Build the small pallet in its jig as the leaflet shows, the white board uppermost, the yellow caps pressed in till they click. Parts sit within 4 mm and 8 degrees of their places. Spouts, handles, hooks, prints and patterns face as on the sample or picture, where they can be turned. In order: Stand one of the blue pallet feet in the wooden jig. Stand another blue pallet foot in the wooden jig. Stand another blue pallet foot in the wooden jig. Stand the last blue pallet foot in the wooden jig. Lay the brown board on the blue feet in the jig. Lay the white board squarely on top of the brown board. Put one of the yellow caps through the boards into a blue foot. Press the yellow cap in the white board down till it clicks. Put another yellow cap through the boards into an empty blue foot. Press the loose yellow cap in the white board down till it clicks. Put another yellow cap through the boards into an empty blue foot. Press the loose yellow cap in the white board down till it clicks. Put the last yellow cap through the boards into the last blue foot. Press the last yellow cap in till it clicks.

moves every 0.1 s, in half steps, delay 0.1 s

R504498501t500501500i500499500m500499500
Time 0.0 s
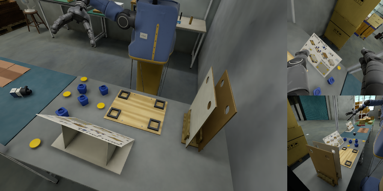C546 R414582429500544410411458479152t500408677i515590678m485590678e343541587

R504496501t500509500i500491500m500491500
Rt500512500i500488500m500488500
Rt500511499i500489499m500489499
Rt500508499i500490499m500490499
Rt500506500i500489500m500489500
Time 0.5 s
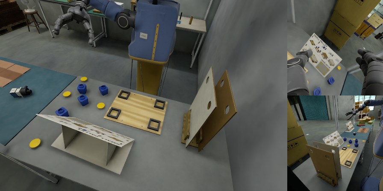C546 R414582428500544410411459479133t500421677i515577678m485577678e343541587

Rt500506500i500488500m500488500
Rt500506500i500488500m500488500
Rt500507500i500488500m500488500
Rt500508500i500488500m500488500
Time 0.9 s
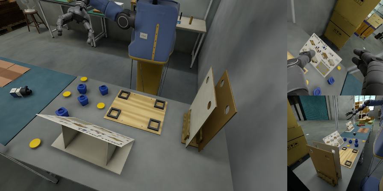C546 R414582428500544410411459480110t500429677i515562678m485562678e343541587

Rt500509500i500490500m500490500
Rt500509500i500495500m500495500
Rt500509500i500497500m500497500
Rt500509500i500498500m500498500
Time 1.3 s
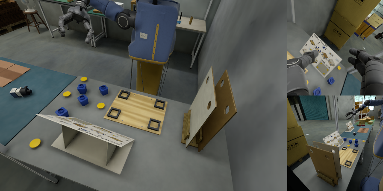C546 R414582428500544410411459480090t500440677i515552678m485552678e343541587

Rt500501500i500496500m500496500
Rt500509499i500490499m500490499
Rt500502500i500498500m500498500
Rt500512499i500495500m500495500
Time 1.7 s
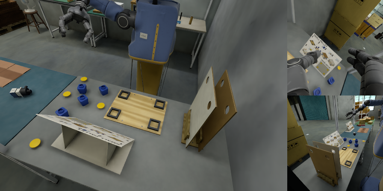C546 R414582428500544410411459480075t500448676i515545678m485545678e343541587

Rt500499500i500505500m500505500
Rt500498500
Ri500505500m500505500
hold
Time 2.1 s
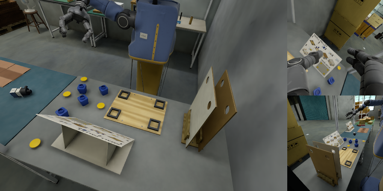C546 R414582428500544410411459480077t500449676i515549678m485549678e343541587

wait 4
R506496503
R507494504
R507494504
hold
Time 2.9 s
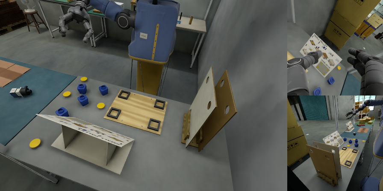C546 R414581429500544410411459480079t500448676i515550678m485550678e344541587

hold
hold
B498503498
B493509493
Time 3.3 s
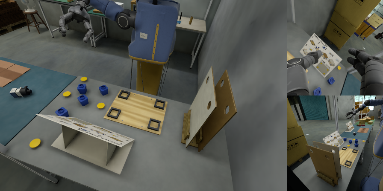C546 R414581429500544410411459480079t500448676i515550678m485550678e344541587

B487517487
B481525480
B475533474
B470540469
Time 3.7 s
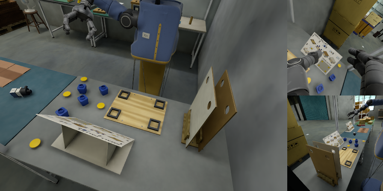C546 R418581441495544410410459484079t500448676i515550678m485550678e357540603

B466546465
B462550461
B460553459
B459556457
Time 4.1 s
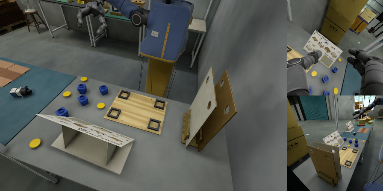C546 R429581464485544411409459494079t500448676i515550678m485550678e385540631

B459556456
B459555457
B461553458
B463550461
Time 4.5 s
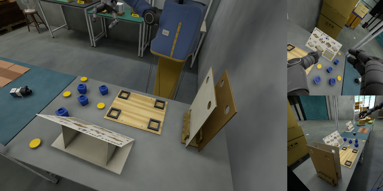C546 R443581489474544414409459506079t500448676i515550678m485550678e421541660

B467545465
B471539470
B476532475
B481524481
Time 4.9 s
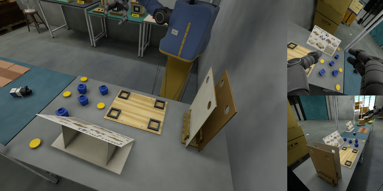C546 R455581505466544417410458514079t500448676i515550678m485550678e448542678

B488516487
B494507494
hold
hold
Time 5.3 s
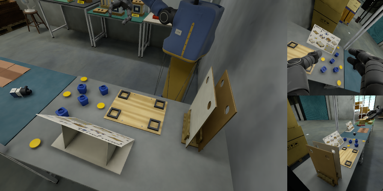C546 R458581510464544418411459517079t500448676i515550678m485550678e456542683

hold
hold
hold
hold
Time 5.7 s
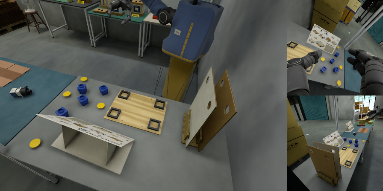C546 R458581509464544418411459516079t500448676i515550678m485550678e456540682

hold
hold
hold
hold
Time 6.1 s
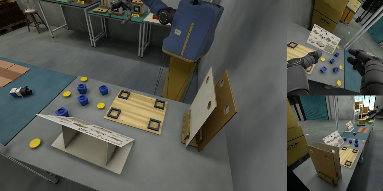C546 R458581509464544418410459516079t500448676i515550678m485550678e456541682

hold
R504496501
R501498501
R496500504499502499500
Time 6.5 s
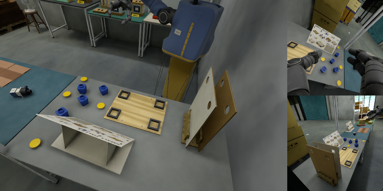C546 R458581509464544418411458516079t500448676i515550678m485550678e456541682

R492500506497504497500
R487500507499506496500e496524516
R486502509499506496500e499522516
R483504509499506496500e496530516
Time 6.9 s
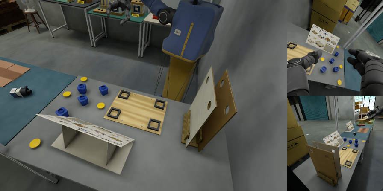C546 R454582511463544418410461520079t500448676i515550678m485550678e456543684

R482506510499506496500e493538518
R476508513497508494500e493540518
R472508514496510493500e492542520
R470510516496510493500e493544518
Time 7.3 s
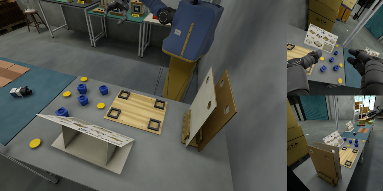C546 R448584513460544419410466526079t500448676i515550678m485550678e455547687

R470512516496510493500e495544520
R468514516496510493500e495548520
R465516516497512492500e490550518
R463522517496512490500e492554517
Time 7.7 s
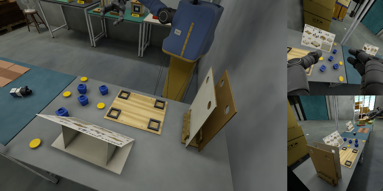C546 R441588517457544421410472533079t500448676i515550678m485550678e455553690

R463524517496514490500e490554518
R462526519496514490500e490558518
R463530517496514487500e489562517
R465532516496514487500e489562517
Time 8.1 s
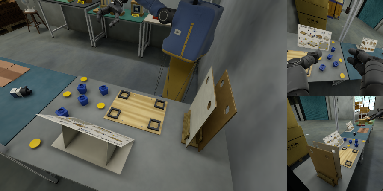C546 R432594521454545423411481542079t500448676i515550678m485550678e454562693

R463536515496514487500e487566513
R465540513496514487500e487568513
R466542512496512487500e489570509
R469544509496512487500e489570509
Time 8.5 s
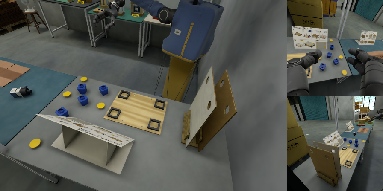C546 R423604524452547426414491551079t500448676i515550678m485550678e452572695

R472548506494514486500e487568502
R473552502496514484500e486564497
R477554497497512486500e486558492
R480556495497512486500e487548490
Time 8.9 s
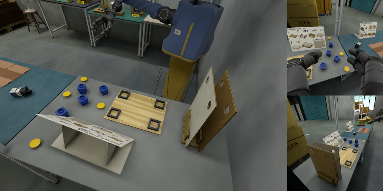C546 R417616525451550429419503558079t500448676i515550678m485550678e449586693

R484558493498512484500e490538490
R486558489498510484500e489534492
R491562486500510486500e491536489
R494562483498510487500
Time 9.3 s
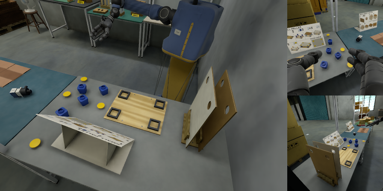C546 R413629523451554431424512564079t500448676i515550678m485550678e445598689

R497566480500508486500
R500564477501506487500e486530478
R504564473501506487500e486526475
R508568469501508487500e483528466
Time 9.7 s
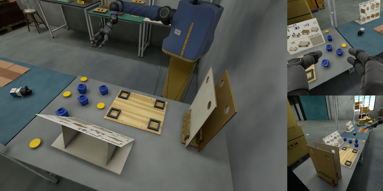C546 R412643519453558433428519567079t500448676i515550678m485550678e442606684

R512572464501506487500e484532462
R515564464503506489500e481528465
R517560466504504490500e483526461
R519556463504504493500e481522459
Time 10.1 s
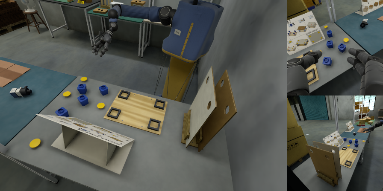C546 R414658511456563436433524570079t500448676i515550678m485550678e437613674

R521556464504504493500e483522461
R521552464504502493500e485518458
R522550463506502494500e483512455
R525548463506502494500e483510455
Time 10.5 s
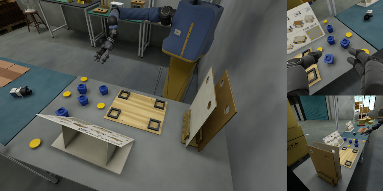C546 R418670503458567439436525572079t500448676i515550678m485550678e433617663

R524544464506502497500e484510456
R525544466506500497500e488508452
R524538467507500499500e485502452
R522536469507500499500e485498455
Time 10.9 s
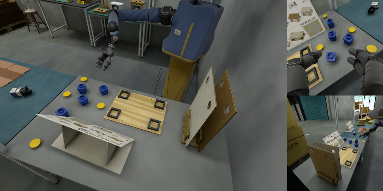C546 R422680496459571442437523574079t500448676i515550678m485550678e430619652

R521534470506500500500e490498453
R518530473507500501500e490494453
R520528474507500501500e490492453
R517526477506500503500e492490456
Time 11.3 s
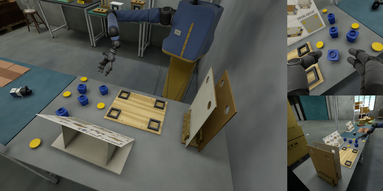C546 R426688490459573446436520575079t500448676i515550678m485550678e427618641

R515524479507500504500e491490458
R513520481507500504500e494486458
R511518483507500504500e494486460
R508516486506502506500e493486465
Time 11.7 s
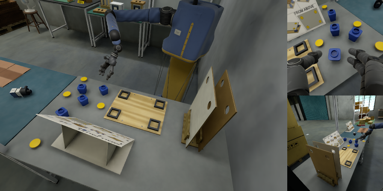C546 R428693486457575449436514575079t500448676i515550678m485550678e425615632

R508514486506502506500e493488465
R506512489506500506500e495486470
R504510490504500504500e497482475
R503508491504500504500e498484476
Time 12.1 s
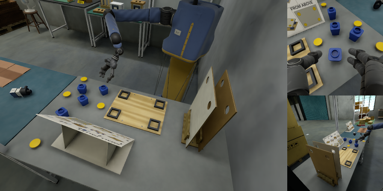C546 R428697483454575452436509576079t500448676i515550678m485550678e424611624

R503506491506500506500e497490475
R501506493506500506500e500490475
R500504494504500504500e498486482
R501502496503500506500e498486484
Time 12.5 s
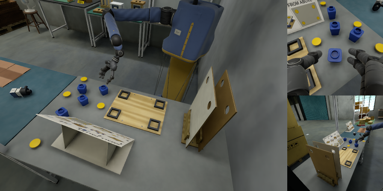C546 R428699482451575455436504576079t500448676i515550678m485550678e423608618

R501500496e501488487
R500500497503502503500e498492487
R500500500503502503500e498494490
R501498499e499494496
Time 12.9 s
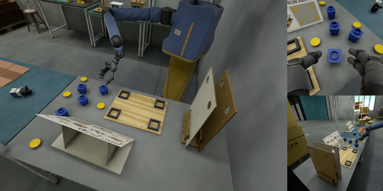C546 R427699481449574456436501577079t500448676i515550678m485550678e423605615

R501500499501500501500e499498499
R501496499501500501500e499498499
hold
hold
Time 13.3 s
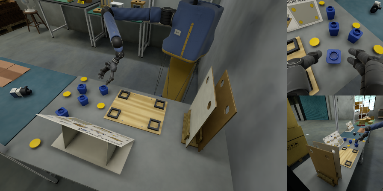C546 R426700481448574457436500577079t500448676i515550678m485550678e423605614

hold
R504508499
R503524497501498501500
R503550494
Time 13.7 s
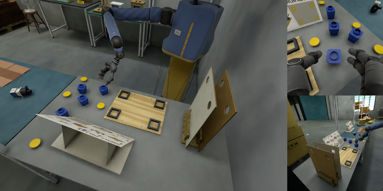C546 R427702480448574457436500576079t500448676i515550678m485550678e423606613

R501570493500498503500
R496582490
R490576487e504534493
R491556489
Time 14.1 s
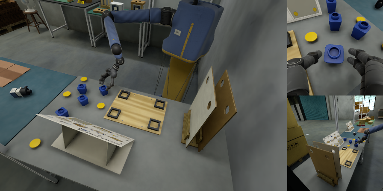C546 R425717478448573456435499576079t500448676i515550678m485550678e424613610

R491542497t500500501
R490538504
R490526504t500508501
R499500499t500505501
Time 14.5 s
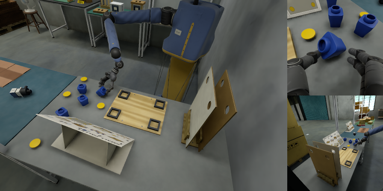C546 R424724477449574456435500576080t500447677i515550678m485550678e424616611

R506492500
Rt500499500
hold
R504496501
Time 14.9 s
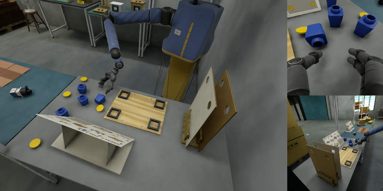C546 R424723477448573456435499576079t500449677i515550678m485550678e424615610

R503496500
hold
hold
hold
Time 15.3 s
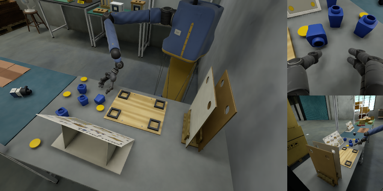C546 R424723477448573456435499576079t500448677i515550678m485550678e424615610

hold
R506488503
R509480506
R511464508
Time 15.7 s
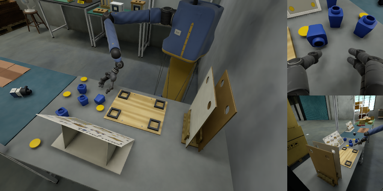C546 R425721478448573456435499576079t500448677i515550678m485550678e424615610

R514450511
R517442511
R517444511
R513458507
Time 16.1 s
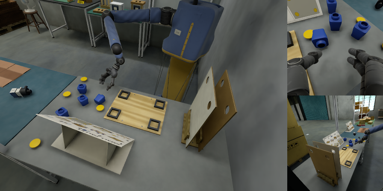C546 R428711480448573456435499576079t500448677i515550678m485550678e423611613

R507472504
R506486503
hold
hold
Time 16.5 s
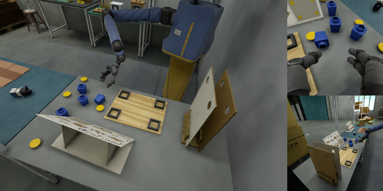C546 R428708480448573456435499576079t500448677i515550678m485550678e423609613

hold
hold
hold
R500498500
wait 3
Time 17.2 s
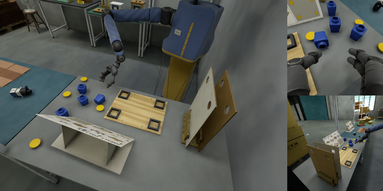C546 R428708480448573456435499576079t500448677i515550678m485550678e423609613

R504498490500502500500
R504498476500506500500
R504498450500514503500e503502419
R505496429499520504500e509502385
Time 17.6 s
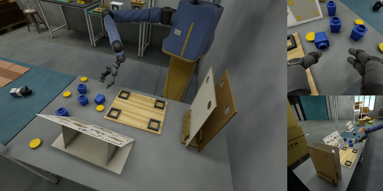C546 R428708477447573458437499578079t500448677i515550678m485550678e424610604

R506496408499524504500e520506357
R506498402499526504500e529510350
R506494405497526503500
R506494419497524503500e541496372
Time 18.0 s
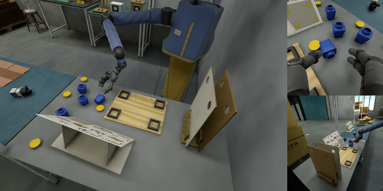C546 R428708458439572466451499587079t500448677i515550678m485550678e429611575

R505496443500518503500e531486402
R504494465500510503500e522480438
R503496486
R504494496499502501500
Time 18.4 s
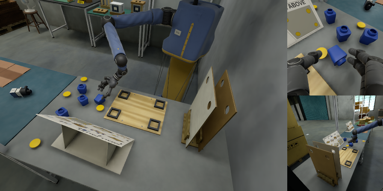C546 R428708448435570472461500592079t500448677i515550678m485550678e434607560

hold
hold
R501498501500496500500
R501498501500492500500
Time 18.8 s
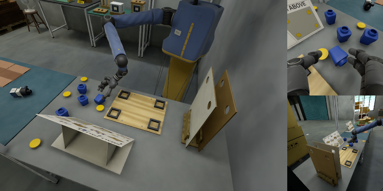C546 R428708447434570472461500592079t500448677i515550678m485550678e434607560

R499496507500484500500
R499496507500476500500
R496496510500468500500
R496496510500464500500
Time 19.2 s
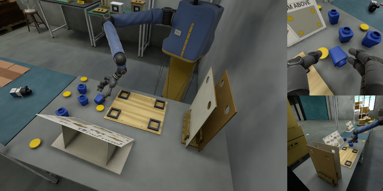C546 R427708448438570465449499586079t500448677i515550678m485550678e430606572

R496494510499464499500
R496494510499464499500
R494494509497462500500e480488592
R494494509497462500500
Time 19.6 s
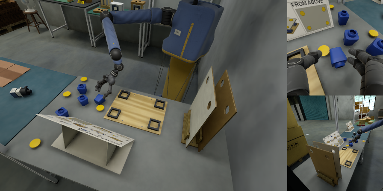C546 R426708450449571451430499571079t500448677i515550678m485550678e425604589

R496494507499466499500
R496496507499470499500
R497496506497478500500
R499496504497486500500
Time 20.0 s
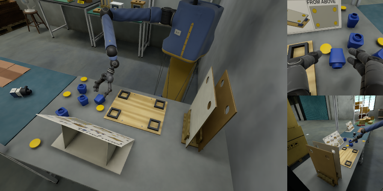C546 R424708451462571441416499554079t500448677i515550678m485550678e424603601

hold
R503496500500498500500
hold
hold
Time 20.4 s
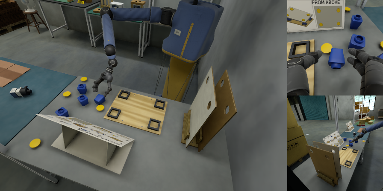C546 R424708451464570439413499550079t500448677i515550678m485550678e423603603

R503498503500496500500
R500500506500492500500
R497500509500486500500
R494504509500480500500
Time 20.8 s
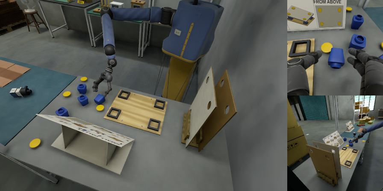C546 R423708452468571437411499545079t500448677i515550678m485550678e423603606

R493520504500476500500
R490540499500476500500
R491554489
R494558483
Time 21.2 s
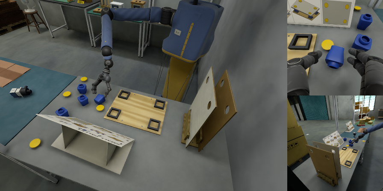C546 R421716451477571433405499531079t500448677i515550678m485550678e423607607

R498546484
R500526492500500500500e503514480
R503508497
R503500500
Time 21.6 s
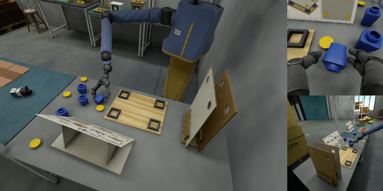C546 R421724449478571433405500531079t500448677i515550678m485550678e424610604

hold
R501496501
hold
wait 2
R501496499
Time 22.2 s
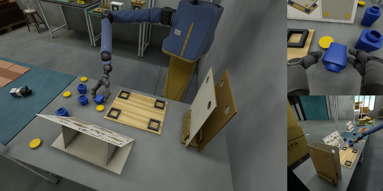C546 R421724449478571433405500531079t500448677i515550678m485550678e424610604

hold
R503496500
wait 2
R503498500t500508499i500492500m500492500
Rt500512499i500488500m500488500
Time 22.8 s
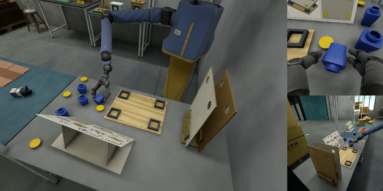C546 R421724449478571433405500531076t500450677i515549678m485549678e424610603

Rt500512500i500488500m500488500
R501498501t500500501i500500501m500500501
Rt500508499i500496499m500495499
Rt500518495i500488497m500487497
R503496500t500525493i500482496m500481496
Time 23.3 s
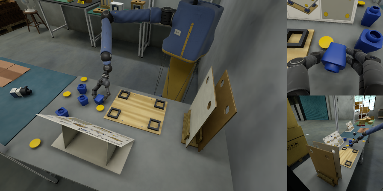C546 R420724449478571433405500531061t500458677i515541678m485542678e424610603

R504484501
R510468504t500525493i500479495m500478495
R528448511
R551438522500498500500t500525494i500479496
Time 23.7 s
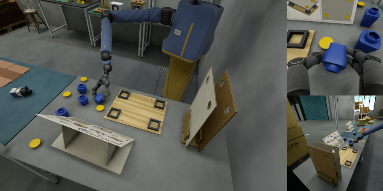C546 R421720450478571433405499531058t500460676i515540678m485541678e423607606

R575444532
R595460540500498500500e497486528
R604478543500498500500e497494523
R607488543500496500500e500500517
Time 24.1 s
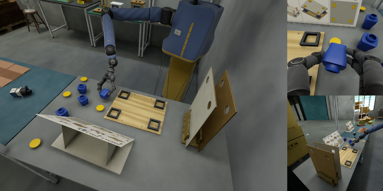C546 R438710457478571433405499530058t500460676i515540678m485541678e423604612

R607498545e500508514
R607498545e499510510
R600502544500498500500e499512507
R588504539500496500500e501508501
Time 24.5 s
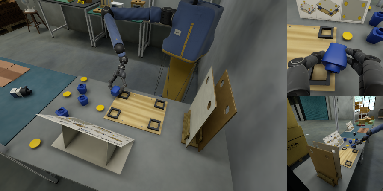C546 R460710466479571432404499529058t500460676i515540678m485541678e423605613

R564510526e500512500
R537512514
R518508507
hold
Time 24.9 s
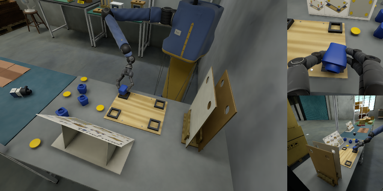C546 R471713471480571432404499528058t500460676i515540678m485541678e423608612

hold
hold
R507488496501506496500
R514480489500512492500
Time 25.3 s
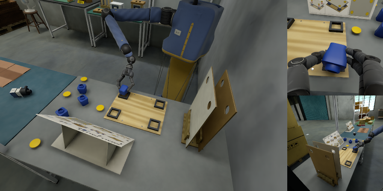C546 R471712471480571432404501529058t500460676i515540678m485541678e423607611

R529470476500518486500
R543464464503524480500
R559472451504530479500
R570486440504532479500e521480358
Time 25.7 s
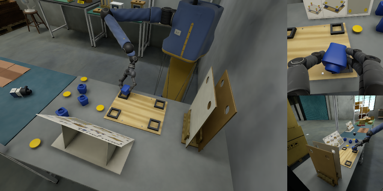C546 R479707464479574436411513544058t500460676i515540678m485541678e424604595

R576504434504534479500e532492347
R576512434504534479500e538504352
R569518444503534480500e541510369
R556514454500534480500
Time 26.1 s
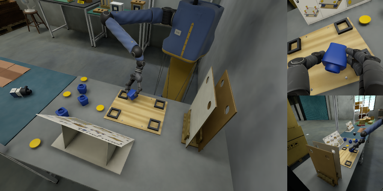C546 R493709451476578443427525564058t500460676i515540678m485541678e432603565

R542506466498534479500
R528502480496536479500
R514500491491540475500
R507498499487544470500
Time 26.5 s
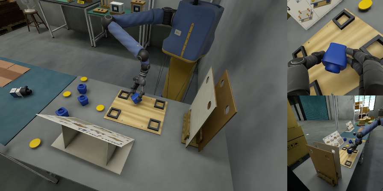C546 R499711445475580446452538579058t500460676i515540678m485541678e436606554

R501498501484552465500
R503496500481560462500
R503498500481564459500e494530511
R503498500480564458500
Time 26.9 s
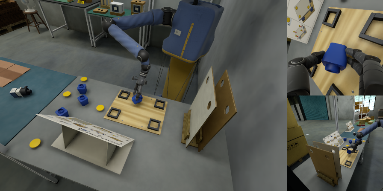C546 R499711446475580446499556583058t500460676i515540678m485541678e436612556

R503496500480566458500
R503498503481564456500
R503496500480564458500e496530516
R501498501480564458500
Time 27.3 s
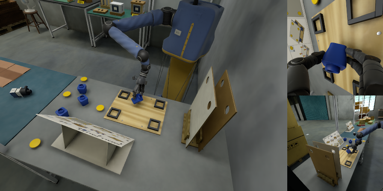C546 R499711446475580446553558562058t500460676i515540678m485541678e436619558

R504496499480564458500
R504498501481564456500e497528514
R504496501481562459500
R504496501481558462500
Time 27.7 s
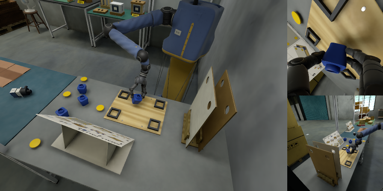C546 R499711446475580446589541520058t500460676i515540678m485541678e436624559

R503498500485548469500
R503496500487540473500
R504498501491528480500
R504496501494520486500
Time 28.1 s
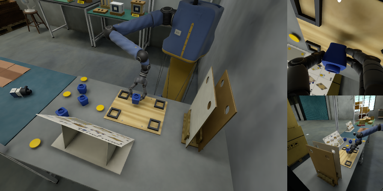C546 R499711446475580446597523489058t500460676i515540678m485541678e437629560

R503496500496512493500
hold
hold
hold
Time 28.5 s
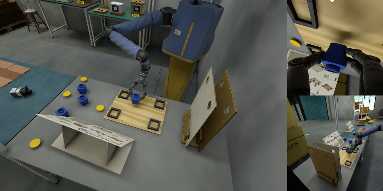C546 R499711446474580446597519483058t500460676i515540678m485541678e437629561

hold
hold
R504498501
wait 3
R504508501499500501500
R506522503496500501500
R504540504492500503500e499534530
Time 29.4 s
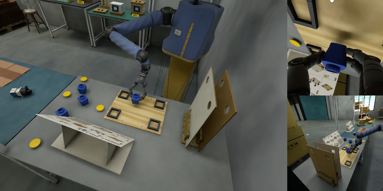C546 R499713446474580445597520483058t500460676i515540678m485541678e437632561

R503548506490500504500
R503542506
R503526503
R503510500
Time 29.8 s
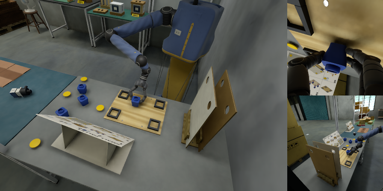C546 R500722446473577442596521482058t500460676i515540678m485541678e437638566

hold
hold
hold
hold
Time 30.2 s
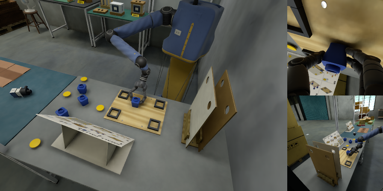C546 R499723446473577442596521482058t500460676i515540678m485541678e437638566

hold
R504500501
R504504501
R503506500499500501500
R503496500500500500500
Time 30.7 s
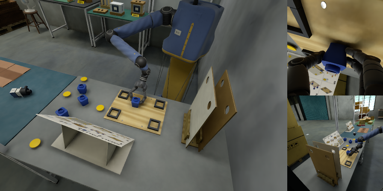C546 R500723446473576442596520482058t500460676i515540678m485541678e437639567

hold
hold
hold
hold
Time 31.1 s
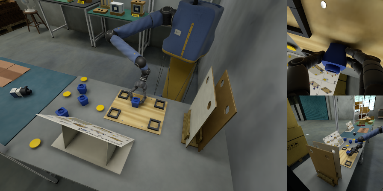C546 R499723446473577442596520482058t500460676i515540678m485541678e437639567

hold
Rt500515497i500488498m500486498
Rt500503500i500498500m500498500
Rt500499500i500501500m500501500
R504496501t500498500i500502500m500502500
Rt500497500i500503500m500503500
Rt500494500i500506500m500506500
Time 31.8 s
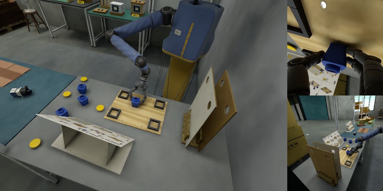C546 R500723446473577442596520482064t500457676i515542678m485544678e437639567

Rt500488500i500511500m500511500
Rt500490500m500508500
hold
Rm500501500
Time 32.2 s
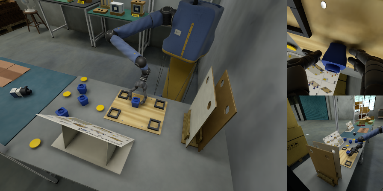C546 R500723446473577442596520482085t500446676i515553678m485553678e437639567

hold
R503496500
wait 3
R504488504499494504500
R506478511500486508500
R506462520502478510500
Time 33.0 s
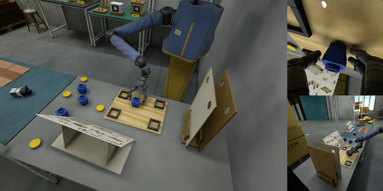C546 R500722447473576441596522485085t500446676i515553678m485553678e436637568

R507446524502472513500
R506426520500466517500e475450543
R504416507500464517500e478442537
R501420493502464518500
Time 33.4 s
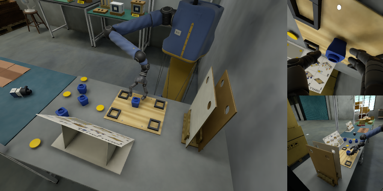C546 R500710451478574436594532506085t500446676i515553678m485553678e431627575

R501432487500466520500
R501452487502468521500
R503470491502468524500
R501484496505466530500
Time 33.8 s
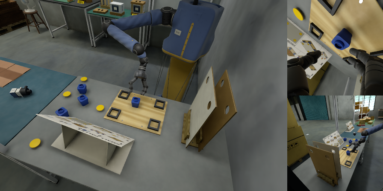C546 R500697448484572433584546528085t500445676i515553678m485553678e429621578

R503494500507462535500e493482507
R503496500509454542500
R504498501510448549500
R504498501511446552500
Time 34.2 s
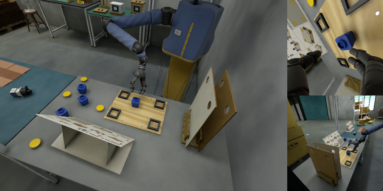C546 R500696448485572432556563554085t500445676i515553678m485553678e429616577

R503498500511446552500e496476501
R503496500511446552500
R504496501512444554500
R504496501512446551500
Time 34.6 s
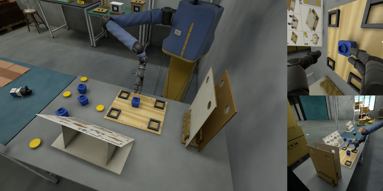C546 R500696448484571432504570572085t500445676i515553678m485553678e429611576

R503498500512446551500e500478500
R503498500511446552500
R504498501511446552500
R504498501511446552500e501474499
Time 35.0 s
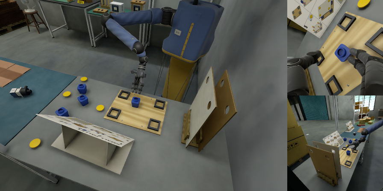C546 R500697448485572432451554568085t500445676i515553678m485553678e429606574

R503496500511446552500
R503496500510448549500
R503496500510452547500
R503498503509458539500
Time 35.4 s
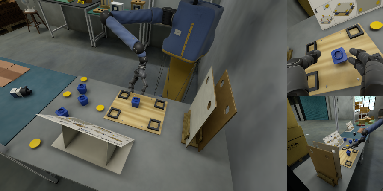C546 R500696448485571432414524545085t500445676i515553678m485553678e429601573

R503498500507466532500
R503498500506476523500
R504498501504482516500
R504496501502490510500
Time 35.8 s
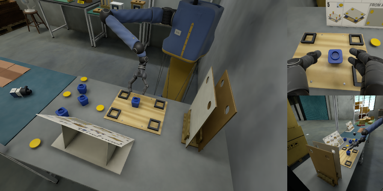C546 R500697448485572432403502524085t500445676i515553678m485553678e429598572

hold
hold
R503498500
R503500500
R503510497e499504501
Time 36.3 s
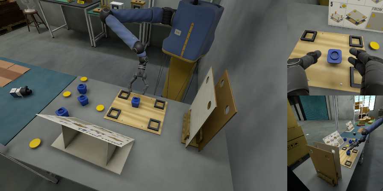C546 R500697448485571432402499521085t500445676i515553678m485553678e429598572

R501524496
R503548491501500499500
R503572489
R500582483
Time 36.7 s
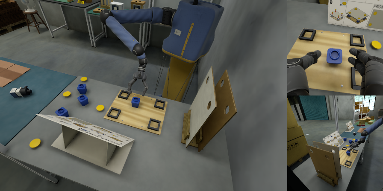C546 R500704447485572432402500521085t500445676i515553678m485553678e430604570

R498580479
R498558482e506540494
R498536490
R501512496
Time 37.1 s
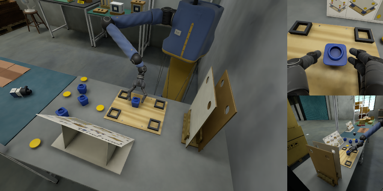C546 R499720443485572433402500521085t500445676i515553678m485553678e431613568

hold
hold
hold
R503500500t500505500i500496500m500496500
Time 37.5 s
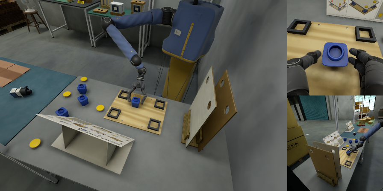C546 R499721442485572432402500521085t500445676i515553678m485553678e431614568

Rt500512500i500488500m500488500
Rt500512500m500488500
Rt500512500i500488500m500488500
Rt500502500i500498500m500499500
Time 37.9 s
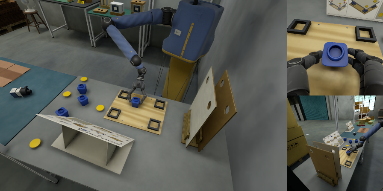C546 R499721442485572432402500521065t500456676i515544678m485543678e431614568

Rt500510498i500492498m500494498
Rt500520496i500484497m500486497
R501488501t500525493i500480495m500482496
R499474507i500480496
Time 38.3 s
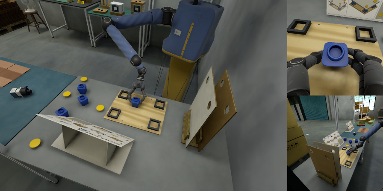C546 R499721442485572432402500521061t500458676i515543678m485541678e431613569

R483460523t500526493i500477495m500480496
R465454539501502501500
R448460556500504500500
R437472567500506500500e471480601
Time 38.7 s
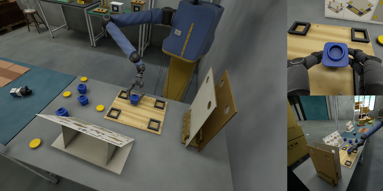C546 R494713448484572432403500522060t500459676i515542678m485540678e427608579

R432482576499506501500e477486612
R433488571499504501500e483490612
R439498566500504500500
R448500556500504500500
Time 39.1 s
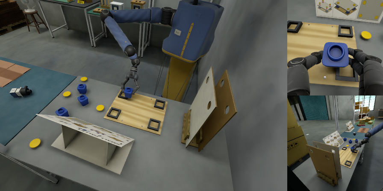C546 R479711464482572433403500526060t500459676i515542678m485540678e424606602

R465504539
R480508523
R493506510
R500502503500502500500
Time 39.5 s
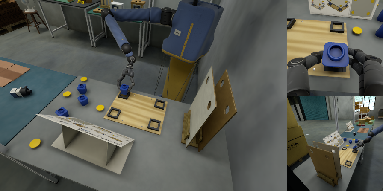C546 R472712471481572433404500527060t500459676i515542678m485540678e423607611

R503498500
hold
hold
R503504497
R503512494
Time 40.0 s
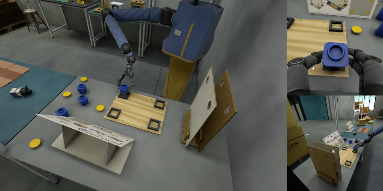C546 R471713471481572433404500528060t500459676i515542678m485540678e423607611

R504518493
R504518496
R504520501
R503520503499502501500
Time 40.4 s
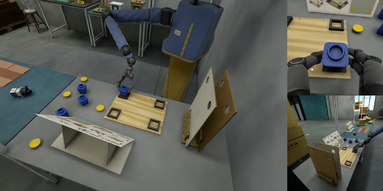C546 R471717470480572433404500528060t500459676i515542678m485540678e423610610

R503518503e501508499
R503514500e501506499
R503508500
hold
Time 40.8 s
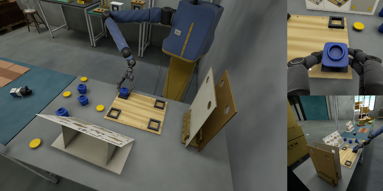C546 R471721470480571433404500529060t500459676i515542678m485540678e424612609

hold
hold
R503496500t500513497i500488498m500490498
Rt500499500i500499500m500499500
Rt500499500i500501500m500501500
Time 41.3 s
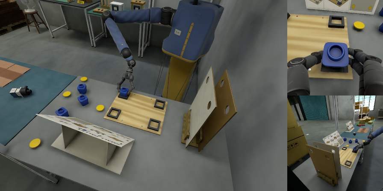C546 R472721470480571433404500529062t500457676i515543678m485541678e424612609

Rt500498500i500503500m500503500
Rt500498500i500504500m500504500
Rt500493500i500508500m500508500
R503496500t500493500i500506500
Ri500503500
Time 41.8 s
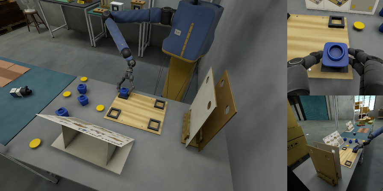C546 R472721470480571433404500529073t500452676i515549678m485547678e424612609

R503494500
R503486500
R503470500
R501444501
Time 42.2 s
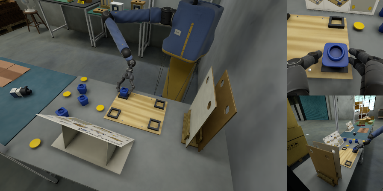C546 R472720470480571433404500529079t500449676i515551678m485550678e423611609

R497422503501502501500
R472436503501516501500
R441462504500530500500e497470494
R422486502500538500500
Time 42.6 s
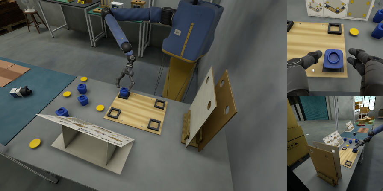C546 R467707471474571434407499536079t500449676i515551678m485550678e423603610

R418492504501540501500
R418496504501540501500
R417496505500540503500
R421496507500540503500
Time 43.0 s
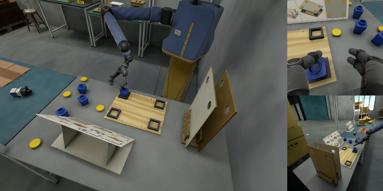C546 R449706472458571444420500560079t500449676i515551678m485550678e423601605

R419496505500540503500e505492455
R418498504500542503500
R418498504500542503500
R417500505501542501500
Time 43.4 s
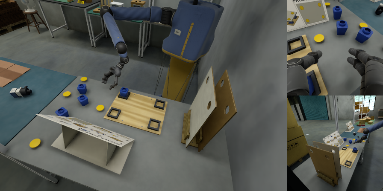C546 R431706473443570457440500580079t500449676i515551678m485550678e424600596

R414498502501540501500
R410498504500540503500
R405498505500542503500
R398500507500540503500e509502453
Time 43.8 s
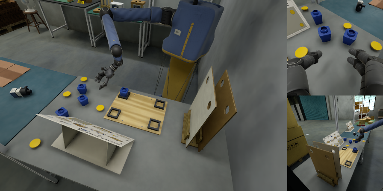C546 R411706475433570474464500593079t500449676i515551678m485550678e426601587

R393502504500538503500
R397502505500532503500
R408502505500526503500
R432502506500518503500
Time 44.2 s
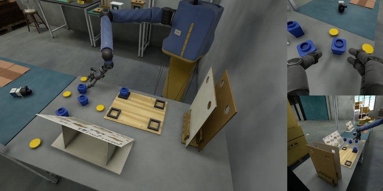C546 R389707476428569492489500599079t500449676i515551678m485550678e427602580

R459502505501510501500
R484500502500504500500
R497496500
R503496500
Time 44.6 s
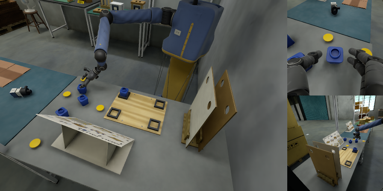C546 R380708477428569497496500600079t500449676i515551678m485550678e427603579

hold
hold
R501504499
R500512500
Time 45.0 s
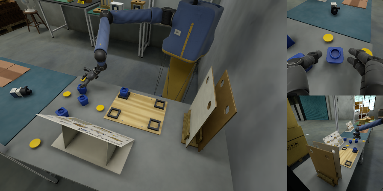C546 R380708477428569496496500600079t500449676i515551678m485550678e427603579

R494528500501500501500
R489542500
R484550499
R486550500
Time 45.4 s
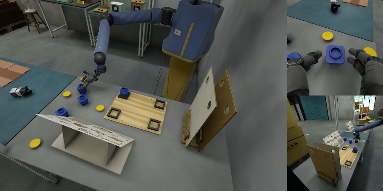C546 R378717477427569497496499600079t500449676i515551678m485550678e428608577

R490536502
R496522501
R499508501
hold
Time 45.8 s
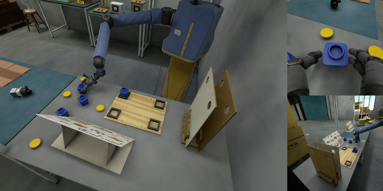C546 R375723477427569497496499600079t500449676i515551678m485550678e428611576

hold
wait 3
R503494500
hold
hold
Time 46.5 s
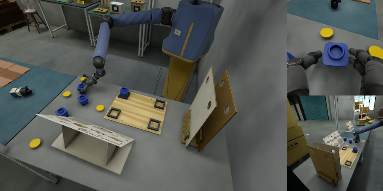C546 R375723477427569497496500600079t500449676i515551678m485550678e428611577

hold
Rt500508500i500492500m500492500
R504498501t500512500i500488500m500488500
Rt500512500i500488500m500488500
R503498500t500501500i500499500m500500501
Rt500508499i500494499m500496499
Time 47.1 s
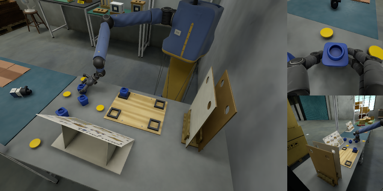C546 R375723477427568497496500600064t500456676i515543678m485542678e428611576

Rt500518496i500486497m500488497
R503494500t500525494i500480496m500482496
R504484501
R506466500t500526493i500478496m500480496
R513438496500496500500e497468506
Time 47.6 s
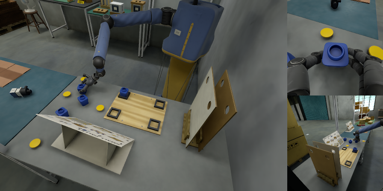C546 R375722477427569497495500600061t500459676i515543678m485541678e428610577

R522416488500492500500
R542408474500484500500
R562420460500476500500
R579442448501468501500
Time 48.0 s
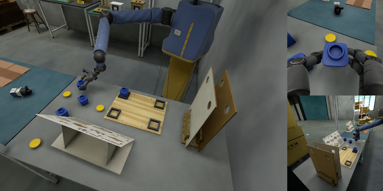C546 R382706472428569490486500599060t500459676i515542678m485540678e427600580

R586464444501464501500
R590482440500460500500
R587490440499460499500e497492511
R590496440499460499500e499494507
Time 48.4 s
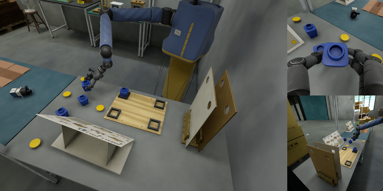C546 R399700460433568472461499592060t500459676i515542678m485540678e427597581

R591496438500460500500e501498501
R590496437497460500500e497502503
R591500438499460499500e500504500
R588496438499458499500e499500499
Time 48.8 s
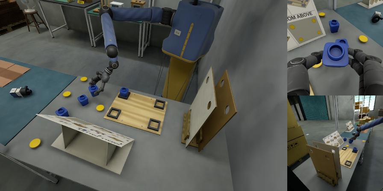C546 R417700446443568455437499578060t500459676i515542678m485540678e427596580

R590498440499458499500
R588498438499460499500
R590498437499458499500
R590504437497458500500
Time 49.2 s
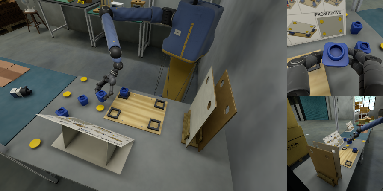C546 R436700432458569441417499556060t500459676i515542678m485540678e428596577

R586516438497460500500
R576534445499466499500e509520465
R559546457499472499500
R535544476499482499500
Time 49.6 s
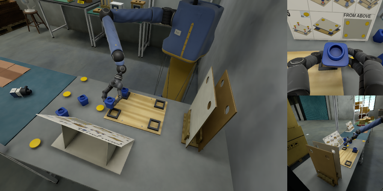C546 R453705420475569432406499533060t500459676i515542678m485540678e430599569

R517536491
R504518499
hold
hold
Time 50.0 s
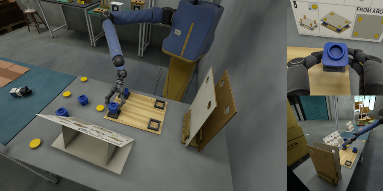C546 R456712417479569430404500528060t500459676i515542678m485540678e431602568

hold
hold
R501498501
R501498501
hold
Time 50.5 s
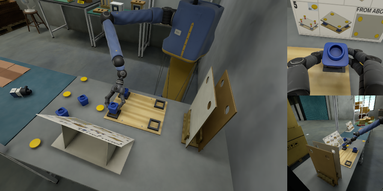C546 R456712417480569430404500528060t500459676i515542678m485540678e431602568

R503498500
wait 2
R503504500
R503512500
R503518500
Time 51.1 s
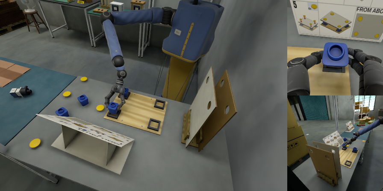C546 R456713417480569430404500528060t500459676i515542678m485540678e431603568

R504520499
R504520499
R503518500
R501516501
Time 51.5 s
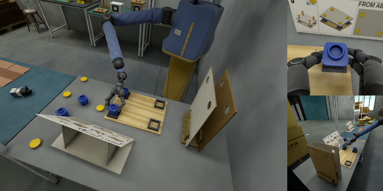C546 R456718417480569430404500528060t500459676i515542678m485540678e431606567

R504514501
R504508501
hold
hold
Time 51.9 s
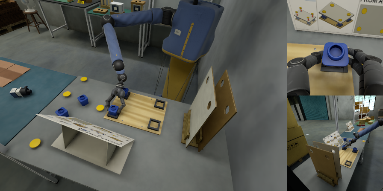C546 R456721417480569430404500528060t500459676i515542678m485540678e431608567

Rt500520495i500483497m500485497
R503496500t500507499i500494499m500495499
Rt500499500i500501500m500501500
Rt500498500i500502500m500502500
Rt500497500i500503500m500503500
Rt500497500i500504500m500504500
Rt500492500i500507500m500507500
Rt500494500i500504500
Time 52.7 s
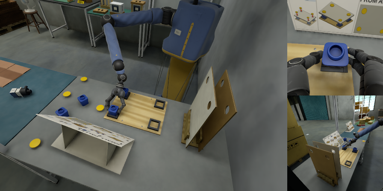C546 R456721417480569430404500528072t500453676i515548678m485546678e431608567

hold
hold
R503488500
R503476500
R503452500
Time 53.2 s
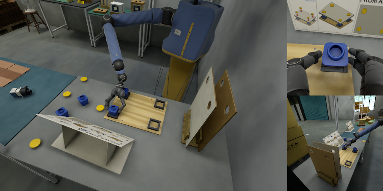C546 R456720417480569430404500528078t500449676i515550678m485549678e431606567

R503428503
R476428499499504501500
R435452495499508501500e495476514
R401478493499510501500
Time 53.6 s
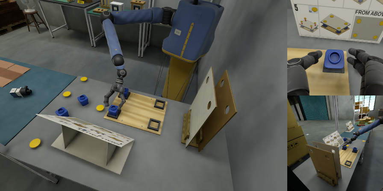C546 R452707417478568430405500530078t500449676i515550678m485549678e430600570

R391488491499512501500
R392494493497512503500
R395494493496512501500
R397496494496512501500
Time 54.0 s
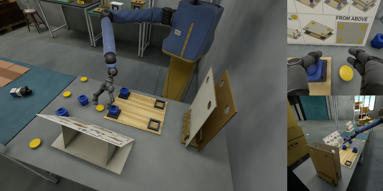C546 R429706415472567431407499537078t500449676i515550678m485549678e429600573

R397496494497512503500
R394496494497512503500
R392494493497512503500
R392496493497512503500
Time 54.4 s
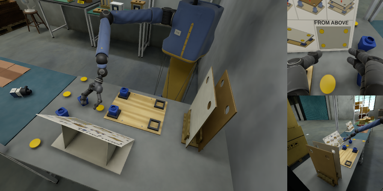C546 R406706414466565432411500545078t500449676i515550678m485549678e429602573

R394498494497510503500e507512479
R394500494497510503500
R395500493497510503500
R401502493497508503500
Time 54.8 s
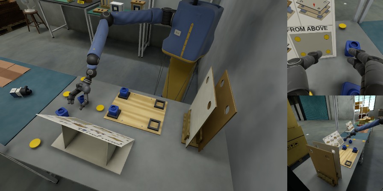C546 R382706412460564434414500551078t500449676i515550678m485549678e430604569

R407504495499508501500
R428502497499506501500
R456498496
R479498499
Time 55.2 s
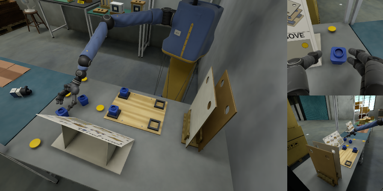C546 R364707411457563435416500555078t500449676i515550678m485549678e432608564

hold
hold
hold
hold
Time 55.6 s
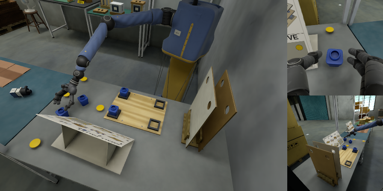C546 R362707411457563435417500555078t500449676i515550678m485549678e432608564

hold
R506494500
hold
hold
hold
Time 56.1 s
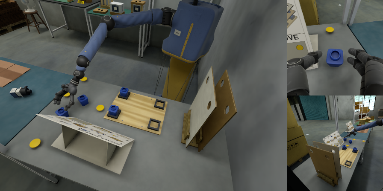C546 R362707411457563435417500555078t500449676i515550678m485549678e432608564

R501504501
R500516497
R497534494
R496546490500502500500
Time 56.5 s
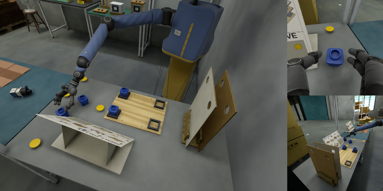C546 R361711410457563435417500555078t500449676i515550678m485549678e433611561

R494552489
R493550487
R496536490
R499522496
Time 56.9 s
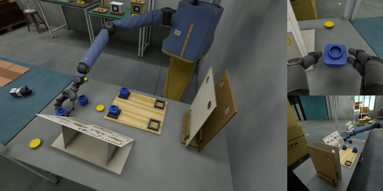C546 R359723408457563436417500556078t500449676i515550678m485549678e437619555

R501504499
hold
hold
hold
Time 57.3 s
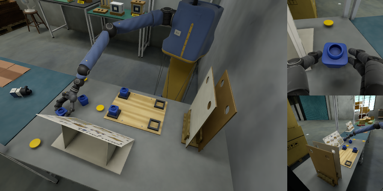C546 R359723407456563436417500556078t500449676i515550678m485549678e438620555

R503498500t500505500i500496500m500496500
R503500500t500512500i500488500m500488500
Rt500512500i500488500
Rt500511500i500488500m500489500
Rt500507499i500494499m500497500
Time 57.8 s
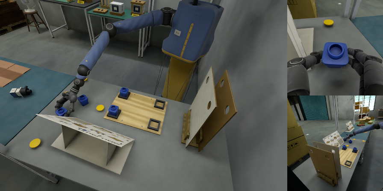C546 R359724407456563436417500556062t500457677i515543678m485541678e438620554

Rt500517496i500487497m500490498
Rt500526492i500481495m500484496
Rt500525493m500483496
Rt500527493i500477495m500480496
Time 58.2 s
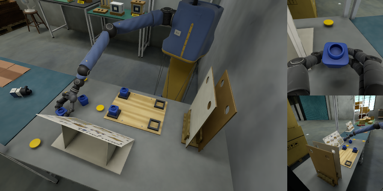C546 R359724407456563436417500556060t500459676i515543678m485541678e438620554

R503494503
Rt500526493
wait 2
R504482501
R504464501
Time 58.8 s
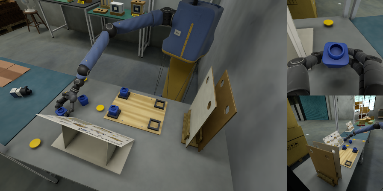C546 R359724407456563436417500556060t500459676i515543678m485541678e437620555

R507436501
R517412500
R535398498500498500500
R555402498500496500500
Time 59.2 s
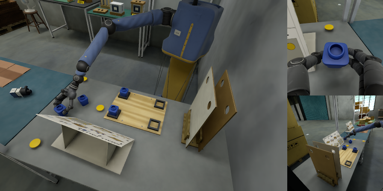C546 R361710407456562435417500556060t500459676i515543678m485541678e434609560

R578422495500496500500
R597444492501494499500
R610470490501494499500
R614484492500494500500
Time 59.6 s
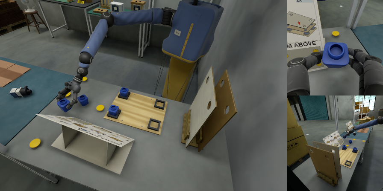C546 R378696406458563434415500553060t500459676i515543678m485541678e432600565

R619496493500494500500
R616498493501494499500
R617498492501494499500
R619498490500494500500
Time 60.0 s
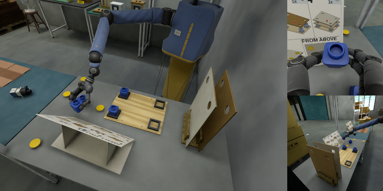C546 R402695405461563433413500550060t500459676i515543678m485541678e431598566

R617498492500492500500
R616498493
R616496493500494500500
R614498492500494500500e511500469
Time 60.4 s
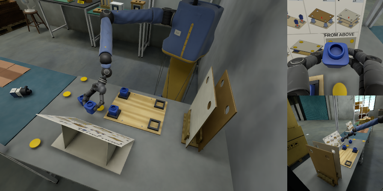C546 R426695403464562431411500546060t500459676i515543678m485541678e433598562

R617498492501492499500e512496464
R616498493501494499500
R616498493500494500500
R616498493500494500500
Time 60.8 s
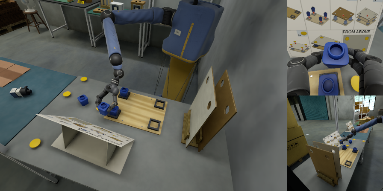C546 R450696401467563430409500542060t500459676i515543678m485541678e436597555

R616496493500494500500
R614498492500494500500
R617498492500494500500
R616498493500494500500
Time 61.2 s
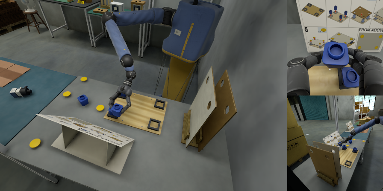C546 R474696399470562428408500538060t500459676i515543678m485541678e440598546

R616500493500494500500
R613500493500494500500
R616498493501494499500
R616496493501494499500
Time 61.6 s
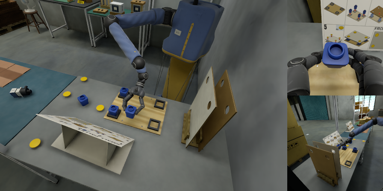C546 R498696397473562427406500534060t500459676i515543678m485541678e447601534

R616500493501494501500e547508437
R617504492501494501500e552514436
R613516493500496500500e552524439
R605534493500496500500
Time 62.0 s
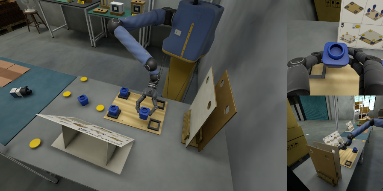C546 R522697395476563426405500530060t500459676i515543678m485541678e458603521

R583554495500496500500
R557562497
R530556501500498500500
R513538501
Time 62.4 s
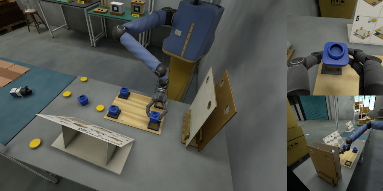C546 R537709394478563426404500528060t500459676i515543678m485540678e466612513

R504518501
hold
hold
R503504500
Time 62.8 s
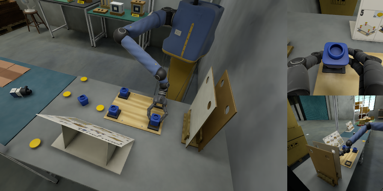C546 R538712394478563425404500528060t500459676i515543678m485541678e466613513

R503512497500502500500
R503518497
R503520497
R501520499
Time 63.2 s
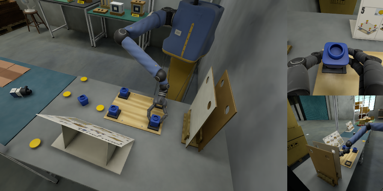C546 R538716393478563426404500529060t500459676i515543678m485541678e467615513

R503520500
R504518501
R504516501
R504508501
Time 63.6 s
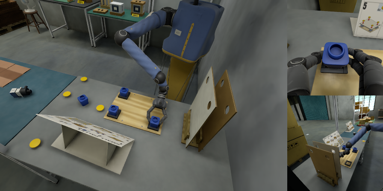C546 R538721393478563426404500529060t500459676i515543678m485540678e468617512

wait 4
Rt500519496i500482497m500484497
R503496500t500507499i500494499m500495499
Rt500499500i500501500m500501500
Rt500498500i500502500m500502500
Rt500497500i500503500m500503500
Rt500497500i500504500m500504500
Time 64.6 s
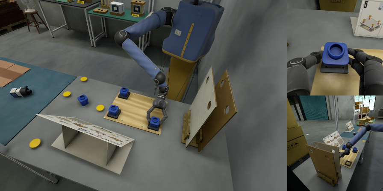C546 R538721393478563426404500529066t500456676i515545678m485543678e468617512

Rt500492500i500507500m500507500
Rt500494500i500504500
hold
R501500501
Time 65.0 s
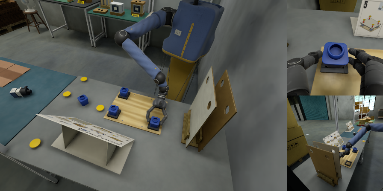C546 R538721393478563425404500529078t500449676i515550678m485549678e468617512

hold
hold
hold
R503484500
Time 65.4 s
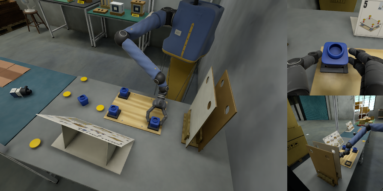C546 R538721393478563425404500529078t500449676i515550678m485549678e468617512

R501468501
R492446506
R478432512500502500500
R445432519500506500500
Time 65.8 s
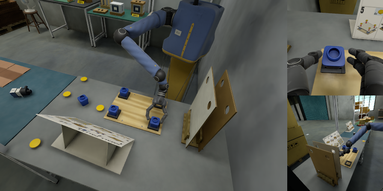C546 R535711394477563425404500529078t500449676i515550678m485549678e464612515

R420448531501508501500
R404462535501508501500
R403470536500508500500
R403480536501510499500
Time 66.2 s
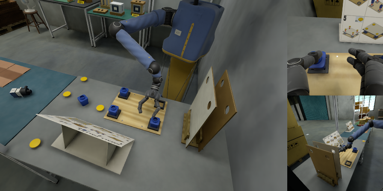C546 R516703401473563427406500534078t500449676i515550678m485549678e453605527

R400484537501510499500
R397488537501510501500
R399492538501510501500
R401496538501512499500
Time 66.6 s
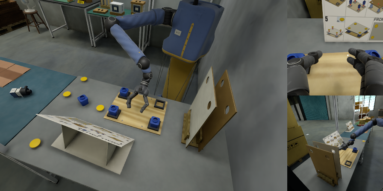C546 R494701409468564430409500541078t500449676i515550678m485549678e443602541

R401496538501512499500
R400496537500510500500
R400496537501510501500
R397496539501512501500
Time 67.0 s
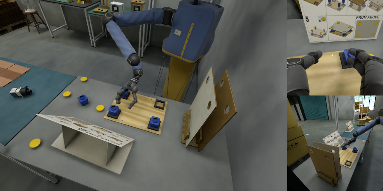C546 R471701418463565433412500548078t500449676i515550678m485549678e435601556

R400496537500510500500e471490564
R400496537501510499500
R400496537501510499500
R399498538503512500500
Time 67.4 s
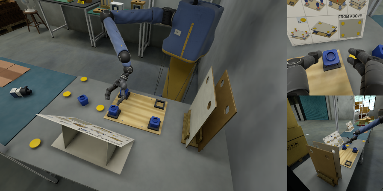C546 R449700426459565436416501555078t500449676i515550678m485549678e430599569

R401496538501512501500
R400496537500510500500
R399498538500510500500
R397502539500510500500e486498548
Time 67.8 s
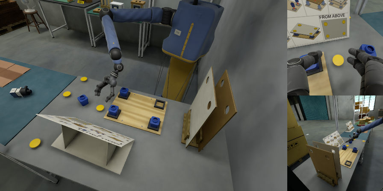C546 R427701434454566440421500561078t500449676i515550678m485550678e427599582

R401506538501510501500
R401508535501510501500
R401514535501510499500
R407520535501508499500
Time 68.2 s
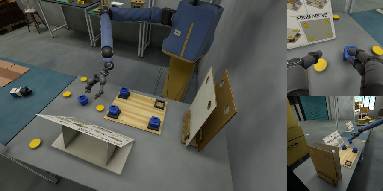C546 R405704442451567444425500566078t500449676i515550678m485550678e425599590

R418518532500508500500
R444514523
R470508513
R489502506
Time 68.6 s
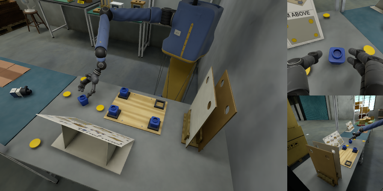C546 R392707447449567446427500569078t500449676i515550678m485550678e424601595

hold
R503496500
hold
R501498501500502500500
R501504499
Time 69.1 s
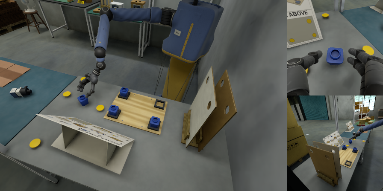C546 R391708447449567446428500569078t500449676i515550678m485550678e424601595

R500514497501502501500
R497530494e503514477
R493544490
R490550487
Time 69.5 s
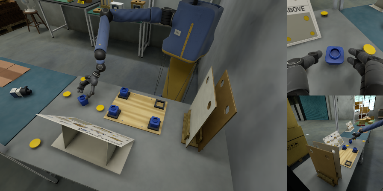C546 R390714445448567447429499570078t500449676i515550678m485550678e425604591

R491552489
R494536492
R497520494
R501506499
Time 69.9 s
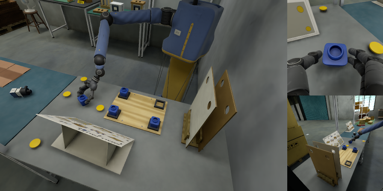C546 R388723443448567447428499570078t500449676i515550678m485550678e426609587

hold
hold
R501496501
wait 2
Rt500509500i500492500m500492500
R503498500t500512500i500488500m500488500
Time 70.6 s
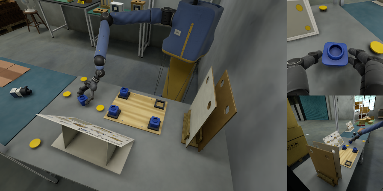C546 R388724443448567447428499570078t500449676i515550678m485549678e426609587

Rt500512500i500488500m500488500
Rt500499500i500500499m500501500
Rt500508498i500494499m500496499
Rt500519496i500486498m500488498
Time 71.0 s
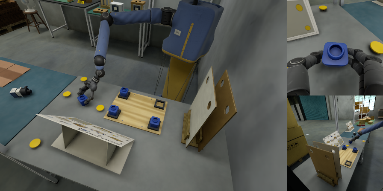C546 R388724443448567447428499570064t500457676i515544678m485542678e426609587

R503494500t500526493i500480496m500481496
R504484501t500524494
R507468501t500526494i500477496m500479496
R518444501
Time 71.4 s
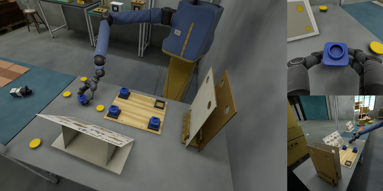C546 R388721443448567447428499570060t500459676i515543678m485541678e426608588

R537426502500498500500
R565426502500494500500t500526493m500480496
R588438502501492501500
R603462503503492500500e500480497
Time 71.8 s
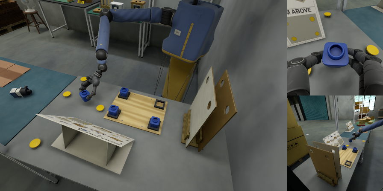C546 R400708444449567445426499567060t500459676i515542678m485540678e425601592

R609480503501492499500e500486492
R615492503500490500500
R613498504500490500500
R613498504500490500500
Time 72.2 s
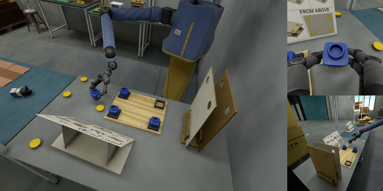C546 R423705444453567442422499562060t500459676i515542678m485540678e425599590

R613500504501490499500
R615500503501490499500
R613498502500490500500e507502467
R615498503500490500500
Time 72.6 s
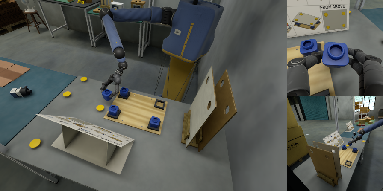C546 R446706445457567439418499557060t500459676i515542678m485540678e426600584

R613496504500490500500
R610498504500492500500
R613500504500490500500
R615498503501490499500
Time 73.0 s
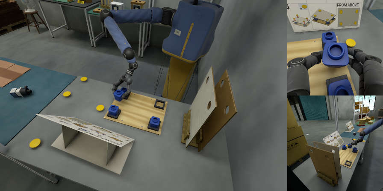C546 R470706446462567436414499551060t500459676i515542678m485540678e428602575

R612496503501490499500e519504443
R610498504500492500500e522504435
R613500504500490500500
R613498504500490500500
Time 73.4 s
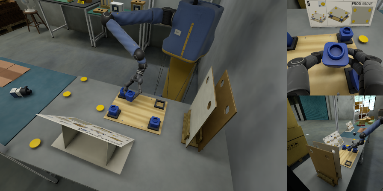C546 R493706446467567433410500544060t500459676i515542678m485540678e434603560

R612498503500492500500
R613498504501492501500
R612498503501492501500
R613498504500490500500e557506410
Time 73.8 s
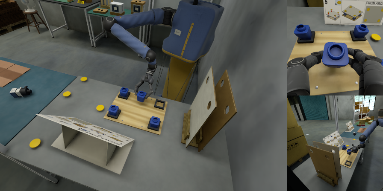C546 R517706447471567431408499538060t500459676i515542678m485540678e443606541

R613500504500490500500e564504409
R613502504501492501500
R613504504501492501500e584504397
R605518504501492501500e591482401
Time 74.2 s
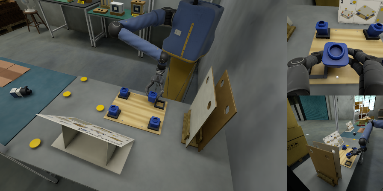C546 R540707447476567429405500531060t500459676i515542678m485540678e459607519

R589524503500494500500e584478417
R557526502500496500500e559476446
R530524504e536478468
R509512503e513482490
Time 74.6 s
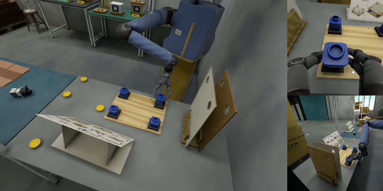C546 R553713447479566428404500528060t500459676i515542678m485540678e475601505

R504500501e499492501
Re492498506
hold
R506498500
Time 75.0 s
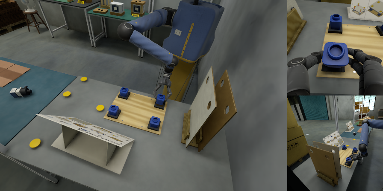C546 R553713447479567428404500528060t500459676i515542678m485540678e476600504

R507504499
R507510496
R506514497
R506516500500502500500
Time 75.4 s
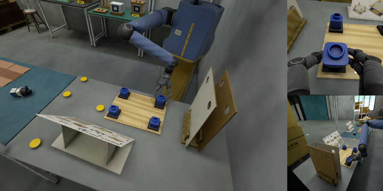C546 R553715446479567429404500528060t500459676i515542678m485540678e476602504

R504518501
R504518501
R504518501
R504514501
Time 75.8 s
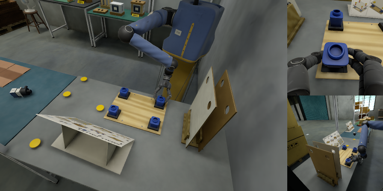C546 R553720446478567429404500529060t500459676i515542678m485540678e476606504

R504506501
R504500501
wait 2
R504498501t500513497i500489498m500490498
Rt500499500i500499500m500499500
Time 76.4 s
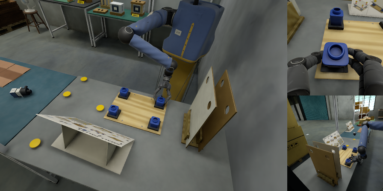C546 R553721446478567429404500529063t500457676i515543678m485541678e476606504

Rt500499500i500501500m500501500
Rt500498500i500503500m500503500
R504496501t500497500i500504500m500504500
Rt500492500i500508500m500508500
Ri500505500
hold
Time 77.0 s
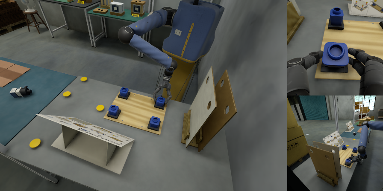C546 R553720446478567429404500529077t500450676i515550678m485548678e476606504

hold
R504488501
R504474501
R504450501e504450496
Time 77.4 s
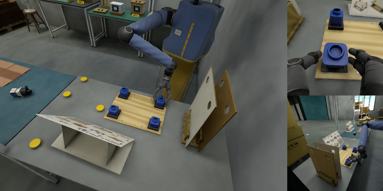C546 R554718446479567429404500529079t500448676i515550678m485550678e476605504

R504430501e522400486
R506414503e524388487
R506402503501500501500e513394501
R506408503e520382505
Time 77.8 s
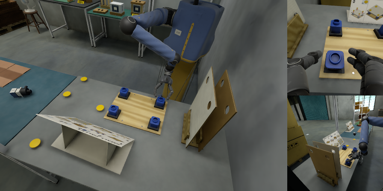C546 R554702447479567429404500528079t500448676i515550678m485550678e481583501

R503418500e534364505
R503444500e533392507
R504464501e516434510
R503482500e503472508
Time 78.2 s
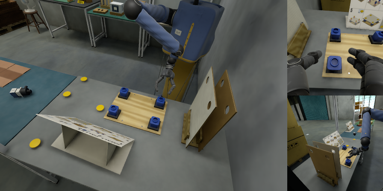C546 R554689447479567429404500528079t500448676i515550678m485550678e489560501

hold
hold
hold
hold
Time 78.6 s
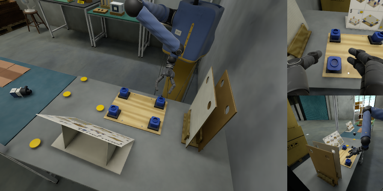C546 R554688447479567429404500529079t500448676i515550678m485550678e489559502

B495496507
R504498501 B487490519
B477483533
B469476546
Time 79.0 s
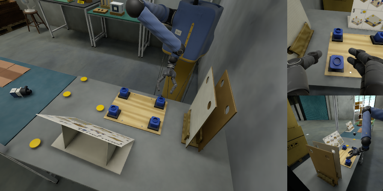C546 R561689449482567428403500523079t500448676i515550678m485550678e494559501

B461469557
B456464566
B452460572
B449458576
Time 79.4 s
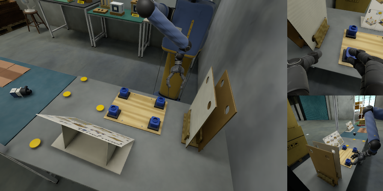C546 R587688464496567426400499505079t500448676i515550678m485550678e511559502

B448457578
B450458576
B453461571
B457465564
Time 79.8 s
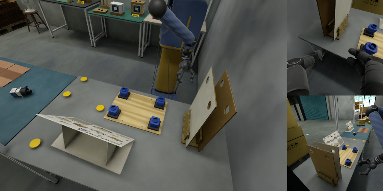C546 R613688487512567427401500483079t500448676i515550678m485550678e531559508

B463470555
B470477543
B480484529
B489492516
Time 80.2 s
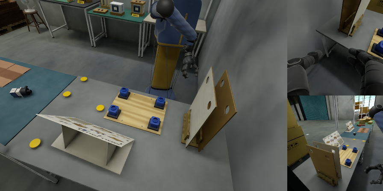C546 R626688504522567429404499470079t500448676i515550678m485550678e542559513

hold
hold
hold
hold
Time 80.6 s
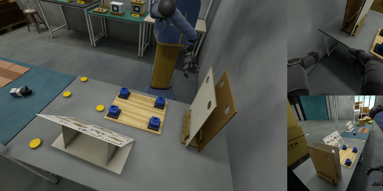C546 R628689504522567429405500469079t500448676i515550678m485550678e543559513

R500494506t500501500i500499500m500499500
R504494493500504500500t500510500i500491500m500491500
R508494474500508500500t500512500i500488500m500488500
R514488449501512501500t500512500i500488500m500488500
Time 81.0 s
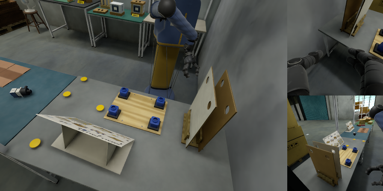C546 R628688502521567429404500472065t500456676i515544678m485543678e543559513

R516484429501518501500t500512500i500488500m500488500
R520478411501522499500t500511500i500488500m500488500
R523476402501526499500t500512500i500488500m500488500e507496501
R521474398503526500500t500502500i500498500m500498500
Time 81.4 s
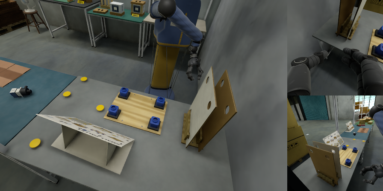C546 R631684483509568427401500487037t500470676i515529678m485529678e543558514

R523474399501526501500t500510497i500492498m500492498
R521476398500526500500t500501500i500498500m500499500e541486507
R523476396501526499500t500510497i500492498m500492498e560472513
R524472395501526499500t500499502i500499501m500499501e555486509
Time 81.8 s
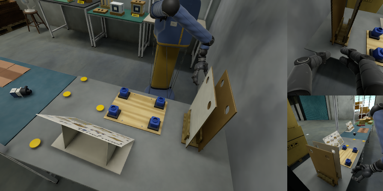C546 R634680461495570428400500507026t500476675i515524677m485524677e552554515

R523474399500526500500t500504499i500496499m500497499
R520478408500524500500t500510497i500491498m500492498
R517480416500522500500t500498501i500501501m500501501
R513486440500514500500
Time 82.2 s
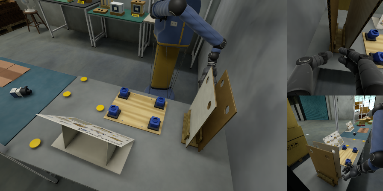C546 R638675440483571431403500525013t500483674i515518676m485519676e562557516

R509490465500508500500
R504494487
hold
hold
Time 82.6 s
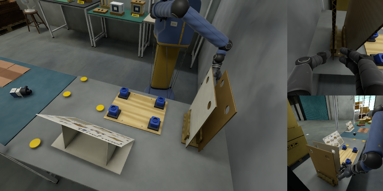C546 R639674435480571432404500528025t500476676i515523678m485523678e565559515

hold
R501498501
R503498497
R504496487499500501500
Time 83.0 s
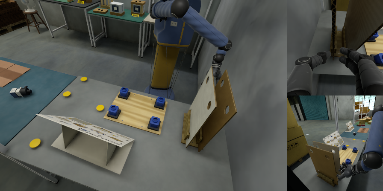C546 R639674435480571432404500528025t500475676i515523678m485523678e565559515

R504496476
R500496463
R495496456
R491496455499500499500
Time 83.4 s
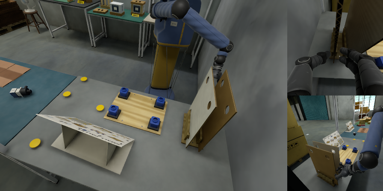C546 R639674427479570432404499528025t500475676i515523678m485523678e566561515

R490498462
R491498472
R496496484
R499496496
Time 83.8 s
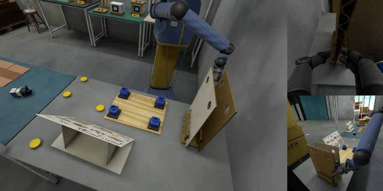C546 R637674420480570432404500528025t500475676i515523678m485523678e565562514

hold
hold
R501498501t500505500i500495500m500495500
hold
Rt500505500i500494500m500495500
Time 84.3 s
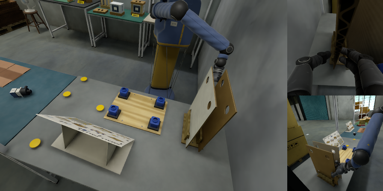C546 R637674420480570432404500528019t500479676i515520678m485520678e564562514

Rt500505500i500494500m500495500
Rt500505500i500494500m500495500
Rt500505500i500494500m500495500
Rt500505500i500494500m500495500
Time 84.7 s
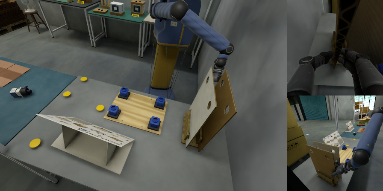C546 R637674420480570432404500528007t500485676i515513678m485515678e564562514

Rt500502500i500494500m500495500
Rt500499500i500499499m500495500
Rt500506497i500495497m500496498
Rt500516493i500489495m500491496
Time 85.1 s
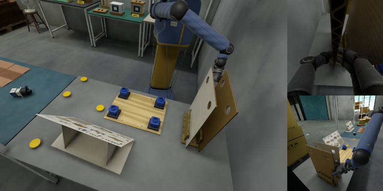C546 R637674420480570432404500528004t500485677i515511678m485511679e564562514

Rt500525488i500482492m500485492
Rt500525487i500481491m500483491
hold
Ri500480491m500482492
Rt500523488
hold
R501490504
R501478504
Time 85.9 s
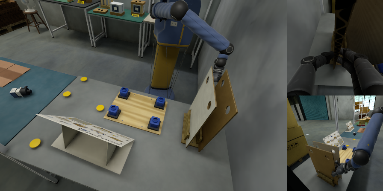C546 R637674420480570432404500528001t500488676i515511678m485511678e564562514

R501454501
R503428503
R501404504e496448516
R501392504
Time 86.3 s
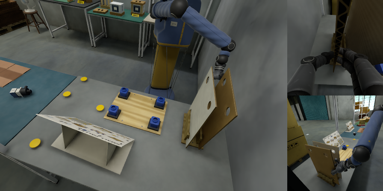C546 R637663420480570432404500528001t500487676i515511679m485511677e563554517

R503384503497500500500
R503384503497500494500
R501388504496500487500
R499386504491500480500
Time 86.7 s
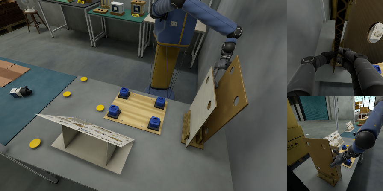C546 R637640420482571432404503528001t500487676i515511679m485511677e557541521

R497386506488500475500
R493386507488500469500
R486390509487500468500e404464518
R480398512485500466500e396472518
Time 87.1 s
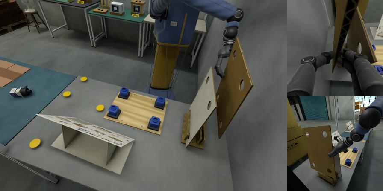C546 R636617421496568427407524528001t500488676i515511679m485510677e539531525

R475410514485498463500e388484517
R468422513485498463500m500484493e383498514
R462432513484498465500
R461444515484500465500
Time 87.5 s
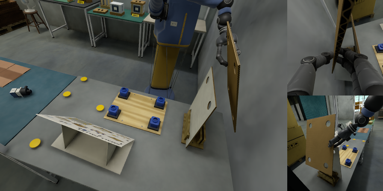C546 R630599423513560421416549524001t500487676i515511679m485510677e516528530

R455450517484500465500
R451456522484498465500
R441460526484498465500i500478489m500485494
R430468529484498465500e365554533
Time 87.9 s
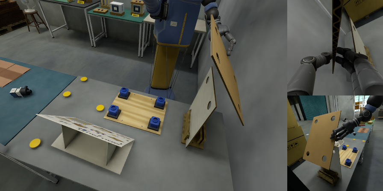C546 R620588427526546415432571518001t500487676i515511679m485510677e490534534

R421474535484498465500e359562541
R413480538484498465500e355574548
R406486542485498466500e352586557
R403494545485498469500e358592565
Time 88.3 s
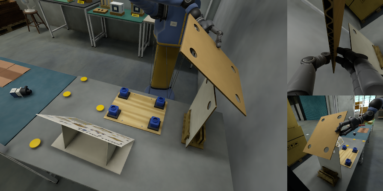C546 R602583434537529412453588510001t500487676i515511679m485509677e461547545

R402500546486498472500e365596575
R402506546487496473500e375598582
R404510546487496476500e384600588
R403514545488498478500e394598592
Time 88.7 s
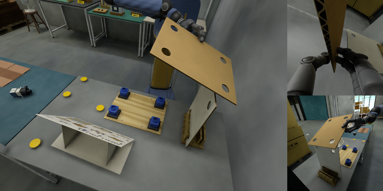C546 R580584443542514410472596502001t500487677i515511678m485509677e436564561

R404526544488498478500m500487494e406600593
R406536542488498480500e415600596
R411548539490498482500e426598593
R418560535490498485500e442588586
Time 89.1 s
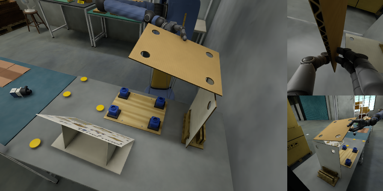C546 R560590452544502410487599496001t500486677i515511678m485509677e419583581

R431572530491498489500e456576574
R438582526493498490500e464568565
R448586522
R454592519496500496500
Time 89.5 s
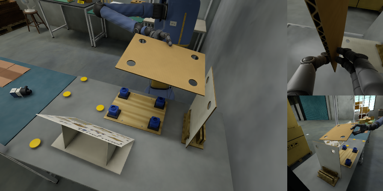C546 R544606458545495411496600493001t500486677i515511678m485509677e411596594

R458594517
R456598516496500499500t500525487m500488495
R456598516496500499500e490540530
R455598517497500497500e492530526
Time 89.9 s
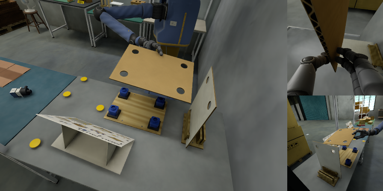C546 R534627461545494411497600492001t500486677i515511678m485509677e409605601

R459594519
R458596517497500497500
R459594516
R461600515
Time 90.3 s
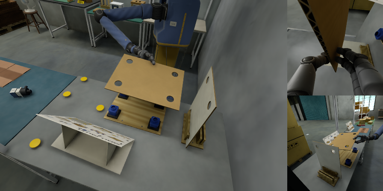C546 R525648465545492411500600491001t500486677i515511678m485509677e408612605

R465602513497500500500e506532494
R469602512496500499500e508534486
R476600510e514540477
R482608510e517544472
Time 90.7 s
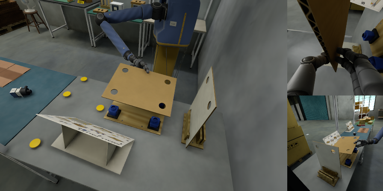C546 R517670467545491411501600490001t500486677i515511678m485509677e409619603

R489600506
R493594504
R497574503
R500550503
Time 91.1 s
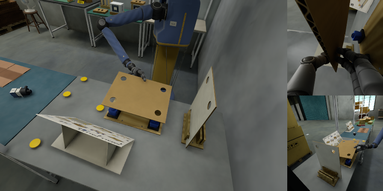C546 R514692468545491411501599490001t500486677i515511678m485509677e413628597

R501524501
R501506501t500526486m500489496
hold
hold
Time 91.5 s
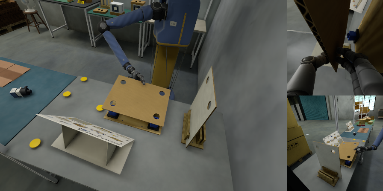C546 R514697468545491411501599490002t500486677i515511678m485509677e414631596

hold
R503496503497500500500
R504500501494500500500
R506506500493500499500
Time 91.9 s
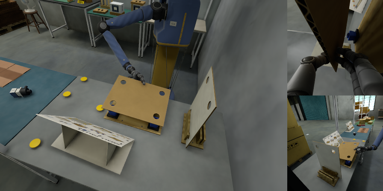C546 R514697468545490411501599489002t500486677i515511678m485509677e414631596

R504516499487502499500
R504526496480504497500e532552461
R507530496479504496500
R507522496483504495500
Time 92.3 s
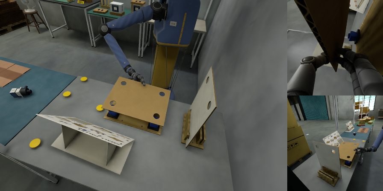C546 R515702468544481412503598481002t500486677i515511678m485509677e420640589

R503510500489502497500
R503502503
hold
hold
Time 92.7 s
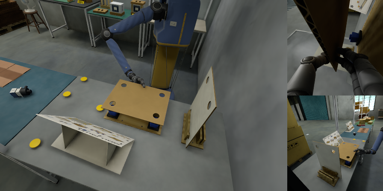C546 R515704467542476413504597475002t500486677i515511678m485509677e422644588

hold
hold
R501508501
R503522503499500501500
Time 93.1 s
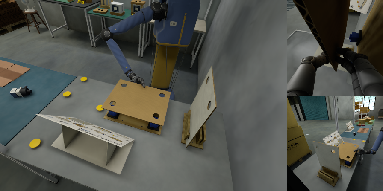C546 R515705467542476413504597475002t500486677i515511678m485509677e422645587

R503532503t500527485i500479490m500489496
R503534503500498500500
R501530501
R501524501
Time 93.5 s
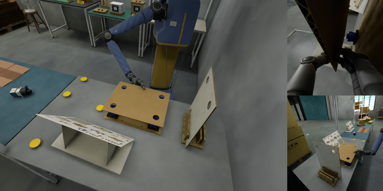C546 R515712467543476413505597476002t500486677i515511678m485510677e425649586

R503516503506502500500e499510510
R503510503513502498500e489502523
R501504501521500496500
R501500501528500491500
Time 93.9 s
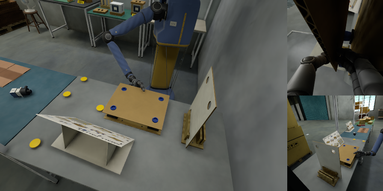C546 R515716467542482411506598483001t500487677i515511678m485510677e423649590

R503500503531500491500
R503500503530500493500
R501500501523500494500i500481492m500485495
R500498503516500496500
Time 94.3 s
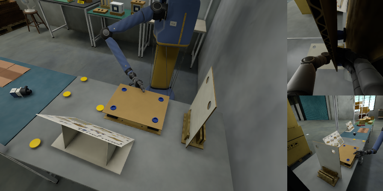C546 R515717467541498409512599503001t500488676i515509677m485513678e418641593

R501500501m500483494
hold
hold
R501496501499500501500
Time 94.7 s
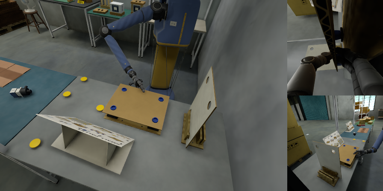C546 R515717467542502409513599508001t500487676i515509678m485513678e417640594

hold
hold
hold
R503496503499500501500
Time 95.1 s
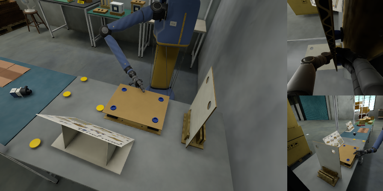C546 R515717467542502409512599507001t500488676i515509678m485513678e417640594

hold
hold
hold
R501496501501500499500t500518491i500488494m500488495
Rt500505498i500496499m500496499
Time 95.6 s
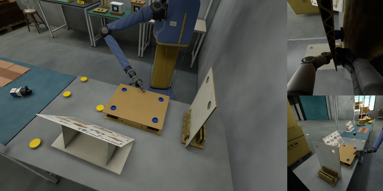C546 R515717467543502410511599507001t500488676i515509678m485513678e417639594

Rt500499500i500501500m500501500
Rt500498500i500502500m500502500
Rt500497500i500503500m500503500
Rt500496500i500505500m500504500
Rt500493500i500509500m500507500
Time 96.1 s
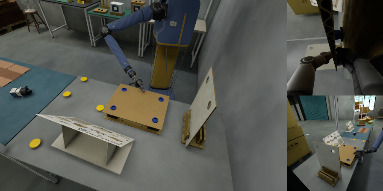C546 R515717467542502409512599508007t500484676i515512679m485516679e417639594

Rt500495500m500504500
hold
hold
hold
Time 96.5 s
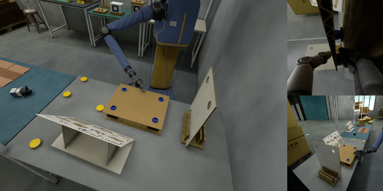C546 R515717467542502409512599508020t500479677i515520679m485521679e417639594

Ri500500499
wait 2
R504498504t500499500i500501500
R506500514503502497500t500496500i500503500m500503499
R509502528504502496500
R516500552t500498500
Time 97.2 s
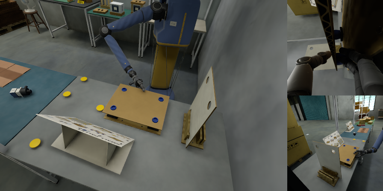C546 R516717470542503409514599509024t500476677i515522678m485522678e417640596

R523490570499500501500m500501500
R533458563499498510500
R537424542499496518500e473450530
R537402522499494524500e472432526
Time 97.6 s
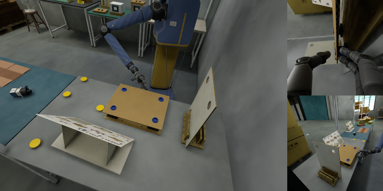C546 R521710482542506409507599509026t500475677i515523678m485523678e413635602

R537396511499492527500
R540392502500492528500
R542394500502492530500
R551402497503494534500
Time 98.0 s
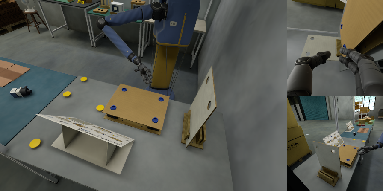C546 R529689483544515411486599510026t500475677i515523678m485523678e408622607

R561412489505494535500e498446482
R572430481506494537500
R577446475509496537500
R583464472509498537500
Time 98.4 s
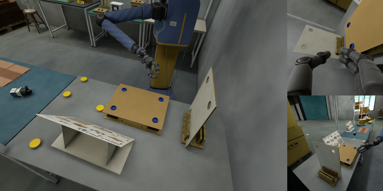C546 R543675479541530414461591513026t500475677i515523678m485523678e411614597

R584474468509498537500
R583486467510498535500e558448378
R580494467512500534500
R579498468512500531500
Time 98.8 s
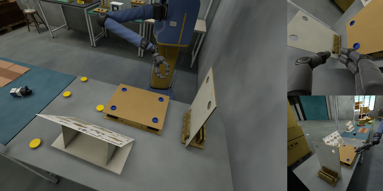C546 R560672471533544417439577517026t500475677i515523678m485523678e423604571

R573500471510502530500
R569500472510502530500e605452381
R566500472510502527500e609454386
R565502474510502527500e620446394
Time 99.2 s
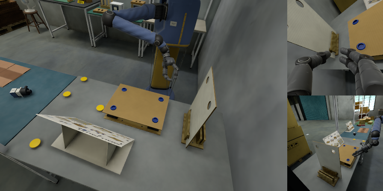C546 R573672464523554419425563521026t500475677i515523678m485523678e444594546

R568502474510502527500e632444397
R569500472510502530500e638446408
R570502471510502530500e643450416
R572502472510502530500e643454428
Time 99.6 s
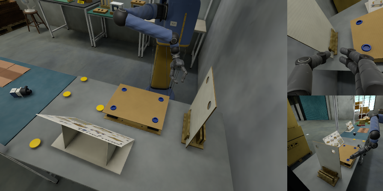C546 R587672458512562423415546524026t500475677i515523678m485523678e472582526

R573502471510502530500e649462436
R577502469510502532500e656468443
R582506468510502532500e658474453
R584506468510502532500e659476463
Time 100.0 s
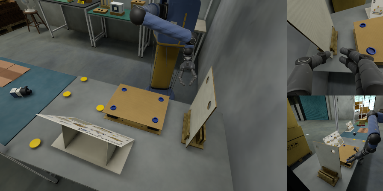C546 R602673450497568427407525527026t500475677i515523678m485523678e504574515

R582504468510500532500e661464476
R576504471510500530500e660444491
R558502478506500523500e630448501
R538500487504500516500e588468505
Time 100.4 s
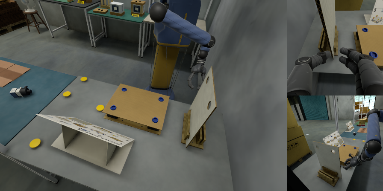C546 R617674444483570431404504528026t500475677i515523678m485523678e536564512

R517498494e542490502
hold
R501498501500500500500
hold
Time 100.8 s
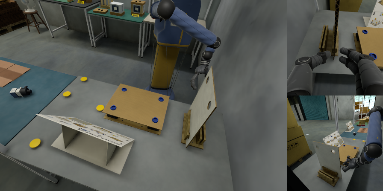C546 R619674443480571432404500528026t500475677i515523678m485523678e542562512

hold
R504498496e503500500
R503500486e509492503
R498500473e511482506
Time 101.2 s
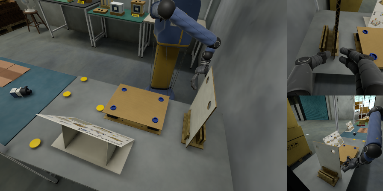C546 R619674441480570432404500528026t500475677i515523678m485523678e543560513

R494498463e506490503
R491496458e496504499
R490498459e490512496
R491498466
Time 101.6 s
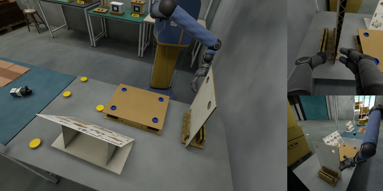C546 R617674432480571432404500528026t500475677i515523678m485523678e543559513

R494496475
R498496487
hold
hold
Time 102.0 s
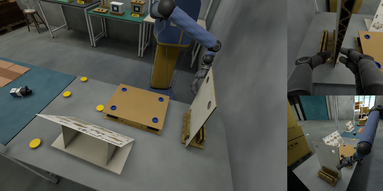C546 R616674428480571432404500528026t500475677i515523678m485523678e542559513

hold
Rt500502500i500498500m500498500
Rt500505500i500496500m500496500
Rm500496500
Rt500505500i500496500m500496500
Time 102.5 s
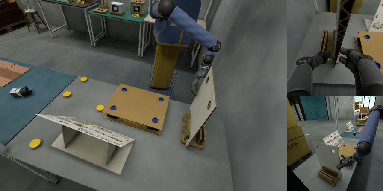C546 R616674428480571432404500528019t500479677i515520678m485520678e542559513

Rt500505500i500496500m500496500
Rt500505500i500496500m500496500
Rt500505500i500496500m500496500
Rt500505500i500496500m500496500
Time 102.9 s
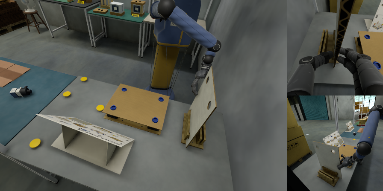C546 R616674428480571432404500528008t500485677i515516678m485516678e542559513

Rt500505500i500496500m500496500
Rt500502500i500496500m500495500
Rt500506497i500495498m500495498
Rt500515492i500489495m500489495
Rt500524487i500483492m500483492
Ri500483492m500483492
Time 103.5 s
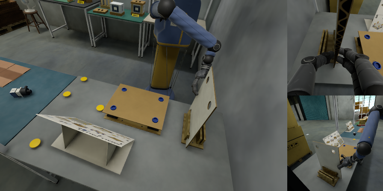C546 R616674428480571432404500528001t500489676i515512677m485512677e542559513

Rt500523488i500483492m500483492
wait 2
R503484503
R503466503
R503438503
R501412504
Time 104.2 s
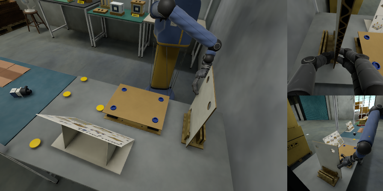C546 R616670428480571432404500528001t500489676i515512677m485512677e541556514

R504392504
R501384504497500500500e492436526
R493390510494500494500e474428533
R480404517490500485500e441438532
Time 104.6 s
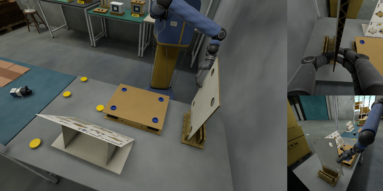C546 R616649429481571432404501528001t500489676i515513678m485512676e537541520

R465434524486500475500
R454468530483500469500i500481491m500484494
R448490533481500465500
R449498535481500465500
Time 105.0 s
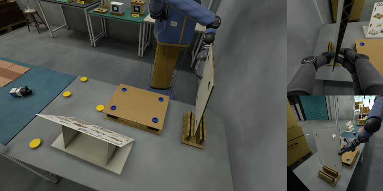C546 R608637434494566425406521527001t500489676i515513678m485512676e514537525

R451500536481500465500
R452502537480498466500
R450508537480498466500e362556530
R445512539481498465500e362568536
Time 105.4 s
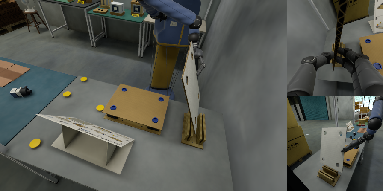C546 R597638440510556418415548522001t500489676i515513678m485511676e487545530

R442516539481498465500e352582546
R442518539480496466500e352596554
R445520536481496471500m500487495e361604560
R449522535483498475500e364628565
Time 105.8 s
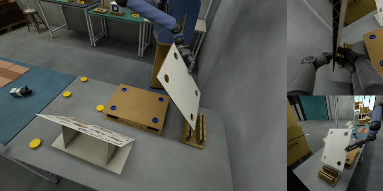C546 R585641448523541412430570514001t500488676i515514678m485510676e458562541

R455522532484496476500e375648568
R455524529484496476500e391646572
R454522527484496479500
R455522526483498480500
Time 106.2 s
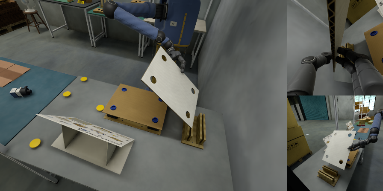C546 R575647454530529409443582507001t500488676i515514678m485510676e437586554

R454530530483496480500
R447540532483496478500
R440546533481496476500e455602560
R431554536480496475500e461596563
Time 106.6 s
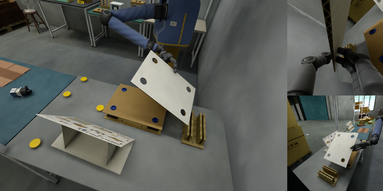C546 R564654461535516408456590500002t500488676i515514678m485510676e427605566

R424562540477496475500t500524487i500479490m500489496e467592563
R420568545477496475500
R421570546478498473500
R423572545480498475500
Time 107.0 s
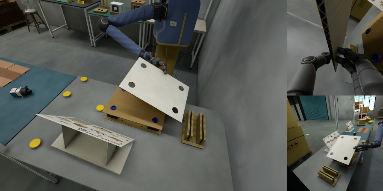C546 R547667469538498408474596487002t500488677i515513677m485510676e420622580

R423574542481496476500e491560541
R424576538483496478500e499554527
R427578535484496479500e503556523
R432576529487498482500e507556515
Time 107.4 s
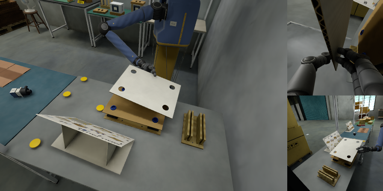C546 R531683478539482410492597477002t500488677i515513677m485510676e418633587

R441568523489498486500e510550510
R459552516491498492500e509546514
R476532510494500494500e503540523
R490512504e502526516
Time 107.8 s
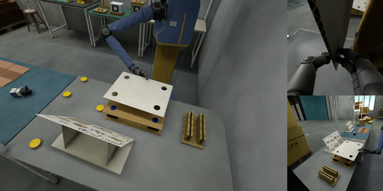C546 R519696482539473412501596471002t500488677i515513677m485510676e419642591

hold
hold
R504496501496500501500
hold
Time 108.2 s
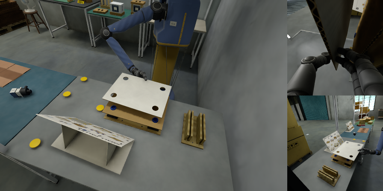C546 R518697482538472412502596471002t500488677i515513677m485510676e419643592

hold
R503506500499498501500
R503518500499496501500e502518510
R504532499497494503500t500525486i500480492m500489497e504532516
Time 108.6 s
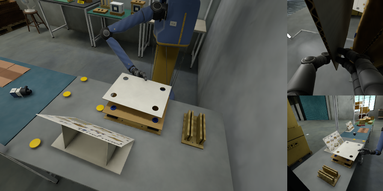C546 R518699482539472412502595470002t500488677i515513677m485510676e420644592

R504544499497494503500e507538515
R506544497499494501500e510538513
R504538499499496501500e510532507
R503530500e509526506
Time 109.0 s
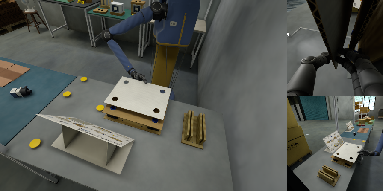C546 R519708481543472414503595470002t500488677i515513677m485510677e422652595

R503522503e507524507
R501518501e507522507
R503514503e504520510
R503506503e504514507
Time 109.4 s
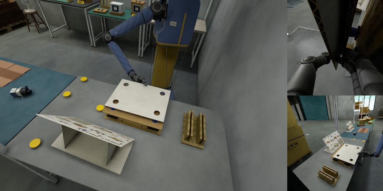C546 R519713481543472414503595470002t500488677i515513677m485510677e423656597

hold
hold
hold
R501498501500498500500t500520490i500485494m500492497
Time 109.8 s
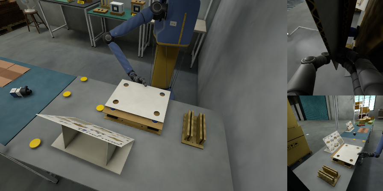C546 R519714481543472414502595470002t500488677i515513677m485510677e423657597

Rt500507497i500495498m500497499
R501496501t500499500i500501500m500501500
Rt500498500i500502500m500502500
Rt500498499i500504500m500504500
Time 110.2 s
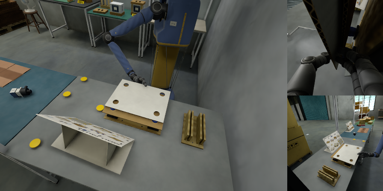C546 R519714481544472415503596471005t500485677i515514677m485511677e423656597

Rt500497499i500504500m500505500
Rt500490499i500511501m500510501
Ri500507501m500509501
Rt500494500i500504501
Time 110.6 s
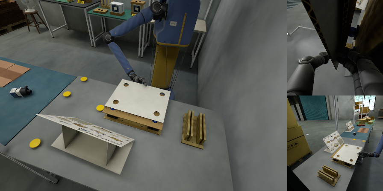C546 R519714481544472415503595470019t500478677i515522677m485518677e423656597

Rm500503500
hold
Rm500501500
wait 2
R509498523
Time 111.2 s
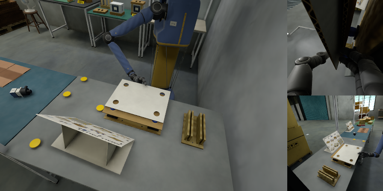C546 R519714481544472415503595470026t500475677i515523678m485523678e423656597

R515496545
R519496566e489512540
R522490569e489514545
R518478548
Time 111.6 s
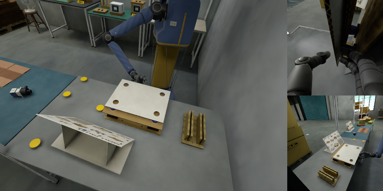C546 R522714491544473414503596471026t500475677i515523678m485523678e421658604

R510466515
R501470493
R498484484
R497492483
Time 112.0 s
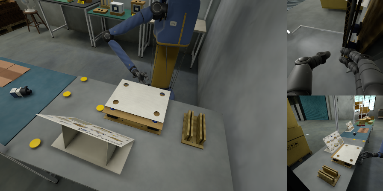C546 R523709494544472414503596471026t500475677i515523678m485523678e419655605

R496496482
R496496482
R497496480
R498496479i500501500
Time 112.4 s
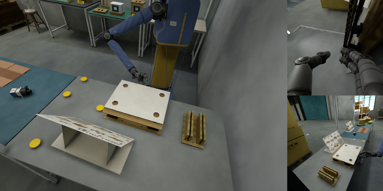C546 R522709490544472415503595470026t500475677i515523678m485523678e420655604

R497496477
R497496480
R496496482
R496498482
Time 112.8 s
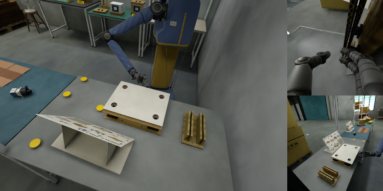C546 R521709485544472415503595470026t500475677i515523678m485523678e420655602

R496498482i500501500
R498498484
R500496492
R501496499e503500491
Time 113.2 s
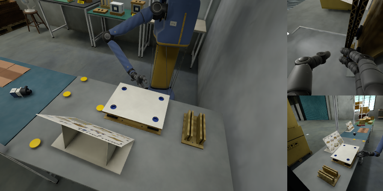C546 R520709481544472415503595470026t500475677i515524678m485523678e421656601

Re503500491
hold
hold
R506494511
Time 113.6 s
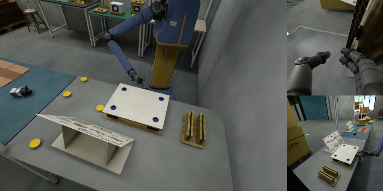C546 R520709481544472415503595470027t500475677i515524678m485523678e421655601

R509486520
R509460523
R506434520e479462513
R506420514
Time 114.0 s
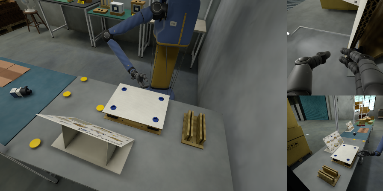C546 R521701484544472414503596471027t500475677i515524678m485523678e418651604

R504422510
R503440506
R501462504
R503480503499500499500
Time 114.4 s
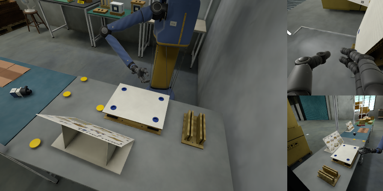C546 R521689486544472414503596471027t500475677i515524678m485523678e414644607

hold
hold
R501498501
hold
B499498500
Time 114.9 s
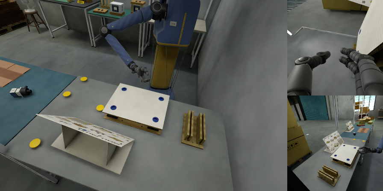C546 R521689485544472414503595470027t500475677i515524678m485523678e414644607

B498494500
B496490500
B494486500
B493481501
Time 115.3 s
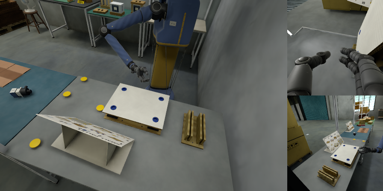C546 R518689487544472414503595470027t500475677i515524678m485523678e410644609

B491477501
B489474500
B488471500
B487467500
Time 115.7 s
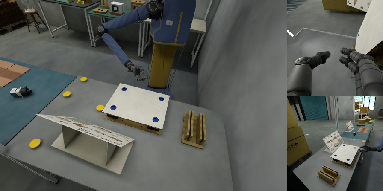C546 R508689491544472415503595470027t500475677i515524678m485523678e400644613

B486463501
B485460501
B484459501
B482456500
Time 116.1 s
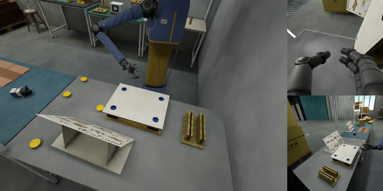C546 R493689497544472415503595470027t500475677i515524678m485523678e384644619

B482455500
B481453501
B481452501
B481451501
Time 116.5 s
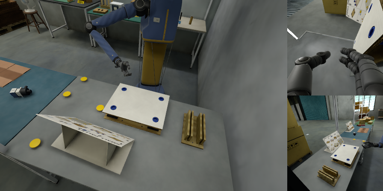C546 R475689506544472415503595470027t500475677i515524678m485523678e365644627

B481451500
B481451500
B481452501
B481452501
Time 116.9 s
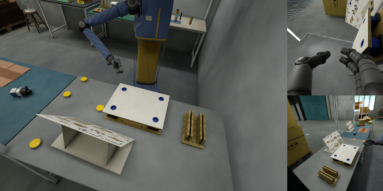C546 R454689514544472415503595470027t500475677i515524678m485523678e344644636

B482454501
B483456500
B483458500
B484460501
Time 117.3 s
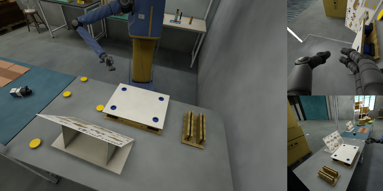C546 R435689522544472415504595470027t500475677i515524678m485523678e326644643

R503496503 B485463501
B486465500
B488468500
B489473501
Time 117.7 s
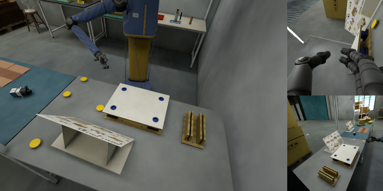C546 R421689529544472415504595470027t500475677i515524678m485523678e311644649

B490476501
B492479500
B494484500
B495488500
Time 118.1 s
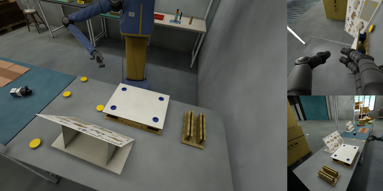C546 R411689532545472415504595470027t500475677i515524678m485523678e302644653

B497493500
B499497500
hold
hold
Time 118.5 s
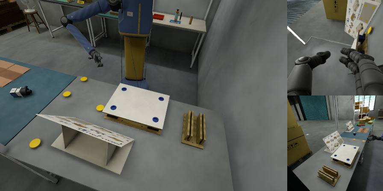C546 R409689534545472415504595470027t500475677i515524678m485523678e300644653

hold
hold
R496498499501500504500t500492500i500508500m500508500
R491502492503500508500t500484500i500516500m500517500
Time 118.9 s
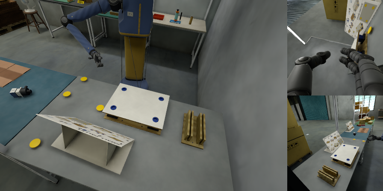C546 R409689533545472415503595470027t500474677i515524678m485523678e300644654

R480506480506502517500t500478500i500522500m500523500
R471508472509504525500
R463510466510504532500
R459512462513502535500
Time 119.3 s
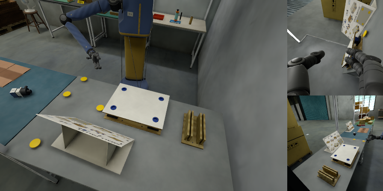C546 R404691528546482413489596475070t500453677i515545678m485546678e297636657

R457514461515502537500
R460514461515504537500
R460514461513504538500
R459512459515504537500
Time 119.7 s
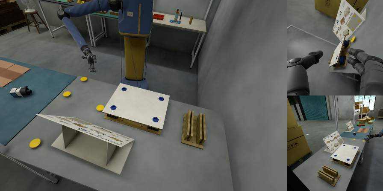C546 R394695519546503411464592484074t500451677i515547678m485547678e294627660

R460512461513504535500
R460514461515504537500
R460516461515504537500e497470492
R460514458515504537500
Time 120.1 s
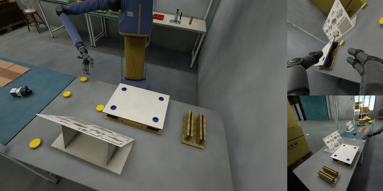C546 R385700511540522411441581494074t500451677i515547678m485548678e293621660

R461514459515504537500
R463514461515504537500
R461512459513504535500
R461514459513504535500
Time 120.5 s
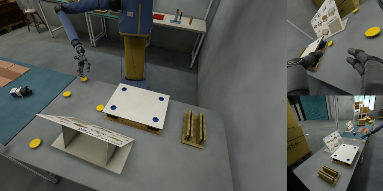C546 R376704502530540413422563502074t500451677i515547678m485548678e293617656

R460516458515504537500
R460516458515504537500
R458516457513504538500
R458516454512506537500e522488440
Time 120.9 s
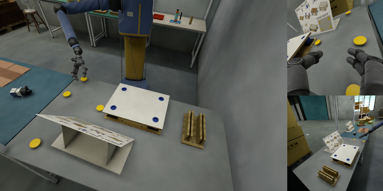C546 R366708493516554417409540509074t500451677i515547678m485548678e296616647

R456516451513506535500e525492437
R453518448515506537500e529496433
R447522445515506537500e533498429
R443520441512504537500
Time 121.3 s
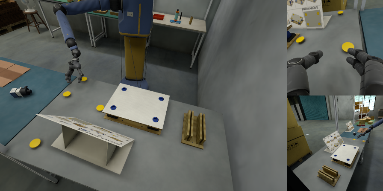C546 R355713482498563423402514514074t500451677i515547678m485548678e302614634

R441520440512504534500
R446518444510504530500
R460512458507504521500
R476506476504504513500
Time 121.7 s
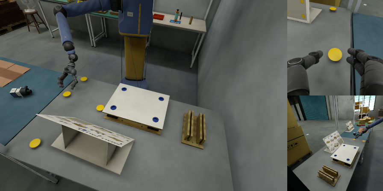C546 R342718469482567428402491516074t500451677i515547678m485548678e308614622

R490500490
hold
hold
hold
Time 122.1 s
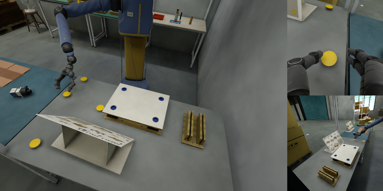C546 R339719467479567429402487517074t500451677i515547678m485548678e310615620

hold
R510506498
R516516496500498503500
R521536490
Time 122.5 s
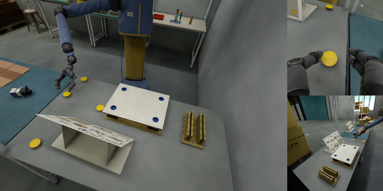C546 R341720467479567429402487517074t500451677i515547678m485548678e311616618

R518548487500498503500
R513544490
R504528496
R500512500
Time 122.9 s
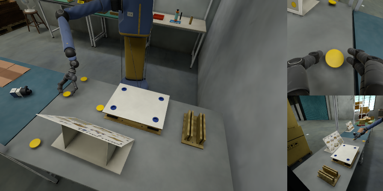C546 R343730464479567429402485516074t500451677i515547678m485548678e314620614

hold
hold
R503498503t500509500i500492500m500492500
R504500501t500512500i500488500m500488500
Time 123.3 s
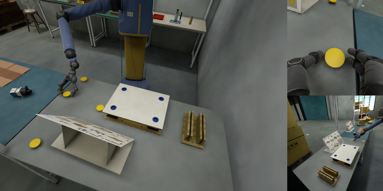C546 R343731464479567429402486516073t500451677i515547678m485547678e314620614

Rt500512500i500488500m500488500
R501498501t500501500i500499500m500499500
Rt500508498i500496499m500493499
Rt500518495i500490497m500486497
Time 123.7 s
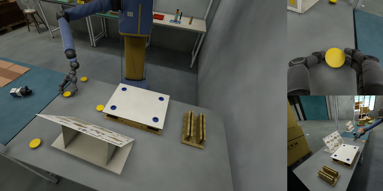C546 R343731464479567429402486516057t500459677i515537678m485541678e315620614

R501496501t500525492i500483495m500480495
R503484503t500523493i500487497m500479495
R504466501t500523494i500490498m500472494
R518438496m500469493
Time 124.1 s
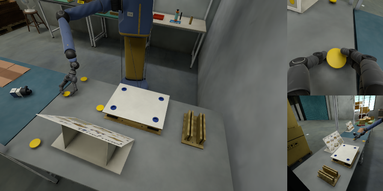C546 R343730464479567429402486516044t500466675i515522674m485544678e314619615

R534420488i500496500m500468493
R558418478t500519495e518470470
R580430469t500518495i500500501m500472494
R599450462t500516496i500502501m500474495
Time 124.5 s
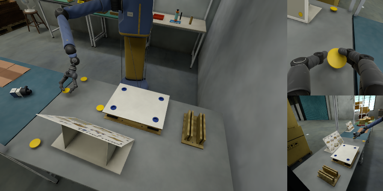C546 R352715460479567428402486515041t500467675i515517674m485544678e317613610

R601468459t500515496i500503501m500475495
R604480459t500514497i500503501m500476496
R607482459500502500500t500513497i500503501m500474495
R608484461m500473495
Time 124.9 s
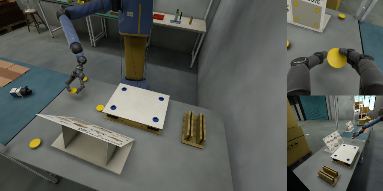C546 R373709451479567429402486516043t500466676i515520675m485544678e329614596

R606484461i500502500m500474495
R607484459500500500500t500513496m500476495
R607484459
R607484459m500475495
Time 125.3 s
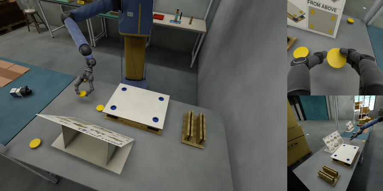C546 R395707442479567429402486516045t500465676i515522675m485544678e345615583

R607484459t500515496
R607484459499500499500t500516496i500499500m500474495
R606484461
R606484461
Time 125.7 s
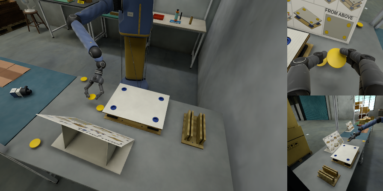C546 R418704432479567429402487516045t500466676i515522675m485543679e363616572

R606484461
R607484459
R604486459
R600490463
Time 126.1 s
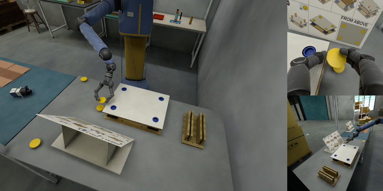C546 R440702423479567429402487516044t500466676i515522675m485543679e385616563

R589494469t500515496
R562502479
R537506488
R516504496
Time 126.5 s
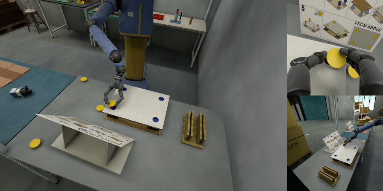C546 R455702417479567429402487517044t500465676i515521675m485543679e400617559

hold
hold
hold
R506508503
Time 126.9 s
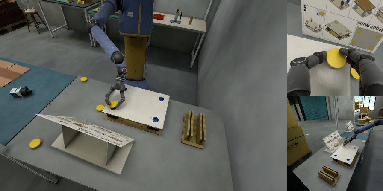C546 R457703416479567429402487516044t500465676i515521675m485543679e401618559

R507518501
R506522503
R504514501t500514497i500501500m500475495
R503506503
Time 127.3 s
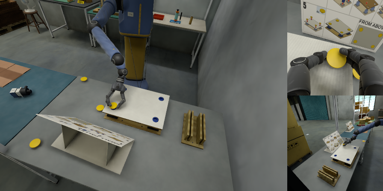C546 R457707416479567429402487516044t500465676i515521675m485543679e403620559

hold
hold
hold
R503496503t500507498m500487498
R503492503t500501500m500499500
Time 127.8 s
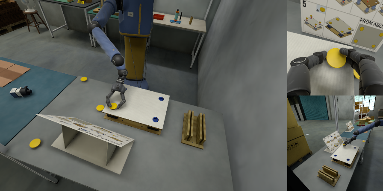C546 R457707416479567429402487516045t500465676i515522675m485543679e403620559

Rt500499500i500502500m500501500
Rt500498500i500503500m500503500
Rt500496500i500504500m500503500
Rt500491500i500513502m500507500
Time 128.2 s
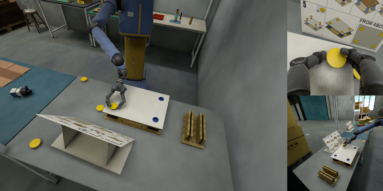C546 R457707416479567429402487516051t500462677i515525675m485546679e402620559

Rt500489500i500520502m500509499
Ri500518502m500504499
Ri500512501m500499500
R501492501m500495500
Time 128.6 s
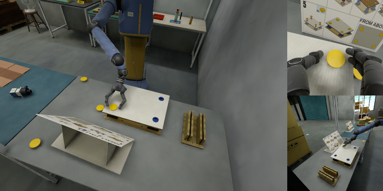C546 R458707416479567429402487516074t500451677i515545678m485552678e402620559

R501482501
R513476501499500496500
R537474497497498489500i500501500
R552488495497496486500m500499500
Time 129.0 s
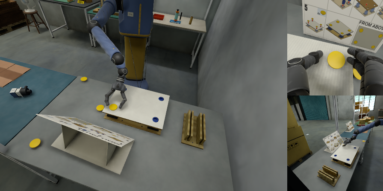C546 R461703415482567428402491516074t500451677i515547678m485548678e402618559

R548512494498496487500
R534530497498498490500
R516528498
R506528503
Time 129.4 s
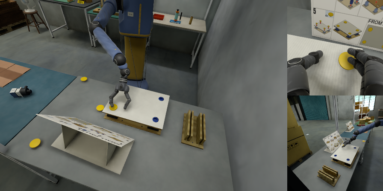C546 R468705414486567427401496515076t500451677i515547678m485552677e406620559

Rm500494501
Rm500493501
Rm500492501
hold
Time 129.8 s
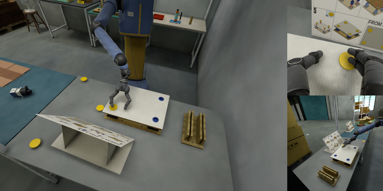C546 R468705414485566427401494514076t500451677i515547678m485552677e408621558

R501518501m500490502
R501506501
R493488510m500489502
R478472526500502492500m500488501e441498509
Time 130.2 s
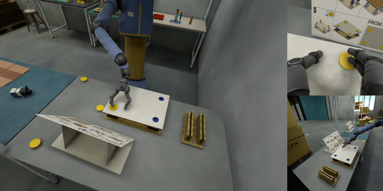C546 R467705415485567427401494514074t500451677i515547678m485549679e406620558

R458464549e415496515
R436472571500504497500m500501499
R422490583501506499500m500506499
R419502586503508500500
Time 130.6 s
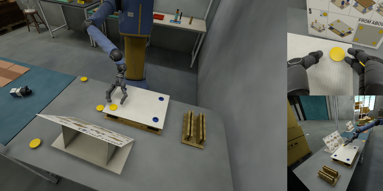C546 R455701427485567428402496517072t500451677i515547678m485544678e385619563

R422506583504508501500
R422506583504506501500
R420506584504506501500
R420504584504508501500
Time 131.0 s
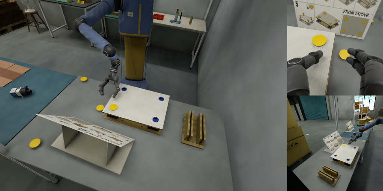C546 R439702444482569429402496521074t500451677i515547678m485547678e366619571

R419504586506508503500
R420504584504508504500
R420506584503508503500
R420506584504506501500
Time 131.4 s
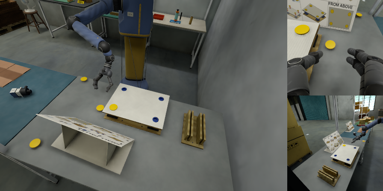C546 R422704462477570432404494526074t500451677i515547678m485547678e349620580

R420504584504506501500
R419504586504508504500
R420504584504508504500
R422504583504508501500
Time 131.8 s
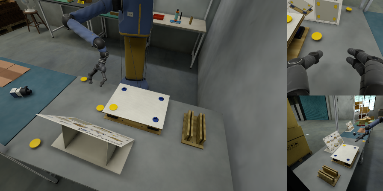C546 R405705479474571434405493530074t500451677i515547678m485547678e335620592

R420506584504508501500
R419506586504508504500
R422504586504506504500
R422504586504506501500
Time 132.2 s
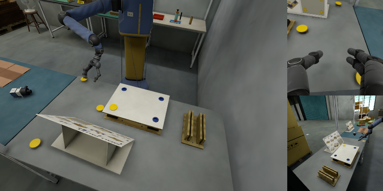C546 R388707497470572437407491534074t500451677i515547678m485547678e321619605

R420508584504508501500
R422512583503508503500
R429522576503506503500
R437538567503506503500
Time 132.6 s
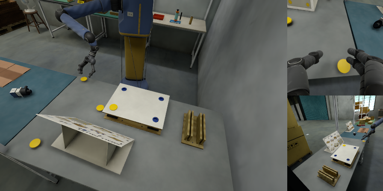C546 R372710514466573440408489539074t500451677i515547678m485547678e309618621

R454544550
R476536527501502501500
R494524511
R501510504
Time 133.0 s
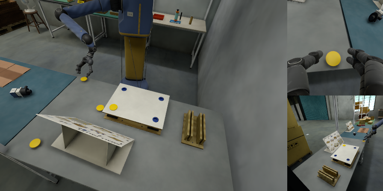C546 R365719520465573441409488540074t500451677i515547678m485547678e306621628

hold
hold
hold
hold
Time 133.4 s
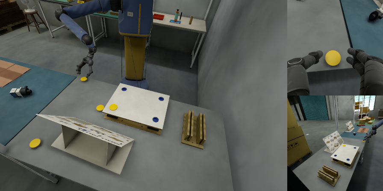C546 R365719521465573441409488540074t500451677i515547678m485547678e305621628

R503506500
R503518497
R503534494
R501544493e504512499
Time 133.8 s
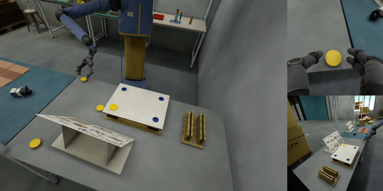C546 R365723520464573442409488540074t500451677i515547678m485547678e306623628

R500538494500500500500
R500524497
R501512501
hold
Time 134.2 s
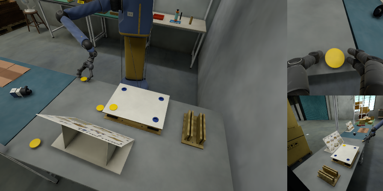C546 R364730518464573442409488540074t500451677i515547678m485547678e307624627

hold
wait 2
Rt500504500i500496500m500496500
R504498501t500512500i500488500m500488500
Rt500512500i500488500m500488500
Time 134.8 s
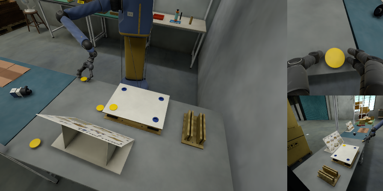C546 R364730518465573442409488540070t500453677i515545678m485545678e307625627

Rt500512500i500489500m500488500
Rt500505499i500498500m500496499
Rt500514496i500493498m500488497
R501496501t500523493i500487496m500480495
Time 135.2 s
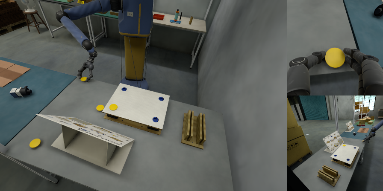C546 R364730518465573442409488540054t500461677i515534678m485540679e307625627

R501484501t500523493i500487496m500478495
R506468500t500524493i500488497m500472493
R517444497i500492499m500470493
R531426491500498500500t500521494i500496500
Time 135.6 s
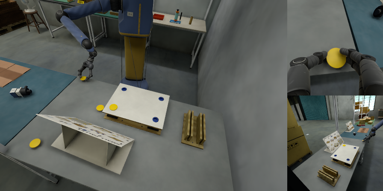C546 R365727518465573442409488540043t500466676i515520674m485543679e307623626

R554420480t500519495i500500501m500474495
R575430469501498501500t500517496i500502501m500475495
R591450461501496501500t500515496i500503501m500476495
R600466458501496501500t500513497i500504501m500477496e564490412
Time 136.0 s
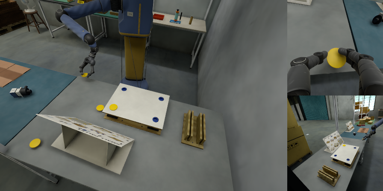C546 R377712513466573441408489538042t500466676i515518674m485543679e315620614

R603478458500496500500t500512497i500504501m500478496e572464406
R606482458500496500500t500511497m500479496e578436400
R604484459500494500500m500476495e587422406
R604482459501494501500i500501500e594422410
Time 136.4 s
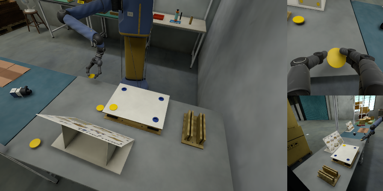C546 R398708503469573440407489535044t500466676i515522675m485543679e332609593

R603484458501494501500t500513497m500476495e595430417
R601484456500496500500e597444427
R601488459500494500500t500515497i500499500m500475495e588470441
R601486459500494500500
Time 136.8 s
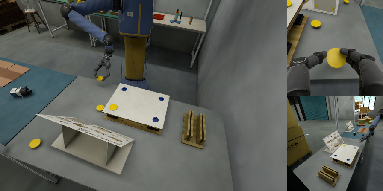C546 R419706493470573438406488531045t500465676i515523675m485542679e353596577

R600484458500494500500t500515496m500476495e580498455
R603486458500494500500t500514496m500478495e594476452
R604484456500494500500t500513496i500501500m500480496e597466458
R606484458499494499500m500479496
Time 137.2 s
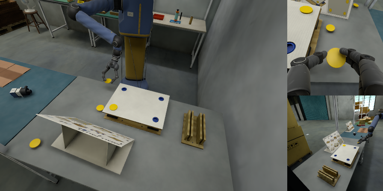C546 R440703483473573437404488527045t500465676i515522675m485542679e373592566

R601486459499494499500t500512497i500502500m500478495
R599488459500494500500t500513497i500501500m500477495
R594490461500494500500
R586496466t500514496i500499500m500476495
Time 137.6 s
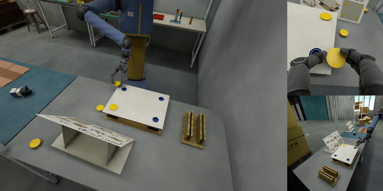C546 R461701474475573437404488523045t500465676i515523675m485542679e391592560

R562502477499496499500
R535506490
R513504498
R504500501
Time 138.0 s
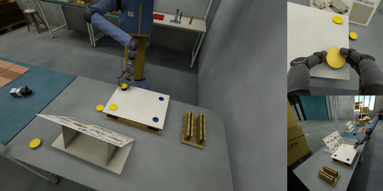C546 R472702469477573436403488522045t500465676i515523675m485542679e398594559

hold
R503498503
hold
hold
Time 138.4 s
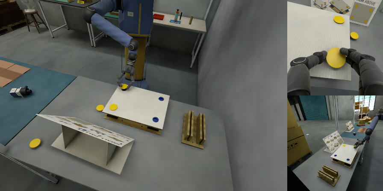C546 R473703469477573436403488521045t500465676i515523675m485542679e398594558

R503506500
R503514500
R504516501
R504512501
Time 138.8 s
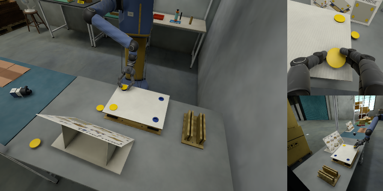C546 R473706469477573436403488521045t500465676i515523675m485542679e399596558

hold
hold
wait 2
R501494501t500507499m500488498
R501492501t500499500m500499500
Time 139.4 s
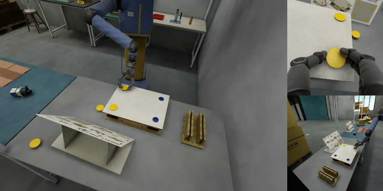C546 R473707469477573436403488521045t500465676i515523675m485542679e399597558

Rt500499500i500502500m500501500
Rt500498500i500503500m500503500
Rt500497500i500505500m500504500
Rt500492500i500514502m500507500
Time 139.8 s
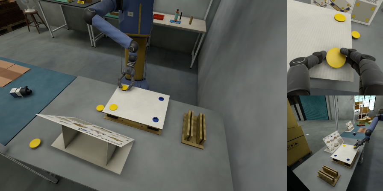C546 R473706469477573436403488521050t500462677i515525675m485545679e399596558

Rt500489500i500520502m500509499
Ri500517502m500504499
Ri500511501m500499499
Rm500496500
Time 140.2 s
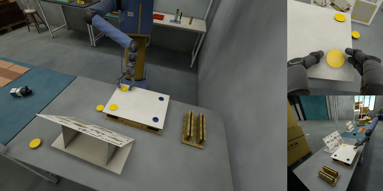C546 R473706469477573436403488521073t500452677i515543678m485552678e399596558

R503490503i500503500
R503482503
R518476498499498496500m500499500
R544478492497496492500
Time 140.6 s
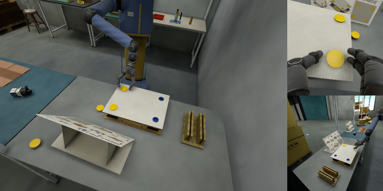C546 R473704469477573436403489521074t500451677i515547678m485548678e398595558

R555496489497496489500
R548520491497498489500
R527532495
R511526500497498497500
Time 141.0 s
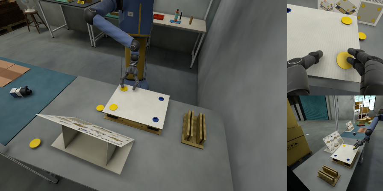C546 R483705466484573434402496520076t500451677i515547678m485551678e402598558

R506528503m500496500
Rm500494501
R501526501m500493502
Rm500491502
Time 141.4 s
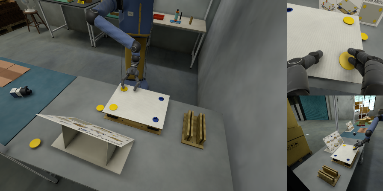C546 R483705466482572433402493519077t500451677i515547678m485553676e404598557

Rm500490502
R500516503m500489502
R500504503m500488503
R491486497498498490500
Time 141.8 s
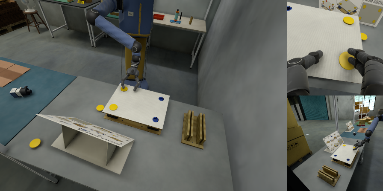C546 R483705466482572434402493519076t500451677i515547678m485552677e404598557

R477466489497492492500m500488501
R450460474496486496500m500495500
R425470463496480499500m500504499e401474527
R409488453494476500500m500506499e394484531
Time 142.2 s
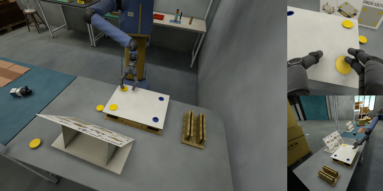C546 R476700461488572432401495513071t500451677i515547678m485541679e390593561

R405494449493474501500m500505499e397488534
R407496449493474501500e406494534
R409496447493474504500e416496535
R409496447493472504500m500501500e421500535
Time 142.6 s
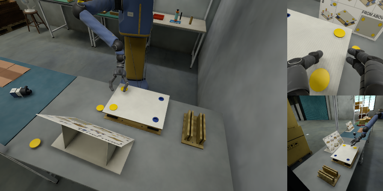C546 R457699450499569428400493495074t500451677i515547678m485547678e371590567

R407494449493472504500e430502532
R403496447494474503500e438504532
R407496449494474503500e451510525
R416516451494476503500e465522519
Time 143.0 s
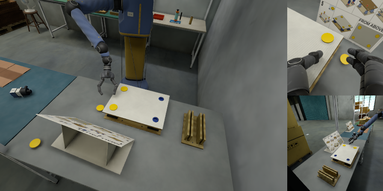C546 R437699439510567426403489477074t500451677i515548678m485547678e358589574

R427546460494480503500
R454570475496488501500
R480578489496494501500
R499570501
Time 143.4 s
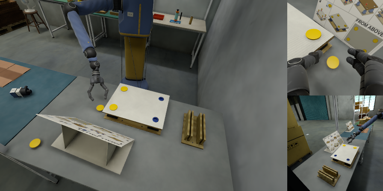C546 R424710431518565426407487466074t500451677i515548678m485547678e356598575

R503546503
R503522503
hold
hold
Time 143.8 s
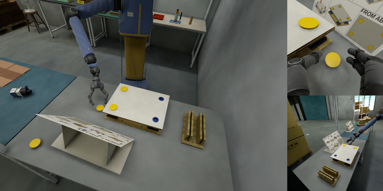C546 R424719431518564426407487466074t500451677i515548678m485547678e357602574

hold
R501498501
R503506500
R506518497
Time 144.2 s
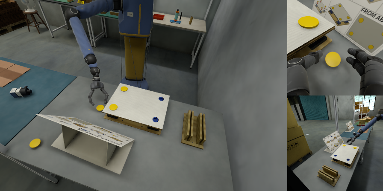C546 R424720431518564426407487466074t500451677i515548678m485547678e358603574

R506536494501500501500
R507546493
R506540494
R503526497
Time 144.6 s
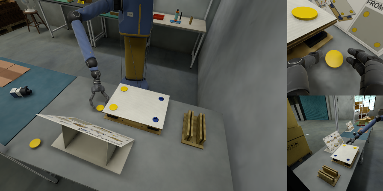C546 R425729429518565426407487465074t500451677i515548678m485547678e362609572

R500510500
hold
hold
hold
hold
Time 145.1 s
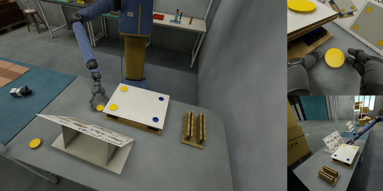C546 R425730429518565426407486466074t500451677i515548678m485547678e363610571

Rt500508500i500492500m500492500
R501498501t500512500i500488500m500488500
Rt500512500i500488500m500488500
R503498503t500501500i500499500m500499500
Rt500509498i500496499m500493498
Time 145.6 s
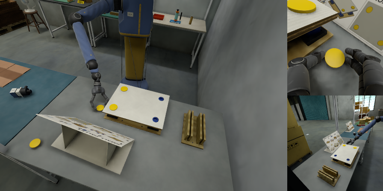C546 R425731429518565426407486466056t500460677i515537678m485540679e363610571

Rt500518495i500489497m500485496
R501494501t500525493i500483496m500479495
R501484501t500522493m500478495
R501468501t500523493i500489498m500472494
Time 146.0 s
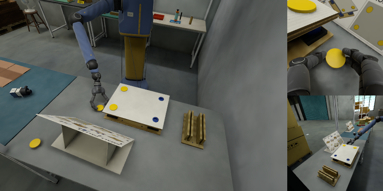C546 R425730429518565426407486466046t500465676i515525675m485542678e362610571

R503442503t500522494m500470493
R503418503m500469493
R501398501t500519495i500500501m500473494
R503390503t500517495i500502501m500474495
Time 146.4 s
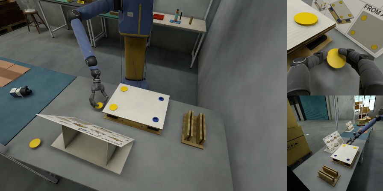C546 R425718429518565426407486466041t500466676i515517673m485543678e359600573

R503388503t500516496i500503501m500475495
R503388503t500514497i500503501m500476496
R517394511i500503501
R537408525501500499500t500513497m500474495e499446507
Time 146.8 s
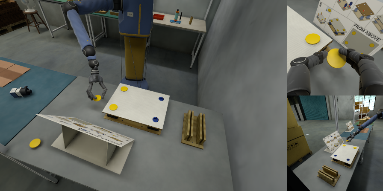C546 R425695429518565426407486466043t500466676i515520675m485543679e355587576

R563438542i500502500m500476495
R581472554t500513497m500478496
R594494561i500502501m500477496
R595496560i500502500m500476495
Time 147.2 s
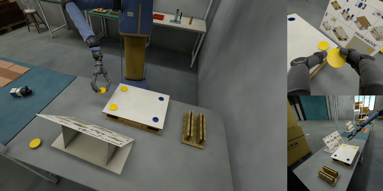C546 R439684438518565426407487466045t500465676i515522675m485543679e356580576

R595498560i500501500
R597498558
R600496555
R601496551
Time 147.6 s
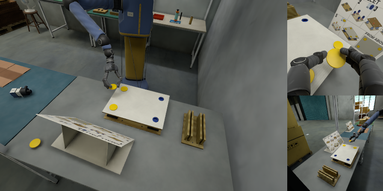C546 R458684450518565426407487466045t500465676i515523675m485543679e363579572

R602498544e562498471
R605498541
R607498537
R606498531
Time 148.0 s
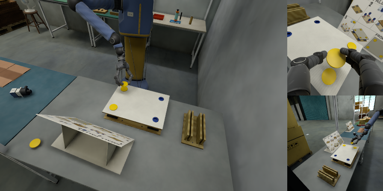C546 R480684459518565426407487466045t500465676i515523675m485543679e377578567

R608498524
R611496519
R609498511
R612496503
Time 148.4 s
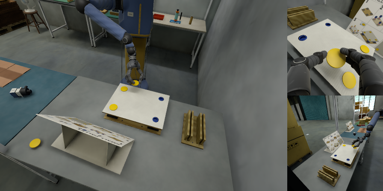C546 R503684463518565426407487466045t500465676i515523675m485543679e395579561

R610496493
R609496486
R607498476
R603498469
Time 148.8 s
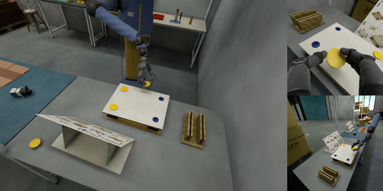C546 R526684461518565426407487466045t500465676i515523675m485543679e416583557

R600496461
R596498454
R586520452497500500500
R570542460
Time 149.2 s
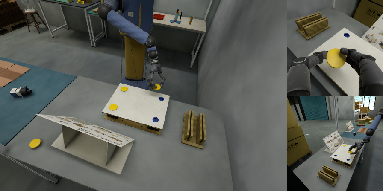C546 R546685451518565426407487466045t500465676i515523675m485543679e438589556

R544564475
R515574490
R499562499
R497538503
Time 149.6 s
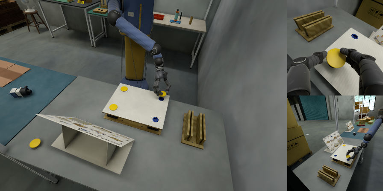C546 R554699446518565426407487466045t500465676i515523675m485543679e447599557

R497516503
hold
hold
hold
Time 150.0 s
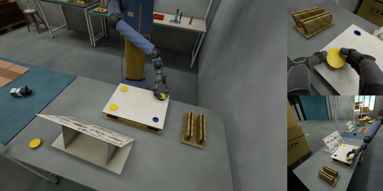C546 R554703446518564426407487466045t500465676i515523675m485543679e448601557

hold
R499496501
hold
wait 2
R501500501500500503500
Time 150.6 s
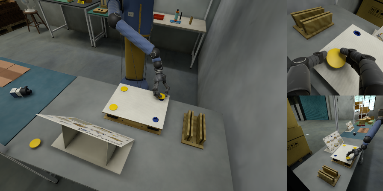C546 R553703446518564426407487466045t500465676i515523675m485543679e447601557

R503504500501500504500
R506510500501500507500
R506512503501500507500
R506512503
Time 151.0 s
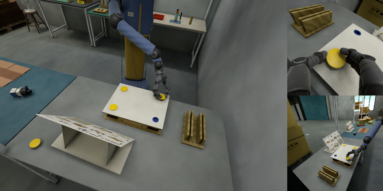C546 R554705446516566426408483466045t500465676i515523675m485543679e451602557

R503508503
R500504503
hold
hold
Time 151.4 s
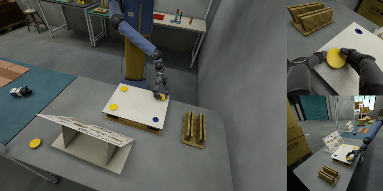C546 R554706446515566426408483466045t500465676i515523675m485543679e452603558

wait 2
R501496501t500510498m500481497
R501492501t500503499m500494499
Rt500499500i500501500m500501500
Rt500498500i500502500m500502500
Rt500497500i500504500m500503500
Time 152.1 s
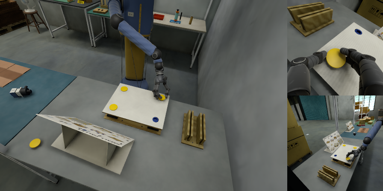C546 R554706446515566426408483466048t500463677i515524675m485544679e452602558

Rt500496500i500505500m500504500
Rt500489500i500519502m500511500
Ri500519502m500507499
Ri500515502m500502499
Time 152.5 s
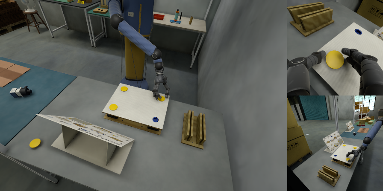C546 R554706446515566426408483466065t500456677i515536677m485551679e452602558

Ri500508501m500496500
R501490504m500495500
R503482506
R518476510501498493500
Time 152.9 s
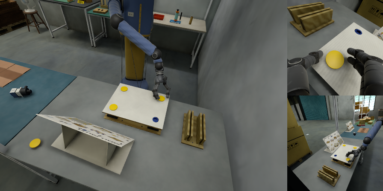C546 R554705446515566426408483466074t500451677i515547678m485549678e451601558

R540480517504496484500
R547496521505496483500
R541520518504498484500
R527530512503498489500
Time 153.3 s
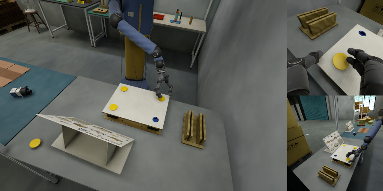C546 R562703449523566429407493463074t500451677i515547678m485548678e451603558

R513528507
R506526506
R504526504m500496501
Rm500494501
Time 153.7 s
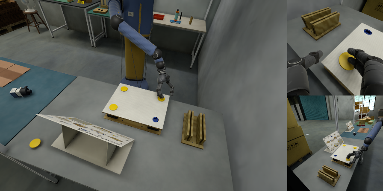C546 R564705450524565428407494463076t500451677i515547678m485552677e452605558

Rm500493501
Rm500492501
R501516504m500491502
R501506504m500491502
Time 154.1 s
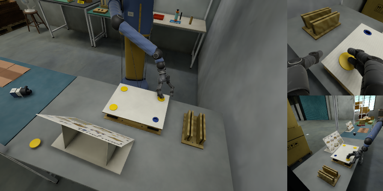C546 R564705450523565428407492463075t500451677i515547678m485551677e453605558

R503484503m500490502
R503456503m500490501
R501430504m500495500
R500418506m500503499
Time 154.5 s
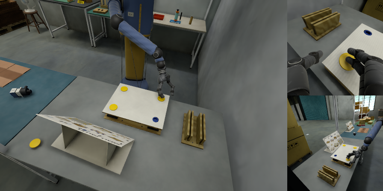C546 R564700449525566429407495463071t500451677i515547678m485543679e450600557

R500430506m500505499
R500454503
R501478501
hold
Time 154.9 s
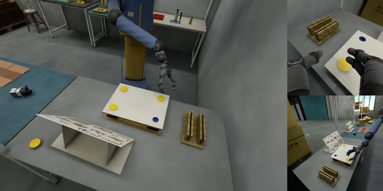C546 R564688450526566429407497463073t500451677i515547678m485547678e448593557

R501498501
R500498503
hold
hold
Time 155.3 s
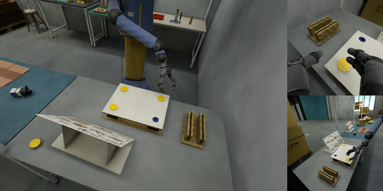C546 R564688450526566429407497463073t500451677i515547678m485547678e448593557

hold
R503498503
hold
hold
hold
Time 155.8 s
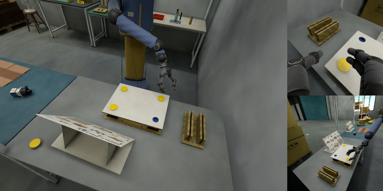C546 R564688450526566429407497463073t500451677i515547678m485547678e448593557

B501500500
B505500500
B511500500
R500500500 B516500500
B521500499
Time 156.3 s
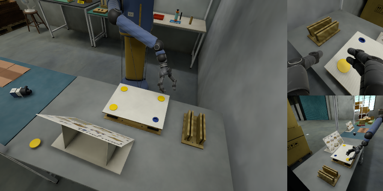C546 R564687447526566429407497463073t500451677i515547678m485547678e448594553

B526500499
B531500500
B535500500
B538500499
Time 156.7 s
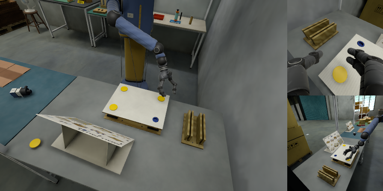C546 R564688435526566429407497463073t500451677i515547678m485547678e448593541

B541500499
B543500500
B545500500
B546500499
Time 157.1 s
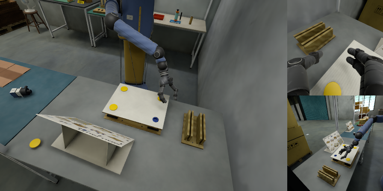C546 R563688418526566429407497463073t500451677i515547678m485547678e447593523

B546500499
B545500499
B545500499
B544500499
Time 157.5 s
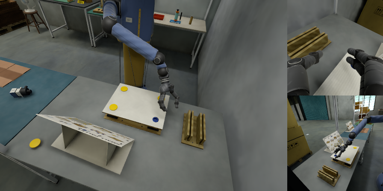C546 R561688398525566429407497463073t500451677i515547678m485547678e446593504

B541500500
B537500500
B535500500
B531500499
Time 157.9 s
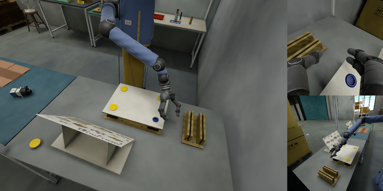C546 R561688381525566429407497463073t500451677i515547678m485547678e445593487

B526500499
B521500500
B516500500
B511500500
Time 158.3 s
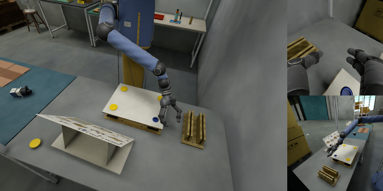C546 R560688370525566429407497464073t500451677i515547678m485547678e444593478

B506500500
hold
hold
hold
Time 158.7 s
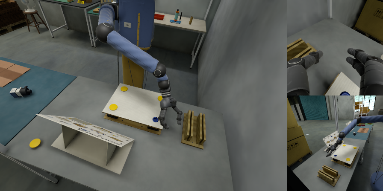C546 R560688368525566429407497464073t500451677i515547678m485547678e444593476

hold
hold
R487498504
R469498512
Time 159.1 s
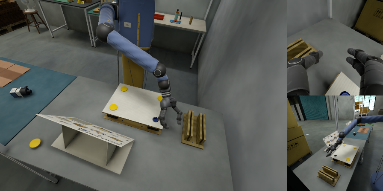C546 R560688368525566429407497464073t500451677i515547678m485547678e444593476

R442498516
R421500524499502501500
R403502525
R394504528500502500500
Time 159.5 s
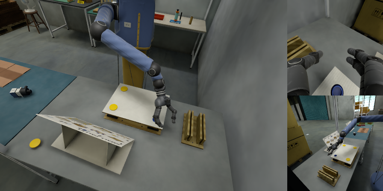C546 R546688372524565428407496465073t500451677i515547678m485547678e428590475

R391504528501502501500
R391504528500502503500
R391504528500502503500
R391504528
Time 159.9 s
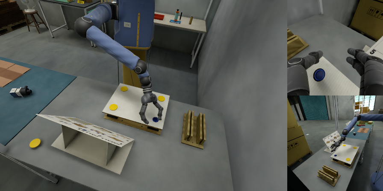C546 R523689377523565428406495466073t500451677i515547678m485547678e406586477

R391504528500504500500
R391504528
R391504528500502503500
R393502527500502503500
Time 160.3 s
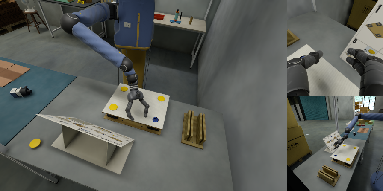C546 R499691383521565427405495468073t500451677i515547678m485547678e384584482

R393504527
R393506530500502500500
R391504528499502501500
R391502528500504503500
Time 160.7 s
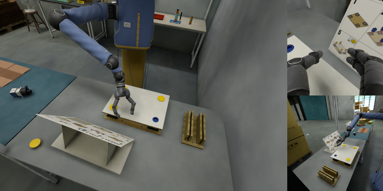C546 R476692389520565426405494469073t500451677i515547678m485547678e364583490

R393504527e416494546
R394504528e414496550
R393502530499502501500e412502556
R391502528e416504558
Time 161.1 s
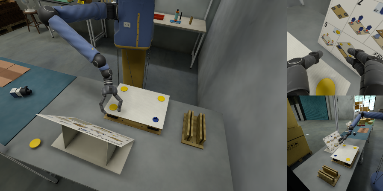C546 R452693395518565426405492471073t500451677i515547678m485547678e345581501

R391504528499502501500
R393502527499502501500
R391504528499504501500
R394502528e427506569
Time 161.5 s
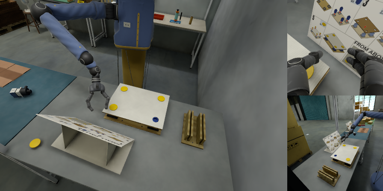C546 R428694400516564425404491472073t500451677i515547678m485547678e328582515

R391504528
R391502528499502501500
R393504527
R391504522499504501500e443514573
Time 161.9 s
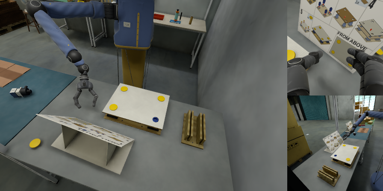C546 R405696406514564425404491474073t500451677i515547678m485547678e313584531

R390506515e451512567
R391508508e456514566
R388512500500502503500
R391512489499504501500e467534551
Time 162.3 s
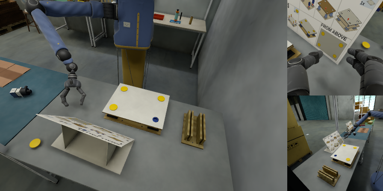C546 R381698409513564424404490476073t500451677i515547678m485547678e303586545

R392516476499504501500e472544543
R396520463499504501500e487532519
R406522447499504501500e503524491
R417522433497504503500e515516470
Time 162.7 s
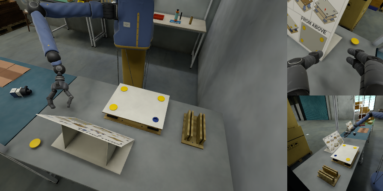C546 R358703402510564424403489478073t500451677i515547678m485547678e300592550

R430526426
R440526416499504501500
R449528406500504503500
R462526401
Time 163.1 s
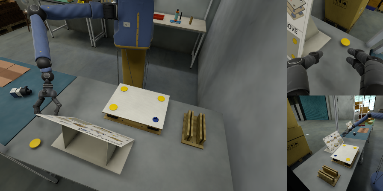C546 R343709385508564423403488480073t500451677i515547678m485547678e307596539

R472526397497504503500
R479526398
R485526401e580538407
R490522412e581536411
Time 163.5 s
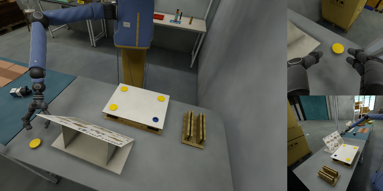C546 R336716363507563423403487481073t500451677i515547678m485547678e320603522

R496512435
R500504460499504501500
R501500484
hold
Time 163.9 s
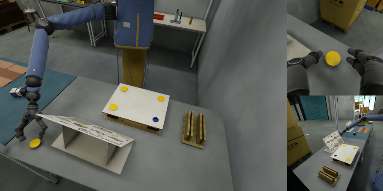C546 R334719351506563423402487482073t500451677i515547678m485547678e328606514

hold
hold
hold
hold
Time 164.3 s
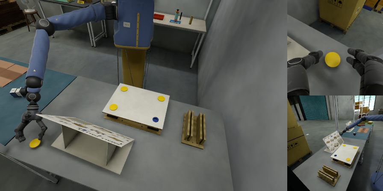C546 R334719351505563422402487483073t500451677i515547678m485547678e328607513

R504496501
hold
R504494501
hold
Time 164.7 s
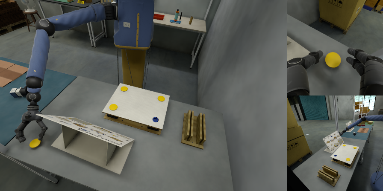C546 R335719350505563422402487483073t500451677i515547678m485547678e328607513

hold
R503496503
R503502503
R503510500
R503524497501500501500
R503540494
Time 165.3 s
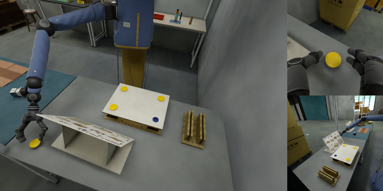C546 R335721350505563422402487483073t500451677i515547678m485547678e330609512

R503544494
R504534496
R503516500
hold
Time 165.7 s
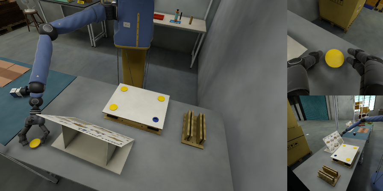C546 R335730348505564423402486483073t500451677i515547678m485547678e334615509

R503496503
hold
hold
Rt500508500i500492500m500492500
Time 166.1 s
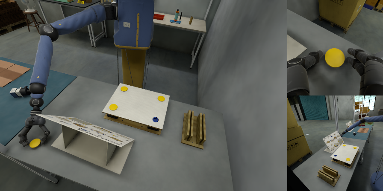C546 R335730348505563423402486483073t500451677i515547678m485547678e334615509

R503498503t500512500i500488500m500488500
Rt500512500i500488500m500488500
Rt500502500i500498500m500498500
Rt500510497i500495498m500492498
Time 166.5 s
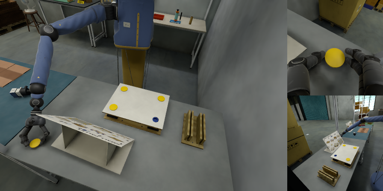C546 R335731348505563423402486483056t500460677i515536678m485540679e334615509

Rt500519494i500488497m500484496
R501494501t500524493i500484496m500479495
R501482504t500521494m500478495
R503466511t500522494i500490498m500471494
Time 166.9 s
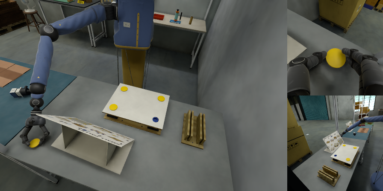C546 R335730348505563423402486483045t500466675i515524675m485543678e333614510

R503442528m500469493
R503424548
R509430573t500518495i500500501m500473494
R515446596t500516496i500502501m500474495
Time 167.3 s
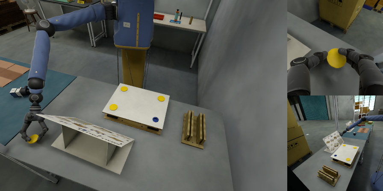C546 R336719355504563423402486483041t500467675i515517673m485544679e323603519

R521460607t500515497i500503501m500475495
R528464609t500514497i500503501
R537466606500500500500t500513497i500503501m500476495
R545468603i500503501m500478496e456478566
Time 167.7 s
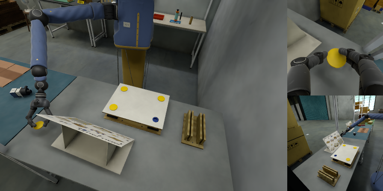C546 R340711377504563422402486483043t500466676i515520675m485544679e309595536

R555470601t500512497e464478557
R563470593t500511497i500502500m500477495e471484550
R575472584501500499500m500475495
R586474575
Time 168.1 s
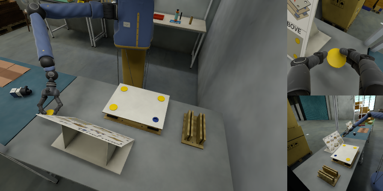C546 R352705398503563422402486484044t500466676i515522675m485543679e302591548

R595476563
R602480553t500515497i500499500m500475495
R612482540500502500500e521492464
R613486530e531490449
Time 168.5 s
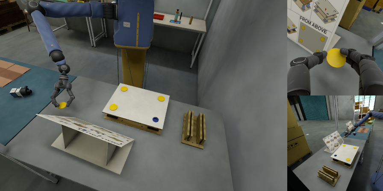C546 R371700410503563422402486484045t500465676i515523675m485542679e303589547

R618486517e540488436
R616488510501500499500t500514496m500479496e547490429
R619492501e557490422
R614494494t500513497i500501501
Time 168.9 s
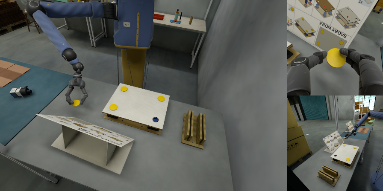C546 R396698413503563422402486485045t500465677i515522675m485542679e313586532

R614494489501502501500
R616494487
R616494487t500512497i500501500
R616494487t500511497m500480496e587500420
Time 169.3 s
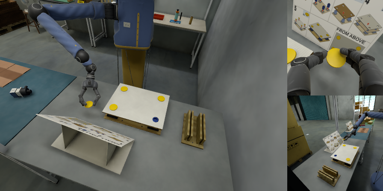C546 R419698410502563422402486486045t500465677i515523676m485543679e329586514

R616494487500502500500e594500421
R614494486m500478495e594508427
R616494487e594510435
R614496489e597512438
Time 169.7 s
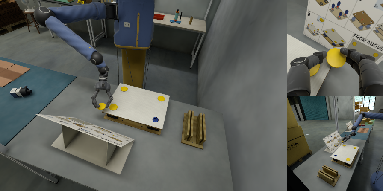C546 R444697406502563422402486487046t500465677i515524676m485542679e349586498

R616494487500502500500t500514496i500499499m500478495e603514441
R614494486e604516445
R616494487m500477495e605516449
R614496489t500515496i500499500e604516456
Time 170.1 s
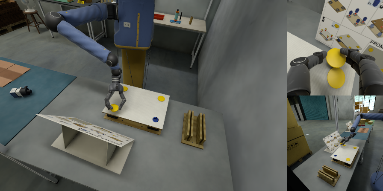C546 R468697403501563423402487487045t500465676i515523675m485542679e371589486

R616494487
R614494486499502501500m500476495
R616494487
R614496489500502500500
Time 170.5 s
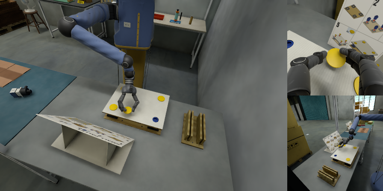C546 R492696399500563422402486488045t500465676i515522675m485542679e395592478

R614494486
R614494486
R616498487
R612504489t500514497i500501500m500477495
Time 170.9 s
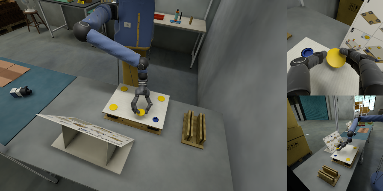C546 R516696396500563423402486489045t500465676i515522675m485542679e418595475

R602514488
R589526486
R559530491
R534524497499500499500
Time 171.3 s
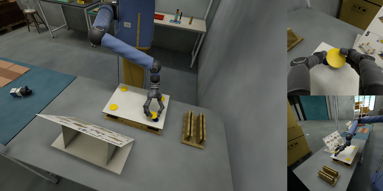C546 R536700393500564423402486489045t500465677i515523675m485542679e436601475

R511510500
R501502501
hold
hold
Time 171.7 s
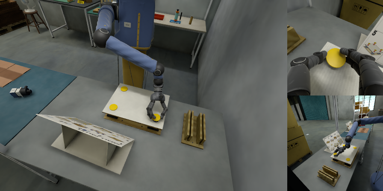C546 R539703392500563422401487489045t500465677i515523675m485542679e438602475

hold
hold
hold
R500498503
hold
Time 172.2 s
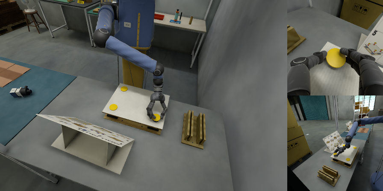C546 R539703392500563422401487489045t500465677i515523675m485542679e438602475

hold
hold
R501506504
R503514506
R501518504
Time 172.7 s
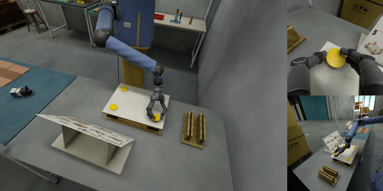C546 R539705392500563422401487489045t500465677i515523675m485542679e438603475

R503512503
R501506501
hold
hold
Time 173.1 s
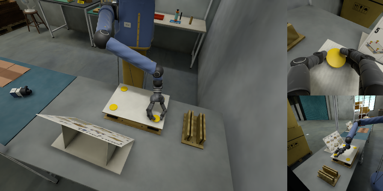C546 R539707392500563422401487489045t500465677i515523675m485542679e438605476

hold
R501494504t500507499m500488498
R503492503t500501500m500499500
Rt500499500i500502500m500501500
R501496501t500498500i500503500m500503500
Rt500496500i500505500m500503500
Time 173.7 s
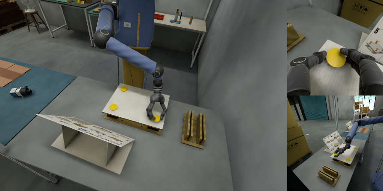C546 R539706392500563422401487489049t500463677i515524675m485544679e438604476

Rt500492499i500513501m500507499
Rt500489499i500519502m500509499
Rt500492500i500517502m500505500
Ri500511501m500499500
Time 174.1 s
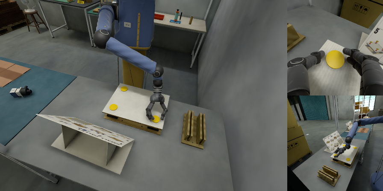C546 R539706392500563422401487489069t500453676i515539677m485551678e438604476

Ri500506501m500496500
R501490504m500496500
R503480503
R518476504499500496500
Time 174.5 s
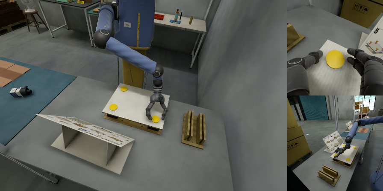C546 R539705393500563422401487489074t500451677i515547678m485549678e438603475

R544480507500498489500
R555496509501498487500
R547518507501498487500
R531530505500498492500
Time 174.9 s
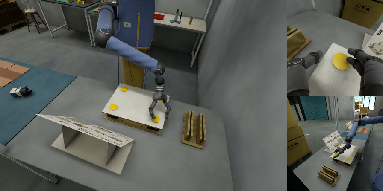C546 R547703393505563423401494488074t500451677i515547678m485548678e441605476

R513526501
R504528501m500496500
Rm500494501
Rm500493501
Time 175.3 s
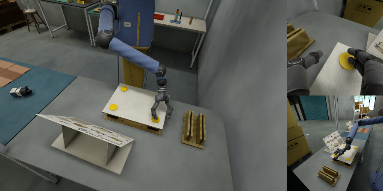C546 R549705394505562422401493488076t500451677i515547678m485552677e444606476

Rm500492502
Rm500491502
R501516501m500490502
R501506501m500489502
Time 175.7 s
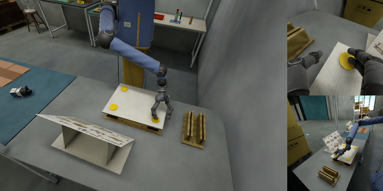C546 R549705394504562422401492488076t500451677i515547678m485552677e444606476

R501484504m500488502
R500456511m500488501
R497428528m500494500
R494414552m500503499
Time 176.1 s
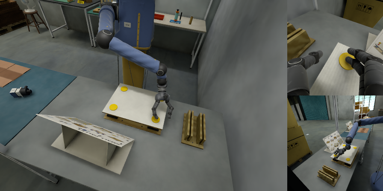C546 R550700395507563423401495488071t500451677i515547678m485542679e440601476

R491418567m500506499
R491418569
R492426562
R492434554
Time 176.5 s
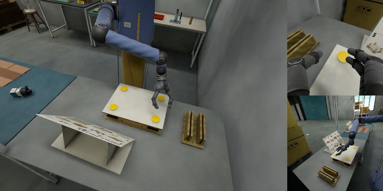C546 R548683408508563422401497487073t500451677i515547678m485547678e436592475

R496450544
R499466530e507466504
R500480517e507472504
Re503488503
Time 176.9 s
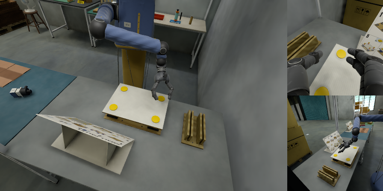C546 R547674415508563422401497487074t500451677i515547678m485547678e436585476

hold
hold
R500498503500500500500
hold
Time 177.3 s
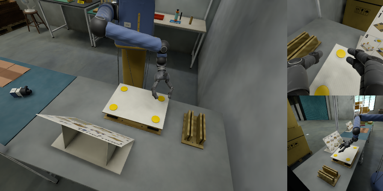C546 R547674416508563423401497487074t500451677i515547678m485547678e436585476

hold
hold
hold
hold
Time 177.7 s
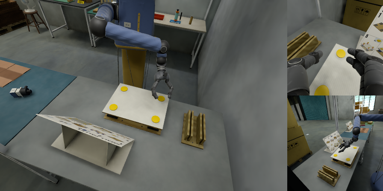C546 R547673416508563423401497487074t500451677i515547678m485547678e436585476

hold
hold
hold
hold
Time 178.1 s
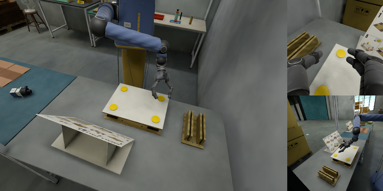C546 R547673416508563423401497487074t500451677i515547678m485547678e436585476

hold
hold
hold
hold
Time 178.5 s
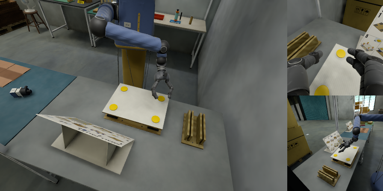C546 R546673416508563423401497487074t500451677i515547678m485547678e436585476

done
